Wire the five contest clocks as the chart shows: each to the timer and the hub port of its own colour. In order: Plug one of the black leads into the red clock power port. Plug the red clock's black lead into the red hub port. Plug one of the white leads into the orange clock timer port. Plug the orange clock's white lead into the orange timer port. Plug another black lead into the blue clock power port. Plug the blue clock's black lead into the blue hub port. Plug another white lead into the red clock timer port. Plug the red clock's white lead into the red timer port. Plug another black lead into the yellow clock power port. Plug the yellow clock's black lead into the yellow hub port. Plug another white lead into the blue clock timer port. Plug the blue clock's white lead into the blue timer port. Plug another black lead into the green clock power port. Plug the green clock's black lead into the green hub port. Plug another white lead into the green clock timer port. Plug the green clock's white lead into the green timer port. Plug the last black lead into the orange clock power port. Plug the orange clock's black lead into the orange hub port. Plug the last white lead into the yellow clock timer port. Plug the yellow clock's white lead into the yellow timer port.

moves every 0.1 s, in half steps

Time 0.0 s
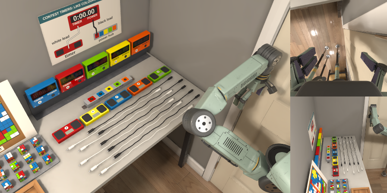C547 R617715444500600500583500556120e551687392

hold
B503501502
B512504508
B525509516
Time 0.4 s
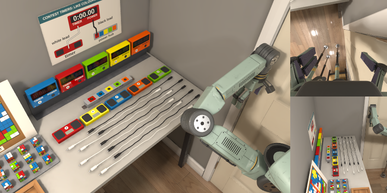C547 R613715445500600500582500557120e549687392

B537514524
B546518531
B553520536
B559522540
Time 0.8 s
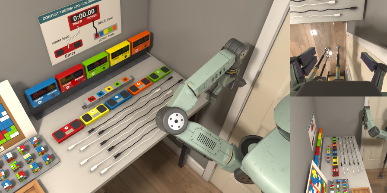C547 R583715453500600500577500564120e527687393

B561523541
B560523541
B558523539
B553521536
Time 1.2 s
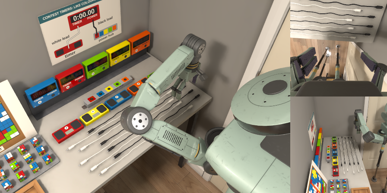C547 R545715458500600500568500573120e497687392

B544517530
B534512523
B522508515
B511504507
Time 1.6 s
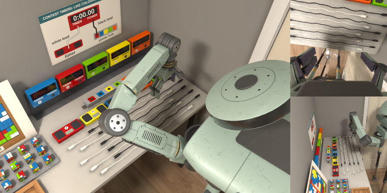C547 R526715459501600500564500577120e478687390

hold
hold
hold
hold
hold
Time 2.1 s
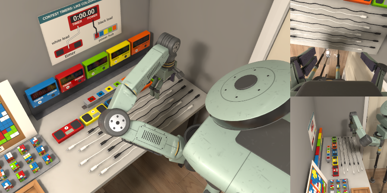C547 R526715459500600500564500577120e478687390

hold
R500496500
R500486500e500486500
R500470500e500468500
R500456500e500456500
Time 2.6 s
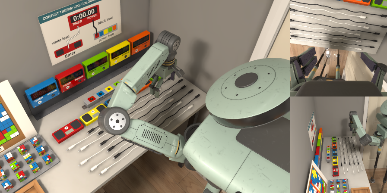C547 R526712459500600500564500577120e478683390

R500452500e500454500
R500456500e500456500
R500472500e497468499
R500488500
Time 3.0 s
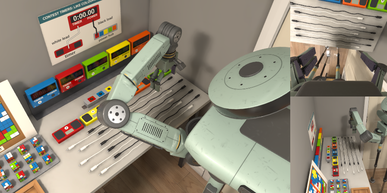C547 R526703459500600500564500577120e478675390

hold
hold
hold
hold
E496502
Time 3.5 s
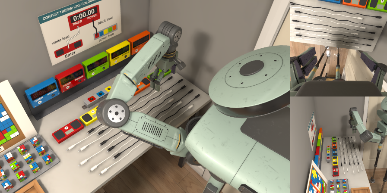C547 R526703459500600500564500577120e478674390

E477509
E451520
E429528
E428529
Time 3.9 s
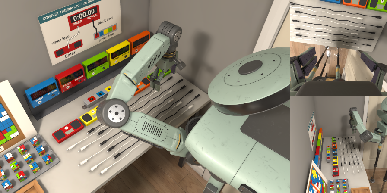C547 R526703459500600500564500577120e478674390

E447521
hold
hold
hold
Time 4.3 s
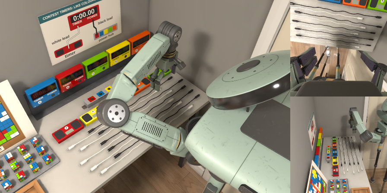C547 R526703459500600500564500577120e478674390

hold
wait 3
R503500500
R507502501500498497500
R513506501500494492500
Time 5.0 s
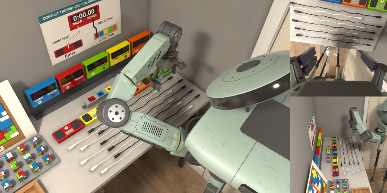C547 R526703459501600500563499577120e478674390

R521508501500492486500e499504496
R530510504501488482500e499504493
R538510504500484477500e497504492
R545510505498482473500e496508490
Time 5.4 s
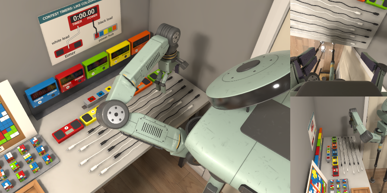C547 R532705460513599501556492583120e477675389

R552508506498478467500e496510490
R561504506495472462500e494512489
R565498508492468456500e493512487
R572490512490464453500e493514487
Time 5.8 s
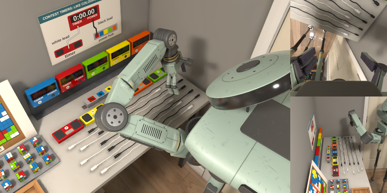C547 R545706461538592502536483592120e476677387

R572482515485460449500e493514485
R572474518480454444500e491518483
R570462523477450438500e491520480
R561450532470446434500e491522480
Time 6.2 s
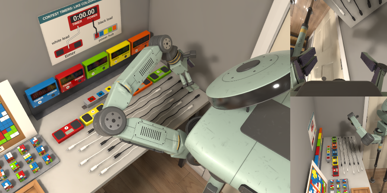C547 R560701465569572508499490600120e475680384

R551440542462442430500e491522477
R535434551457440427500e491522477
R518430559450438423500e490526476
R494432569444438420500e491526475
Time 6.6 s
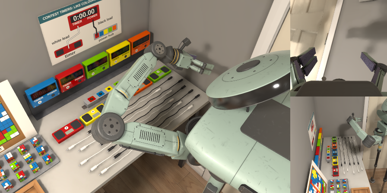C547 R568687475590536526462532587120e473683380

R470440580438436414500e493526473
R446450587434436410500e493526470
R420466590427434406500e494526472
R402488586420436402500e498520470
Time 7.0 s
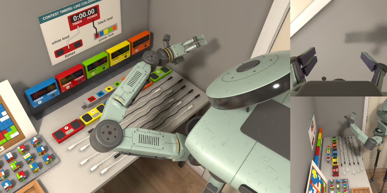C547 R558677493581501558471588539120e472687375

R399504572418440398500e502508466
R411518548423450405500
R428530528424456409500
R446536512430460415500
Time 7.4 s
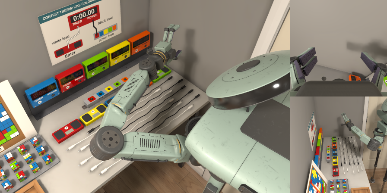C547 R540680504552497585534592482120e474686368

R455548501431460416500
R459564491431460419500e524468470
R466576481434460422500e525466471
R473586471431458422500e528464474
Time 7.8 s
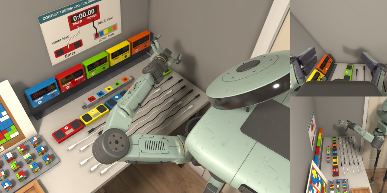C547 R531693502530519594584540465120e479680361

R473594459430452423500e529462476
R464596451430444426500
R441588448433434434500e521472487
R412566453439428446500e511484497
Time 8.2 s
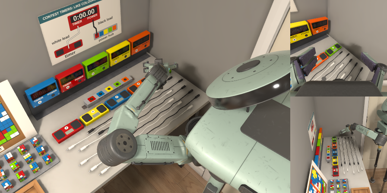C547 R522712493512554584597478500120e484673357

R395538459449430458500e503494503
R392520459457436467500e497500509
R398510456462438474500e496500510
R408504452464442476500e494500511
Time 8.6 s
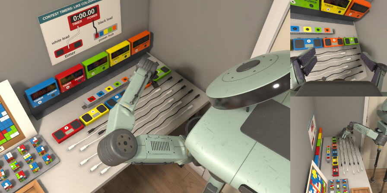C547 R501718483494578563575462554120e484674357

R417500444464444476500e494502511
R430498440466448478500e494502511
R444496440469452481500e494502511
R453492443472456483500e494502511
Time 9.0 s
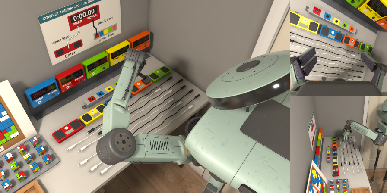C547 R486718471489592538542470586120e483675358

R463490444473460485500e496500510
R467490445473462485500e496500510
R474488449477468486500e496502510
R480488455479472488500e496502507
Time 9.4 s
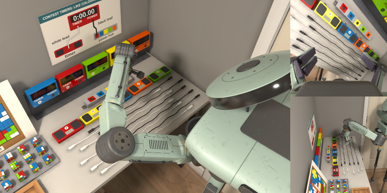C547 R480716459493598518514484598120e482675360

R484488459482476490500e496502507
R488488466483480492500e497500509
R490488470486484495500e497502506
R494490475489488494500e499500504
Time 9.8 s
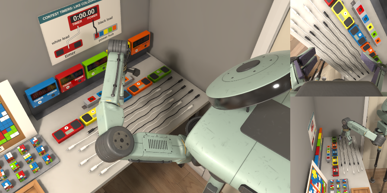C547 R477714451498600505498495600120e481675361

R496494482491490494500e500500503
R497496489494494497500e500500503
R497498494
hold
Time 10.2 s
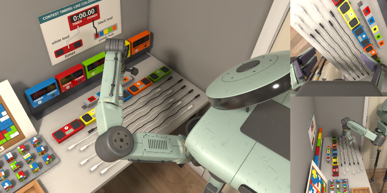C547 R476713448500600501493499600120e481676361

hold
hold
R482514493497490500460
R460530486499478501460
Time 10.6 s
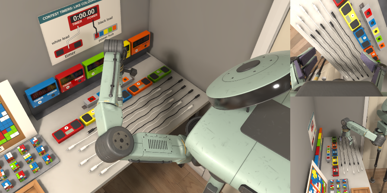C547 R474715447500600499489501599118e481676361

R435548478497466503460
R418562473497458503460
R408570469499452504460e496520482
R405572466497452506460e497518483
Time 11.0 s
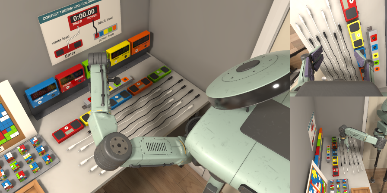C547 R457728441498600497459502591086e480680357

R412578467497454506460e494522489
R422588474499456507460e489530494
R449594484500466506460e487534493
R479588493500480503460
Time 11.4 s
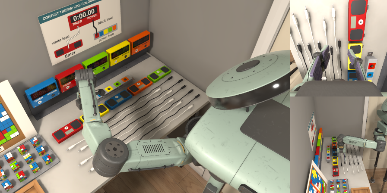C547 R443746437496600495435501576049e478686355

R496568499500490503466
R500544500500496503500
R500522500
R500512500
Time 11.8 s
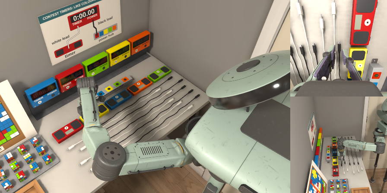C547 R443754437495600495433500574020e476691355

R500508500
hold
hold
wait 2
R500512508503498497500
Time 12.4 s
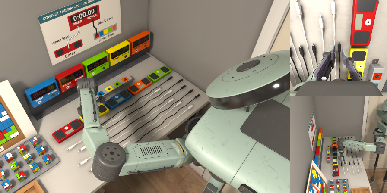C547 R443755437495600495433500574020e476691355

R502526516506496494500
R503534511506498494500
R504534504504498496500e497516497
R501524501
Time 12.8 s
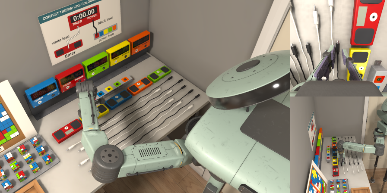C547 R443761439499600498432500573020e475695355

R497512506
R493504510
R492502509
R494502506499500501500
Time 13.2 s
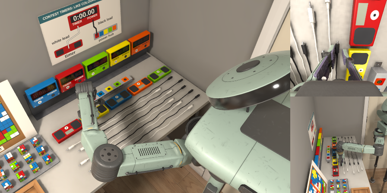C547 R442763440499600499432500573020e474696357

R499502501497500506500
R503506500496500507500
R501508499494500506500
R500506500
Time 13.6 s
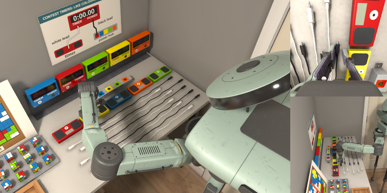C547 R442764440495600496432500573020e474695358

hold
R500504500
hold
R500504500500500500480
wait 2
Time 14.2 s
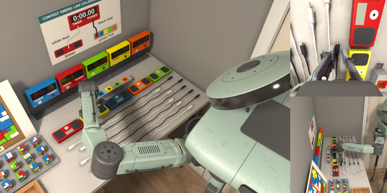C547 R442764440496600495432501573016e474695358

hold
hold
hold
hold
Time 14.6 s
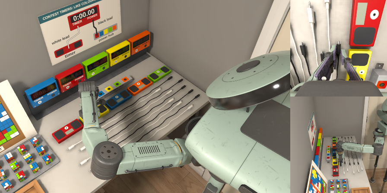C547 R442764440495600495432501573011e474695358

hold
R499498501
R501478504500504500500
R507450507500508500500
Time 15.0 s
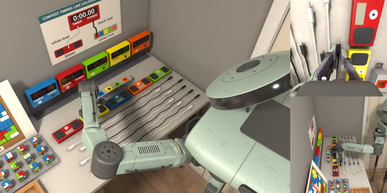C547 R442763441495600495432500574010e474695358

R513414510500514500500e511458506
R513390515500520500500e513448513
R509382531500534500500e509450528
R503390548499548499500e501464548
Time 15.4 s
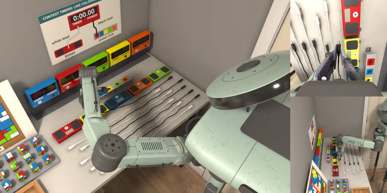C547 R445742444494600496444500583010e476686361

R495410568497568500500e491478569
R484438579497578500500e484494582
R477462587497584500500e481506588
R474478589497588500500e484512591
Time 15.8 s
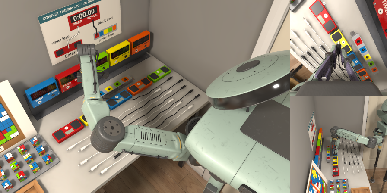C547 R442727460494600498495502600010e474683377

R473488591497588503500e488514592
R471494589496588504500e494516592
R471516584496580504500e498522582
R471538575497572503500e498530574
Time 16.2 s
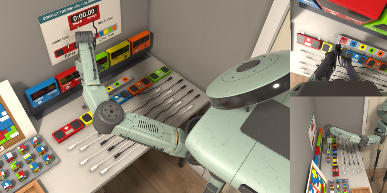C547 R437726478492600499554505584010e472687396

R474562555499550501500e495538548
R476572533500526503500e492538523
R480554520
R482528516
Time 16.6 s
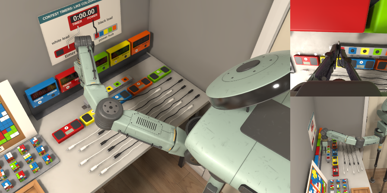C547 R432739487491600500572506569010e471694405

R487510513
R492504509
R494500506500502500500
R496500504
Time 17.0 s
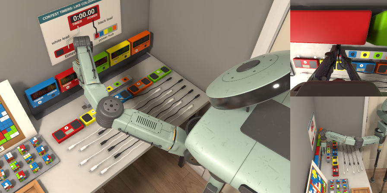C547 R430740489491600501573506568010e472695408

hold
hold
hold
hold
R497500503
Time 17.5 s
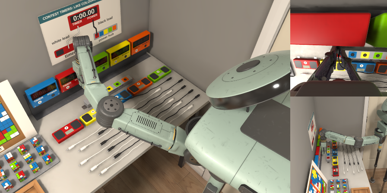C547 R430740490491600501573506568010e472695408

R494502503
R493502507
R492500509
R490500510
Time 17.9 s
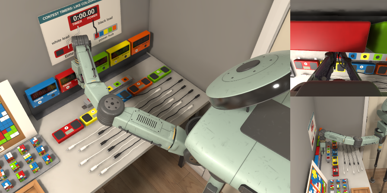C547 R428740491491600500573506568010e472696410

R489500511501500501500
R487500513
R485500516
R486500517
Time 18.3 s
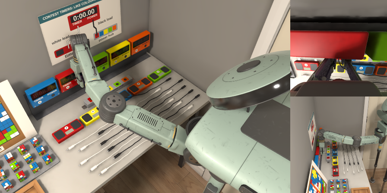C547 R427740492492600500573506568011e473696414

R486500517
R485500516
R486500514
R493500507
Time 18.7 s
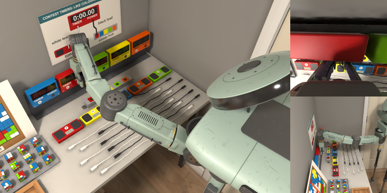C547 R426740493493600499573506568011e474697417

R500500500
R503500497
R504498496
R504498496
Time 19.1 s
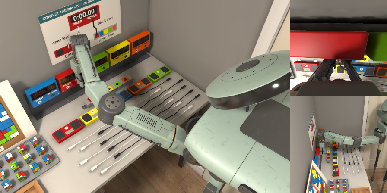C547 R426740493490600501573506568010e473696413

hold
hold
R504498496499500499510
R504498496499500499509
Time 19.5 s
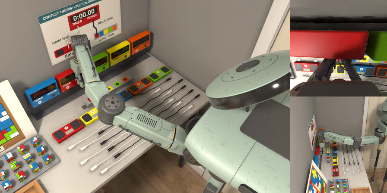C547 R427740492490600501573506568013e473696412

hold
hold
R500486500
R503462500e510476507
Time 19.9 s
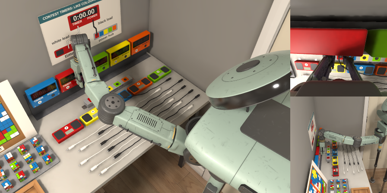C547 R427738492491600501573506568020e473696412

R517438503500504500500e513464507
R534426508499510499500e517460508
R562440519499520499500
R597474530499534496500
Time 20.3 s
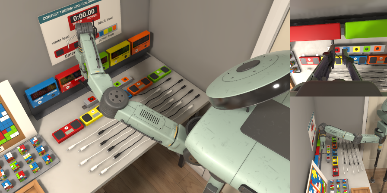C547 R437725495491600502580506560020e476688414

R615504537499544496500
R621516540500546494500e499504499
R623516540500546494500e501504507
R622514538500546494500e503506517
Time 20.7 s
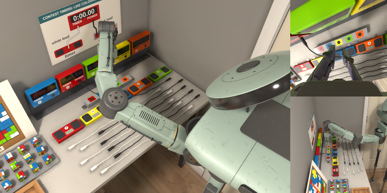C547 R462728503495600503595504531020e475689413

R625516541500548494500e505510524
R623518540500548494500e507510530
R623516540503548494500
R623514540503546494500
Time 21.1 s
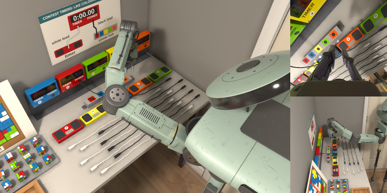C547 R488731511499600505600501496020e477691419

R625516541503546494500
R625516541503548494500e522512552
R623516540504548496500e526508553
R619514538506546497500e529510556
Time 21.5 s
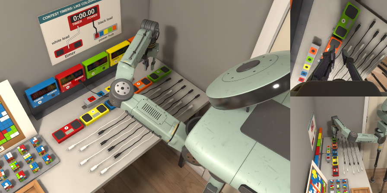C547 R514734519504600507593499463020e481693430

R622518538506546497500e533516560
R621526540506548497500e536520560
R595546531506548497500e526532548
R560574519506544497500e509546528
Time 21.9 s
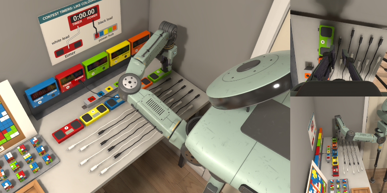C547 R537742526508599508574499433020e489698443

R526580508506532497500e493550507
R509562503504520499500e492538500
R500536500e493522496
R499522499501502499500e494510494
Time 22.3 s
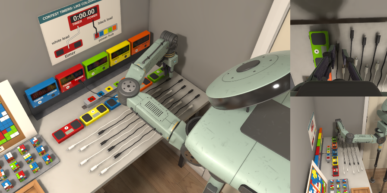C547 R539754526510599509565500424020e488706444

R497510500e496504496
R500504500e497504497
hold
R500502500
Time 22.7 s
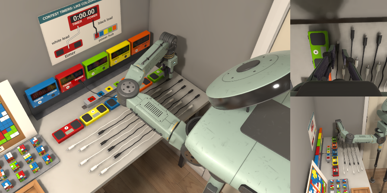C547 R539755526511599509565500424020e487707443

hold
hold
R496514499499504501500
R491528497499506501500
R491536497
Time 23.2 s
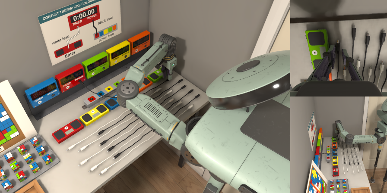C547 R538759526510599509563500423020e487708443

R493532499500502500500
R496528499
R499522499
hold
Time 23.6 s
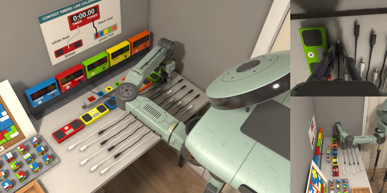C547 R537764526510599509563500422020e486712443

hold
R500502500500500500480
hold
hold
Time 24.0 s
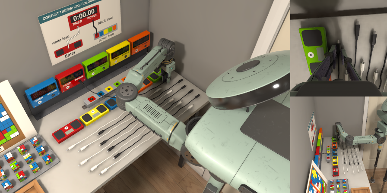C547 R537764526510599509563500422012e486712443

hold
hold
hold
R500498500
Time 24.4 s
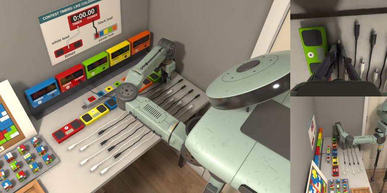C547 R537764526510599509563500422011e486712443

R497478497503504503500
R491450494506508508500e499464493
R486416492510514515500e497438483
R481392487512518520500e498428479
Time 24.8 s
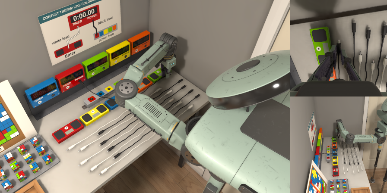C547 R535751524504599514556509418011e485705441

R469388481513522524500e495434470
R450396474516526530500e488436455
R425420463516530535500e475446431
R402442454517532539500e464458408
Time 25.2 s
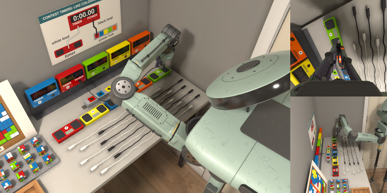C547 R523731518485595527535530411011e482691431

R391472449516532541500e459478399
R386488448513530541500e459492393
R382494446510528544500e465496387
R382494446509528545500e472500386
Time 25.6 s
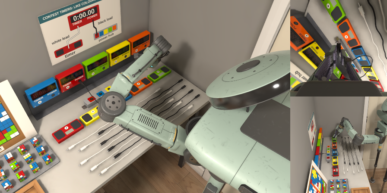C547 R498728507465584541503545411011e474689409

R383494445508526547500e479504381
R385494446506524545500e486508380
R386494448505522547500e494512386
R383492448503522548500e502514384
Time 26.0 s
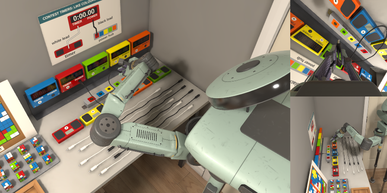C547 R474727496448567553472545415011e471690384

R383492445502520549500e507518384
R385494446502518549500e513522390
R385498446502516552500e517528397
R393506449501514554500
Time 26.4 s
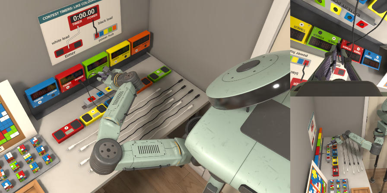C547 R450726485435545561447531421011e473695361

R415534459499514561500
R440564472498512565500
R473584488498508554500
R491586497498504537500
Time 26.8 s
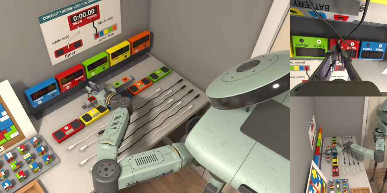C547 R439740480427518566434505425011e474711351

R501566501497502520500
R501546501499500507500
R500528500
R500516500
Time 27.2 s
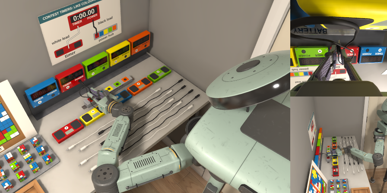C547 R439749480426514566433501425011e473722352

R500508500
R500504500
hold
hold
R500500500
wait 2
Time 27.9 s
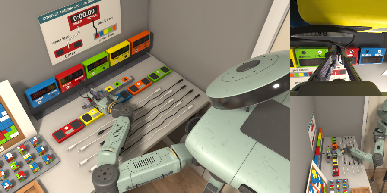C547 R439750480426514566434501425011e473723352

R500504500
R500506500503500500500
R500508500
R500510500
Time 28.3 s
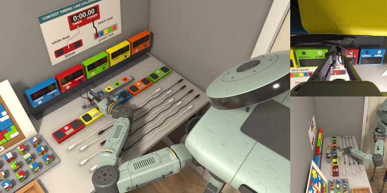C547 R440751480426513566433502425011e473724352

R500508500
hold
hold
R500508500
R500514500
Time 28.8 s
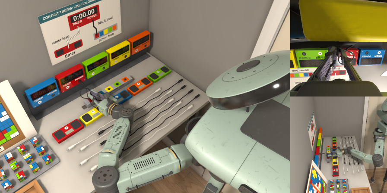C547 R440752480426513566433502425011e473725352

R500520500
R500524500
R500526500
R497526500
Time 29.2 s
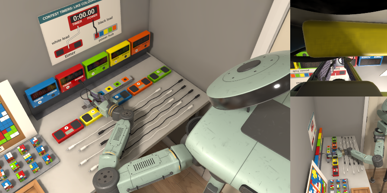C547 R440754480426511566433502425011e474728352

R497522500
hold
R499512501
R500504500
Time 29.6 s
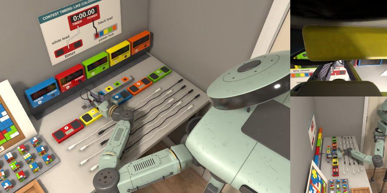C547 R440754480426511566433502425011e474728352

R500498500
R500496500
hold
R500496500
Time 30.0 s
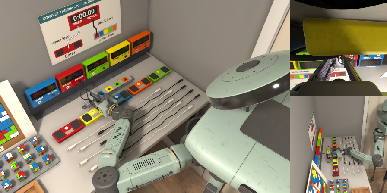C547 R440754480426514566434502425011e473727352

hold
hold
R500496500500500500510
R500496500500500500509
hold
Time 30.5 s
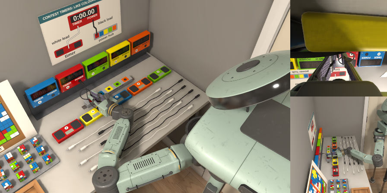C547 R439753480426514566434502425015e473726352

hold
R508498491
R525488477
R538472464507496487500
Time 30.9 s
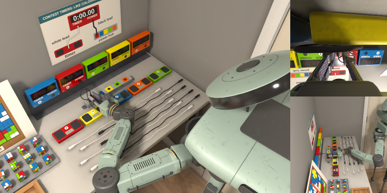C547 R442752478426514566433502425020e474725350

R542454463521492464500
R536440468536486443500
R525434477546480427500
R515436481549472422500
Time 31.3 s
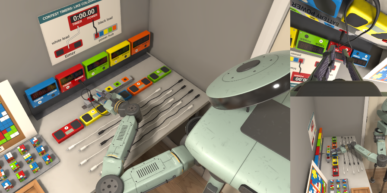C547 R449741471428526564449541425020e477725343

R510444482547468420500
R505452477546464422500
R498462473546458425500
R493474468544454426500e492528526
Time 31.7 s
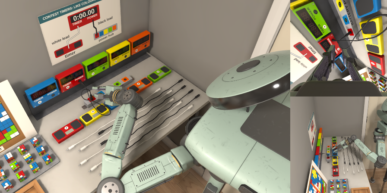C547 R450730467433546557503579439020e476731347

R487484462542450429500e493524524
R483490458539446432500e495522523
R478496456537442430500e495520523
R475502454535438433500
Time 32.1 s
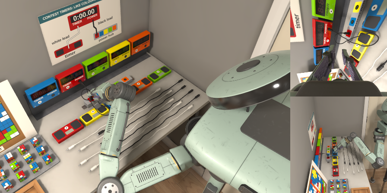C547 R447728458441564549562575476020e475736351

R471506449532434436500
R471508449530430440500e499480496
R471510449528426443500e503442472
R470508445523422445500e507426456
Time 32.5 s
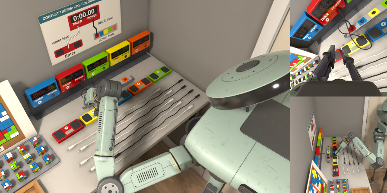C547 R441729447452579538587539529020e475733350

R471510447521422447500e509426462
R470512445519418452500e511432469
R471512444516414455500e510440476
R470516442514412455500
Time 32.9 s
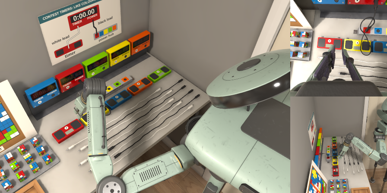C547 R435732436465590524562503578020e477719344

R470516445509414459500
R470516445505410463500e514420486
R471518444502408469500e517408483
R470520440500406472500e514422494
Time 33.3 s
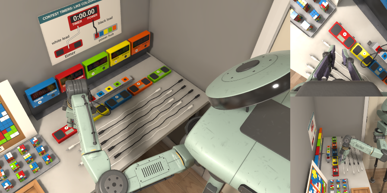C547 R428735424479597510501490599020e479707342

R471532447497408475500e502458510
R475550456493414479500e495486514
R486572472493430485500e489514514
R494576486494454492500
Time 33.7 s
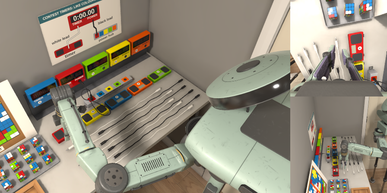C547 R423745415493600498443498582020e478703344

R497560494496474496500
R501534499499490499500
R500520500
R500510500
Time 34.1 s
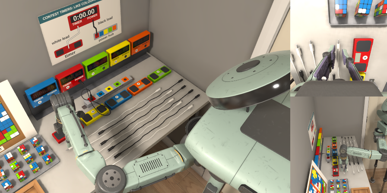C547 R423755414495600496433500575020e477708344

R500506500
hold
hold
hold
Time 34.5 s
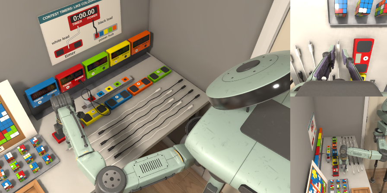C547 R423755414495600496434500575020e477708344

R504514504500498500500
R509528506499496501500
R509536506499496501500
R506532503
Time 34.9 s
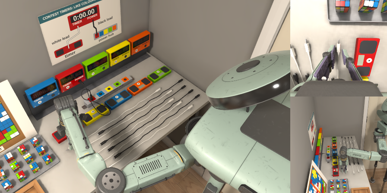C547 R424761415495600495432500573020e477711344

R501526501500498500500e501510496
R501520501e500502500
R500512500
hold
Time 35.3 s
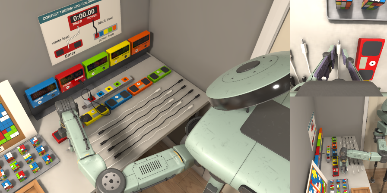C547 R425764415495600495432500573020e477712343

hold
R500504500500500500480
hold
hold
hold
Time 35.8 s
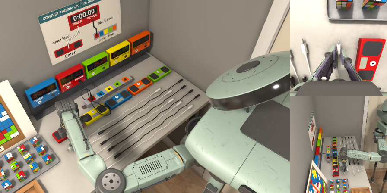C547 R425764415495600495431500573011e477712343

hold
hold
hold
hold
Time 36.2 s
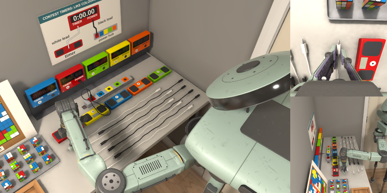C547 R425764415495600495431500573011e477712343

R499498501
R501478504501504499500
R507450507501508499500
R513416510501514499500
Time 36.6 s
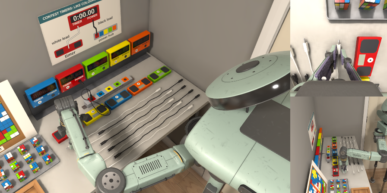C547 R425760416495600496433500575010e477710344

R516392515503518497500e503428514
R524386529504522496500e506412520
R533390546504526496500e502426530
R546418570504530496500e491458544
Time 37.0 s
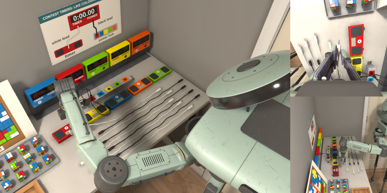C547 R430737422497600499446499584010e478695347

R556444591506532494500e482476555
R563472604506532494500e478490560
R563486610507532496500e477498564
R565496611507532496500e477502570
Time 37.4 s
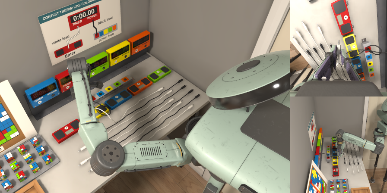C547 R443729443500600503467498594010e474692360

R565496608507532496500e480504570
R568494611508532497500e482504572
R566494610508532497500e485502581
R563496607508532497500e490502582
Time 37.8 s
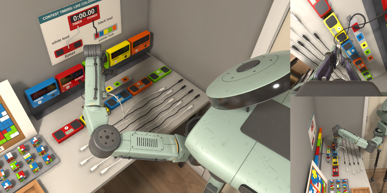C547 R457728466504600507490494599010e471692376

R562496608510530498500e494502584
R565494611510532498500e498504588
R566494610510532498500e502504592
R565496608511530500500e507504593
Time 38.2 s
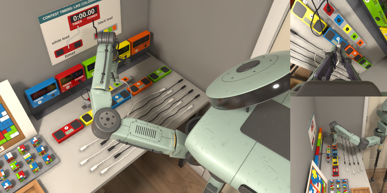C547 R471727488508599511513488598010e470693395

R565496611510530501500e514504592
R565496608510530501500e519504595
R566494610511532500500e527502596
R562496608511532500500e532502593
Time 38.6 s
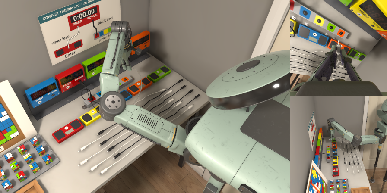C547 R485726511511598516534481592010e475693416

R563494610511532503500e541502596
R566494612511530503500e549504596
R562498608511530503500e555504590
R555512604513530501500e555514587
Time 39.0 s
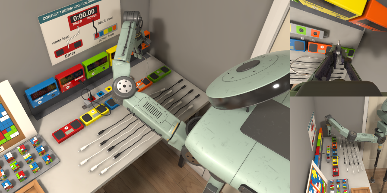C547 R499725534514597520555476580010e485694436

R545530594513528504500e547530572
R519556566510522504500e526542545
R495572540509516503500e503544517
R479564524506508500500
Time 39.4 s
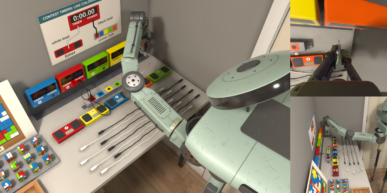C547 R505735549516596524568472568010e492701448

R479540519503504500500
R485518516
R489506511
R492500506
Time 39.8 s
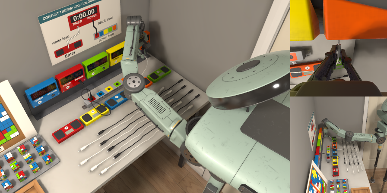C547 R501740553517595525569471566011e494704450

R494498503
hold
R499500501
hold
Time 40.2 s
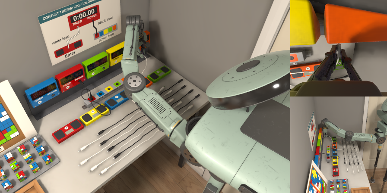C547 R501740553517595525569471566011e494704450

hold
hold
R497500503
R494500506
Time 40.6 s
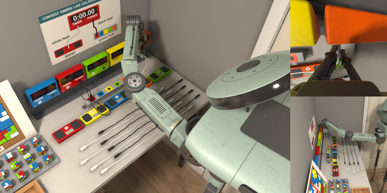C547 R500740553517595525569471566011e494704451

R493500507
R494500506
R494500506
R494500506
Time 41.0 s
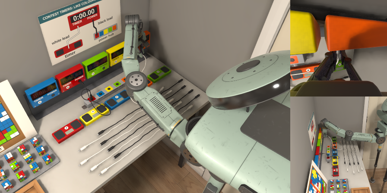C547 R499740555517595525569471566011e496704452

hold
R499500501
hold
hold
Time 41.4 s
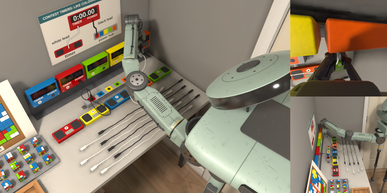C547 R499740555517596524569471566011e497704453

R493500507
R486500514
R483500517
R483500517
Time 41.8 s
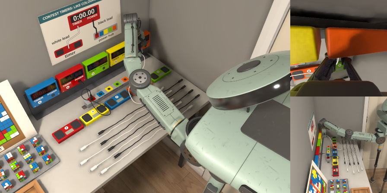C547 R498740556518596523569471566011e500703455

R482502519
R480502520
R485502516
hold
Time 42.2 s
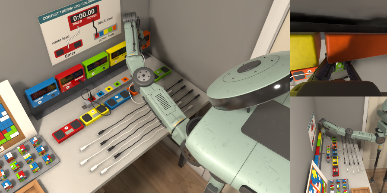C547 R497740557519596522569472566011e503703458

R492500509
R497500503
R501500499
R503500497
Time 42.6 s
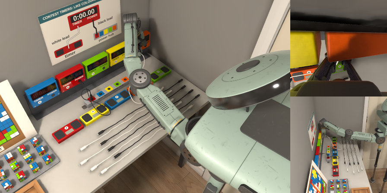C547 R497740557517596524569471566011e500703456

hold
hold
R501500499500500500510
R503500497500500500509
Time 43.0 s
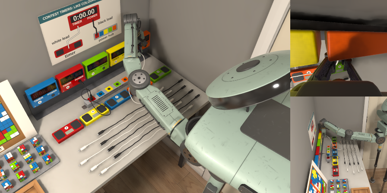C547 R497740557517595525569471566014e499704455

hold
R500500500
R499496499
R497476494
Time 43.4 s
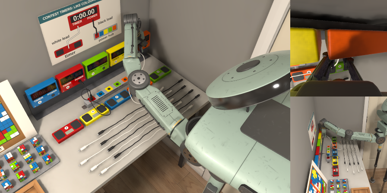C547 R497740556517595525569471566020e499704454

R494452486500502500500
R500434469500510503500e488462478
R509436450501524507500
R533464429503544514500
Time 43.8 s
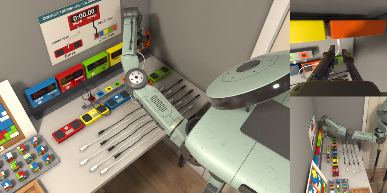C547 R498727549516596524578473557020e496697450

R558500414503564517500
R573524406503574520500e440516433
R574528404500578520500e454512441
R577530402500580520500e463514450
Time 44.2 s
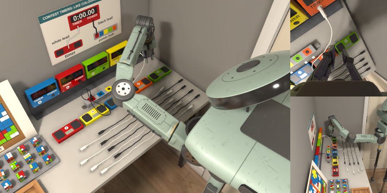C547 R513731529512597519599486508020e483699436

R577530404500580517500e471518461
R575538406499582516500e474526464
R570550412499580516500e480526472
R546570439497564511500
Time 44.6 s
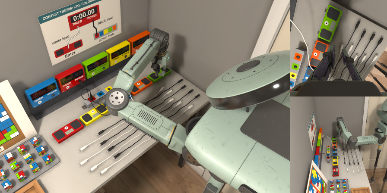C547 R527740510509599514589499454020e477704428

R524584470496546507500
R510574490497528503500
R504548499499514501500
R501526499
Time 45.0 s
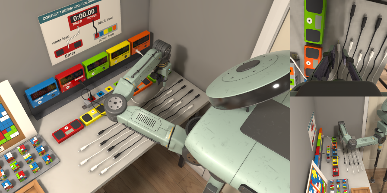C547 R529753508508599511579500439020e476712427

R500516500
R500508500
R500504500
hold
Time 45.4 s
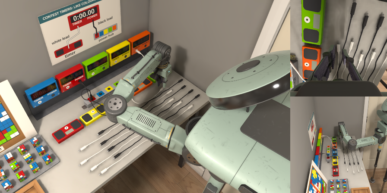C547 R529755508508599511579500439020e476713427

hold
hold
R494512497500496500500
R489524494500494500500e491506483
R490534493500492500500
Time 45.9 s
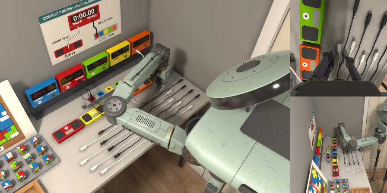C547 R527758507508599511581500441020e475714426

R496534493500494500500
R497526497
R493514501
R489504506
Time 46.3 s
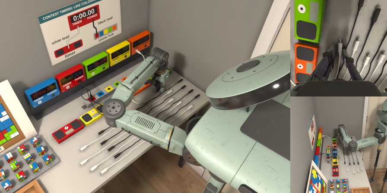C547 R526763507508599511582500443020e474717424

R490502507
R493502504
R499504501
R500504500
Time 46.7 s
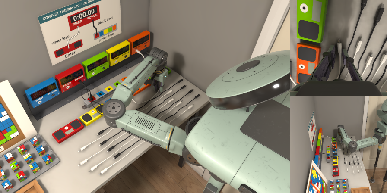C547 R525763507508599511582500443020e474717424

R501506499
hold
hold
R500502500500500500480
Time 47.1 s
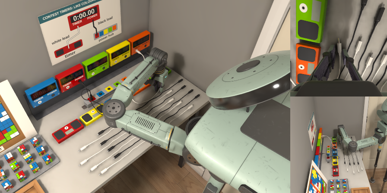C547 R525764507508599511582500443020e474717424

hold
hold
hold
hold
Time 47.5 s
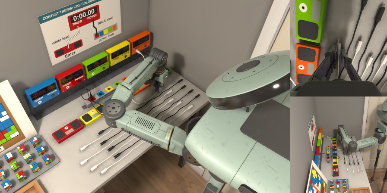C547 R525764507508599511582500443011e474718424

hold
hold
hold
R499488499501502501500
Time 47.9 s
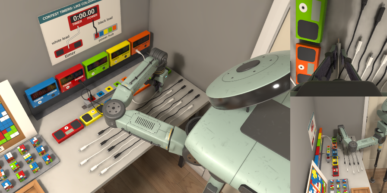C547 R525764507508599511582500443011e474718424

R497466494504506504500
R493436490510514510500e497462489
R490408487513520515500e497442483
R483388486516528524500e498432479
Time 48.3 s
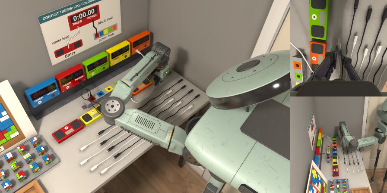C547 R524748505501598519574512434011e473710421

R479384488517538531500e501430476
R472400495522546541500e501436470
R465426502523552551500e500448466
R462458510522556558500e497464463
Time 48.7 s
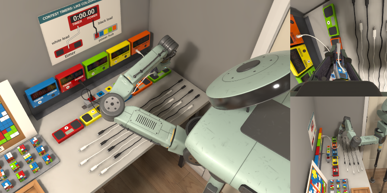C547 R517730505480591537540542418011e473697415

R459478516519554563500e495472462
R458488517516552569500e497474463
R459490516514550572500e500472463
R459492516508546575500e504466467
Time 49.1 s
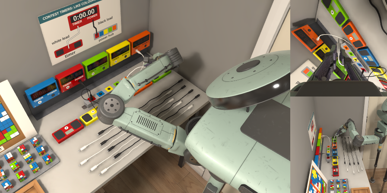C547 R509727508458570558483557419011e473691408

R459492516504540576500e500488480
R462498516501534579500e498496490
R466508515499530581500e496514501
R472530512498524579500e500514517
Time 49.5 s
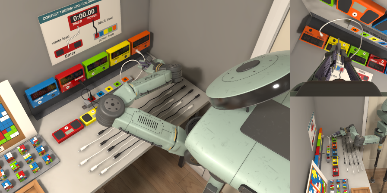C547 R501728511442540571437533430011e473690405

R482560507498518576500e508508538
R493580504498512562500
R499584501498508542500
R500572500499504524500
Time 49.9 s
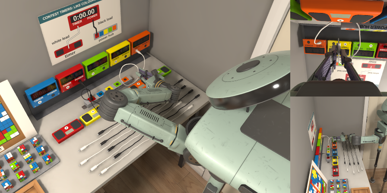C547 R499744512436516576424503435011e474693415

R500556500
R500534500
R500520500
R500510500
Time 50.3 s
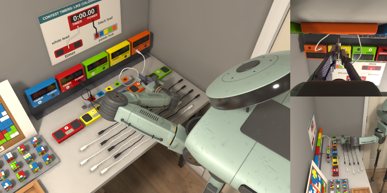C547 R499751512436514576424502435011e474699418

R500506500
hold
R500502500
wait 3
R500504500
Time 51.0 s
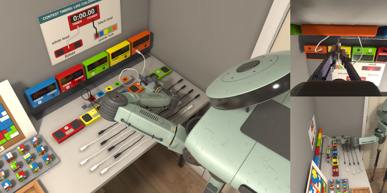C547 R499751512436514576424502435011e474699419

R500506500
R500508500
R500510500499500501500
R500510500
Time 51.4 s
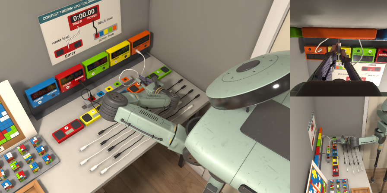C547 R499753512436514576424502435011e474700419

R500506500
hold
R500502500
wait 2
R500510500
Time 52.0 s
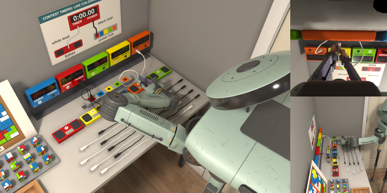C547 R499754512436514576424501435011e474701420

R500518500
R500524500
R499526501
R499528501e501510507
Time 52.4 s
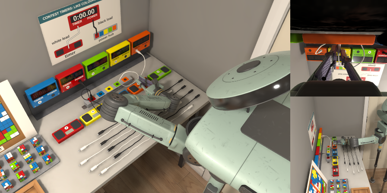C547 R499755512436512576424501435011e474703421

R499530501e503506508
R499526501
R499520501496500496500
R499512501
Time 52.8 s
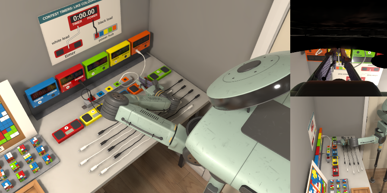C547 R499757512436511576424501435011e475703422

R500504500
R500500500
R500496500
hold
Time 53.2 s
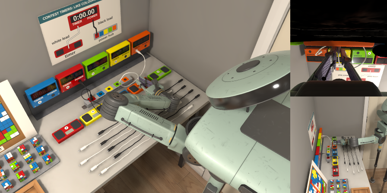C547 R499757512436514575424501435011e474702421

hold
R500496500500500500510
R500496500500500500509
hold
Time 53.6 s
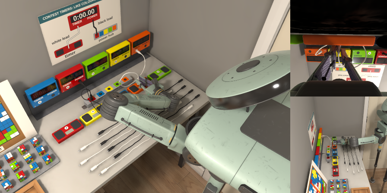C547 R499756512436514575424501435016e474702421

hold
R507498493
R521488476
R531472463506498489500
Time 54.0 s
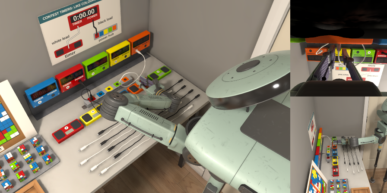C547 R501755510436514576424501435020e474701421

R535454459517492466500
R531440463526486442500
R522434474532480428500
R514432483536476420500
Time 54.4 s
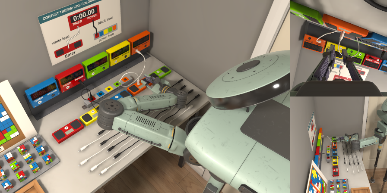C547 R507744502437526573437538432020e470707412

R508434483537470419500
R500444477536466420500e496550490
R494454472534462419500
R485464466533456423500
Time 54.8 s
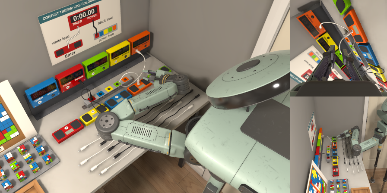C547 R508731498441545567490578438020e469721409

R477476463530454426500e491474463
R468486458530450429500e486366408
R461490448529444430500e492372391
R456502445528440429500e499436398
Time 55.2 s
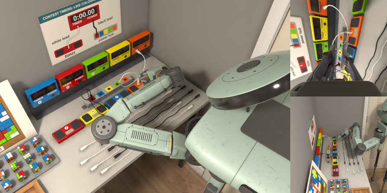C547 R502727488447562558551578464020e467707394

R451506447525440432500e499494415
R448508444522436435500e501506419
R448508441522432438500e503518431
R448508441519428440500e508506432
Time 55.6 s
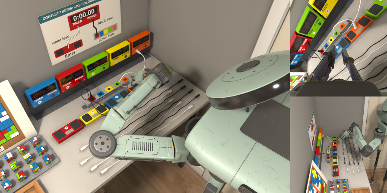C547 R491729477456576548588546508020e467707378

R447510440516424443500e509504436
R448508441514424449500e511500443
R450512443511424452500e515488442
R448512441509420453500e516486446
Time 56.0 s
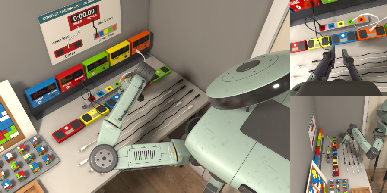C547 R480731464466588534580508560020e470707364

R446512438507416456500e515492453
R446514438505414460500e521476450
R446516438501414465500e522466454
R447516437498412467500e518474467
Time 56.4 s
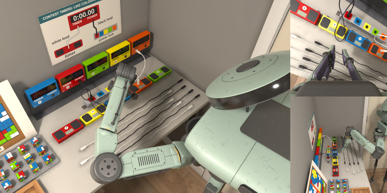C547 R469734452477595520529488595020e474703354

R446518436495410470500e522460469
R446524438494410475500e522456474
R447534440491408477500e515470484
R460554452490418482500
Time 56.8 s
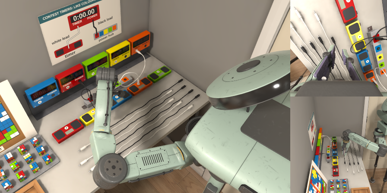C547 R458739439489599504462492592020e477696349

R478574473490438490500
R493574490493460496500
R499552499496482499500
R500528500499494499500
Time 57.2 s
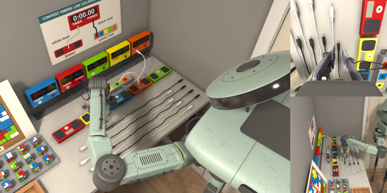C547 R455753435495600496435500576020e476700350

R500516500500498500500
R500510500
R500506500
hold
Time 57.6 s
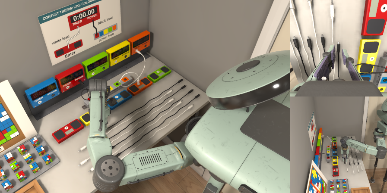C547 R455755435495600495434500575020e476702350

hold
R500500500
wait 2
R501512504503500497500
R504524507504500496500
R504534507506498494500e499518496
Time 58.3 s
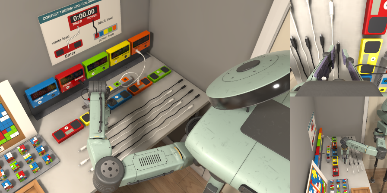C547 R455758436496600497434500575020e475704349

R504534504504498496500
R500524506
R496514507
R496506507499500501500
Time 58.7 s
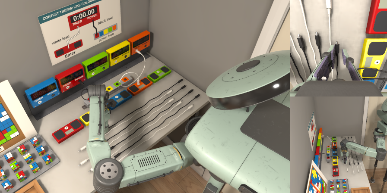C547 R455763437498600499433500575020e475706350

R499504501496500504500
R501504499494500506500
R503506500496500504500
hold
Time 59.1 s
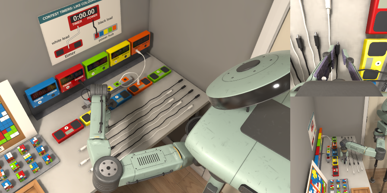C547 R455764437495600496433500575020e474705351

hold
R500502500499500501480
hold
hold
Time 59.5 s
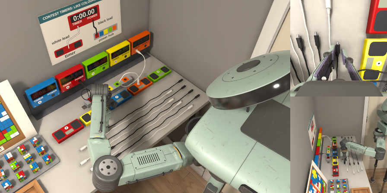C547 R455764437495600495433500575014e474705351

hold
hold
hold
hold
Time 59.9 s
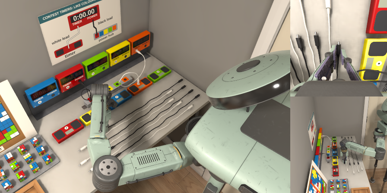C547 R455764437495600495433500575011e474705351

hold
R500498500
R503476503500504500500
R507448507500508500500
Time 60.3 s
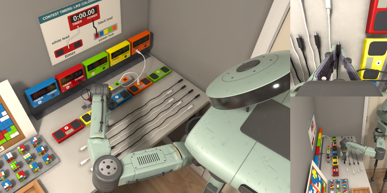C547 R455762438495600495434500575011e474704351

R511414511500514500500e504454513
R510390515499520501500
R495380520497532500500
R472390526496548499500
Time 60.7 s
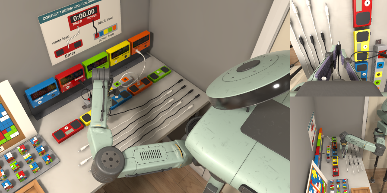C547 R456741440493600495446500584011e475695355

R434412533494566500500e489470557
R404442538492578503500e485484567
R384468538490586504500e482496572
R376482538490588504500e482502578
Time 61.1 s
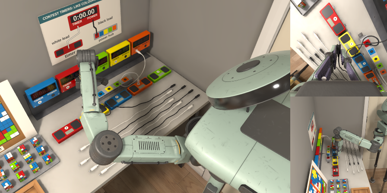C547 R439727448491599495497505600011e472691369

R370488538490588504500e487500582
R375494537490586504500e491500586
R386512537489580506500
R403536534489566506500
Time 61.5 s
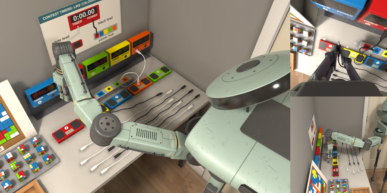C547 R414726456487599495554512583011e470691387

R432562529493546504500
R461576523494526503500
R476560519497510503500
R482534519499504501500
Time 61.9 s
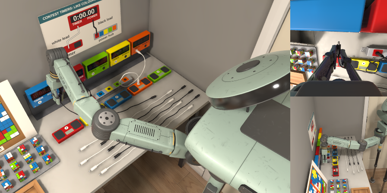C547 R404738462484599494571516568011e469698396

R486512514
R490504510
R494502506
R497500503
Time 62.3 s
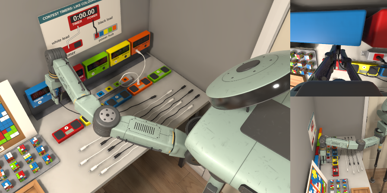C547 R402740464484598494572516568011e469699400

R499500501
R499500501
hold
hold
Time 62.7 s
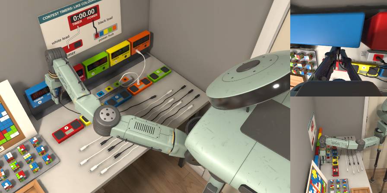C547 R402740464484598494572516568011e469699401

hold
R496500501501502501500
R494500506
R492500509
R492500509
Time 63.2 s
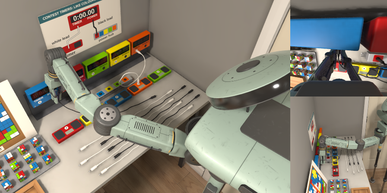C547 R401740465483598495572516567011e470699402

R490500510
R489500511
R486500514
R483500517
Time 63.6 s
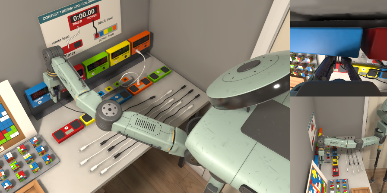C547 R399740467484599494572516567011e471700408

R482500519
R486500517
R485500519
R485500516
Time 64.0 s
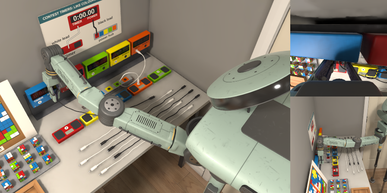C547 R398740467486599492572516568011e472700413

R490500510
R497500503e491492460
R500500500
R501500499
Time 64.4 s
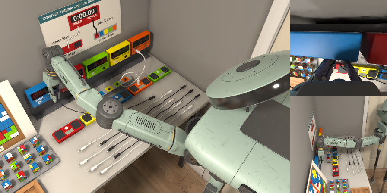C547 R398740467484598494572516567011e471699409

hold
hold
hold
R501498499
R501498499500500500510
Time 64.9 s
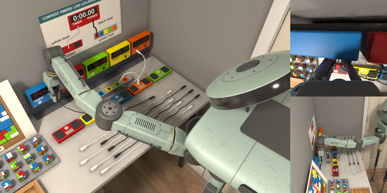C547 R399740467483598494572516567011e471699407

R501498499500500500509
hold
hold
R501488501
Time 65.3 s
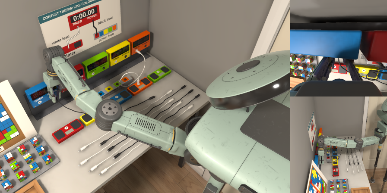C547 R399740467483598494572516568020e471699407

R506464503
R520440505500504497500
R540426511500510497500
R568442516499522496500
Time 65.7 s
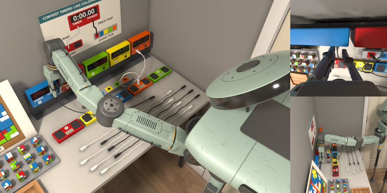C547 R403729468484599495574515565020e472694408

R596476522496536493500e495482451
R616504524496546490500
R629514525496552487500
R630516527498552487500
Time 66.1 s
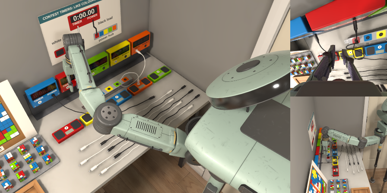C547 R426727473488599497591513539020e471692397

R626516528498552487500e498504470
R628518527500552489500e503486477
R630516527500552489500e501492487
R628518527501552487500e497508500
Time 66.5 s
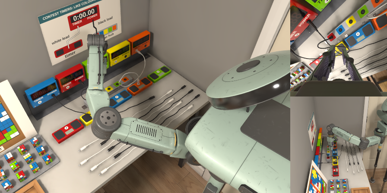C547 R452730478493600500600507503020e470691392

R629518528501552487500e496516510
R626516528503550489500e496520518
R629516528504552490500e496520524
R626516528504552490500e498520531
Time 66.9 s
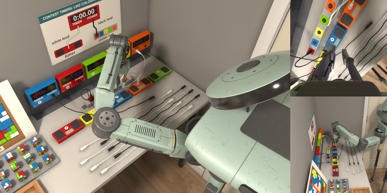C547 R479733484500600503594501466020e470695395

R626516528506552491500e499520538
R626520528506552491500e501524545
R625528527507554493500e502530549
R599548522507552493500e499540538
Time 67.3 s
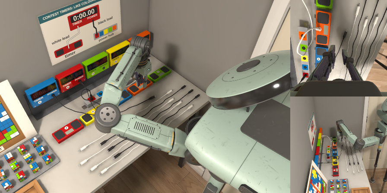C547 R505737489507600505575499434020e470699404

R565576513507548493500e493562521
R530580507507536493500e492560503
R509562503504522496500
R500538500504510499500
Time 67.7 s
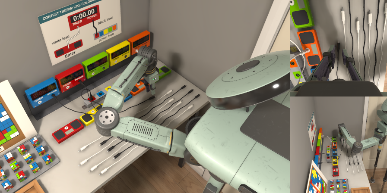C547 R514752491512599507554499416020e469710407

R500520500
R500512500500500500500
hold
R500502500
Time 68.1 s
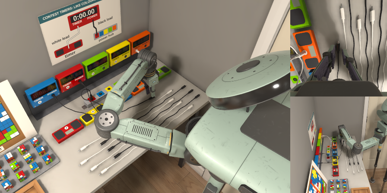C547 R514755491512599507553500415020e469712406

hold
hold
R496514499
R491530497500502500500
R490536496
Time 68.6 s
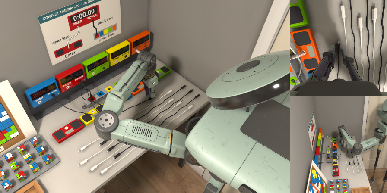C547 R513758491512599507553500415020e468714406

R494534497
R499526499
R500520500
R500512500
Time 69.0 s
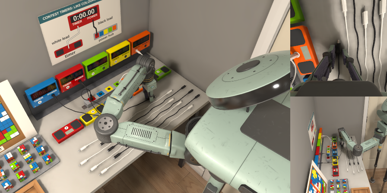C547 R513764490512599507552500415020e468717405

hold
hold
R500504500500500500480
hold
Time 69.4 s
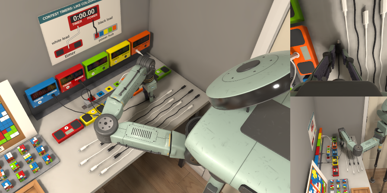C547 R513764490512599508552500415018e468717405

hold
hold
hold
hold
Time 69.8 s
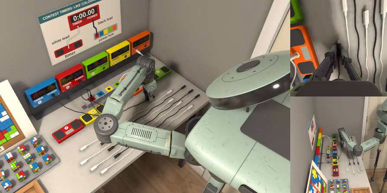C547 R513764490512599508552500415011e468717405

hold
hold
R499490499500502503500e499488496
R496466496503504506500e500470494
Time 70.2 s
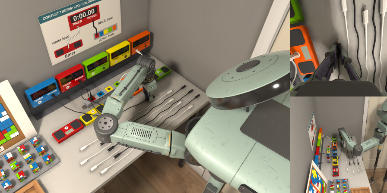C547 R512763490511599508552501414011e468717405

R489432494509510511500e500458489
R483402492513514515500e501446482
R472386489514520522500e503436475
R457384489517528531500e505432466
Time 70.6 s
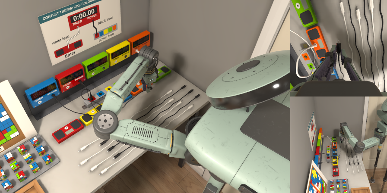C547 R508742488499599517540516410011e468706401

R433402494523536542500
R407428498527542555500
R387456501528546566500
R376476504523546573500e499504407
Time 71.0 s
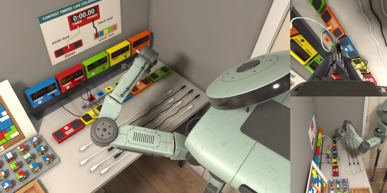C547 R488728488469586540499541409011e468699388

R374486503519544578500e505510407
R374490503515540579500e507516407
R376494504512534582500
R380500503511530586500
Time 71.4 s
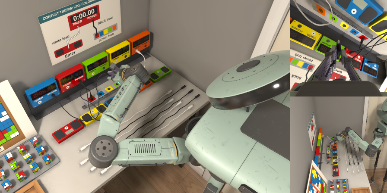C547 R462726489442555559452535420011e469702370

R402522503507524585500
R435552501504518579500
R467576502502510564500
R490590502501506545500
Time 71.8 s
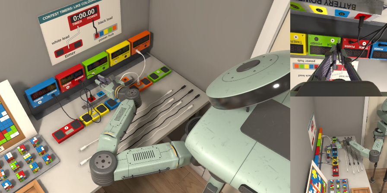C547 R449737490429519568432507427011e470714361

R501584501500504525500
R503560500
R501538499500500503500
R500520500
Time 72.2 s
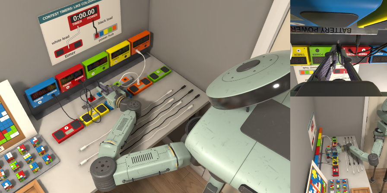C547 R450749490428514568431501428011e470726361

R500512500
R500506500
R500504500
hold
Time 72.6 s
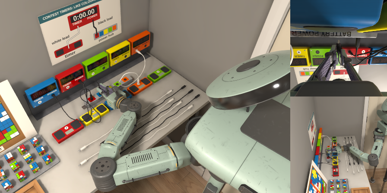C547 R450750490428514568431501428011e470727362

hold
hold
R500504500
R500510500
R500512500
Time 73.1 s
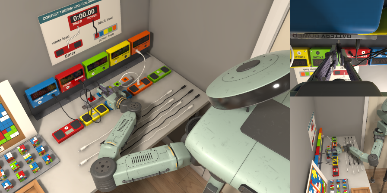C547 R450751490428514568431501428011e470727362

R500512500
R501514499
R501518499499500499500
R500522500
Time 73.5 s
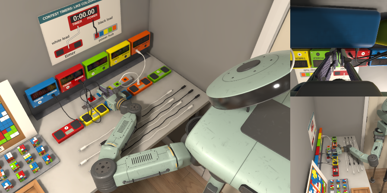C547 R450753490428513569431501428011e470729362

R500526500
R500530500497500497500
R500530500
R500526500
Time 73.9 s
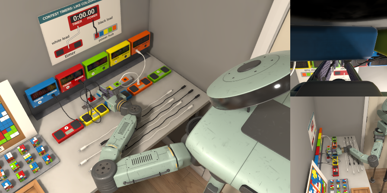C547 R450754490428511569431501428011e471731362

R500524500
R500516500
R500506500
R500502500
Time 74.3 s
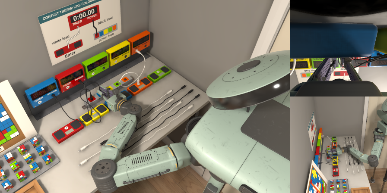C547 R450754490428513569431501428011e470731362

R500500500
R500498500
hold
hold
hold
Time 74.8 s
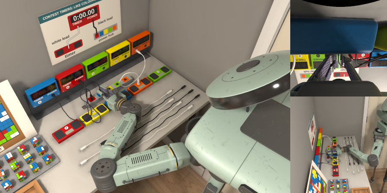C547 R450754490428514568431501428011e470729362

R500500500500500500510
R500500500500500500509
hold
R500500500
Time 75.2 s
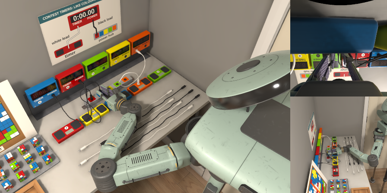C547 R450754490428514568431501428020e470729362

R503498497
R517492483
R532480470501498496500
R539462463514494474500
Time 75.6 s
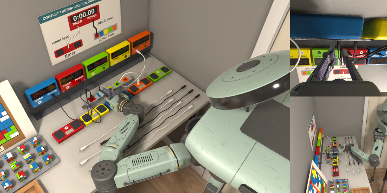C547 R454751485428516568432504427020e471728359

R538444464528490452500
R529436473539482435500
R521432481544476423500
R514438483547470417500
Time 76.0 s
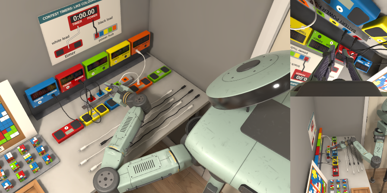C547 R460738480431532565457554427020e473733356

R508446477546466419500
R503458472543460422500
R497468466542456423500e496532538
R492478459540450425500e498530534
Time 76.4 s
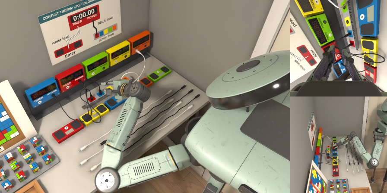C547 R460729473437552558517582446020e472741363

R487486453539446429500e500528531
R482494449537442430500e499496501
R478502445533438432500e497448460
R475504442530434435500e499424441
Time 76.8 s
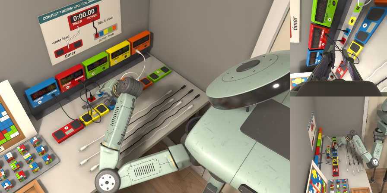C547 R456728462445568548572568486020e472740362

R475504439529430436500e505430438
R475508439529428439500e512436439
R475510439526426442500e514446452
R475510437521422445500e514448457
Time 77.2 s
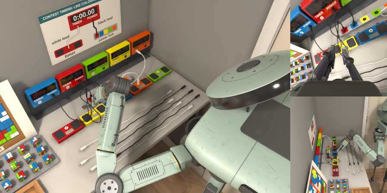C547 R451730449456582537587529540020e474727350

R474510435519418446500e518440456
R475512437516416452500
R477514435512416456500
R474516435509412459500
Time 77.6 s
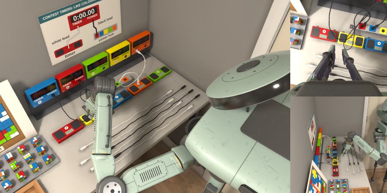C547 R446732436468592523552497586020e477720344

R472516434507410462500e532404456
R474518432504408465500e540376450
R475516431500406469500e531412471
R475528437497406472500e513462493
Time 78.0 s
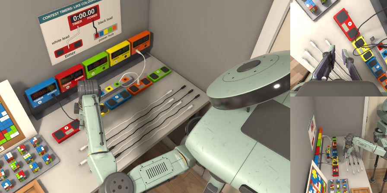C547 R440736422483598507484490598020e482703337

R475538439493408476500e510464498
R484560456493422482500e507470501
R491576475494440489500e500492503
R497572489494462494500
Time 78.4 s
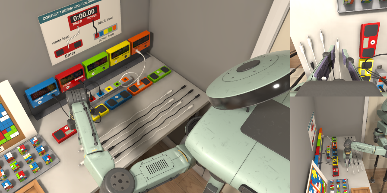C547 R437750414494600496437499577020e484698337

R499548496497482497500
R500524500
R500514500
R500508500
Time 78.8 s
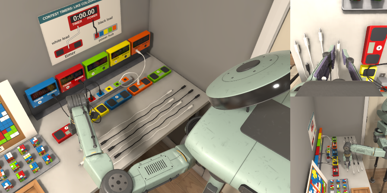C547 R437755414495600495433500575020e483701337

R500504500
hold
hold
R504514504
R510528507
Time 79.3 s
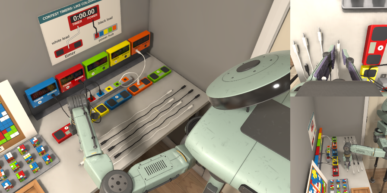C547 R438757414495600495434500575020e483702337

R510536507
R506534506
R503528503
R501522501e499504501
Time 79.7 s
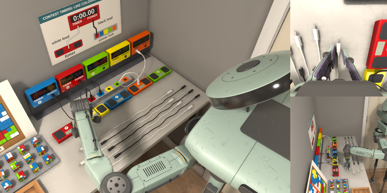C547 R439764415495600495434500575020e482706337

R500512500
hold
hold
R500504500500500500480
hold
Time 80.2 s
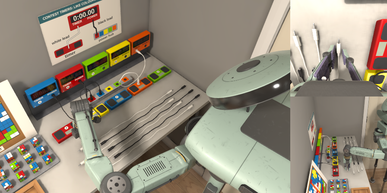C547 R439764415495600495434500575019e482706337

hold
hold
hold
hold
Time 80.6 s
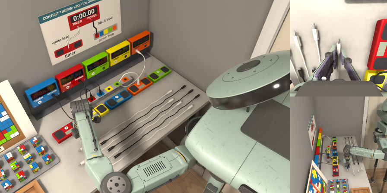C547 R439764415495600495434501575011e482706337

hold
hold
R501492501500502500500
R504470504500504500500
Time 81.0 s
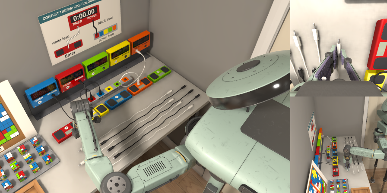C547 R439764415495600495434500575011e482705337

R509438508499510501500
R511410511499514501500e503454511
R512394520499520499500e500446520
R509388531499528499500e495444534
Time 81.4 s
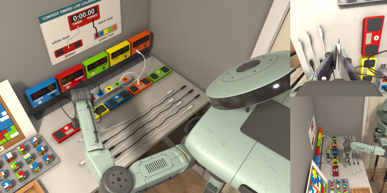C547 R441747417494600495442500581011e482697339

R498400551497542500500
R482418575497560500500
R470446594497570500500
R460466607496578501500e460490607
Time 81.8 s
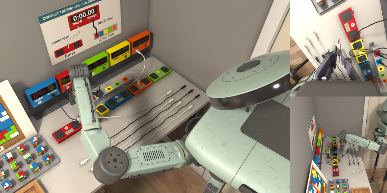C547 R438729432493600496478502598011e477691354

R457482609494580503500e467492608
R455486612494582503500e473496613
R455492612494580503500e480500615
R455496609493578504500e489504615
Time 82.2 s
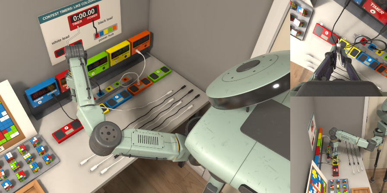C547 R430726455491600497534506594011e471690378

R457512598494572506500e491512603
R463542578496556504500e494524578
R467564554497538503500e493532550
R475572534499522501500e493534527
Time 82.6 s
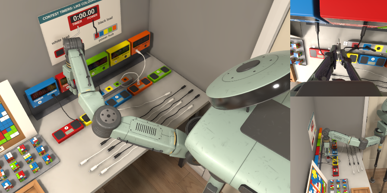C547 R422732472488599497569510571011e470694396

R480558520500510503500
R483532514501504501500
R485512513
R489504511
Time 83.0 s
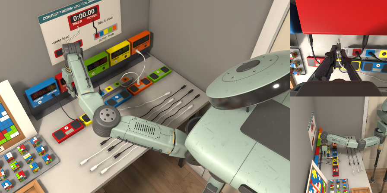C547 R419740476487599498573510568011e469698400

hold
R497500503
hold
R499500501
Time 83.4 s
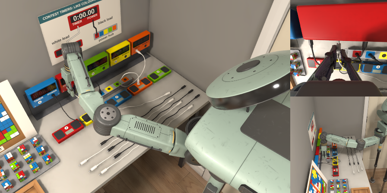C547 R418740477487599498573511568011e470698401

hold
hold
hold
R497500503
R494500506
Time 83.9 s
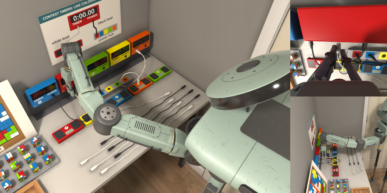C547 R417740477487599498573511568011e470698401

R493500507
R494500506
R494500506
R494500506
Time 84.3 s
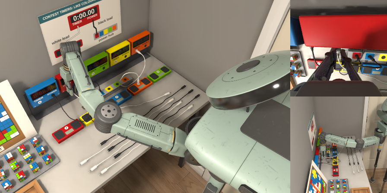C547 R416740478487599498573511568011e470698404

hold
hold
hold
R494500509
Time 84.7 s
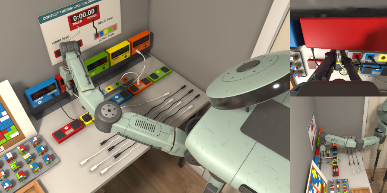C547 R416740479487599498573511568011e470698405

R489500514
R486500517
R486500517
R485500519500500503500
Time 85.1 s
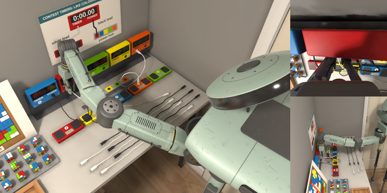C547 R414740480489599497573511568011e471698410

R486500517
R485500519
R486500514
R494500506
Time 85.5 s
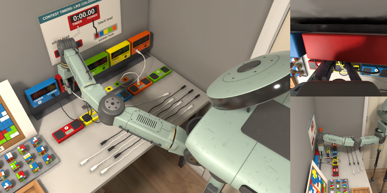C547 R413740481489599495572511568011e472698413

R501500499
R504500496
R506498494
hold
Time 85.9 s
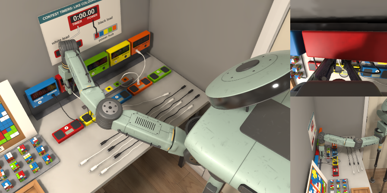C547 R414740481486599498572511568010e471699409

hold
hold
R506498497499500499510
R506498497499500499509
hold
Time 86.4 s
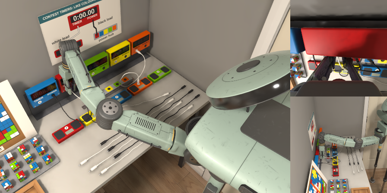C547 R414740480487599497572511568019e471699408

hold
R501488499
R504464501
R514442503501504499500e510466507
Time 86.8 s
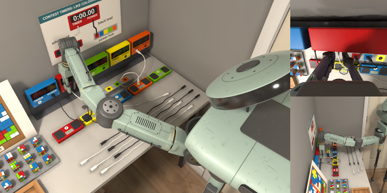C547 R415735481487599498573511568020e471697409

R531428505500508497500e513458504
R555438506497518497500e508466489
R588470513497534494500e498484470
R611500519499544493500e491500461
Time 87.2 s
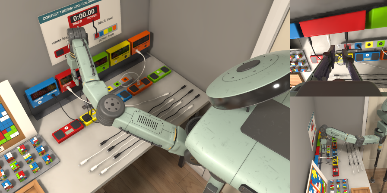C547 R429726483489599499584510554020e473690406

R619512518499548493500e490508468
R623514520497550492500e494508475
R622514518497550492500
R623516520498550490500
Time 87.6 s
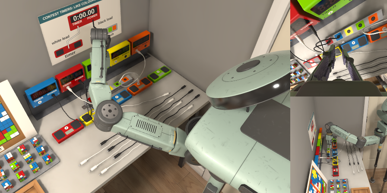C547 R454728486493600500598507521020e471692400

R622516518500550492500e499504499
R625516521500550492500e504488501
R623516520501550493500e504492510
R626516520503552491500e502506521
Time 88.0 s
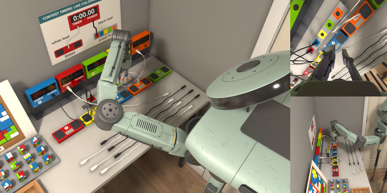C547 R480731490498600502599502485020e472691401

R622516518503550491500e500516528
R623514520503550491500e502516535
R620514520504548493500e505516544
R620514520504548493500e508516547
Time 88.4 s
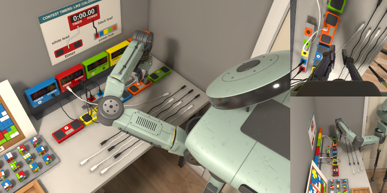C547 R506734494504600504587499451020e472694408

R623516520504550493500e511518555
R619522518506552494500e512522556
R612534517507554496500e513530558
R586556515507552496500e508542544
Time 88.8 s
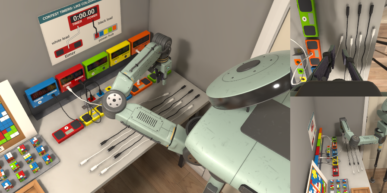C547 R530740497508599506563499422020e475698420

R547574509507544496500e497554520
R516572501506530494500e492550500
R501552499503516497500
R499530499501506499500
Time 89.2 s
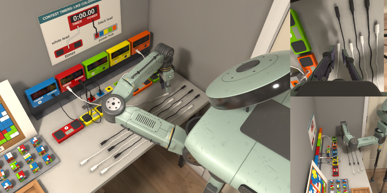C547 R534753498512599506546500411020e474707422

R500518500
R499510501
hold
R500502500
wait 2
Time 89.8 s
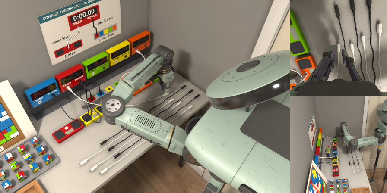C547 R534755498512599507547500411020e474709422

hold
R493514499
R487526496
R489534497
R494532497
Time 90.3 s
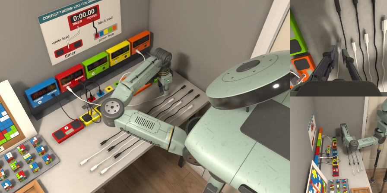C547 R532759498512599507547500412020e473712420

R499526499
R499520499
R500512500
hold
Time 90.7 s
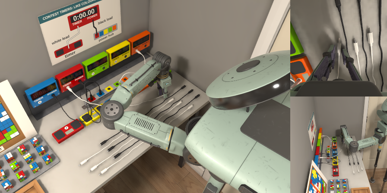C547 R532764497512599507547500411020e472715420

hold
R500502500500500500480
hold
hold
hold
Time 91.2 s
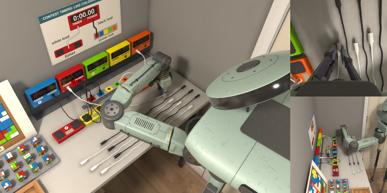C547 R532764497512599507547500412012e472715420

hold
hold
hold
hold
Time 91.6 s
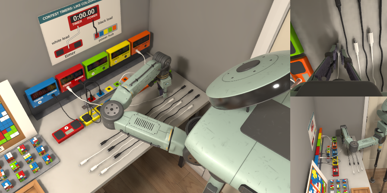C547 R532764497512599507547500411011e472715420

R497488500500500503500
R494466497503502506500e501472499
R489434494506502511500e503448494
R483404492510504515500e504432487
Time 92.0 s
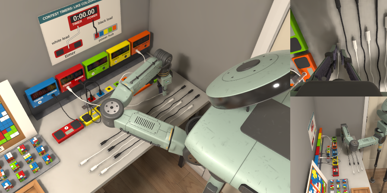C547 R530757497508599509546504411011e473709419

R473388488513504521500e505428480
R459388479514506525500e504426465
R436408468514508531500e498436442
R413430454516510535500
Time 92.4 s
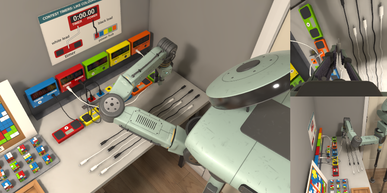C547 R521734493491598519539522411011e473694411

R399460446516512538500
R390482443516512538500e486498386
R388492440516510538500e490508376
R389494439515510539500e496518373
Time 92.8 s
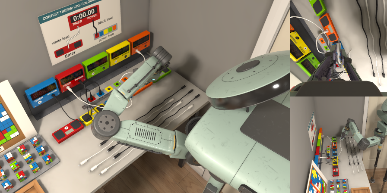C547 R499729481468589533523541412011e470693388

R388496440513510541500e503528374
R388496440513510541500e514534374
R389494439512510539500e524540372
R390494438509510539500e534542374
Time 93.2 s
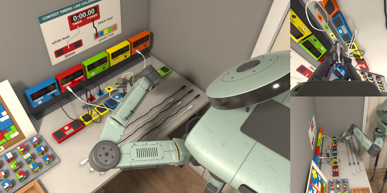C547 R476728469447572544503554416011e472700360

R389494439505512541500
R390494440503512542500
R390494440503512542500
R392494439500512542500e561552406
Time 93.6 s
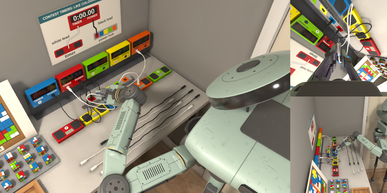C547 R452726456433553552479554418011e482712336

R390494438498510542500e561548417
R388494438496510544500
R389498439496508544500
R392506439493508547500
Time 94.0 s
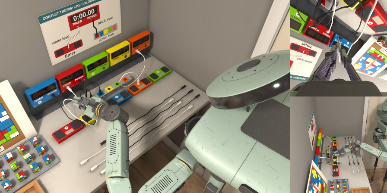C547 R429725443423531556458542419011e494722322

R413530451484508548500
R440564467471510547500
R472588486468508539500
R489594494473506527500
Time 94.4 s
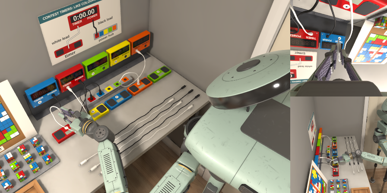C547 R416736436420515558444512418011e500734317

R499580501482504516500
R500558500
R500536500
R500520500
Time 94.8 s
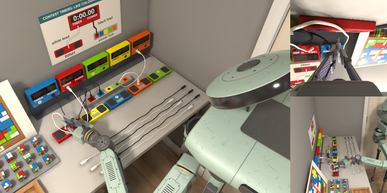C547 R415749436420514558442501419011e503743318

R500512500
hold
R500502500
hold
R500502500
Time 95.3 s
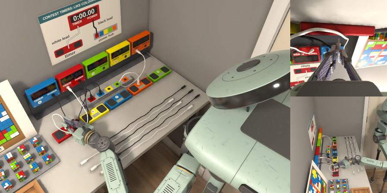C547 R415751436420514558442501419011e503745318

hold
hold
hold
R500502500
R501506501
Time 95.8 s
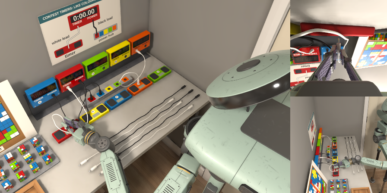C547 R415752436420514558442501419011e503745318

R501508501
R500508500
R500508500
R500508500
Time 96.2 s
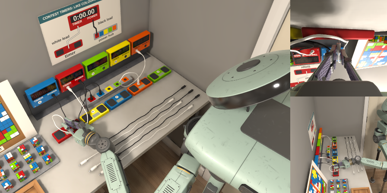C547 R416753436420514558442501419011e504746319

hold
R500502500
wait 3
R500510500
R500518500
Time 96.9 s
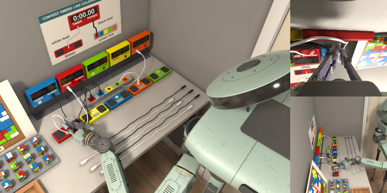C547 R416754436420514558442501419011e504747319

R500524500
R500524500
R500526500
R499530501
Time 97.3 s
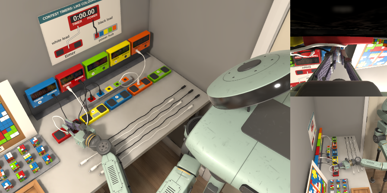C547 R416756436419512558442501419011e506751320

hold
hold
R499512501
R500502500
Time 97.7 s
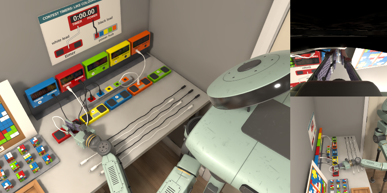C547 R416757436419512558442501419011e506752320

R500498500
R500496500
hold
R500494500
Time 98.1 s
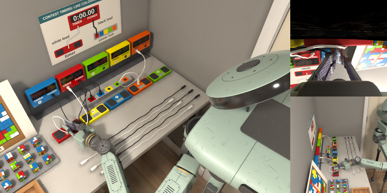C547 R416756436420514558442501419011e505749319

hold
hold
R500496500501500501510
R500496500501500501509
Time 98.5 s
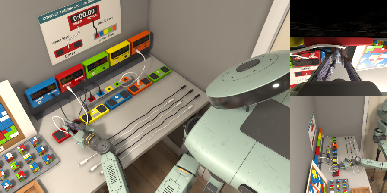C547 R416756436420515558442501419011e504748319

R500496500
hold
R510498493
R527490481
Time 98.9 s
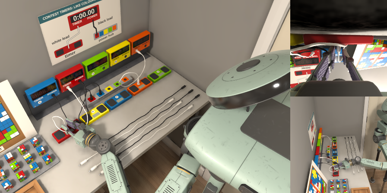C547 R416756435420514558442502419020e505748319

R539472471508496489500e531482469
R543452467524492470500
R539436471539486449500
R529428478550480434500
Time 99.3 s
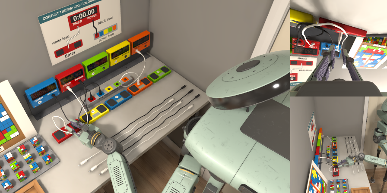C547 R425746429420521556449525418020e510741312

R522430488553476429500
R517438491553470429500
R520446491554464427500
R523458491553460429500
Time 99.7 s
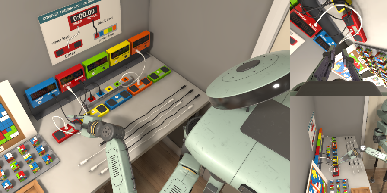C547 R429733426425541551493572431020e506730313

R523470494550456432500
R523480494549452433500
R524488495545446434500e462484524
R525496497543442436500e464478526
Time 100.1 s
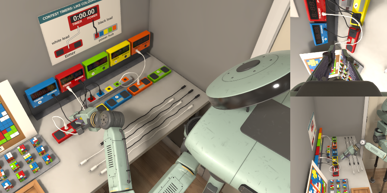C547 R434728425434560545550580467020e498728318

R525500497540438439500e464480529
R527504495539434440500e466484529
R527508495536432443500e469484529
R528510497535428444500e471480530
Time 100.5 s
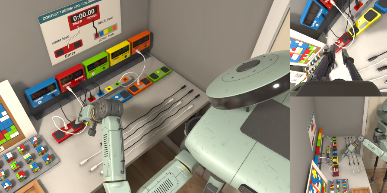C547 R440728424445575535583552519020e491725324

R525510497531424446500
R528510497526422450500e473478527
R530512495524420453500
R530514495521418456500
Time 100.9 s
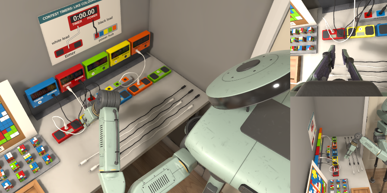C547 R446731423458588524570514570020e486721330

R528516497516414457500e506404500
R531516497514410460500e513392493
R530514493510410465500e514404500
R530520495508410466500e503436514
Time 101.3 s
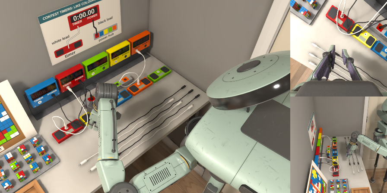C547 R453734422473596512515492599020e487704331

R528528494502408469500e497454517
R530534495500408472500e490474521
R524550498497418477500e489490517
R516570498496434484500e487510513
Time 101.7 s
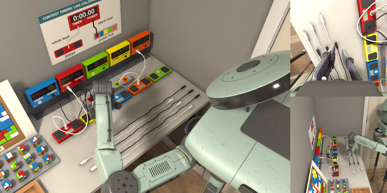C547 R458742421490599499451495587020e485697335

R507574499496456490500e489518509
R501556499497478494500
R500532500499492499500
R501518501
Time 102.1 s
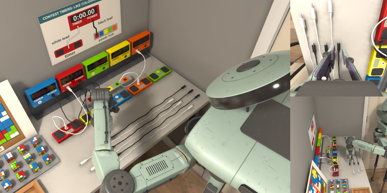C547 R459754421495600495434501575020e483700336

R500510500
R500506500
hold
hold
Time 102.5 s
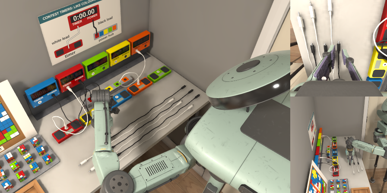C547 R459755421495600495434500575020e483701336

R500500500
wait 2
R501512504503498497500
R503524506504498496500
R503534506506498494500
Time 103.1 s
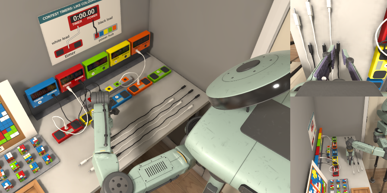C547 R460758422497600497433500574020e483703336

R503536503
R499526504
R497514506
R499506504499500501500
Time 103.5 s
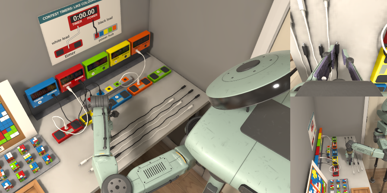C547 R459763423498600498433500574020e482707336

R500504500497500503500
R501504499497500506500
R501506499497500506500
R500504500497500503500
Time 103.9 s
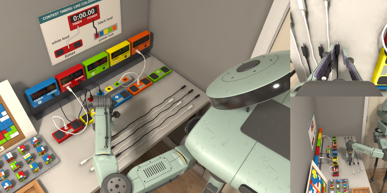C547 R460764423495600496433499574020e482706337

R500502500
hold
hold
R500502500499500501480
hold
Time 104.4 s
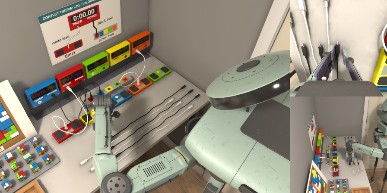C547 R460764423495600495433500574020e482706337

R500502500500500500500
hold
hold
hold
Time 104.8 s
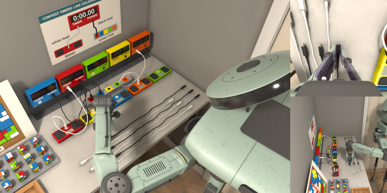C547 R460764423495600495433500574011e482706337

hold
hold
R501490501500502500500e501488501
R504468504500506500500e501478504
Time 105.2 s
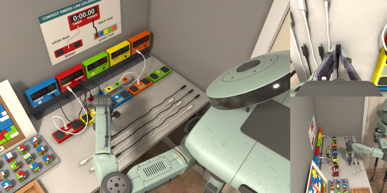C547 R460764423495600495433500574011e482705337

R509436508501510499500e503468506
R513406513501514499500e503458511
R516390521501518499500e499452521
R520386534501524496500e492452534
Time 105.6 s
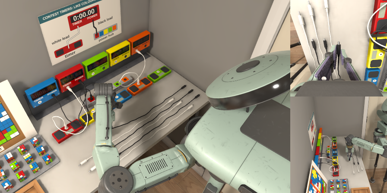C547 R462746425495600497440499580011e482697339

R525402558501532496500e481458554
R526426585503538497500e470468577
R529452607503540497500e463478595
R530476616504540496500e463490601
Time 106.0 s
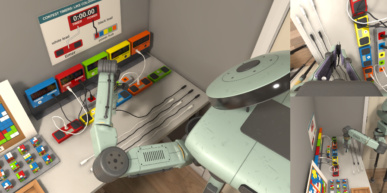C547 R468730441497600499462499593011e477690354

R530490618506542497500e467498605
R528494620506542500500e473502605
R528494620506542500500e480502606
R530494621507542499500e487502610
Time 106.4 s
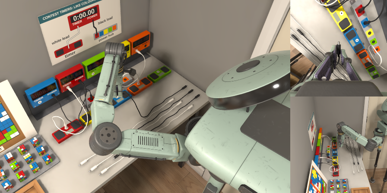C547 R474727466499600503492497600011e471689377

R530496621507542499500e494506609
R528494620506540500500e503504612
R527494621507540501500e510504610
R527494621507542501500e518504610
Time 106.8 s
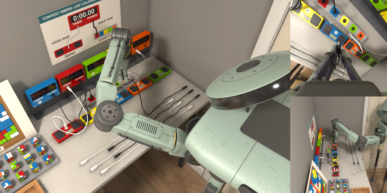C547 R481726492502600506522494597011e472690401

R527496618509542503500e524508607
R528494620509540503500e532506604
R527496621509540503500e542504606
R525500617509540503500e549506604
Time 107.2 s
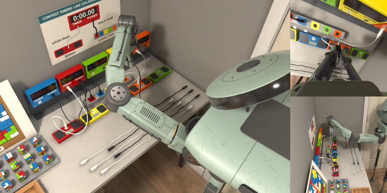C547 R487725517504599510550490586011e479691425

R518516604509538503500e546514587
R507542588509532503500e535526570
R495564562506524503500e519536544
R486572537504516501500e503538520
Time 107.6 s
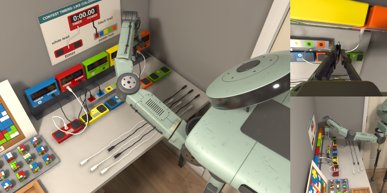C547 R489732535505599513569487571011e488696440

R482558521504508501500
R479534516501504501500
R483512514
R490504510
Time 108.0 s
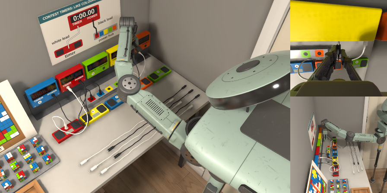C547 R486740539506599514572487568011e489700443

R494500506
R494500503
hold
hold
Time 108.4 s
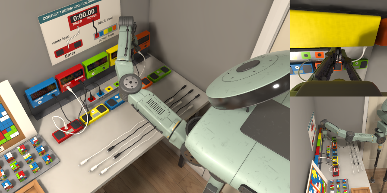C547 R485740540505599514572487568011e489700444

hold
hold
R497500503
R494500506501502501500
R493500507
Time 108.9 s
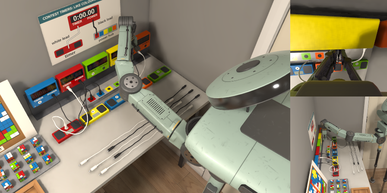C547 R484740541505599514573487567011e490700445

R492500509
R490500510
R489500511
R487500513
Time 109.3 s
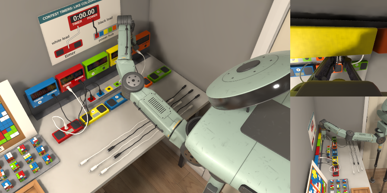C547 R483740543505599513573487567011e492700447

R485500516
R485500516
R485500516
R485502516
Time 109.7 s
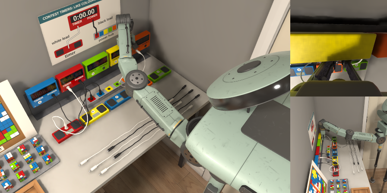C547 R482740544507599512573487567011e495700450

R485502516506498503500
R492502509
R497502503
R501500499
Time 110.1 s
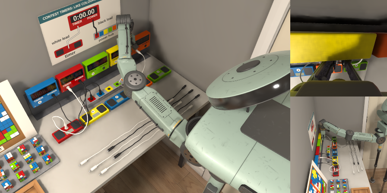C547 R482740544506599513572487568011e494700449

R503500497
hold
hold
R501500499500500500510
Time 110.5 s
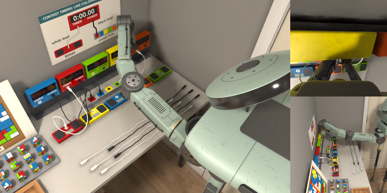C547 R482740544505599514572486568011e492701448

R501500499500500500509
hold
hold
R500496497
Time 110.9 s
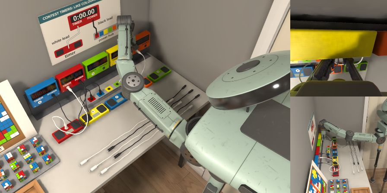C547 R482740543505599514572486568020e492701447

R499476496
R500450492500502500500e508470500
R514432486500508500500e507460493
R532430476500518503500
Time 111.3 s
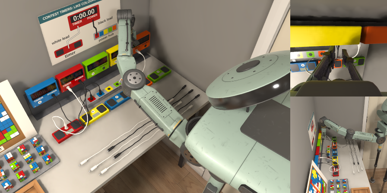C547 R484729541505599514575487565020e493695447

R568458468501534504500
R599494462501546504500
R614516458500554506500e470506465
R617520458500556506500e480506475
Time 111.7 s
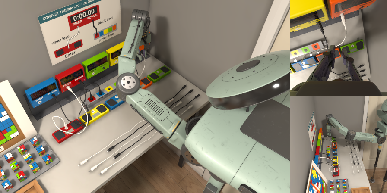C547 R504728533505599514593490536020e487694439

R618520456501556504500e486510486
R620522458500556503500e493514496
R618522459500554503500e499512504
R621522459501556504500e503512508
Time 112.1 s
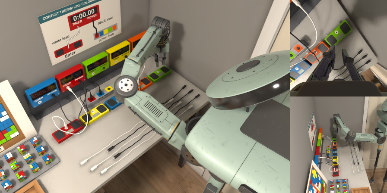C547 R529732523507599513600494497020e485696438

R620520458501556504500e509512517
R616522459501556504500e514516525
R613532459503558503500e516516527
R604546462503556503500
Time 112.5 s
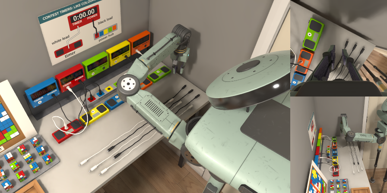C547 R553738514508599512590498457020e488698442

R573566474500548503500
R535580490500538503500
R510568498500522500500
R501548499501512499500e491522494
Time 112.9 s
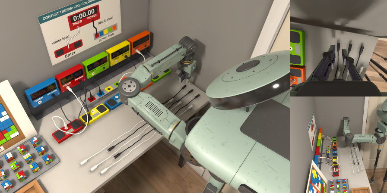C547 R560752512509599510578499437020e489707446

R500524500e496506496
R500512500e499504499
R500506500e500504500
R497506500e499502499
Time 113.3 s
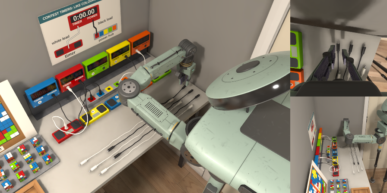C547 R560755512509599511577500436020e488708445

Re499500499
R500500500
hold
hold
R497514497
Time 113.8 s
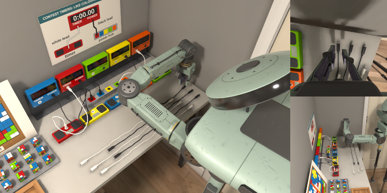C547 R560755512509599511577500436020e488708445

R494528494499502501500
R491534494
R494530497
R499526499
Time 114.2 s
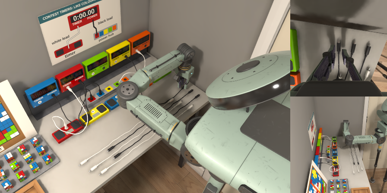C547 R558761511509599510577500436020e487711444

R501522499
hold
R500504500
hold
hold
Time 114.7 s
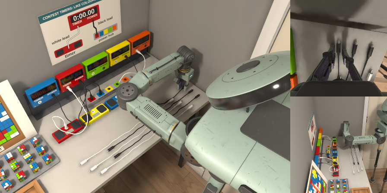C547 R559764511509599510577500436020e487713444

R500502500500500500480
hold
hold
hold
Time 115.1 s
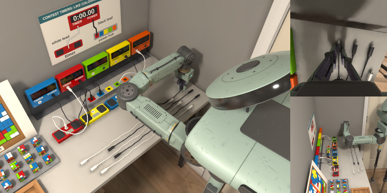C547 R559764511509599510577500436012e487713444

hold
hold
hold
hold
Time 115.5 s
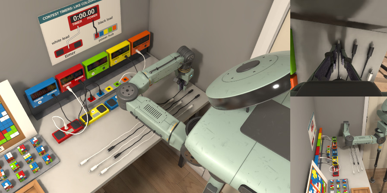C547 R559764511509599510577500436011e487713444

R499488499501502501500
R496466496506508506500
R491436492510514510500
R487408487513518515500e498440487
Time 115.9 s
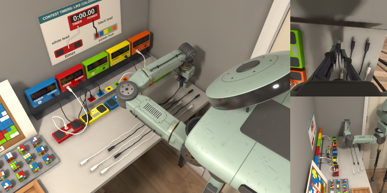C547 R557755510505599515572507431011e486709443

R477392486514524520500e498426479
R463388483517530525500e494422466
R440406484520536531500
R411426485522542538500
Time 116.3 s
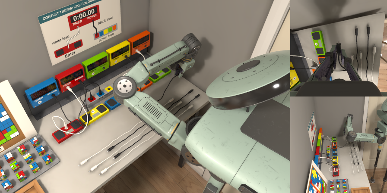C547 R548733506491595529550530419011e484695436

R392456487520542542500
R381478487517540545500e458488409
R377490489516538546500e458496400
R377494489513536547500e462502396
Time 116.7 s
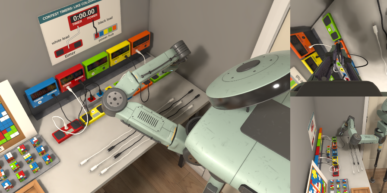C547 R523728504473584547512551415011e475692417

R377494489512534548500
R378494490510534549500
R377494489509532554500
R378494487509528554500e490510395
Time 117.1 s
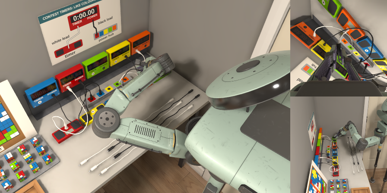C547 R497727502458567561472554421011e470695395

R377492489508526555500
R380490489505524555500
R380496489503524559500
R382506489502522564500
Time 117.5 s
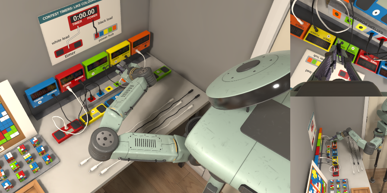C547 R471726500446544572439538431011e469698375

R404530490501518568500
R439562494501514571500
R473582499501510559500
R493586501499506541500
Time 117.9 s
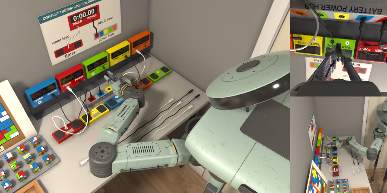C547 R459739499439518577422506437011e469710367

R501572501500502523500
R501550501
R500532500
R500518500
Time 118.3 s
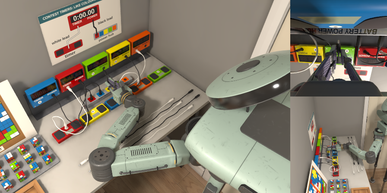C547 R460749499438513577422502438011e468721368

R500510500
hold
R500502500
R500502500
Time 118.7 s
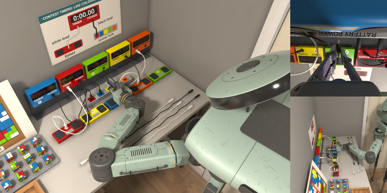C547 R460750499438514577422502438011e468721368

hold
hold
hold
R501504501499500501500
R501508501
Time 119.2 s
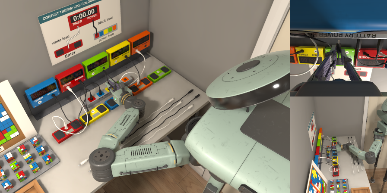C547 R460750499438514577422501438011e468722368

R500510500
R500510500
R500514500
R500516500
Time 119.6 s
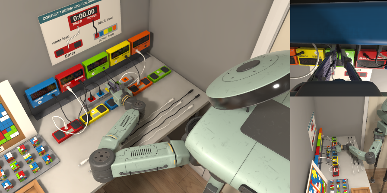C547 R460752499438513577422501437011e468723369

R500520500
R500524500
R500528500
R500530500
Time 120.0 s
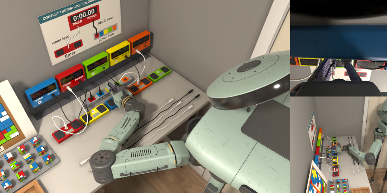C547 R460754499438511578422501437011e468726369

R500524500
R500522500
R500514500
R500504500
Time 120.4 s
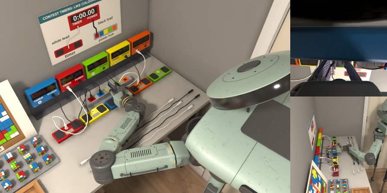C547 R460754499438512578422501437011e468726369

R500500500
R500496500
hold
hold
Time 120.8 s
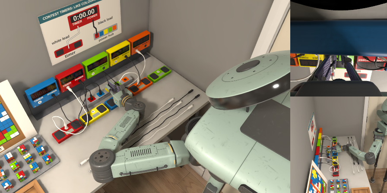C547 R460754499438514577422501437011e468724369

R500496500500500500510
R500496500500500500509
hold
hold
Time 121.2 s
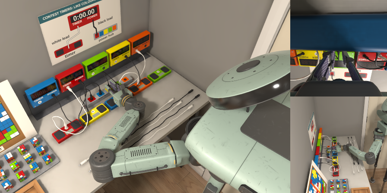C547 R460754499438514577422501437020e468724369

R503500497
R514494483
R527482467501500496500
R532464459510496476500
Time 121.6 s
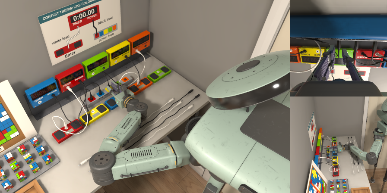C547 R464751494439515577422504437020e469723366

R532448459519490452500
R525440469528484432500
R518438479533476420500
R511442483534472419500
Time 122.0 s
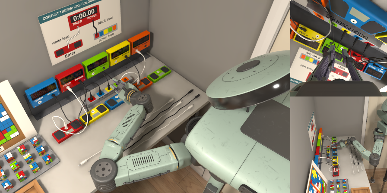C547 R468739488440531574445551434020e470724359

R510444479533468418500
R502452469532462419500
R498462462532458422500e499528518
R492474453530454423500e500530508
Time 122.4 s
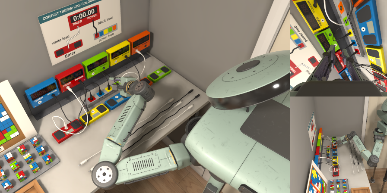C547 R469729481444549567504582443020e470731362

R487484445529452425500
R479494435527446426500
R477500430525442432500
R474506424522438435500e508514483
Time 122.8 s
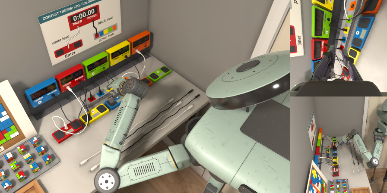C547 R465727467450565557563572473020e472738362

R471508421522436435500e512482456
R471508421521434439500e516448429
R471508421518430442500e518444431
R472508420516426443500e522444435
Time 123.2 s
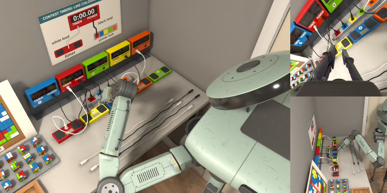C547 R459729450457579544590538520020e475732350

R471510418515424445500e528440435
R471510415514420449500e530444437
R471512415511418452500e532440442
R472512414507416456500
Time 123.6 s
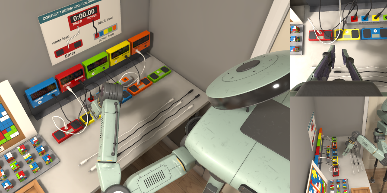C547 R453731433467590529570502571020e481720336

R472512414505416460500e535442456
R471514413504412465500e539438454
R469514411501412467500e543426458
R471516413498412470500e534444471
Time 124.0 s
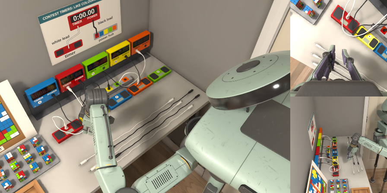C547 R446734414478597513512489599020e489708327

R471518413497410475500e528450483
R474528418493410479500e528444486
R475542422490410482500e521452493
R484562448491426489500e506484500
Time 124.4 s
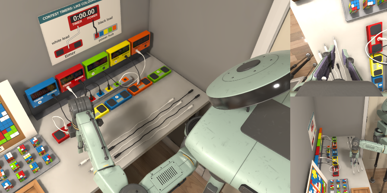C547 R441741398490599498450497586020e495697324

R493578476493448493500e493512504
R499568493494470497500
R500542500497488500500
R500522500
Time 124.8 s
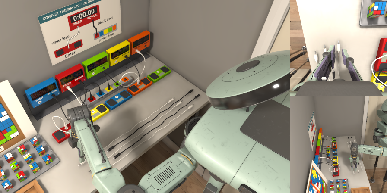C547 R440754396493599493434501575020e493700324

R500512500500500500500
R500508500
hold
R500502500
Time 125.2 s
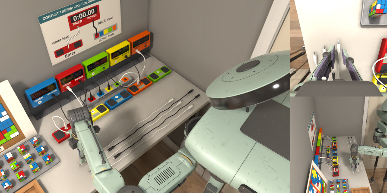C547 R440755396493599493434501575020e493701324

hold
hold
R504514504500496500500
R509528508500494500500
R507534507501494501500
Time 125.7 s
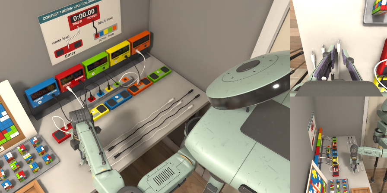C547 R441759397493599492432501573020e493703324

R504530504501496501500
R501528501
R501522501
R500512500
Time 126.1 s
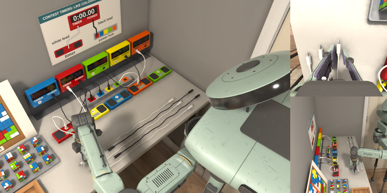C547 R442764397492599493431500572020e493706324

hold
hold
R500502500500500500480
hold
hold
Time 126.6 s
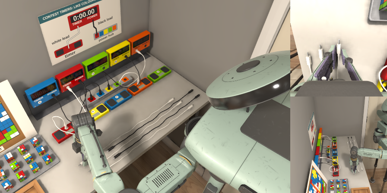C547 R442764397492599493431500572012e493706324

hold
R500502500
hold
hold
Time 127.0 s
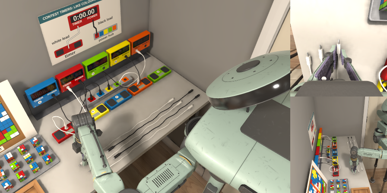C547 R442764397492599493431500572011e493706324

hold
R501488501500502500500e500488503
R504464504497506500500e500472506
R509430508497510500500e501462507
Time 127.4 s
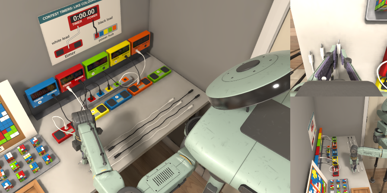C547 R442759398492599492433500574011e493704324

R513400513499516501500e503452511
R506386523499524501500e496444524
R490382535496536501500e485442538
R465402553492550503500
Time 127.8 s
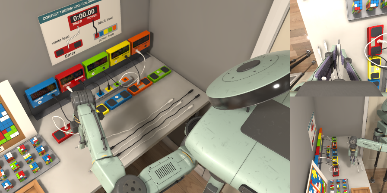C547 R442736403489599492450501587011e492693329

R439430569489562503500
R416458580486570503500e442482594
R406478585484572504500e443490601
R401488585484574504500e449496604
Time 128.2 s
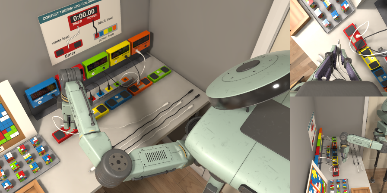C547 R425727420483598489498510599011e481688348

R399490586484574504500e456500605
R399490586483572506500e463498612
R401490585480572506500e472498618
R405504580480568506500e477508615
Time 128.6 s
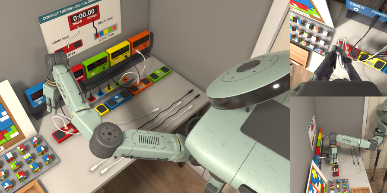C547 R405725438476596488547522585011e473688372

R416528572482560504500e483520603
R436554554484546504500e487530574
R459570536490528504500e488536538
R475568523496514504500e489532520
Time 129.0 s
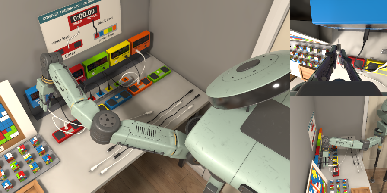C547 R393736448471595486568530567011e470693389

R480546520499506501500
R483520517
R487506513500502500500
R493502507
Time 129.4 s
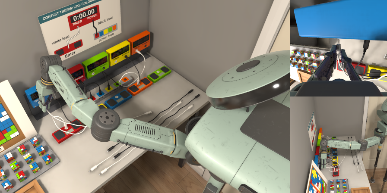C547 R390740451471595487570531565011e469697394

hold
R497500503
hold
hold
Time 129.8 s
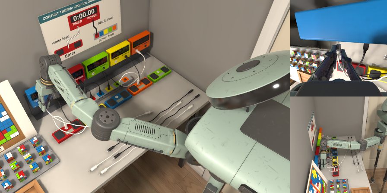C547 R390740452470595487570531565011e469697395

hold
R499498501
R496498504
R493498507
R493500507501498501500
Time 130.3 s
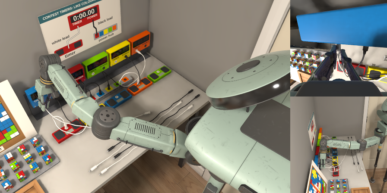C547 R389740453471595487570531565011e469697397

R494500506
R496500504
hold
R497498503
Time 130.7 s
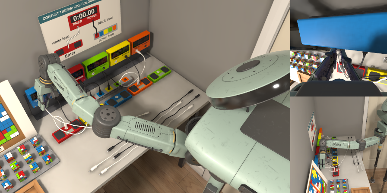C547 R388740454470595487569531566011e469697398

hold
hold
hold
R493498507
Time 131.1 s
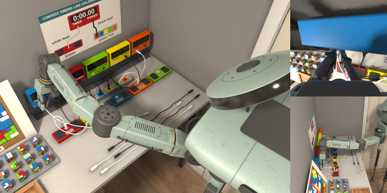C547 R388740454470595487569531566011e469697399

R487498513
R485498516
R485498516
R483500517
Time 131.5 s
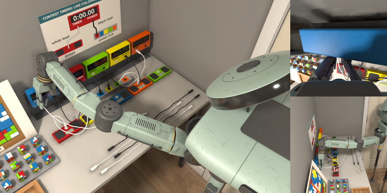C547 R386740456472595486569530566011e470698405

R485500516
R485500516
R486498514503502506500
R493498507
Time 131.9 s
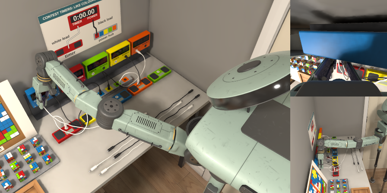C547 R386740456473595485569530566011e471698409

R499498501
R501498499
R503498497
R503498497
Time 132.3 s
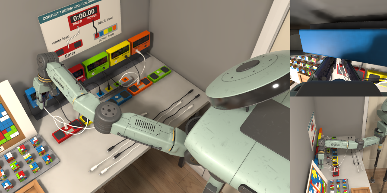C547 R386740456470595487569531565011e470698404

hold
hold
R504496499500500500510
R503496497500500500509
hold
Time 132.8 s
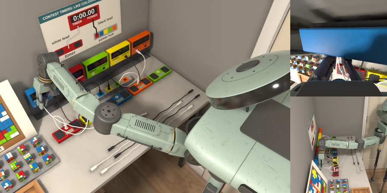C547 R386740455470594487569531566015e470698402

R501500499
hold
hold
R504488501
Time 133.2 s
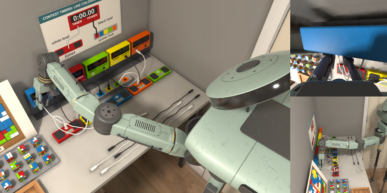C547 R387740455470595487569531565020e470698402

R511466506
R527444510499504499500
R544430512499510496500e511456491
R569442512496522493500
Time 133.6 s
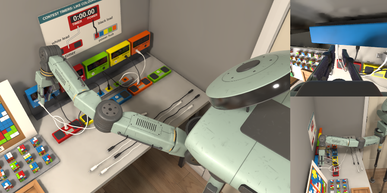C547 R392730457471595488572530563020e471692401

R599474510493536487500
R620502509491550480500
R629514506491554477500
R629516506493556479500e501500439
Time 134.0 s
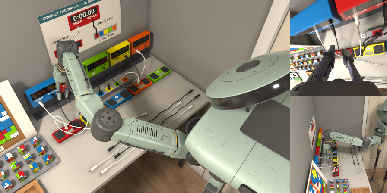C547 R415727459477597491590525535020e471689387

R629516506494556480500e501502448
R630516507497556480500e500508458
R630516507497558480500e497516469
R627518507497556480500e497520475
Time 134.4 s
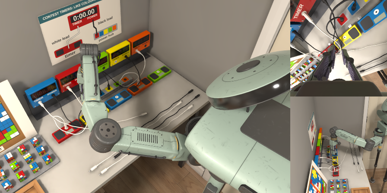C547 R442730460486599495599514496020e471690377

R629516508498558482500e500508480
R627516507501556482500e505492480
R629514508503556483500e501502487
R627516510503556483500e494518497
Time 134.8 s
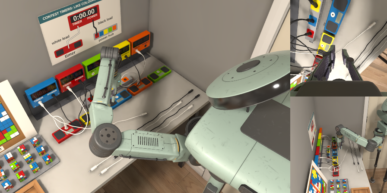C547 R468733461495600498590504457020e471691373

R630516510505560483500e490528507
R626520508507560484500e489534511
R625530507508562486500e486544517
R602550507508560486500e485556516
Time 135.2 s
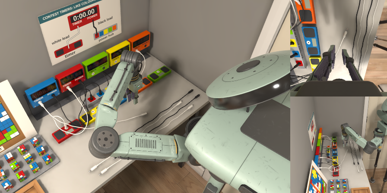C547 R495738462505600502563499422020e469697376

R559574505510550487500
R528578503508538489500
R510560501504522493500
R501536501503510497500
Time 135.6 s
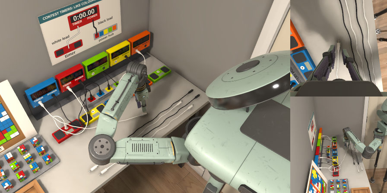C547 R503752463513599505539500408020e467710376

R501520501
R500510500
R500504500
hold
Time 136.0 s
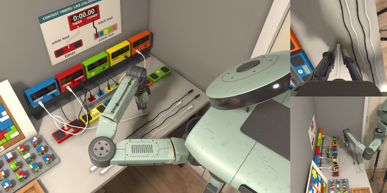C547 R503755463513599506538500407020e467713376

R500502500
hold
hold
hold
R494512497500504500500
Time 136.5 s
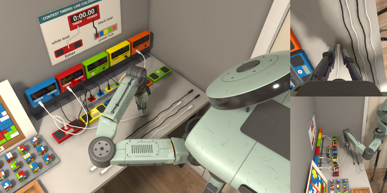C547 R503755463513599506538500407020e467713376

R489526497499506499500e500510492
R490534496499504499500
R494532497499502501500
R499526499
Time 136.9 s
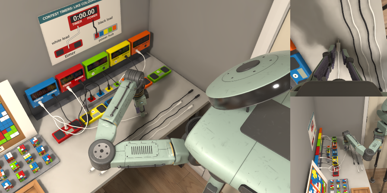C547 R502761462513599504535499406020e467716374

R500520500
R500512500
R500504500
hold
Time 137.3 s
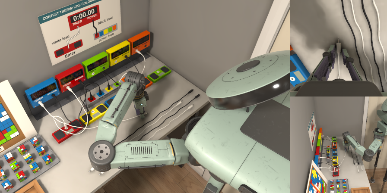C547 R501764462513599504535500406020e467717374

hold
R500502500500502500480
hold
hold
hold
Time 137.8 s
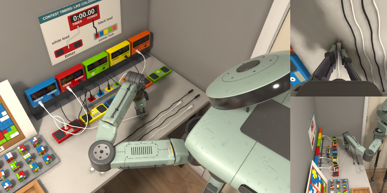C547 R501764462513599504534500406012e467717374

R500500500
hold
hold
hold
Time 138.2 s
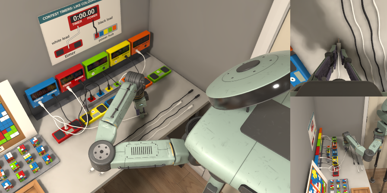C547 R501764462513599504534500406011e467717374

R497486500503498500500
R493462499506498503500
R487430496511500506500e505466480
R483402495516500510500e508452472
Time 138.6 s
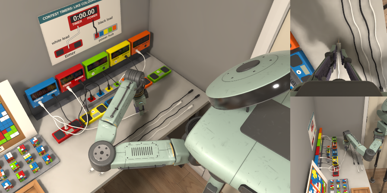C547 R500756462511599509535504406011e467714372

R476386499524498515500e511456466
R466384509537500522500e514472455
R456404522551502531500e515502436
R449432535566502542500e518540428
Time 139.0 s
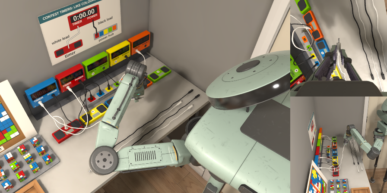C547 R493733464496594534532534411011e470708362

R448462544570506549500
R447478552569514556500
R448484553560520564500e526604447
R450486551549526573500
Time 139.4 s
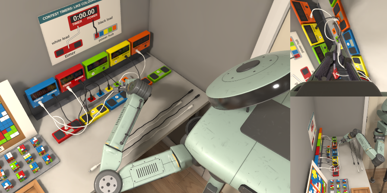C547 R482727474470561573503577437011e474726350

R454488547533528580500
R455494543521526585500
R462504539508524589500
R469520531497520589500
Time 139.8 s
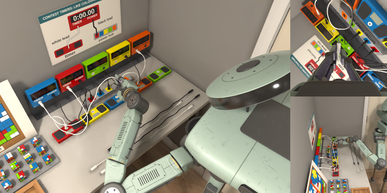C547 R473726483460526588446571455011e479739345

R479538521487516585500
R489558511475514582500
R496574504473512574500
R499586501474510561500
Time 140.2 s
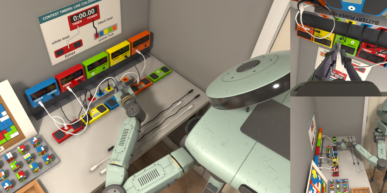C547 R470736486458514590412521456011e481740342

R499580501481508540500
R500558500490504518500
R500536500
R500520500
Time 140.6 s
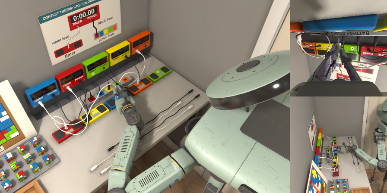C547 R470749486459513590409500459011e483745341

R500510500
R500506500
R500504500
hold
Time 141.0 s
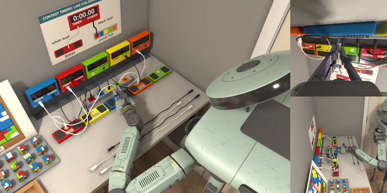C547 R470751486459514590409500458011e483746341

hold
hold
R500504500500500497500
R501510499
R501512499
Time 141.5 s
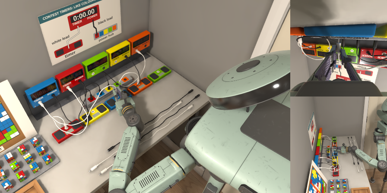C547 R470752486459514590409502458011e484746341

R500510500
R500508500
R500506500
hold
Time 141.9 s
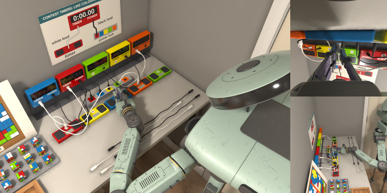C547 R470754486459514590409502458011e484748341

hold
R500512500
R500520500
R500524500
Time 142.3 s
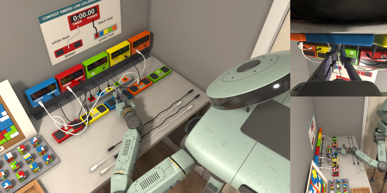C547 R470755486459513590409501458011e485750341

R500524500
R500526500
R500524500
hold
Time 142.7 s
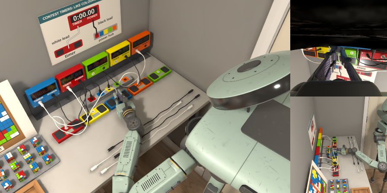C547 R470757486459511590409501458011e487753341

hold
R499516501
R499506501
R500502500
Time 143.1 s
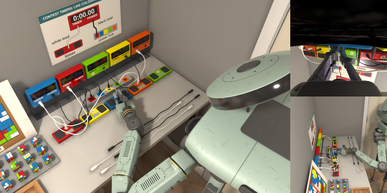C547 R470756486459513590409502458011e486752341

R500498500
hold
hold
hold
hold
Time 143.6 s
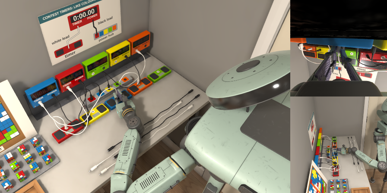C547 R470756486459514590409502458011e485750341

R500498500500500500510
R500498500500500500509
hold
hold
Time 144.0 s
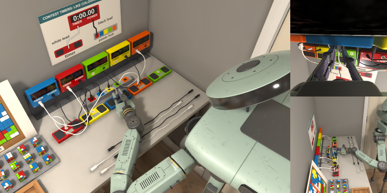C547 R470756486459514590409502458020e485750341

hold
hold
R506496489
R514488469
R514472457503496483500e518476462
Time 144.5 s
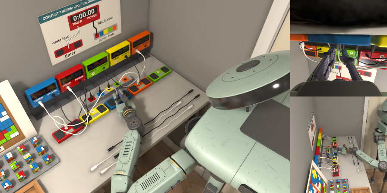C547 R472755483459514590409502458020e486748338

R504452462507492456500e505454469
R495438473509486433500
R490432485512480416500
R494434489515474411500
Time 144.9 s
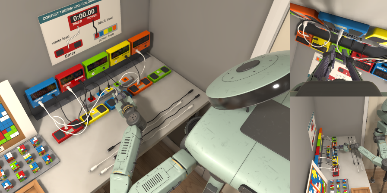C547 R471743477459527587423542451020e485736334

R501436482515468408500
R511444472513464409500
R518454464513460412500
R522470457512456414500
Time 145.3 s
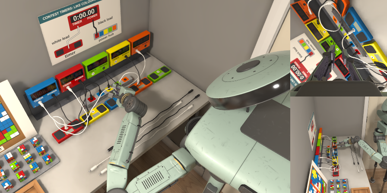C547 R473731471461545581479581445020e482729337

R523482450512452414500e499492501
R515492450510448418500e500486497
R505496452509444422500
R497500455508440424500
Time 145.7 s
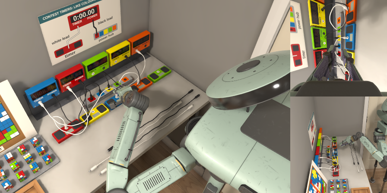C547 R476728461465562571547577457020e482727336

R492504453506436425500
R491506452505430426500e499478499
R492508451503428431500e503472491
R492510451502426435500e504472490
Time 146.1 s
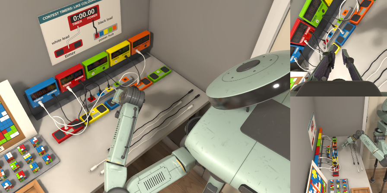C547 R475729451471576558592540494020e482723336

R491512449501422439500e506470489
R491510449499418443500e506468489
R491510449499416446500
R492512448498414451500e513462484
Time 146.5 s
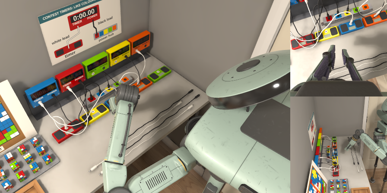C547 R473730440476587542587500549020e483717333

R491516446495414453500e517458480
R491514446492412459500
R492514445491408463500
R492514448491408469500e517458486
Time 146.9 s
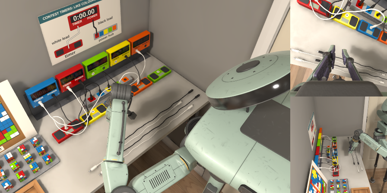C547 R471734429483595524538483591020e487709330

R492518445490406470500e521454484
R492524445487404476500e520454488
R494532449486406480500e517458494
R494548458486412486500e511470497
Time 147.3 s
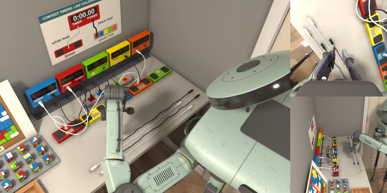C547 R470739418490599506469491595020e491700327

R495570470487426490500e503486503
R498574484489450494500
R500558494494472497500
R500534500497488500500
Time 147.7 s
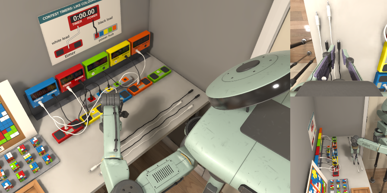C547 R469752413495600495434500575020e490699328

R501520501
R501512501
hold
R500502500
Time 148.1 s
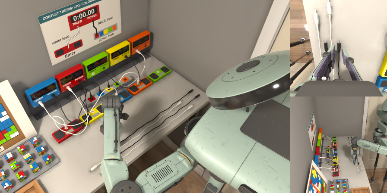C547 R469755413494600495433500574020e490701328

hold
hold
hold
R501514504501500499500
R503528508
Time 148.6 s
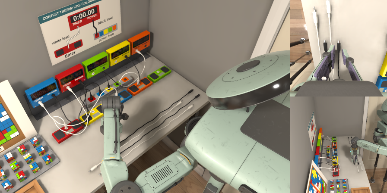C547 R469757414495600495433500574020e490701328

R504534507
R503530506
R503526503
R500520503
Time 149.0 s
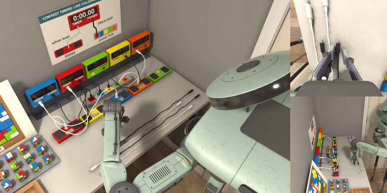C547 R470763415495600495433500574020e488705329

R500510500
hold
hold
R500502500500500500480
hold
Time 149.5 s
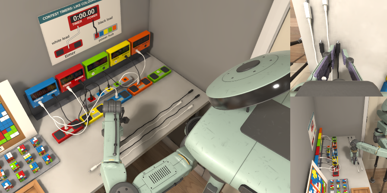C547 R470764415495600495433500574018e488705329

hold
hold
hold
hold
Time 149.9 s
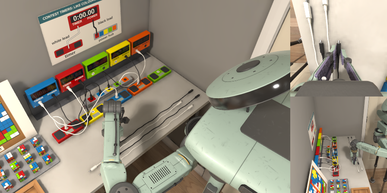C547 R470764415495600495433500574011e488705329

hold
hold
R501488501
R504466504500504500500e501478504
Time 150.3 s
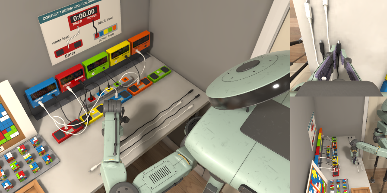C547 R470762415495600495433500574010e488705329

R509434508500510500500e503462506
R511406511501516499500e503454511
R513390524501522499500
R513388538500528497500
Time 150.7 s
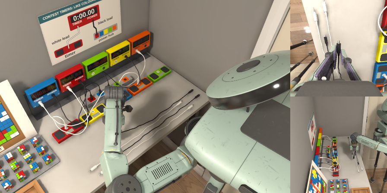C547 R473743419495600497443500582010e488696331

R506402562500536497500
R498424591500544497500
R490452610501550499500e447478605
R486476620501552499500e449488612
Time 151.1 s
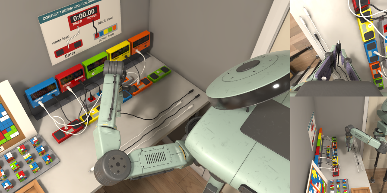C547 R472728438496600498473500596010e480689348

R484488625504552499500e455500615
R483492626504552499500e462506614
R482494627504554501500e470506619
R482494627504554501500e480504618
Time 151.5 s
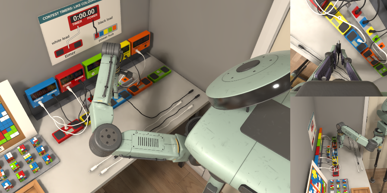C547 R469727464497600501510499599010e472690373

R483494626504552501500
R483492626504552501500
R482494627504554504500
R483494626504554504500e515502619
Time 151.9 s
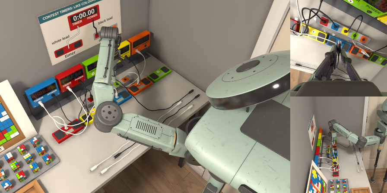C547 R466725490498600504546497589010e471691399

R482508616504548504500e521506607
R480530606504544504500e521518596
R478556579504536504500e512530568
R479572550503524503500e502538535
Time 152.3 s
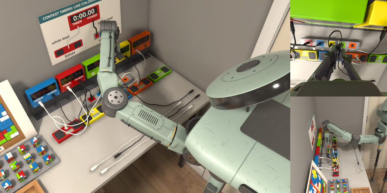C547 R462732510498600506570497571010e476694419

R478566526501512501500e497534514
R479546519501506501500
R483524517501504501500
R489508514
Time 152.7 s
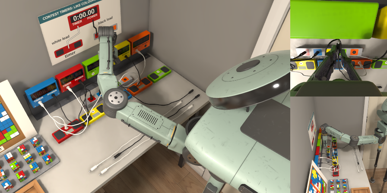C547 R459740514498600507573496568010e476699422

R492500509
R494500503
hold
R499500501
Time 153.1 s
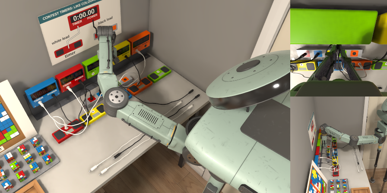C547 R458740514498600507573497568010e476699424

hold
hold
hold
R499500501
R496500504
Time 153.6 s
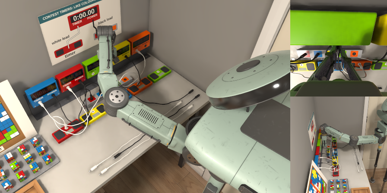C547 R457740515498600507573497568010e476699424

R493500507
R492500509
R490500510
R489500511
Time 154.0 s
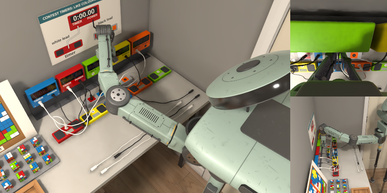C547 R456740516499600507573497568010e478699426

R487500513
R485500516
R485500519
R486500517
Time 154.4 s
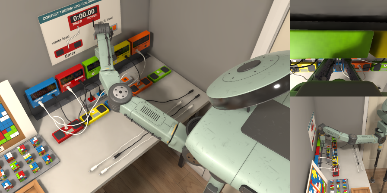C547 R455740518500600505573497568011e480700430

R486500517
hold
R494500506
R501500499
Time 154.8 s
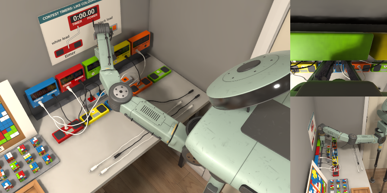C547 R454740518499600506573497568010e480700431

R504498496
R506498494
hold
hold
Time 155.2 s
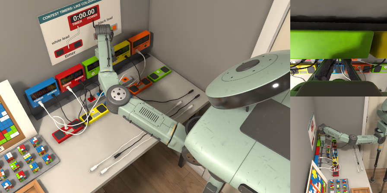C547 R454740518497600508573496568010e478700428

R506498494499500499510
R506498494499500499509
hold
hold
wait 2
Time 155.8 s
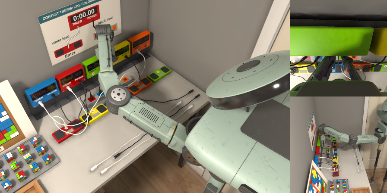C547 R455740517498600507573497568019e478700427

hold
hold
R500496500
R501474499
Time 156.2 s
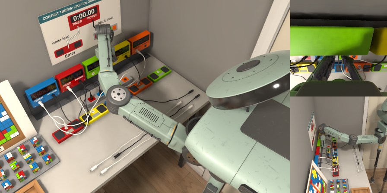C547 R455739517498600507573497568020e478700428

R506450497e510470504
R520430494500506500500e511462500
R542426491500514500500e508460491
R579456488500528500500e496478479
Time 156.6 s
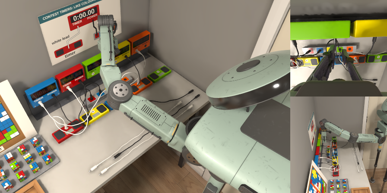C547 R462726516498600508578496563020e480693427

R607492487500540500500e487498470
R621512487500546500500e486510475
R627516487499548499500e491508486
R630516487500548497500
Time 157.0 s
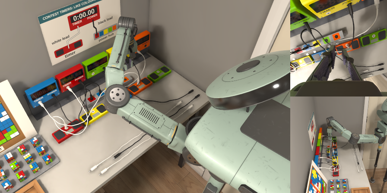C547 R487727513500600508594497534020e477693422

R630516487500548497500
R629516489501546499500
R627516487501546499500e506510520
R630516487501548499500e512506528
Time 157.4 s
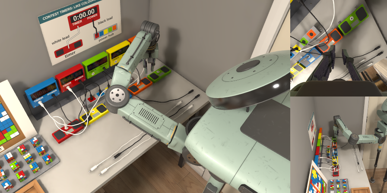C547 R514731510503600508600497501020e477696424

R627516487501548499500e515508534
R626518489501546499500e519510541
R630518487501548499500e523508545
R626516489503546497500
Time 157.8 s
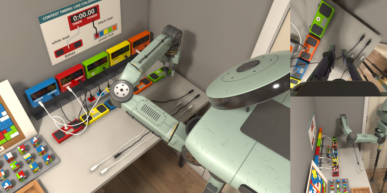C547 R540734507506599508594497467020e482697432

R627516487504546499500
R626524489504548499500
R616536490504550499500e539516555
R579562493504546499500
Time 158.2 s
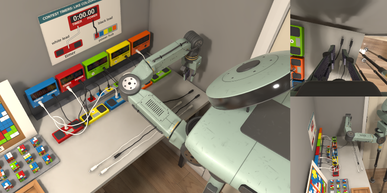C547 R565740504509599509577499436020e489700444

R541580495504538499500
R514572497503526500500
R503546500503512500500
R500526500
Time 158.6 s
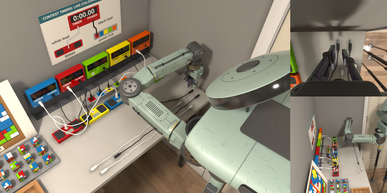C547 R569753504510599509566500425020e490708447

R497514500
R497508500
hold
R500502500
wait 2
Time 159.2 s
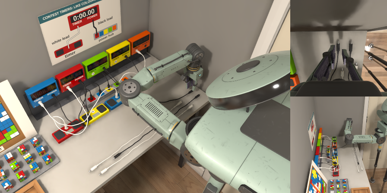C547 R569755504511599509566500425020e489710447

hold
R496514499500502500500
R491528497500504500500e493510493
R491534497e491512492
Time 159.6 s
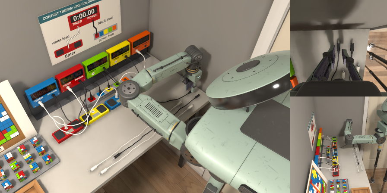C547 R567759503511599509565500424020e489711446

R494532497499502499500
R497528497
R499520499
R500510500
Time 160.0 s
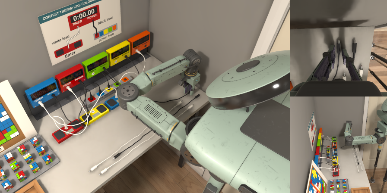C547 R567764503511599508564499423020e488714445

hold
hold
R500504500500500500480
hold
hold
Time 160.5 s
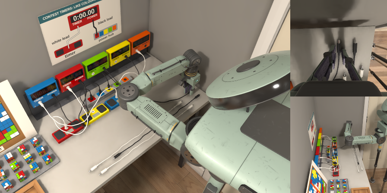C547 R567764503511599509564500423013e488714445

hold
hold
hold
hold
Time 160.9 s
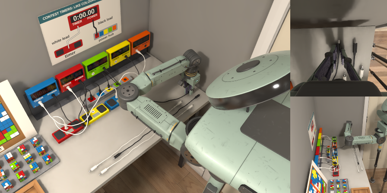C547 R567764503511599509564500423011e488714445

hold
R500488497500502503500
R496466496504506507500
R490432493509512511500e500452494
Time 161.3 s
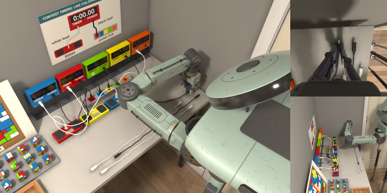C547 R567761503509599510563502422011e488712445

R484402490513518515500e500434489
R472386489516524521500e500420480
R456388491519528527500
R429404495520534534500
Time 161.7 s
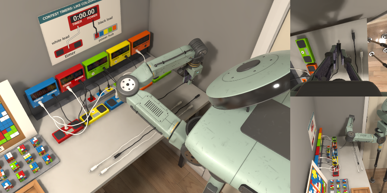C547 R561739501497598521548520414011e487697441

R401432501522538541500
R383462508520538545500e464470425
R374482511518536548500e461482420
R371490511516534549500e461492414
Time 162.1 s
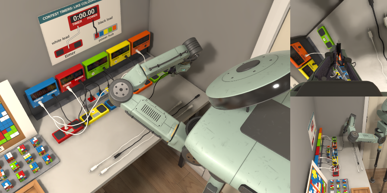C547 R537729502476589539513543410011e480691426

R371494511515532551500e462496410
R369494511513532552500e468498407
R374492511510530552500e474500410
R373494513509528554500e479500410
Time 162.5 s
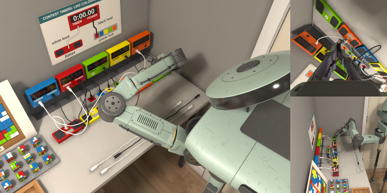C547 R510727505457572555475549416011e473690407

R374494511508526555500e486498414
R373494510506524557500
R373496510505522561500
R387514510504518565500
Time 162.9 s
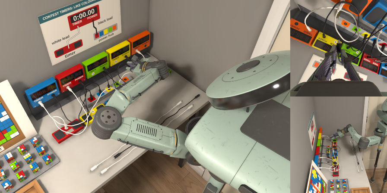C547 R484726507443548566444535425011e471691390

R407542510502516572500
R443570506501512565500
R475590503501508554500
R499586501502504533500
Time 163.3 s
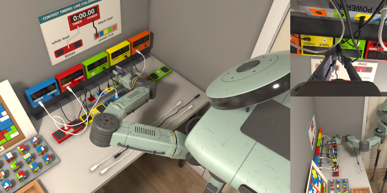C547 R470738508433518572427505431011e468698389

R504566501500502514500
R503542500
R500526500
R500516500500500500500
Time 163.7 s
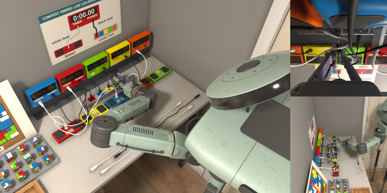C547 R470749508433514573427501432011e467705393

R500508500
R500504500
hold
hold
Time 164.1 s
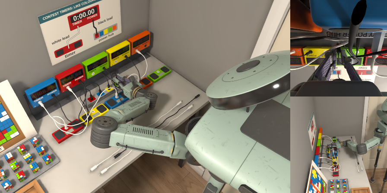C547 R470750508433514573427501432011e467706393

hold
hold
hold
hold
R501504499
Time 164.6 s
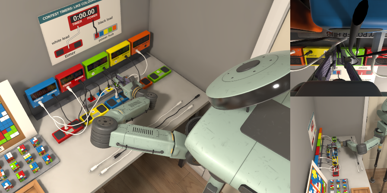C547 R470750508433514573427501432011e467706393

R499508496
R491506486
R483502478
R484494482
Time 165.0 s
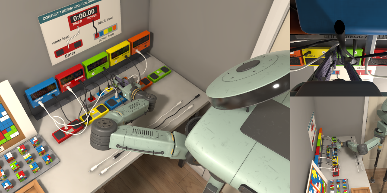C547 R468751506433514573427501432011e467706390

R494486494
R507486510
R516494518e502496527
R514502520
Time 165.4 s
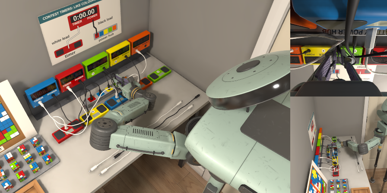C547 R469749507433514573427501432011e467705391

R510504513
hold
R501502501
hold
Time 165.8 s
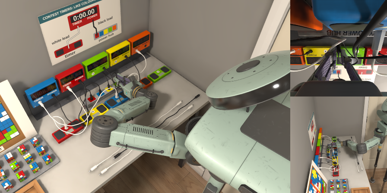C547 R470749508433514573427501432011e467705393

R501502501
hold
hold
hold
R493498501491500492500
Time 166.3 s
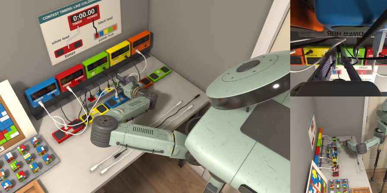C547 R470750509433514573427501432011e467705394

R486494503481500482500
R479492504473500473500
R475492506467500468500
R477498506469500469500e513450490
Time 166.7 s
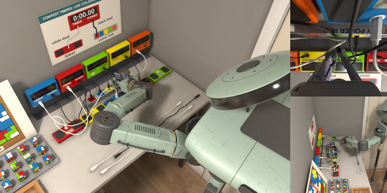C547 R466749510437537568427501432011e469695391

R483500506473500473500e506480494
R487504504480500480500e501492496
R492504503487500487500
R496502501493500493500
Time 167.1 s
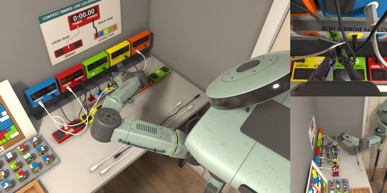C547 R464749511444556561427501432011e470691390

hold
hold
R499506499
R500512500
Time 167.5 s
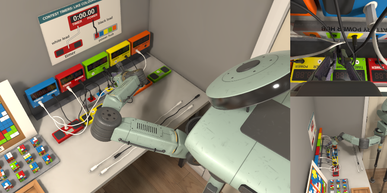C547 R463749511445558560427501432011e470691391

R506510506
R513504513
R523500522
R533500529
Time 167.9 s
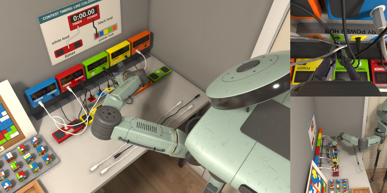C547 R466751513445558560427501432011e470692394

R540500536
R544500541
R547500543
R546500542
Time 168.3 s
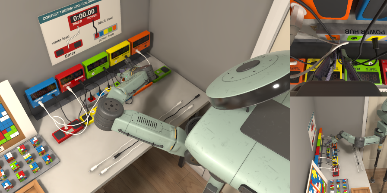C547 R475751521445558560427501432011e472693405

R544500541
R541500538e515500551
R534500531e513498541
R524502524e510502532
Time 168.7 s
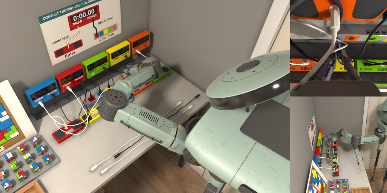C547 R483751529445558560427501432011e475693415

R514514514e504510521
R506522506e502512513
R501510501
R500490500
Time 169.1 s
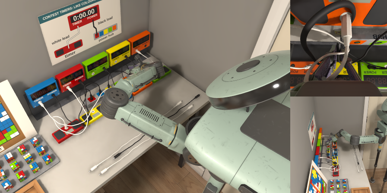C547 R485753531445558560427501432011e475695418

R499466499
R494448497
R486440489501500501500e497478472
R473446476e485502458
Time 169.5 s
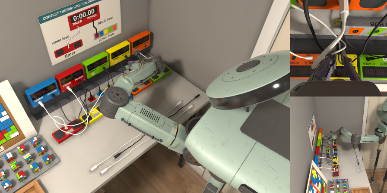C547 R484744530445558560427501432011e475691415

R457466458503500503500e477514435
R443486444506500506500e478510422
R440502438509500508500
R443512436511500511500
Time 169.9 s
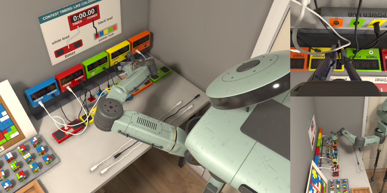C547 R473740519443553562427501432011e471693400

R463526447517500517500
R485530463523500522500
R501532476526498525500
R507528482526498522500
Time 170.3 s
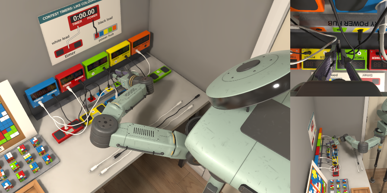C547 R469745511437535569427501432011e468702390

R510524487524500521500
R507516493517500517500
R506510497511500511500
R504508499507500507500
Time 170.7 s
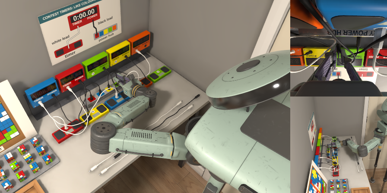C547 R470749509433517573427502432011e466712390

R503506497504500504500
hold
hold
hold
R500502500
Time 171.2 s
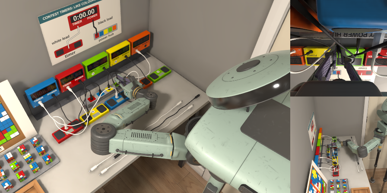C547 R471750508433514573427502432011e466713390

R500506500
R499510499
R499512499
R500514500
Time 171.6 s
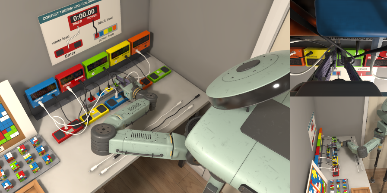C547 R471752508433514573427502432011e466714390

R500516500
R500522500500500500500
R500526500
R499528501
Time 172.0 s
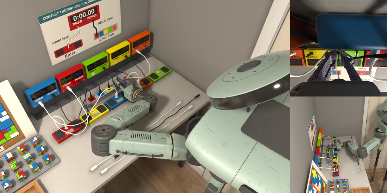C547 R471753508433511573427502432011e466717391

R499532501
R499532501
R499526501
R499514501
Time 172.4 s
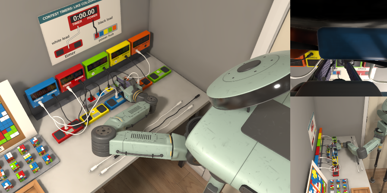C547 R471754508433511573427502432011e466718391

R500504500
R500500500
R500498500
R500496500
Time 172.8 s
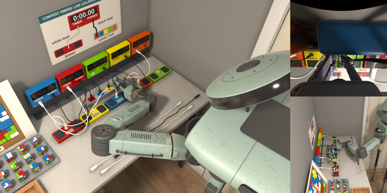C547 R470754508433514573427501432011e466716391

hold
hold
R501496499501500501510
R501496499501500501509
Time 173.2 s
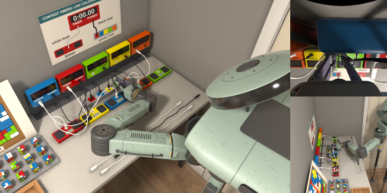C547 R470754508433514573427501432013e466716391

hold
hold
R508498491
R522490477
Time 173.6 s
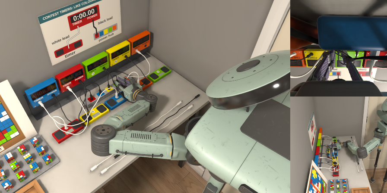C547 R471753508433514573427502432020e466716391

R532474464504498487500
R536456460515494464500
R532442464528486443500e500522463
R524438476536480429500e501542476
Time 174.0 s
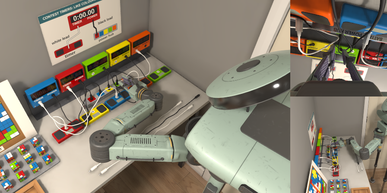C547 R478745500434522572433525430020e466717384

R514440483540474422500e501558490
R511442480540470419500e504564507
R507448473537466422500
R504454465537462422500
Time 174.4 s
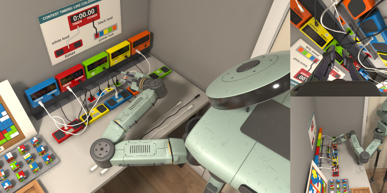C547 R481733495437540567476572434020e467730384

R495466453537456425500
R489478442533452429500e503522497
R484488428533448429500e497480455
R476496415532444430500e498452419
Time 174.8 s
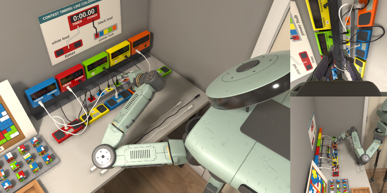C547 R479727483443558559539582458020e468735382

R474504410529442433500e505446398
R472508408526438433500e513442392
R474506407523434436500e520444394
R473506404523432439500e530454398
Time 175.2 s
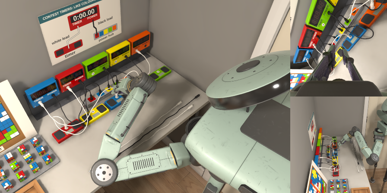C547 R473728464451573548583556500020e470724361

R473508404521428442500e533468406
R471510401519426443500e540472410
R471510401516424446500
R473510401515422450500
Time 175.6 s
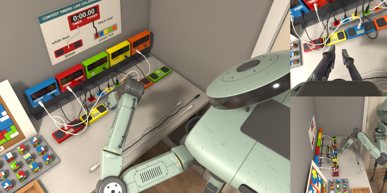C547 R467730443461585536584516552020e478719342

R473514401511418455500
R471516399507416456500
R471516396504414459500
R469516397501414465500e575404414
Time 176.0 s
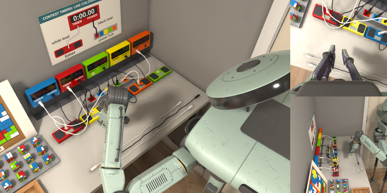C547 R462733422473594522540490591020e485723332

R471516396498412467500e597350407
R472514391497410472500e581394437
R472524400495412473500e560436467
R469534403491410477500e546444478
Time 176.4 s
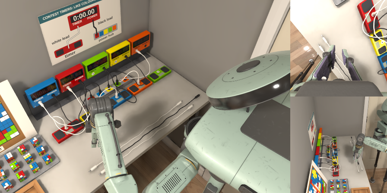C547 R455737400486599506474490596020e501700317

R479552424490420485500e525472488
R490572459491440489500e501506496
R496574484493462493500e492512503
R500554497496482499500
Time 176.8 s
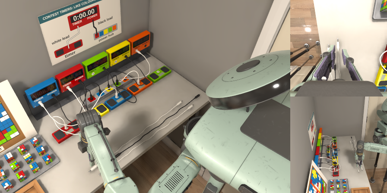C547 R452750389495600496433500574020e504698316

R500530500499492501500
R500516500500498500500
R500510500
R500506500
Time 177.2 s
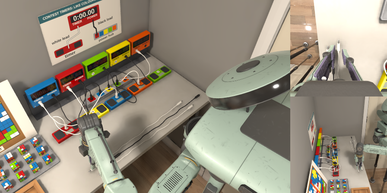C547 R452755389495600495431500572020e503700316

hold
hold
hold
R506514506500498500500
R510528510
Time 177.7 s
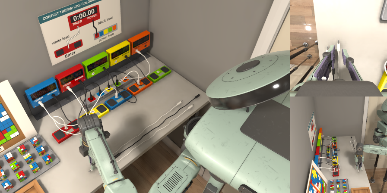C547 R453756389495600495430500572020e503701316

R509534508500498500500
R504532504
R503528503
R501522501
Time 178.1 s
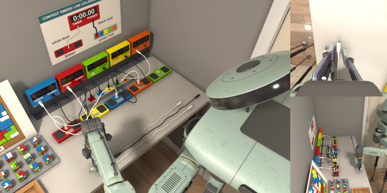C547 R454763391495600495430500571020e502704316

R500512500
hold
hold
R500502500500500500480
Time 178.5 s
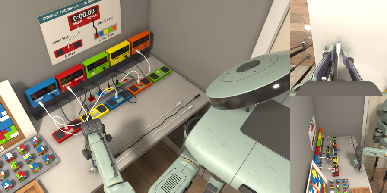C547 R454764391496600495430500571020e502705316

hold
hold
R500502500
hold
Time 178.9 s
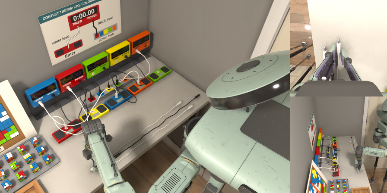C547 R454764391495600495430500571011e502705316

hold
hold
hold
R501490501
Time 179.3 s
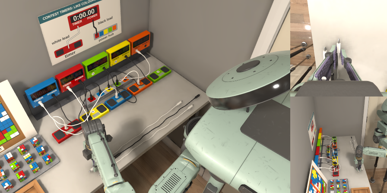C547 R454764391495600495430500571010e502705315

R504466504500504500500e501476504
R509434508500510500500
R510406513500516500500
R512390522500522500500
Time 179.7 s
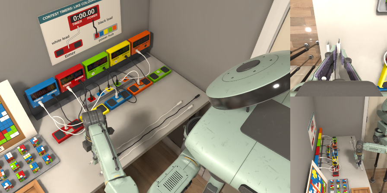C547 R456749393495600496436500577010e503699316

R512390537500526497500e485448530
R509404559500532497500e468452544
R502424589500542497500e446462564
R498454610499546499500e432472581
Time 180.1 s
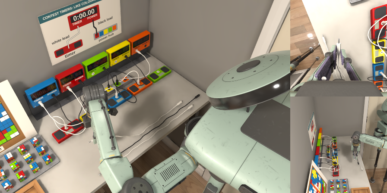C547 R457730407495600497458501591010e496690325

R494478620500548500500e429484590
R490488625503548500500e432494596
R489492626503548500500e436498600
R490494625501548501500e445496605
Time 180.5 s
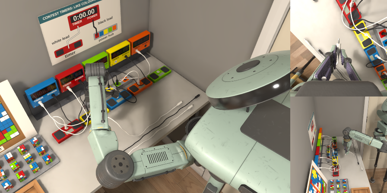C547 R456728433495600498491501600010e482687346

R490494622501546501500
R490492625501548501500
R489494623501546501500
R490494625501548501500e476502613
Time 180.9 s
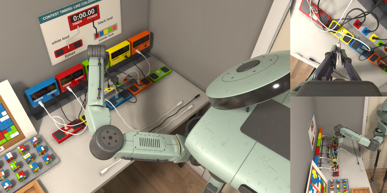C547 R454726459495600500525501597010e473687370

R489494623501546501500e486500615
R490494622503546503500e493504613
R490494625503548503500e501506619
R487508616503546503500e505512612
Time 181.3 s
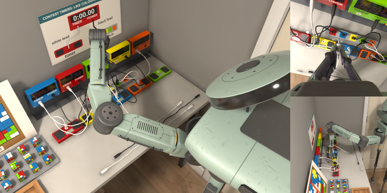C547 R453725485496600503557500582010e472688395

R484530599501540504500e507522593
R481554574501530504500e502532564
R479572544501520501500e496538533
R479566524501512501500
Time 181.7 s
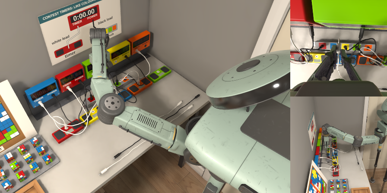C547 R449736499495600504572501570010e473693410

R480544517501506501500
R483520514
R487506510
R490502507
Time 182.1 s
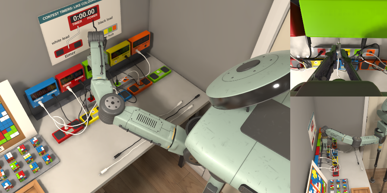C547 R446740502495600504573501568010e473697413

hold
R497500503
hold
hold
hold
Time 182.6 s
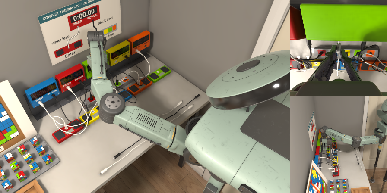C547 R446740502494600504573501568010e473697414

R496500501
R493498504
R493500507500498500500
R496500507
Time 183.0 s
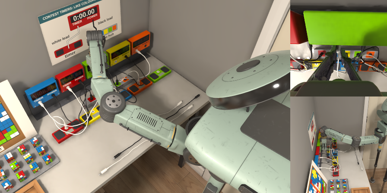C547 R444740503494600504572501569010e473697415

R494500506
R494500506
hold
hold
hold
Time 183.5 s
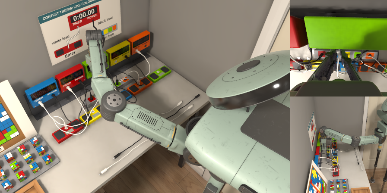C547 R444740504495600504572501569010e474697417

R493500507
R487500513
R483500517
R483500517
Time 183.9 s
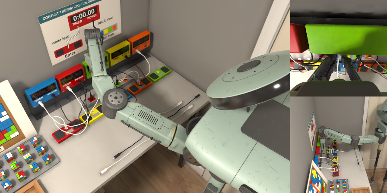C547 R443740505496600503572501569010e475698420

R482500519
R482502519504500504500
R483500517
R486500514
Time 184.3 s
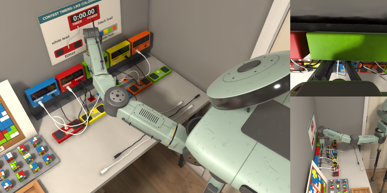C547 R441740506496600502572501569011e476698423

R494500506
R501498499
R504498496
R506498494
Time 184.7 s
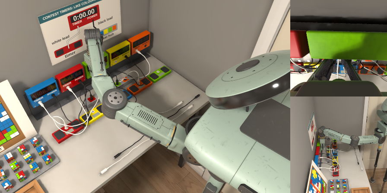C547 R441740506494600505572501569010e475698420

R506498494
hold
hold
R506498494499500499510
R506498494499500499509
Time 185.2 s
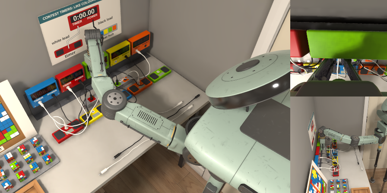C547 R442740506494600505572501569012e475698419

hold
hold
R500488500e504486504
R504462499e509474506
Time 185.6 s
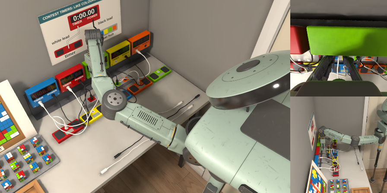C547 R442739506494600505572501569019e475697419

R513438496500504500500e511466503
R528426491499510499500
R556440485499520499500
R592474481500534497500
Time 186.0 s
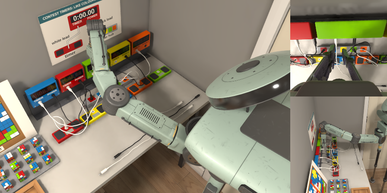C547 R449726504495600505577501563019e476690418

R613502476500544497500e481502448
R621514476500548497500e484504454
R623516475500548497500e488506463
R623518475499548496500e490514476
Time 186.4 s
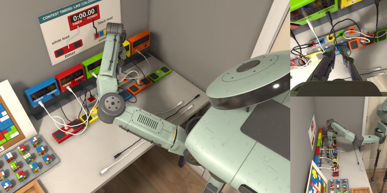C547 R473727499497600506594500535019e473691408

R627518473499548496500e491514483
R627518473501548496500e493514490
R626518475501548496500e496514499
R626518475501550496500e499514510
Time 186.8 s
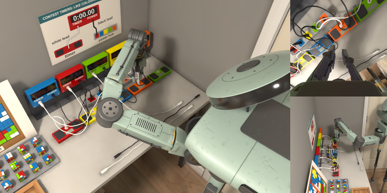C547 R499731493501600507600499501019e472693405

R624518476501548496500
R626516475503548497500
R628516475503548497500e505514535
R627516476503548497500e509510542
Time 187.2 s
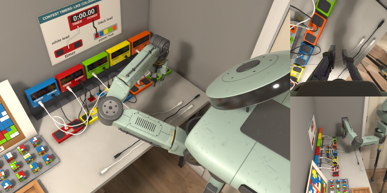C547 R525734487504600508594499467019e472696410

R624524476503550497500e510516549
R619534476504552496500e515520554
R595552481504548496500
R555574489504542499500
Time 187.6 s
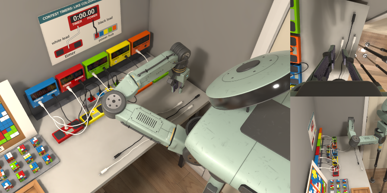C547 R548741482508599509577499436019e475700421

R523576497504532499500
R507558499503518497500
R503534500501508499500
R500518500
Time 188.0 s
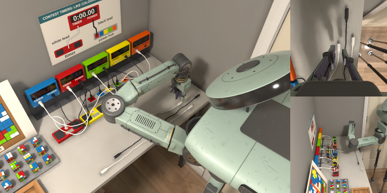C547 R551753482510599509566500425019e474708422

R500512500
hold
R500502500
hold
hold
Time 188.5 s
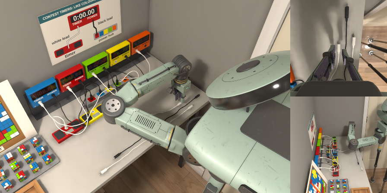C547 R551755482510599509566500425019e474709422

R496514496e494500489
R490528493499498499500
R490532493
R496530496500498500500
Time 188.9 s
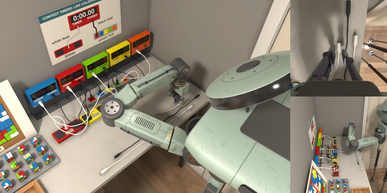C547 R550760481511599509566499425019e473711420

R499526499
R500522500
R500512500
hold
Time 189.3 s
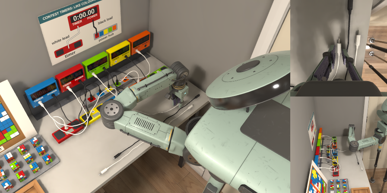C547 R550764480511599509567500426019e472713419

hold
R500502500500500500480
hold
hold
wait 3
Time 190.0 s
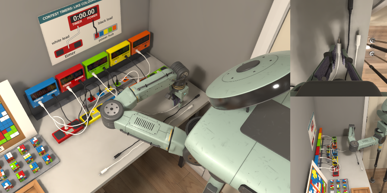C547 R549764481510599509567500426012e472713420

hold
hold
hold
hold
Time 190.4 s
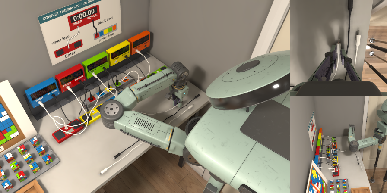C547 R550764480510599509567500426011e472713419

R499488499501504501500
R494464494506508506500
R489432492510512510500
R486400489513518515500e501436484
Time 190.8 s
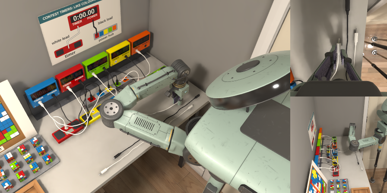C547 R548756480507599513563505422011e472709418

R480386500519528524500e508422489
R473382519524538535500e516420496
R468402550526546545500e521430510
R464432582529552556500e527440524
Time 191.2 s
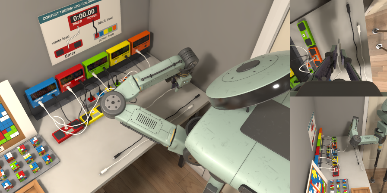C547 R543733483490595529537531412011e475694417

R463462609529554565500e530448532
R463480621526554570500e533452535
R463488623523550573500e530480546
R463490623519546578500e529496553
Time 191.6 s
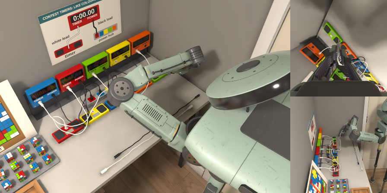C547 R536727507464576554483551416011e482685425

R463492626516542583500e529508559
R466496621512538585500e532514559
R471516604509530585500e532520559
R478546577508524583500e539510558
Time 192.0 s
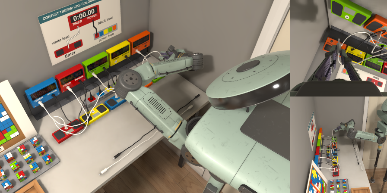C547 R529727532444543571436532431011e489687438

R488572547504518574500e540514556
R495590520502512558500e536528555
R499592504500506537500e529540548
R500572500500502517500
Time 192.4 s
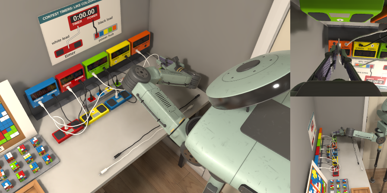C547 R527744538439515577422503438011e496692449

R501548499
R501528499
R500516500
R500508500
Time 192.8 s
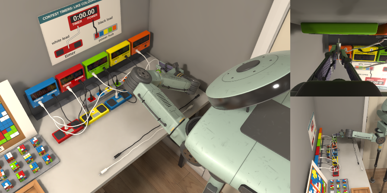C547 R527751538438514577422501437011e497697451

R500506500
hold
hold
hold
R500504500
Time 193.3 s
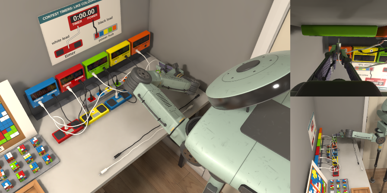C547 R527752538438514577422501438011e497697451

R501508499
R501510499
R500510500
R500508500
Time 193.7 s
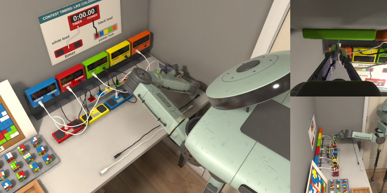C547 R527753538438514577422501437011e497699452

R500506500
R500504500500500500500
hold
R500502500
hold
R500504500
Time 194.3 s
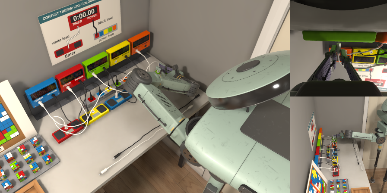C547 R527754538438514577422502438011e497699452

R500510500
R500518500
R500522500
R500524500
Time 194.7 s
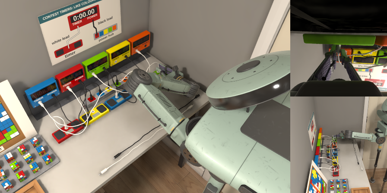C547 R527756538438513578422502437011e498701453

R500526500
R500524500
hold
hold
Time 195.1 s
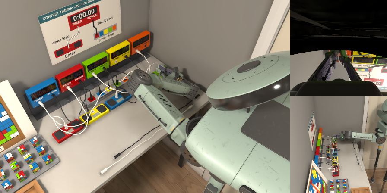C547 R527757538438511578422502437011e498702454

R500516500
R500506500
R500502500
R500498500
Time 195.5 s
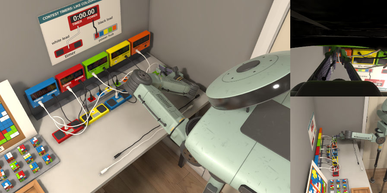C547 R527757538438513578422502438011e498702453

hold
hold
R500498500
hold
R500496500
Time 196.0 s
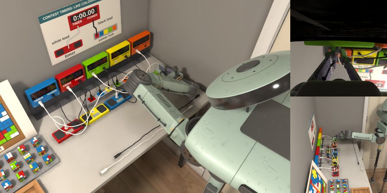C547 R527757538438514577422502438011e497701453

hold
R501496499
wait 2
R501496499500500500510
R501496499500500500509
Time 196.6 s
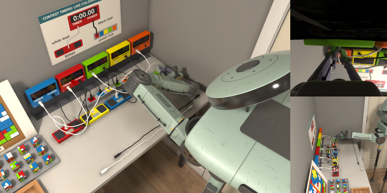C547 R527757538438515577422502438011e497701453

hold
hold
R506500491
R520490474e506490503
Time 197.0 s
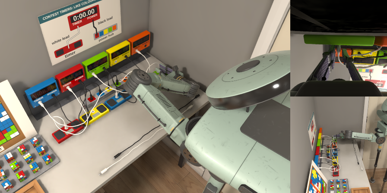C547 R528756537438515577422502438020e497701452

R532472461507498487500e500488497
R536452457517492463500
R529438461525484440500
R520432474529478425500
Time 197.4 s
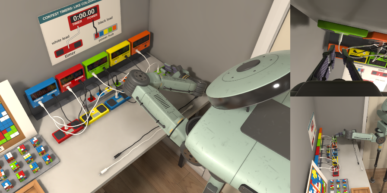C547 R535747529439522576429526435020e494701450

R513430481533472418500
R507432479536468418500e477520480
R501440470534464419500e487476479
R495448462533460420500e487448470
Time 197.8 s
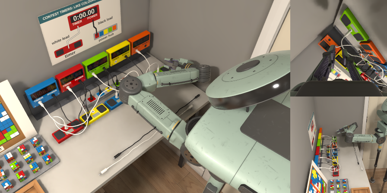C547 R536733524441541570474572436020e489704445

R485460446532454422500e481440456
R472476431530450426500e470442437
R461488414529448428500e461448414
R449498400527442429500e452462397
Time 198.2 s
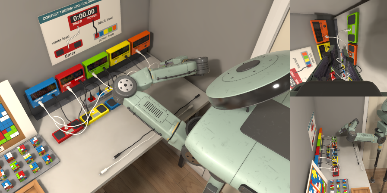C547 R531727510446558561538582456020e483693432

R445506393526438430500e452478386
R444508395523436433500e458484377
R444508395521432436500e463496375
R444508392519428440500e469500366
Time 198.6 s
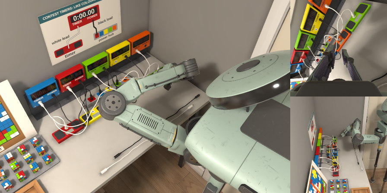C547 R519728487453573549584555498020e473689407

R444510389518426442500e480512363
R441510386515422445500e490510353
R442510390514420449500e498522361
R441512386512416453500e518510350
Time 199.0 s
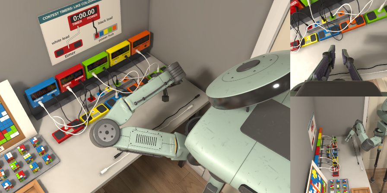C547 R508730464462585535584517551020e470692378

R439514385508416457500e529512350
R442514388507418462500e538520367
R441516386504416465500e555508366
R439516385502414469500e571496371
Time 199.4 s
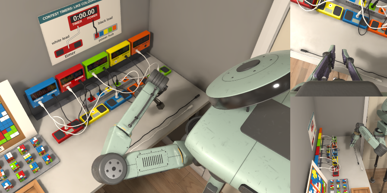C547 R495733440471594520541493591020e479695347

R442514388500416475500e571496393
R441516386498412476500e568506407
R442520390496412479500e563504427
R444530389491410483500e571480436
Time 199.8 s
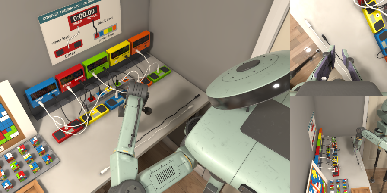C547 R483736417482598504478492597020e493696326

R455550411490418487500e565456457
R475574451493438493500e531472486
R488578478494458497500
R496558493496478499500
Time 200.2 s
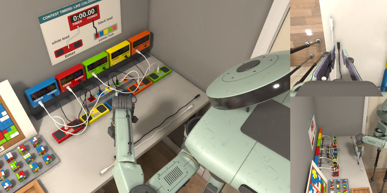C547 R477749404490599492436499577020e501692321

R500534500
R501518501
R500510500
R500506500
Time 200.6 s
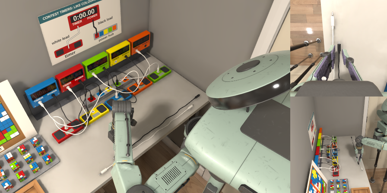C547 R477754404490599491433500574020e500693321

hold
hold
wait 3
R499502501
hold
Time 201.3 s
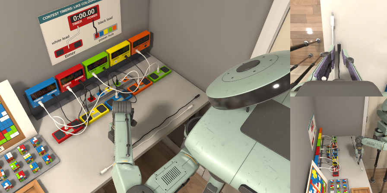C547 R477755404490599491433500574020e499693321

hold
hold
R501514504500498500500
R504528510
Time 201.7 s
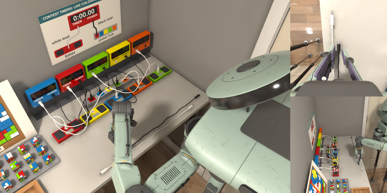C547 R477757405490599491433500574020e499694321

R504532510
R503530506
R500526503
R501522501
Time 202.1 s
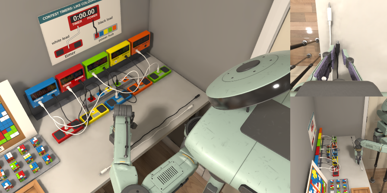C547 R477763406490599491433500574020e496696323

R500512500
R500504500
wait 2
R500502500499498501480
Re500490503
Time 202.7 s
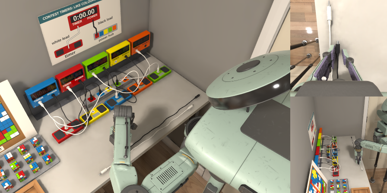C547 R477764406490599490432501574019e496697323

hold
R499502501501500501500
hold
hold
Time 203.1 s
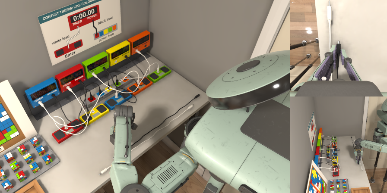C547 R477764406489599490432500573011e496696323

hold
hold
R501488501500502500500
R504466504501506499500
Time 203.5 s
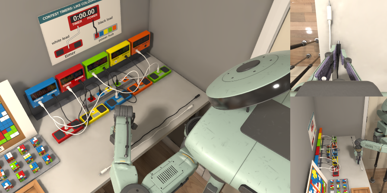C547 R478763406489599490433500574011e496696323

R509436508503510497500
R511406511501514496500
R516392521503518494500e503460514
R520388539504524493500e492456528
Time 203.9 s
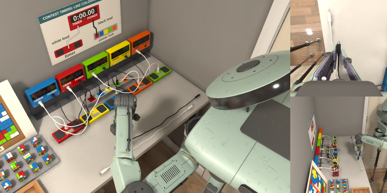C547 R480745409491599493440500580011e498690324

R525404563504528493500
R528430589506530494500
R531456609506532494500
R531478620508532494500
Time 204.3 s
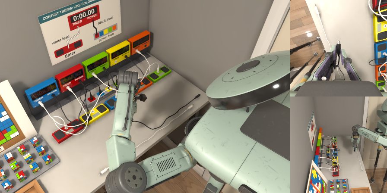C547 R486730426494600498458499591011e489683338

R530492621508530494500e445486602
R528496620510530496500e445504605
R530496621508530497500e440526615
R530498621508530497500
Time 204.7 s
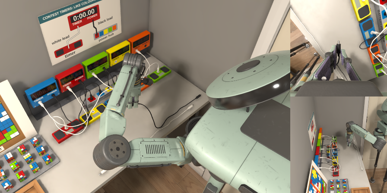C547 R492728451498600504479495598011e477683361

R530496627510530498500
R530494624510530498500
R530494621511530497500e490504608
R528496623511530497500e497506606
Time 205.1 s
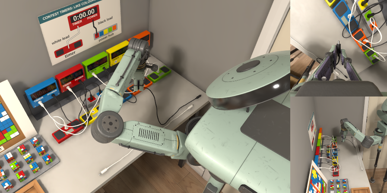C547 R499727477502599510501490600011e473685386

R527496621511530500500e503508603
R528496620513530501500e510510605
R528496623513530501500e517510603
R527496621513528501500e522512600
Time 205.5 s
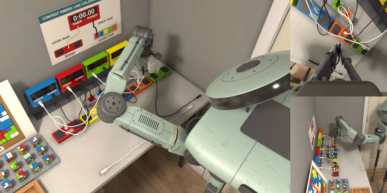C547 R505726502506598516522483596011e475687408

R527496624513530501500e529512602
R528496623511530503500e538512601
R528494623513530504500e545514600
R528494623514528503500e551514594
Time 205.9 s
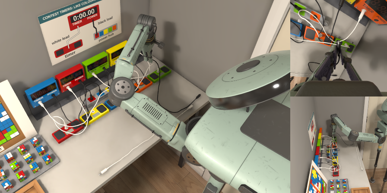C547 R511725528509597522543477587011e483689430

R527496621514528503500e559514594
R525498623514528503500e569514593
R520516612514526505500e565520580
R508542592514524505500e547530560
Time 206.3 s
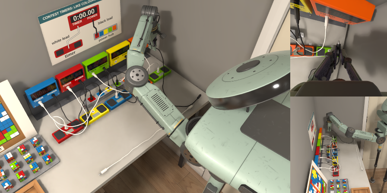C547 R517725552513595527560470575011e497692450

R497562567511520506500
R485570541509514503500
R480560526506508503500
R478536517
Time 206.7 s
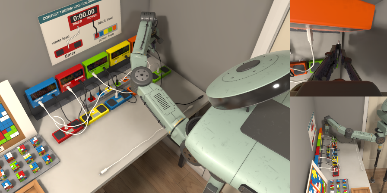C547 R516738563514594531568468566011e501700455

R483512514
R487502510
R493500507
hold
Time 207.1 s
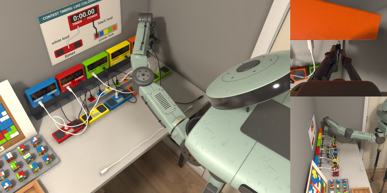C547 R513740565514594532568468566011e503702457

R499500501
hold
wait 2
R497500503500502500500
R493500504500504500500
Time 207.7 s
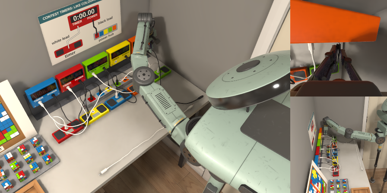C547 R512740566514594532569468565011e503702458

R493500507
R492500509
R490500510
R489500511
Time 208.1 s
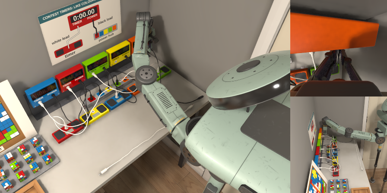C547 R511740567515594531569468564011e506702460

R486500514
R485502519
R480502520
R482502519
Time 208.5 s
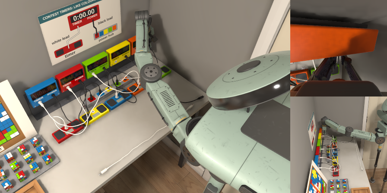C547 R510740568516594529570468564011e511702463

R483502517
R485500516
R492500509
R497500503
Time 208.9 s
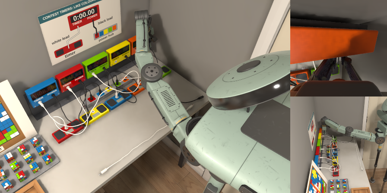C547 R510740569515594530570468565011e512702463

R501500499
R503500497
R503500497
hold
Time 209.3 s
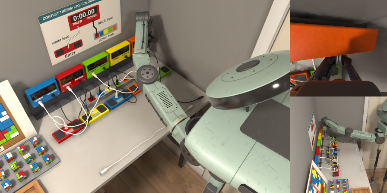C547 R510740568514594532569468564011e507702461

hold
R503500497499500499510
R503500497499500499509
hold
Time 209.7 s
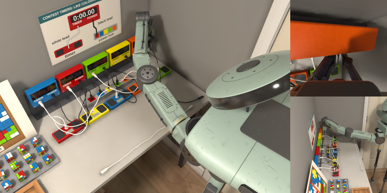C547 R510740568515594532569467564018e507702461

hold
R496488496
R493464487e494478489
R498442473501504501500e480464478
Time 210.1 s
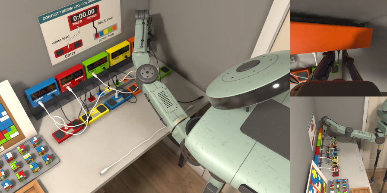C547 R509735566515594532569468564020e507700460

R509430456501512504500
R533444440500526508500
R563476424499542513500
R585504416499552516500e449494450
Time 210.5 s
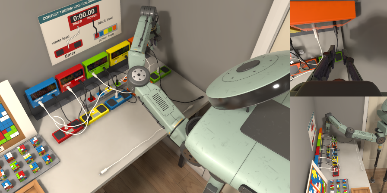C547 R518726553514595529584473547020e498695451

R592516411497556517500e459496457
R595518408497560517500e468496464
R595518411497560514500e477502475
R597520410496560513500e484502482
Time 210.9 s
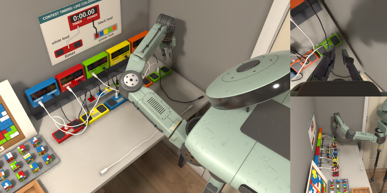C547 R538730534513596523598485508020e490694443

R595518411497560511500e491504492
R595516411497560511500e496504496
R595516411497558511500e501500501
R597518413499560510500e507502510
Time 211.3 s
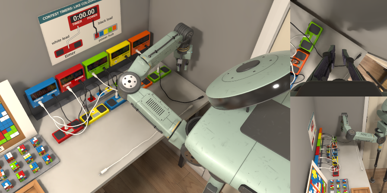C547 R557733515512598517594494467020e489694441

R597518413497560509500e512506517
R594522413497560509500e516510524
R592528414497562509500e522510529
R577548430497562506500e520524531
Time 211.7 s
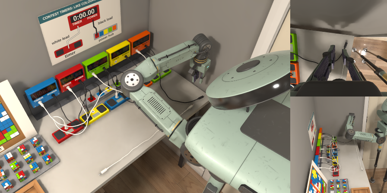C547 R576739497512599511571499430020e492695445

R549576456496556504500e512544528
R521580481497540503500e504544518
R507562493499522501500e497536509
R503536497500510500500e497522503
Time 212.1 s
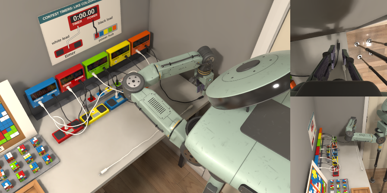C547 R580753493512599507552500415020e493703449

R500518500
R500510500
R499506501
hold
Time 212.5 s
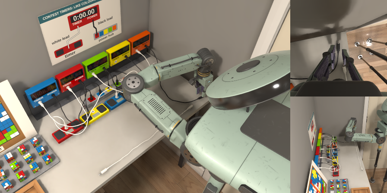C547 R580755493512599507551500414020e493704449

hold
hold
R496512499500502500500
R490526496
R490534496500502500500
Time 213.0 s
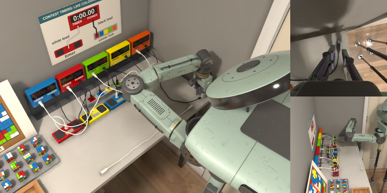C547 R579758493512599507551500414020e492706448

R494532497
R497526500
R500520500
R500510500
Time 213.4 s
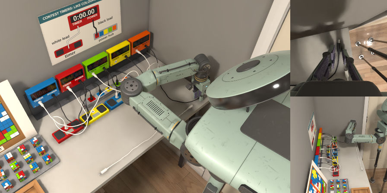C547 R579763493512599507550500414020e491710448

hold
R500502500
hold
R500502500500500500480
hold
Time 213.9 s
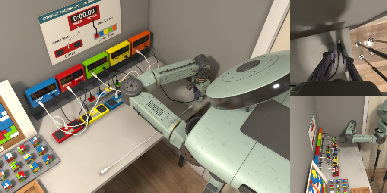C547 R579764493512599507550500414016e491710448

hold
hold
hold
hold
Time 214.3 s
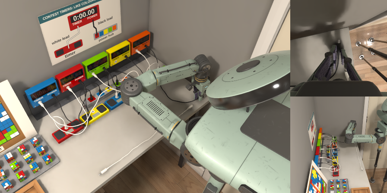C547 R579764493512599507550500414011e491710448

hold
hold
R500496500500502500500
R496478499503506503500
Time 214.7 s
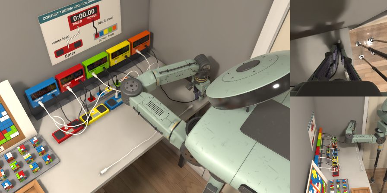C547 R579763492512599507549500413011e491710448

R491452497509508506500e501462493
R487418493514514511500e500438486
R480398492517520514500e500432480
R465388496520524520500
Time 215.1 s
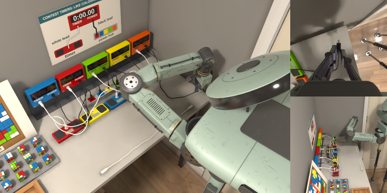C547 R575745491505598517538514409011e490699445

R448392502524530524500
R422418514526534531500
R398444524529536536500e464472434
R383470531527536538500e455488423
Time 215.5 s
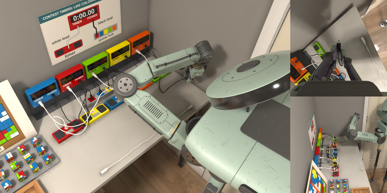C547 R558730495490593536509537408011e485690434

R380486534526534539500e452504420
R376494535523534542500e454514418
R379494535523532542500e461514417
R379494535522530544500e467510414
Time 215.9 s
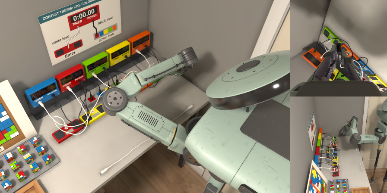C547 R532728502476580555475550417011e476692418

R380494534522528546500
R380494534520526548500
R379492535519524549500
R377492534516522549500
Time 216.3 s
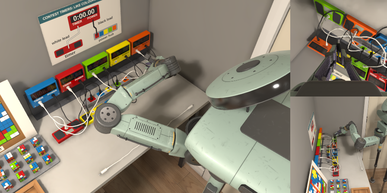C547 R507726510463560571443546432011e470695400

R380494534516520552500e491512432
R383504534515518556500
R390516532515518562500
R424548521513514563500
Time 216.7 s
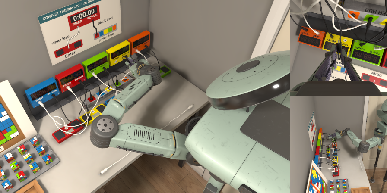C547 R483728516453535581420523444011e468699389

R458578512513512563500
R486590506512508548500
R499584501506504528500
R503562500503502511500
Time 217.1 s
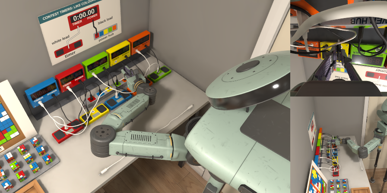C547 R480745517450514585414502449011e466715389

R503540500
R500524500500500500500
R500514500
hold
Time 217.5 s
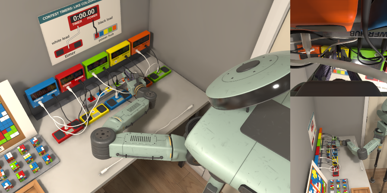C547 R480750517450514585414502449011e466719389

R500502500
R500502500
hold
hold
hold
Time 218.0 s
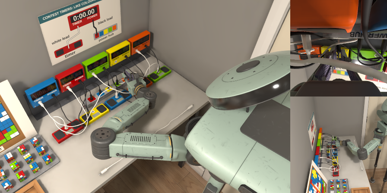C547 R480750517450514585414502449011e466720389

R492498511493500496500
R486498520484500493500
R489502520482500490500
R493508513480500489500
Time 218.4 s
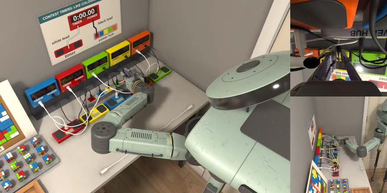C547 R478750521451525583414501449011e466714392

R499506504483500489500
R504502493486500492500
R512500479
R517500469
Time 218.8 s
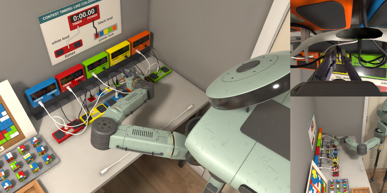C547 R479751518452534581414501449011e467707392

R518500464
R518502467
R512508473499500499500
R511516477
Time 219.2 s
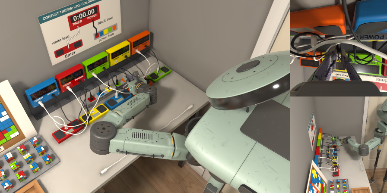C547 R483752512452535581414501449011e467707388

R510514479
R508504483
R506488491494500497500
R500474500490500496500
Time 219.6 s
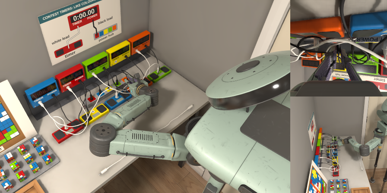C547 R484751509453537580414501449011e467707385

R493464513487500493500
R488464524490500493500
R485476536
R481492540506500503500
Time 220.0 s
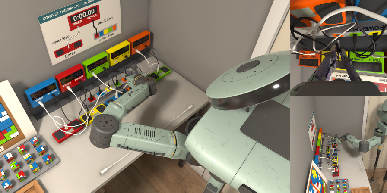C547 R481745515454543578414501449011e469698388

R483506531518500510500
R492516517528500517500
R499518504530500518500
R503516500524500515500
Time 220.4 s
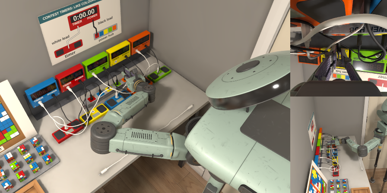C547 R480748518451523584414501449011e466711390

R503512497517500511500
R501510496511500508500
R500506497507500504500
hold
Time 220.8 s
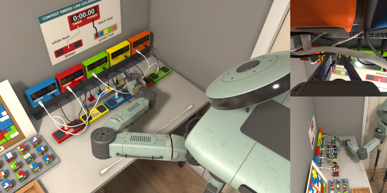C547 R480750517450514585414501449011e466719389

hold
hold
R500502500
R500506500
R500510500
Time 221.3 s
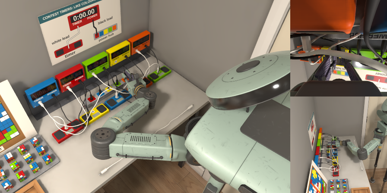C547 R480751517450514585414501449011e466720389

R500512500
R500514500
R500516500500500500500
R500520500
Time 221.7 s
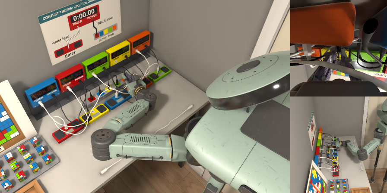C547 R480753517450513585414501449011e466722390

R500524500
R500528500
R500528500
R500524500
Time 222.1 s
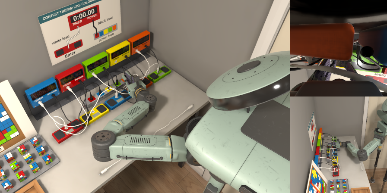C547 R480754517450511586414501449011e466724390

hold
R499514501
R500506500
R500500500
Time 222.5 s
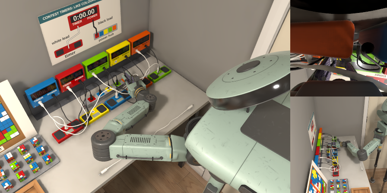C547 R480754517450513585414501449011e466724390

R500498500
hold
R500498500
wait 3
R500498500500500500510
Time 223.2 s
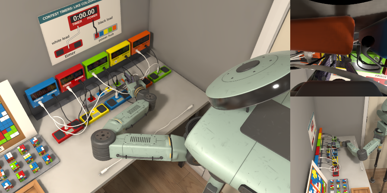C547 R480754517450514585414501449011e466722390

R500498500500500500509
hold
hold
R501500496
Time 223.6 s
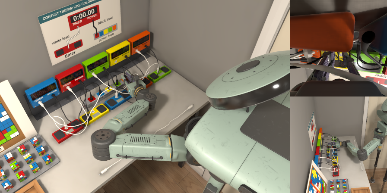C547 R480754517450514585414501449020e466722390

R511492480
R522482463501500496500
R528464454507494473500
R528448454514488446500e502502463
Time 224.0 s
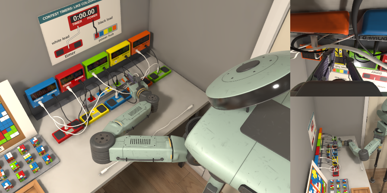C547 R484749511450516585415509448020e466721385

R521440467519482426500e501516470
R514438477522478415500e504530487
R508442480524472412500e501538499
R507444476523466413500
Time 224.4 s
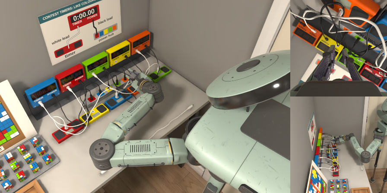C547 R487737505451533581444559442020e467726381

R505452466522462412500
R499460455522458415500
R494474441520454419500
R489484428519450421500
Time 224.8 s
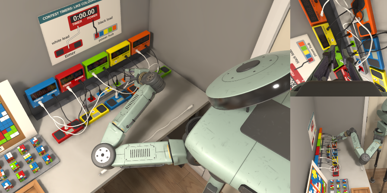C547 R487728495455551573508584446020e468736384

R485494415518446422500e511540489
R478502405516442423500e507504450
R475506400513438426500e502456409
R475508397512434431500e507430390
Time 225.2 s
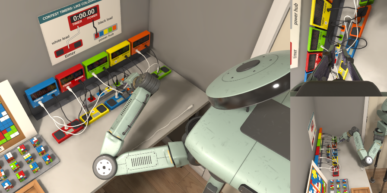C547 R483728476461567563569566472020e469737373

R478508397509430433500e513442395
R478508397508428435500e523454402
R475508394508424438500e534448396
R475510391505420441500e544442389
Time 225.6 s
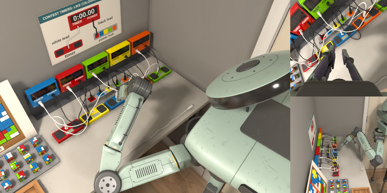C547 R479729454467581549594527520020e474726351

R475512391504418445500e550452398
R476512393502418449500e556456406
R476514387499414452500
R476514387498414456500e567456420
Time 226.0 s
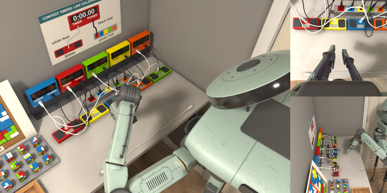C547 R474731431475591533569493572020e485718331

R475516389497412460500e580436418
R475516386494410466500e578444428
R476516384491408469500e577438444
R476518387490408473500e576436454
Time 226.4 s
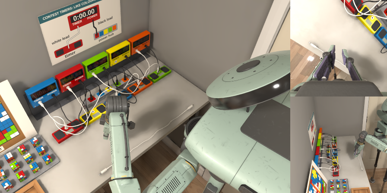C547 R468735407484597516508485599020e501707316

R476524390488408478500e567446465
R479538398487410482500e552460478
R485562429487424487500e527482490
R494578466487444493500
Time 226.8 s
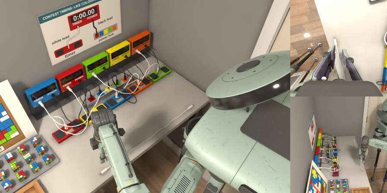C547 R464743387493600500447496585020e512698310

R497570489491466497500
R499546499496486499500
R501524501
R501514501
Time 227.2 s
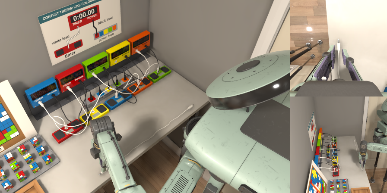C547 R464754386495600495434501575020e511701310

R500508500
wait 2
R500500500
hold
R500500500500498500500
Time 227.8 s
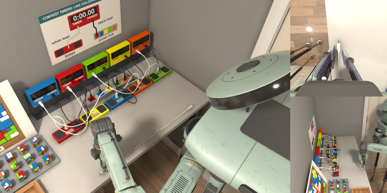C547 R464755386495600495434500575020e511702310

hold
hold
R503514503
R507528507500498500500
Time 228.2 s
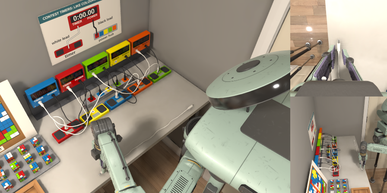C547 R464757386495600495434500575020e511702310

R507534507
R504532504501498501500
R501528501e501508499
R501520501
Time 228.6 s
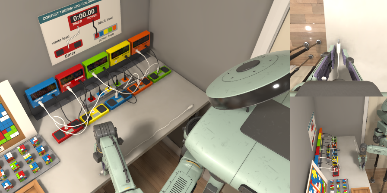C547 R465763387495600495433500574020e510705310

R500512500
R500504500
hold
hold
R500502500500500500480
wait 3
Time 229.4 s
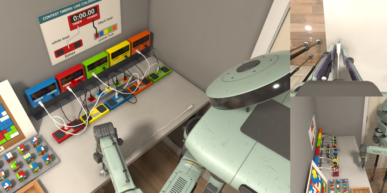C547 R465764387495600496433500574020e510705310

hold
hold
hold
hold
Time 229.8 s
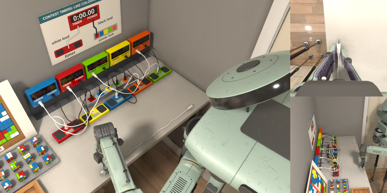C547 R465764387495600496433500574011e511705310

hold
hold
R501488501500502500500
R504466504500506500500
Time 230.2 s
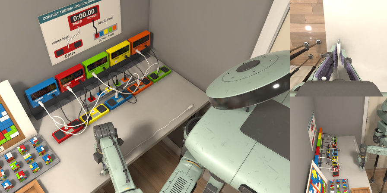C547 R465763387495600496433500574010e510705310

R509434508500510500500
R513404513501514499500e502456510
R516388524500520497500e492448517
R517386539500526497500e478448529
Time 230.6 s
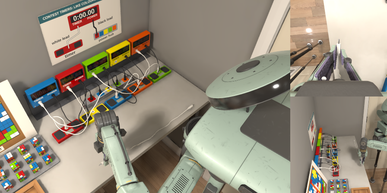C547 R468745390495600497441500581010e510697312

R516406563501530496500e458454543
R514430592501534496500e438458560
R511456614503538497500e423464579
R508480623503538497500e420476587
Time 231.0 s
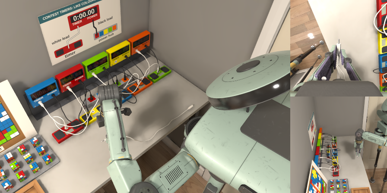C547 R471730408496600498462500592010e499688324

R508492626504536499500e423484593
R509496629504536499500e426488601
R509496629504536499500e433490605
R507494627506536500500e442494608
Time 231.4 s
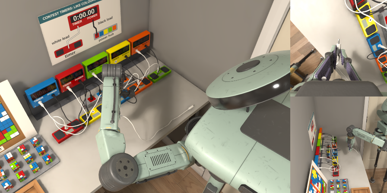C547 R473728434498600501488499599010e483684346

R507494624506536500500e452496609
R507494627504536501500e459498614
R509496629504536501500e466500618
R507496627506536500500e476504616
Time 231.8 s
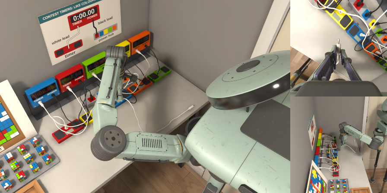C547 R475727460499600503513497599010e475684370

R506494629506536500500e483506618
R507494630506536503500e491508620
R507496627506536503500e500508617
R507496624506536503500e508510614
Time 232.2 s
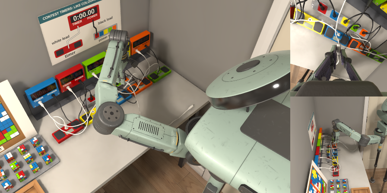C547 R477725487500600506539494592010e473685395

R506496626506536503500e517512617
R506498626506536503500e527512616
R501510616506534503500e531516606
R497532600506530503500e528524586
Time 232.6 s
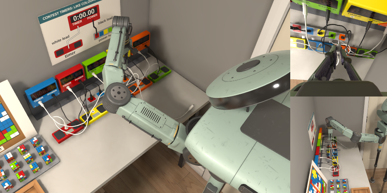C547 R479725513502600509562492578010e479687420

R491556575506526503500
R484574545504518501500
R478568526503510503500
R478542517501504501500
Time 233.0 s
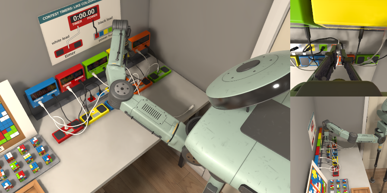C547 R476738525502599511572491569010e480695430

R483518514501502501500
R489506511
R492502509
hold
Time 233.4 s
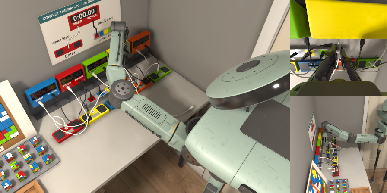C547 R474740527502599511573491568010e481697432

R496500501
hold
hold
hold
R496500501
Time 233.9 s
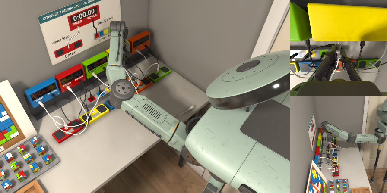C547 R473740528502599511573491568010e482697432

R493500504499500499500
R492500506
R494500506
R494500506
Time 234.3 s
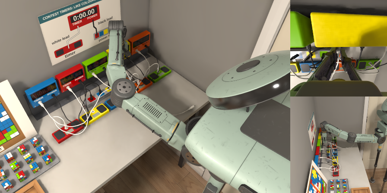C547 R472740529502599511573491568010e483697434

R494500506
hold
hold
R500500500501500501500
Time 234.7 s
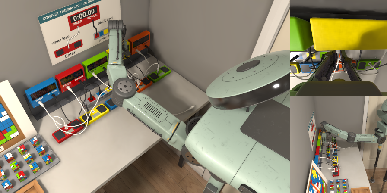C547 R471740529502599511573491568010e483697435

hold
hold
R493500507
R487500513
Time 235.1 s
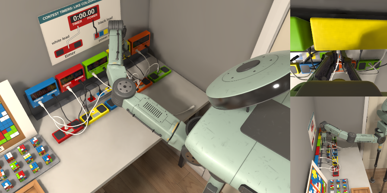C547 R471740530502599511573491568010e483698436

R485500516
R485500516
R485500516
R485500516
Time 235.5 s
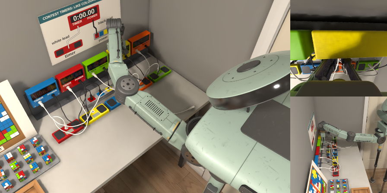C547 R470740531503600509573491568010e486698440

hold
hold
R492500506
R499500499e486490480
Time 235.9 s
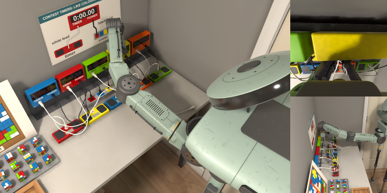C547 R469740532503600509573491568010e487698440

R501500496
R503498494
hold
hold
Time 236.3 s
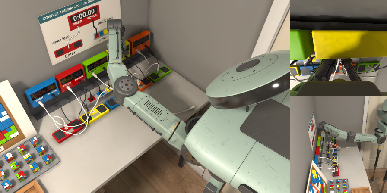C547 R469740532502599512573491568010e484697437

R503498494499500499510
R503498494499500499509
hold
hold
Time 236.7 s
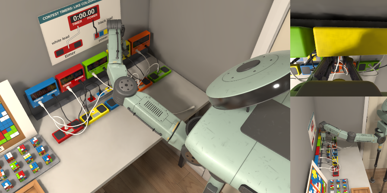C547 R470740531502599511573491568020e484697437

R501496501
R501476499
R501450493
R513432484500508500500
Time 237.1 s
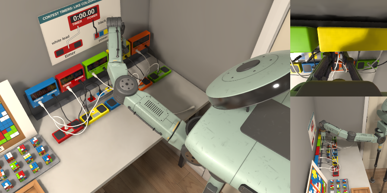C547 R470735530502599511573491568020e485695437

R531428474499516501500e503460480
R565456460500530503500e483470455
R593490445500544503500e467490437
R605512441499552501500e467504442
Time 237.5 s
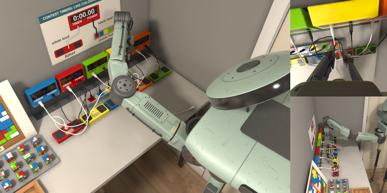C547 R482726522502599511586492551020e482689428

R608516441499554501500e474506452
R614518438500554500500e477510458
R614518438500554500500e483512469
R612518439500554500500e487512479
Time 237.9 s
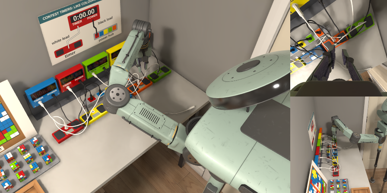C547 R505729509504599510599494515020e477691419

R611516441500554500500e490514487
R612516439500554500500e493514493
R614516438500554500500e497514503
R612516439501554499500e500514511
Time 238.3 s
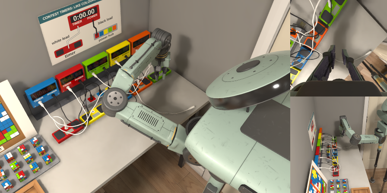C547 R528732496506599509597496477020e476693417

R615516439501556499500e503514520
R612518439501554499500e507514530
R612518439503554500500e513512538
R607526442503556500500e516514544
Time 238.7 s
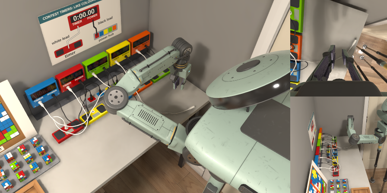C547 R551736483509599508581498442020e477695423

R601540445503558500500e518526551
R570564462501552499500e509540539
R537580483503544497500e500552523
R513570496501528499500
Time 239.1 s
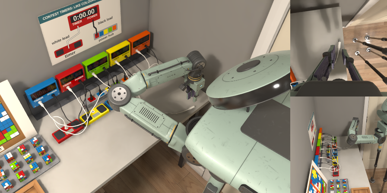C547 R566748475511599507555500416020e479701431

R504546499501514499500
R500524500
R500514500
R500508500
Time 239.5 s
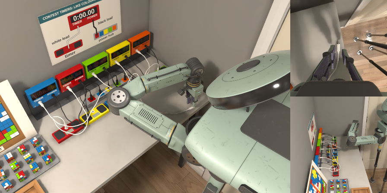C547 R566755475512599506549500413020e479706431

R500504500
hold
hold
R494512497
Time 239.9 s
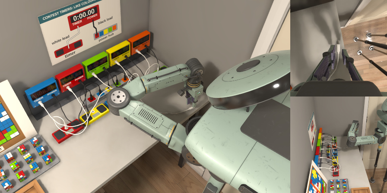C547 R566755475512599507549500413020e479706431

R489526494500498500500
R489534494
R491532497500498500500
R496526499
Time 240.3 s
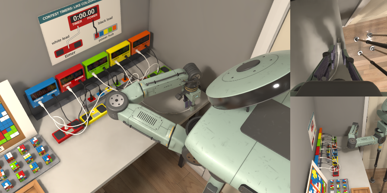C547 R564762474512599507550500414020e477710429

R499520499
R500510500
hold
hold
R500502500500500500480
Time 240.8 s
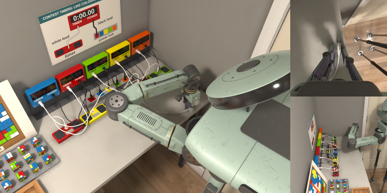C547 R564764474512599507550500414020e477711429

hold
hold
R501502499
hold
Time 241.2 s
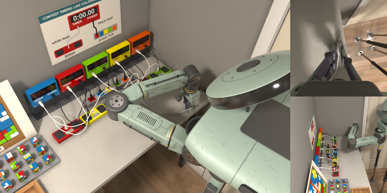C547 R564764474512599507550500414011e477711429

hold
hold
hold
R499488499501502501500
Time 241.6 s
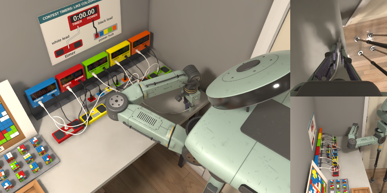C547 R564764474512599507550500414011e477712429

R494464497504504504500e500472494
R487432496509506511500e504444493
R482400493512508517500e508426491
R470386490516512521500e507422479
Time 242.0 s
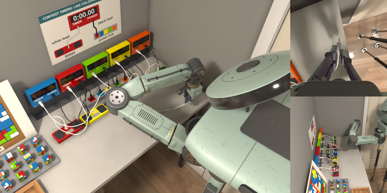C547 R561748473504599514545511412011e477702427

R453388488517516525500
R426406487520518531500
R399436488520520537500e478470420
R380462489520520539500e475468383
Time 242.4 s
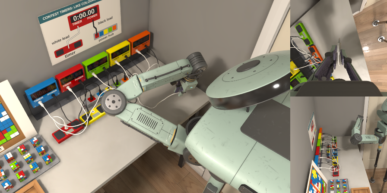C547 R544730470485594529528533410011e475691415

R371482489519520541500e473486370
R368488492517520539500e476516376
R366486500515518539500e487510370
R360480506515516542500e499506367
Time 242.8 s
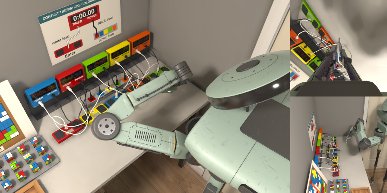C547 R516727469464583543504548412011e470691388

R353476510513518544500e503526377
R352480509513518544500e503550383
R353488502510518544500e510558387
R357492489509518545500e520564382
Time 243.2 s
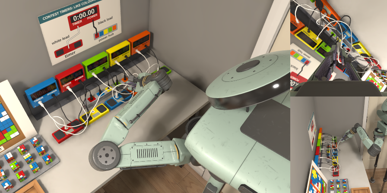C547 R486724471448565555477552418011e471699364

R363500478506518548500e533562386
R378506470506516548500
R389510464503514548500
R395512464502512549500
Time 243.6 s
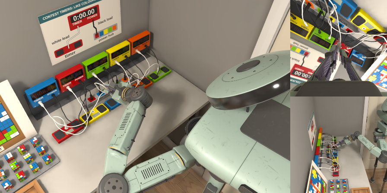C547 R461725464436544563452542423011e479712341

R394514474499512552500
R405534483495512557500e536594454
R433566488487512560500
R467590496485510552500
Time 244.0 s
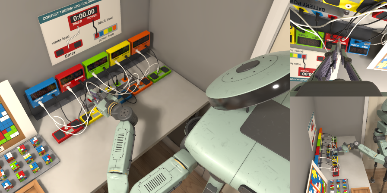C547 R443734461429520567434514426011e487729330

R490596502486506537500
R501580501492504520500
R501558501
R500534500
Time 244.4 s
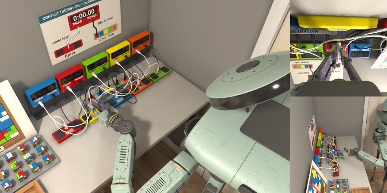C547 R443749461428513568431501428011e492743329

R501522501
R500512500
hold
R500502500
R500502500
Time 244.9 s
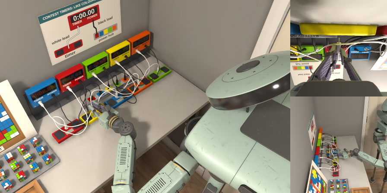C547 R443751461428514568431501428011e492746329

hold
hold
hold
R501504501
R503508500501500499500
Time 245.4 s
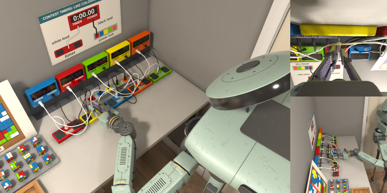C547 R443752461428514568431501428011e492746329

R503510500
R500508500
R500508500
R500508500
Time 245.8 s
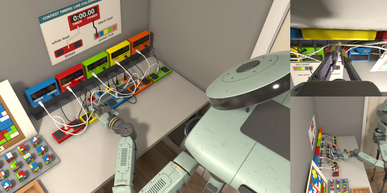C547 R444753461428514569431502428011e493748329

hold
hold
R500502500499500499500
hold
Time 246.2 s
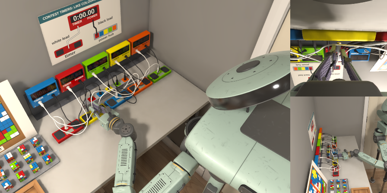C547 R444754461428514569431502428011e493748329

hold
R500510500
R500520500
R500524500
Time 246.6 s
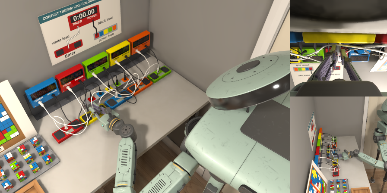C547 R444755461428513569431502428011e494749329

R500526500
R500526500
R500526500
hold
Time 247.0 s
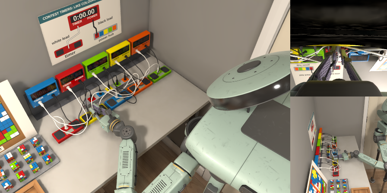C547 R444756461428511569431501428011e495752329

hold
R499516501
R499508501e493486501
R500502500
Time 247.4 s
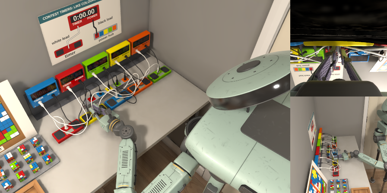C547 R443756461428513569431502428011e495751329

R500500500
hold
hold
R501496501
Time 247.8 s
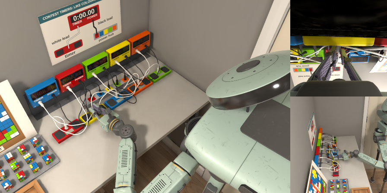C547 R443756461428514568431502428011e494750329

hold
R500494500
hold
hold
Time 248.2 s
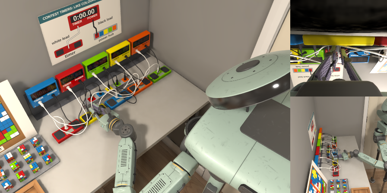C547 R443756461429515568431502428011e494749329

R503494500501500501519
hold
hold
R499504499
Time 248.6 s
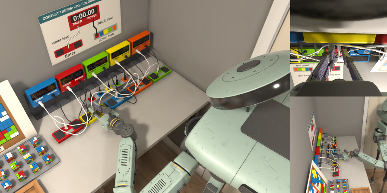C547 R444755461429514569431502428026e494749329

hold
hold
R507496493
R522490480
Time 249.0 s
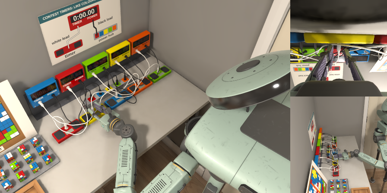C547 R445755460428514568431502428030e494749328

R527472470499500499500
R522450469496500496500
R508428474490500490500
R494408483486500486500
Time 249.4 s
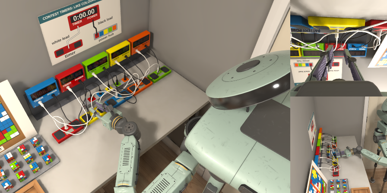C547 R448743454429521568431502427030e495736322

R498398484483500480500
R518398476479500476500e523298491
R539408466474500472500e559304491
R553430460471500469500e579334491
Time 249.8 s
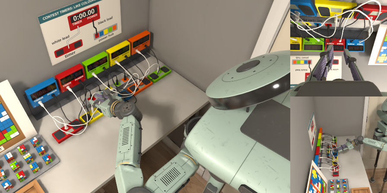C547 R453723448435544562432501427030e499695321

R562452454470498468500e565402491
R562464454470500468500e531470491
R550464457470500465500e496504501
R536466463470500465500e470512516
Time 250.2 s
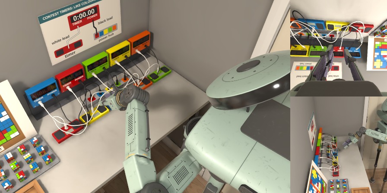C547 R464714439448569549432501426030e507683319

R524474473476500473500e465510522
R514480480483502480500e473504519
R506492489491500489500e485502510
hold
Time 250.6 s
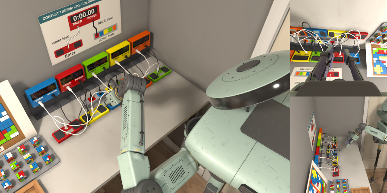C547 R467711435457580542432501427030e502684323

hold
hold
hold
hold
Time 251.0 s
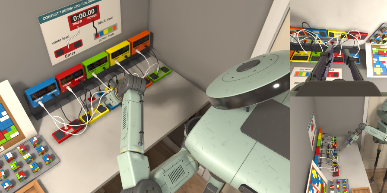C547 R467711435457580541432501426030e502684323

hold
hold
hold
hold
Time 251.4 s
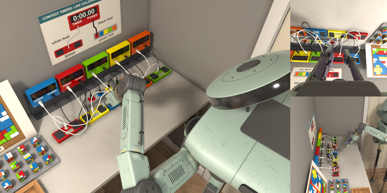C547 R467711435457580541432501426030e502684323

done
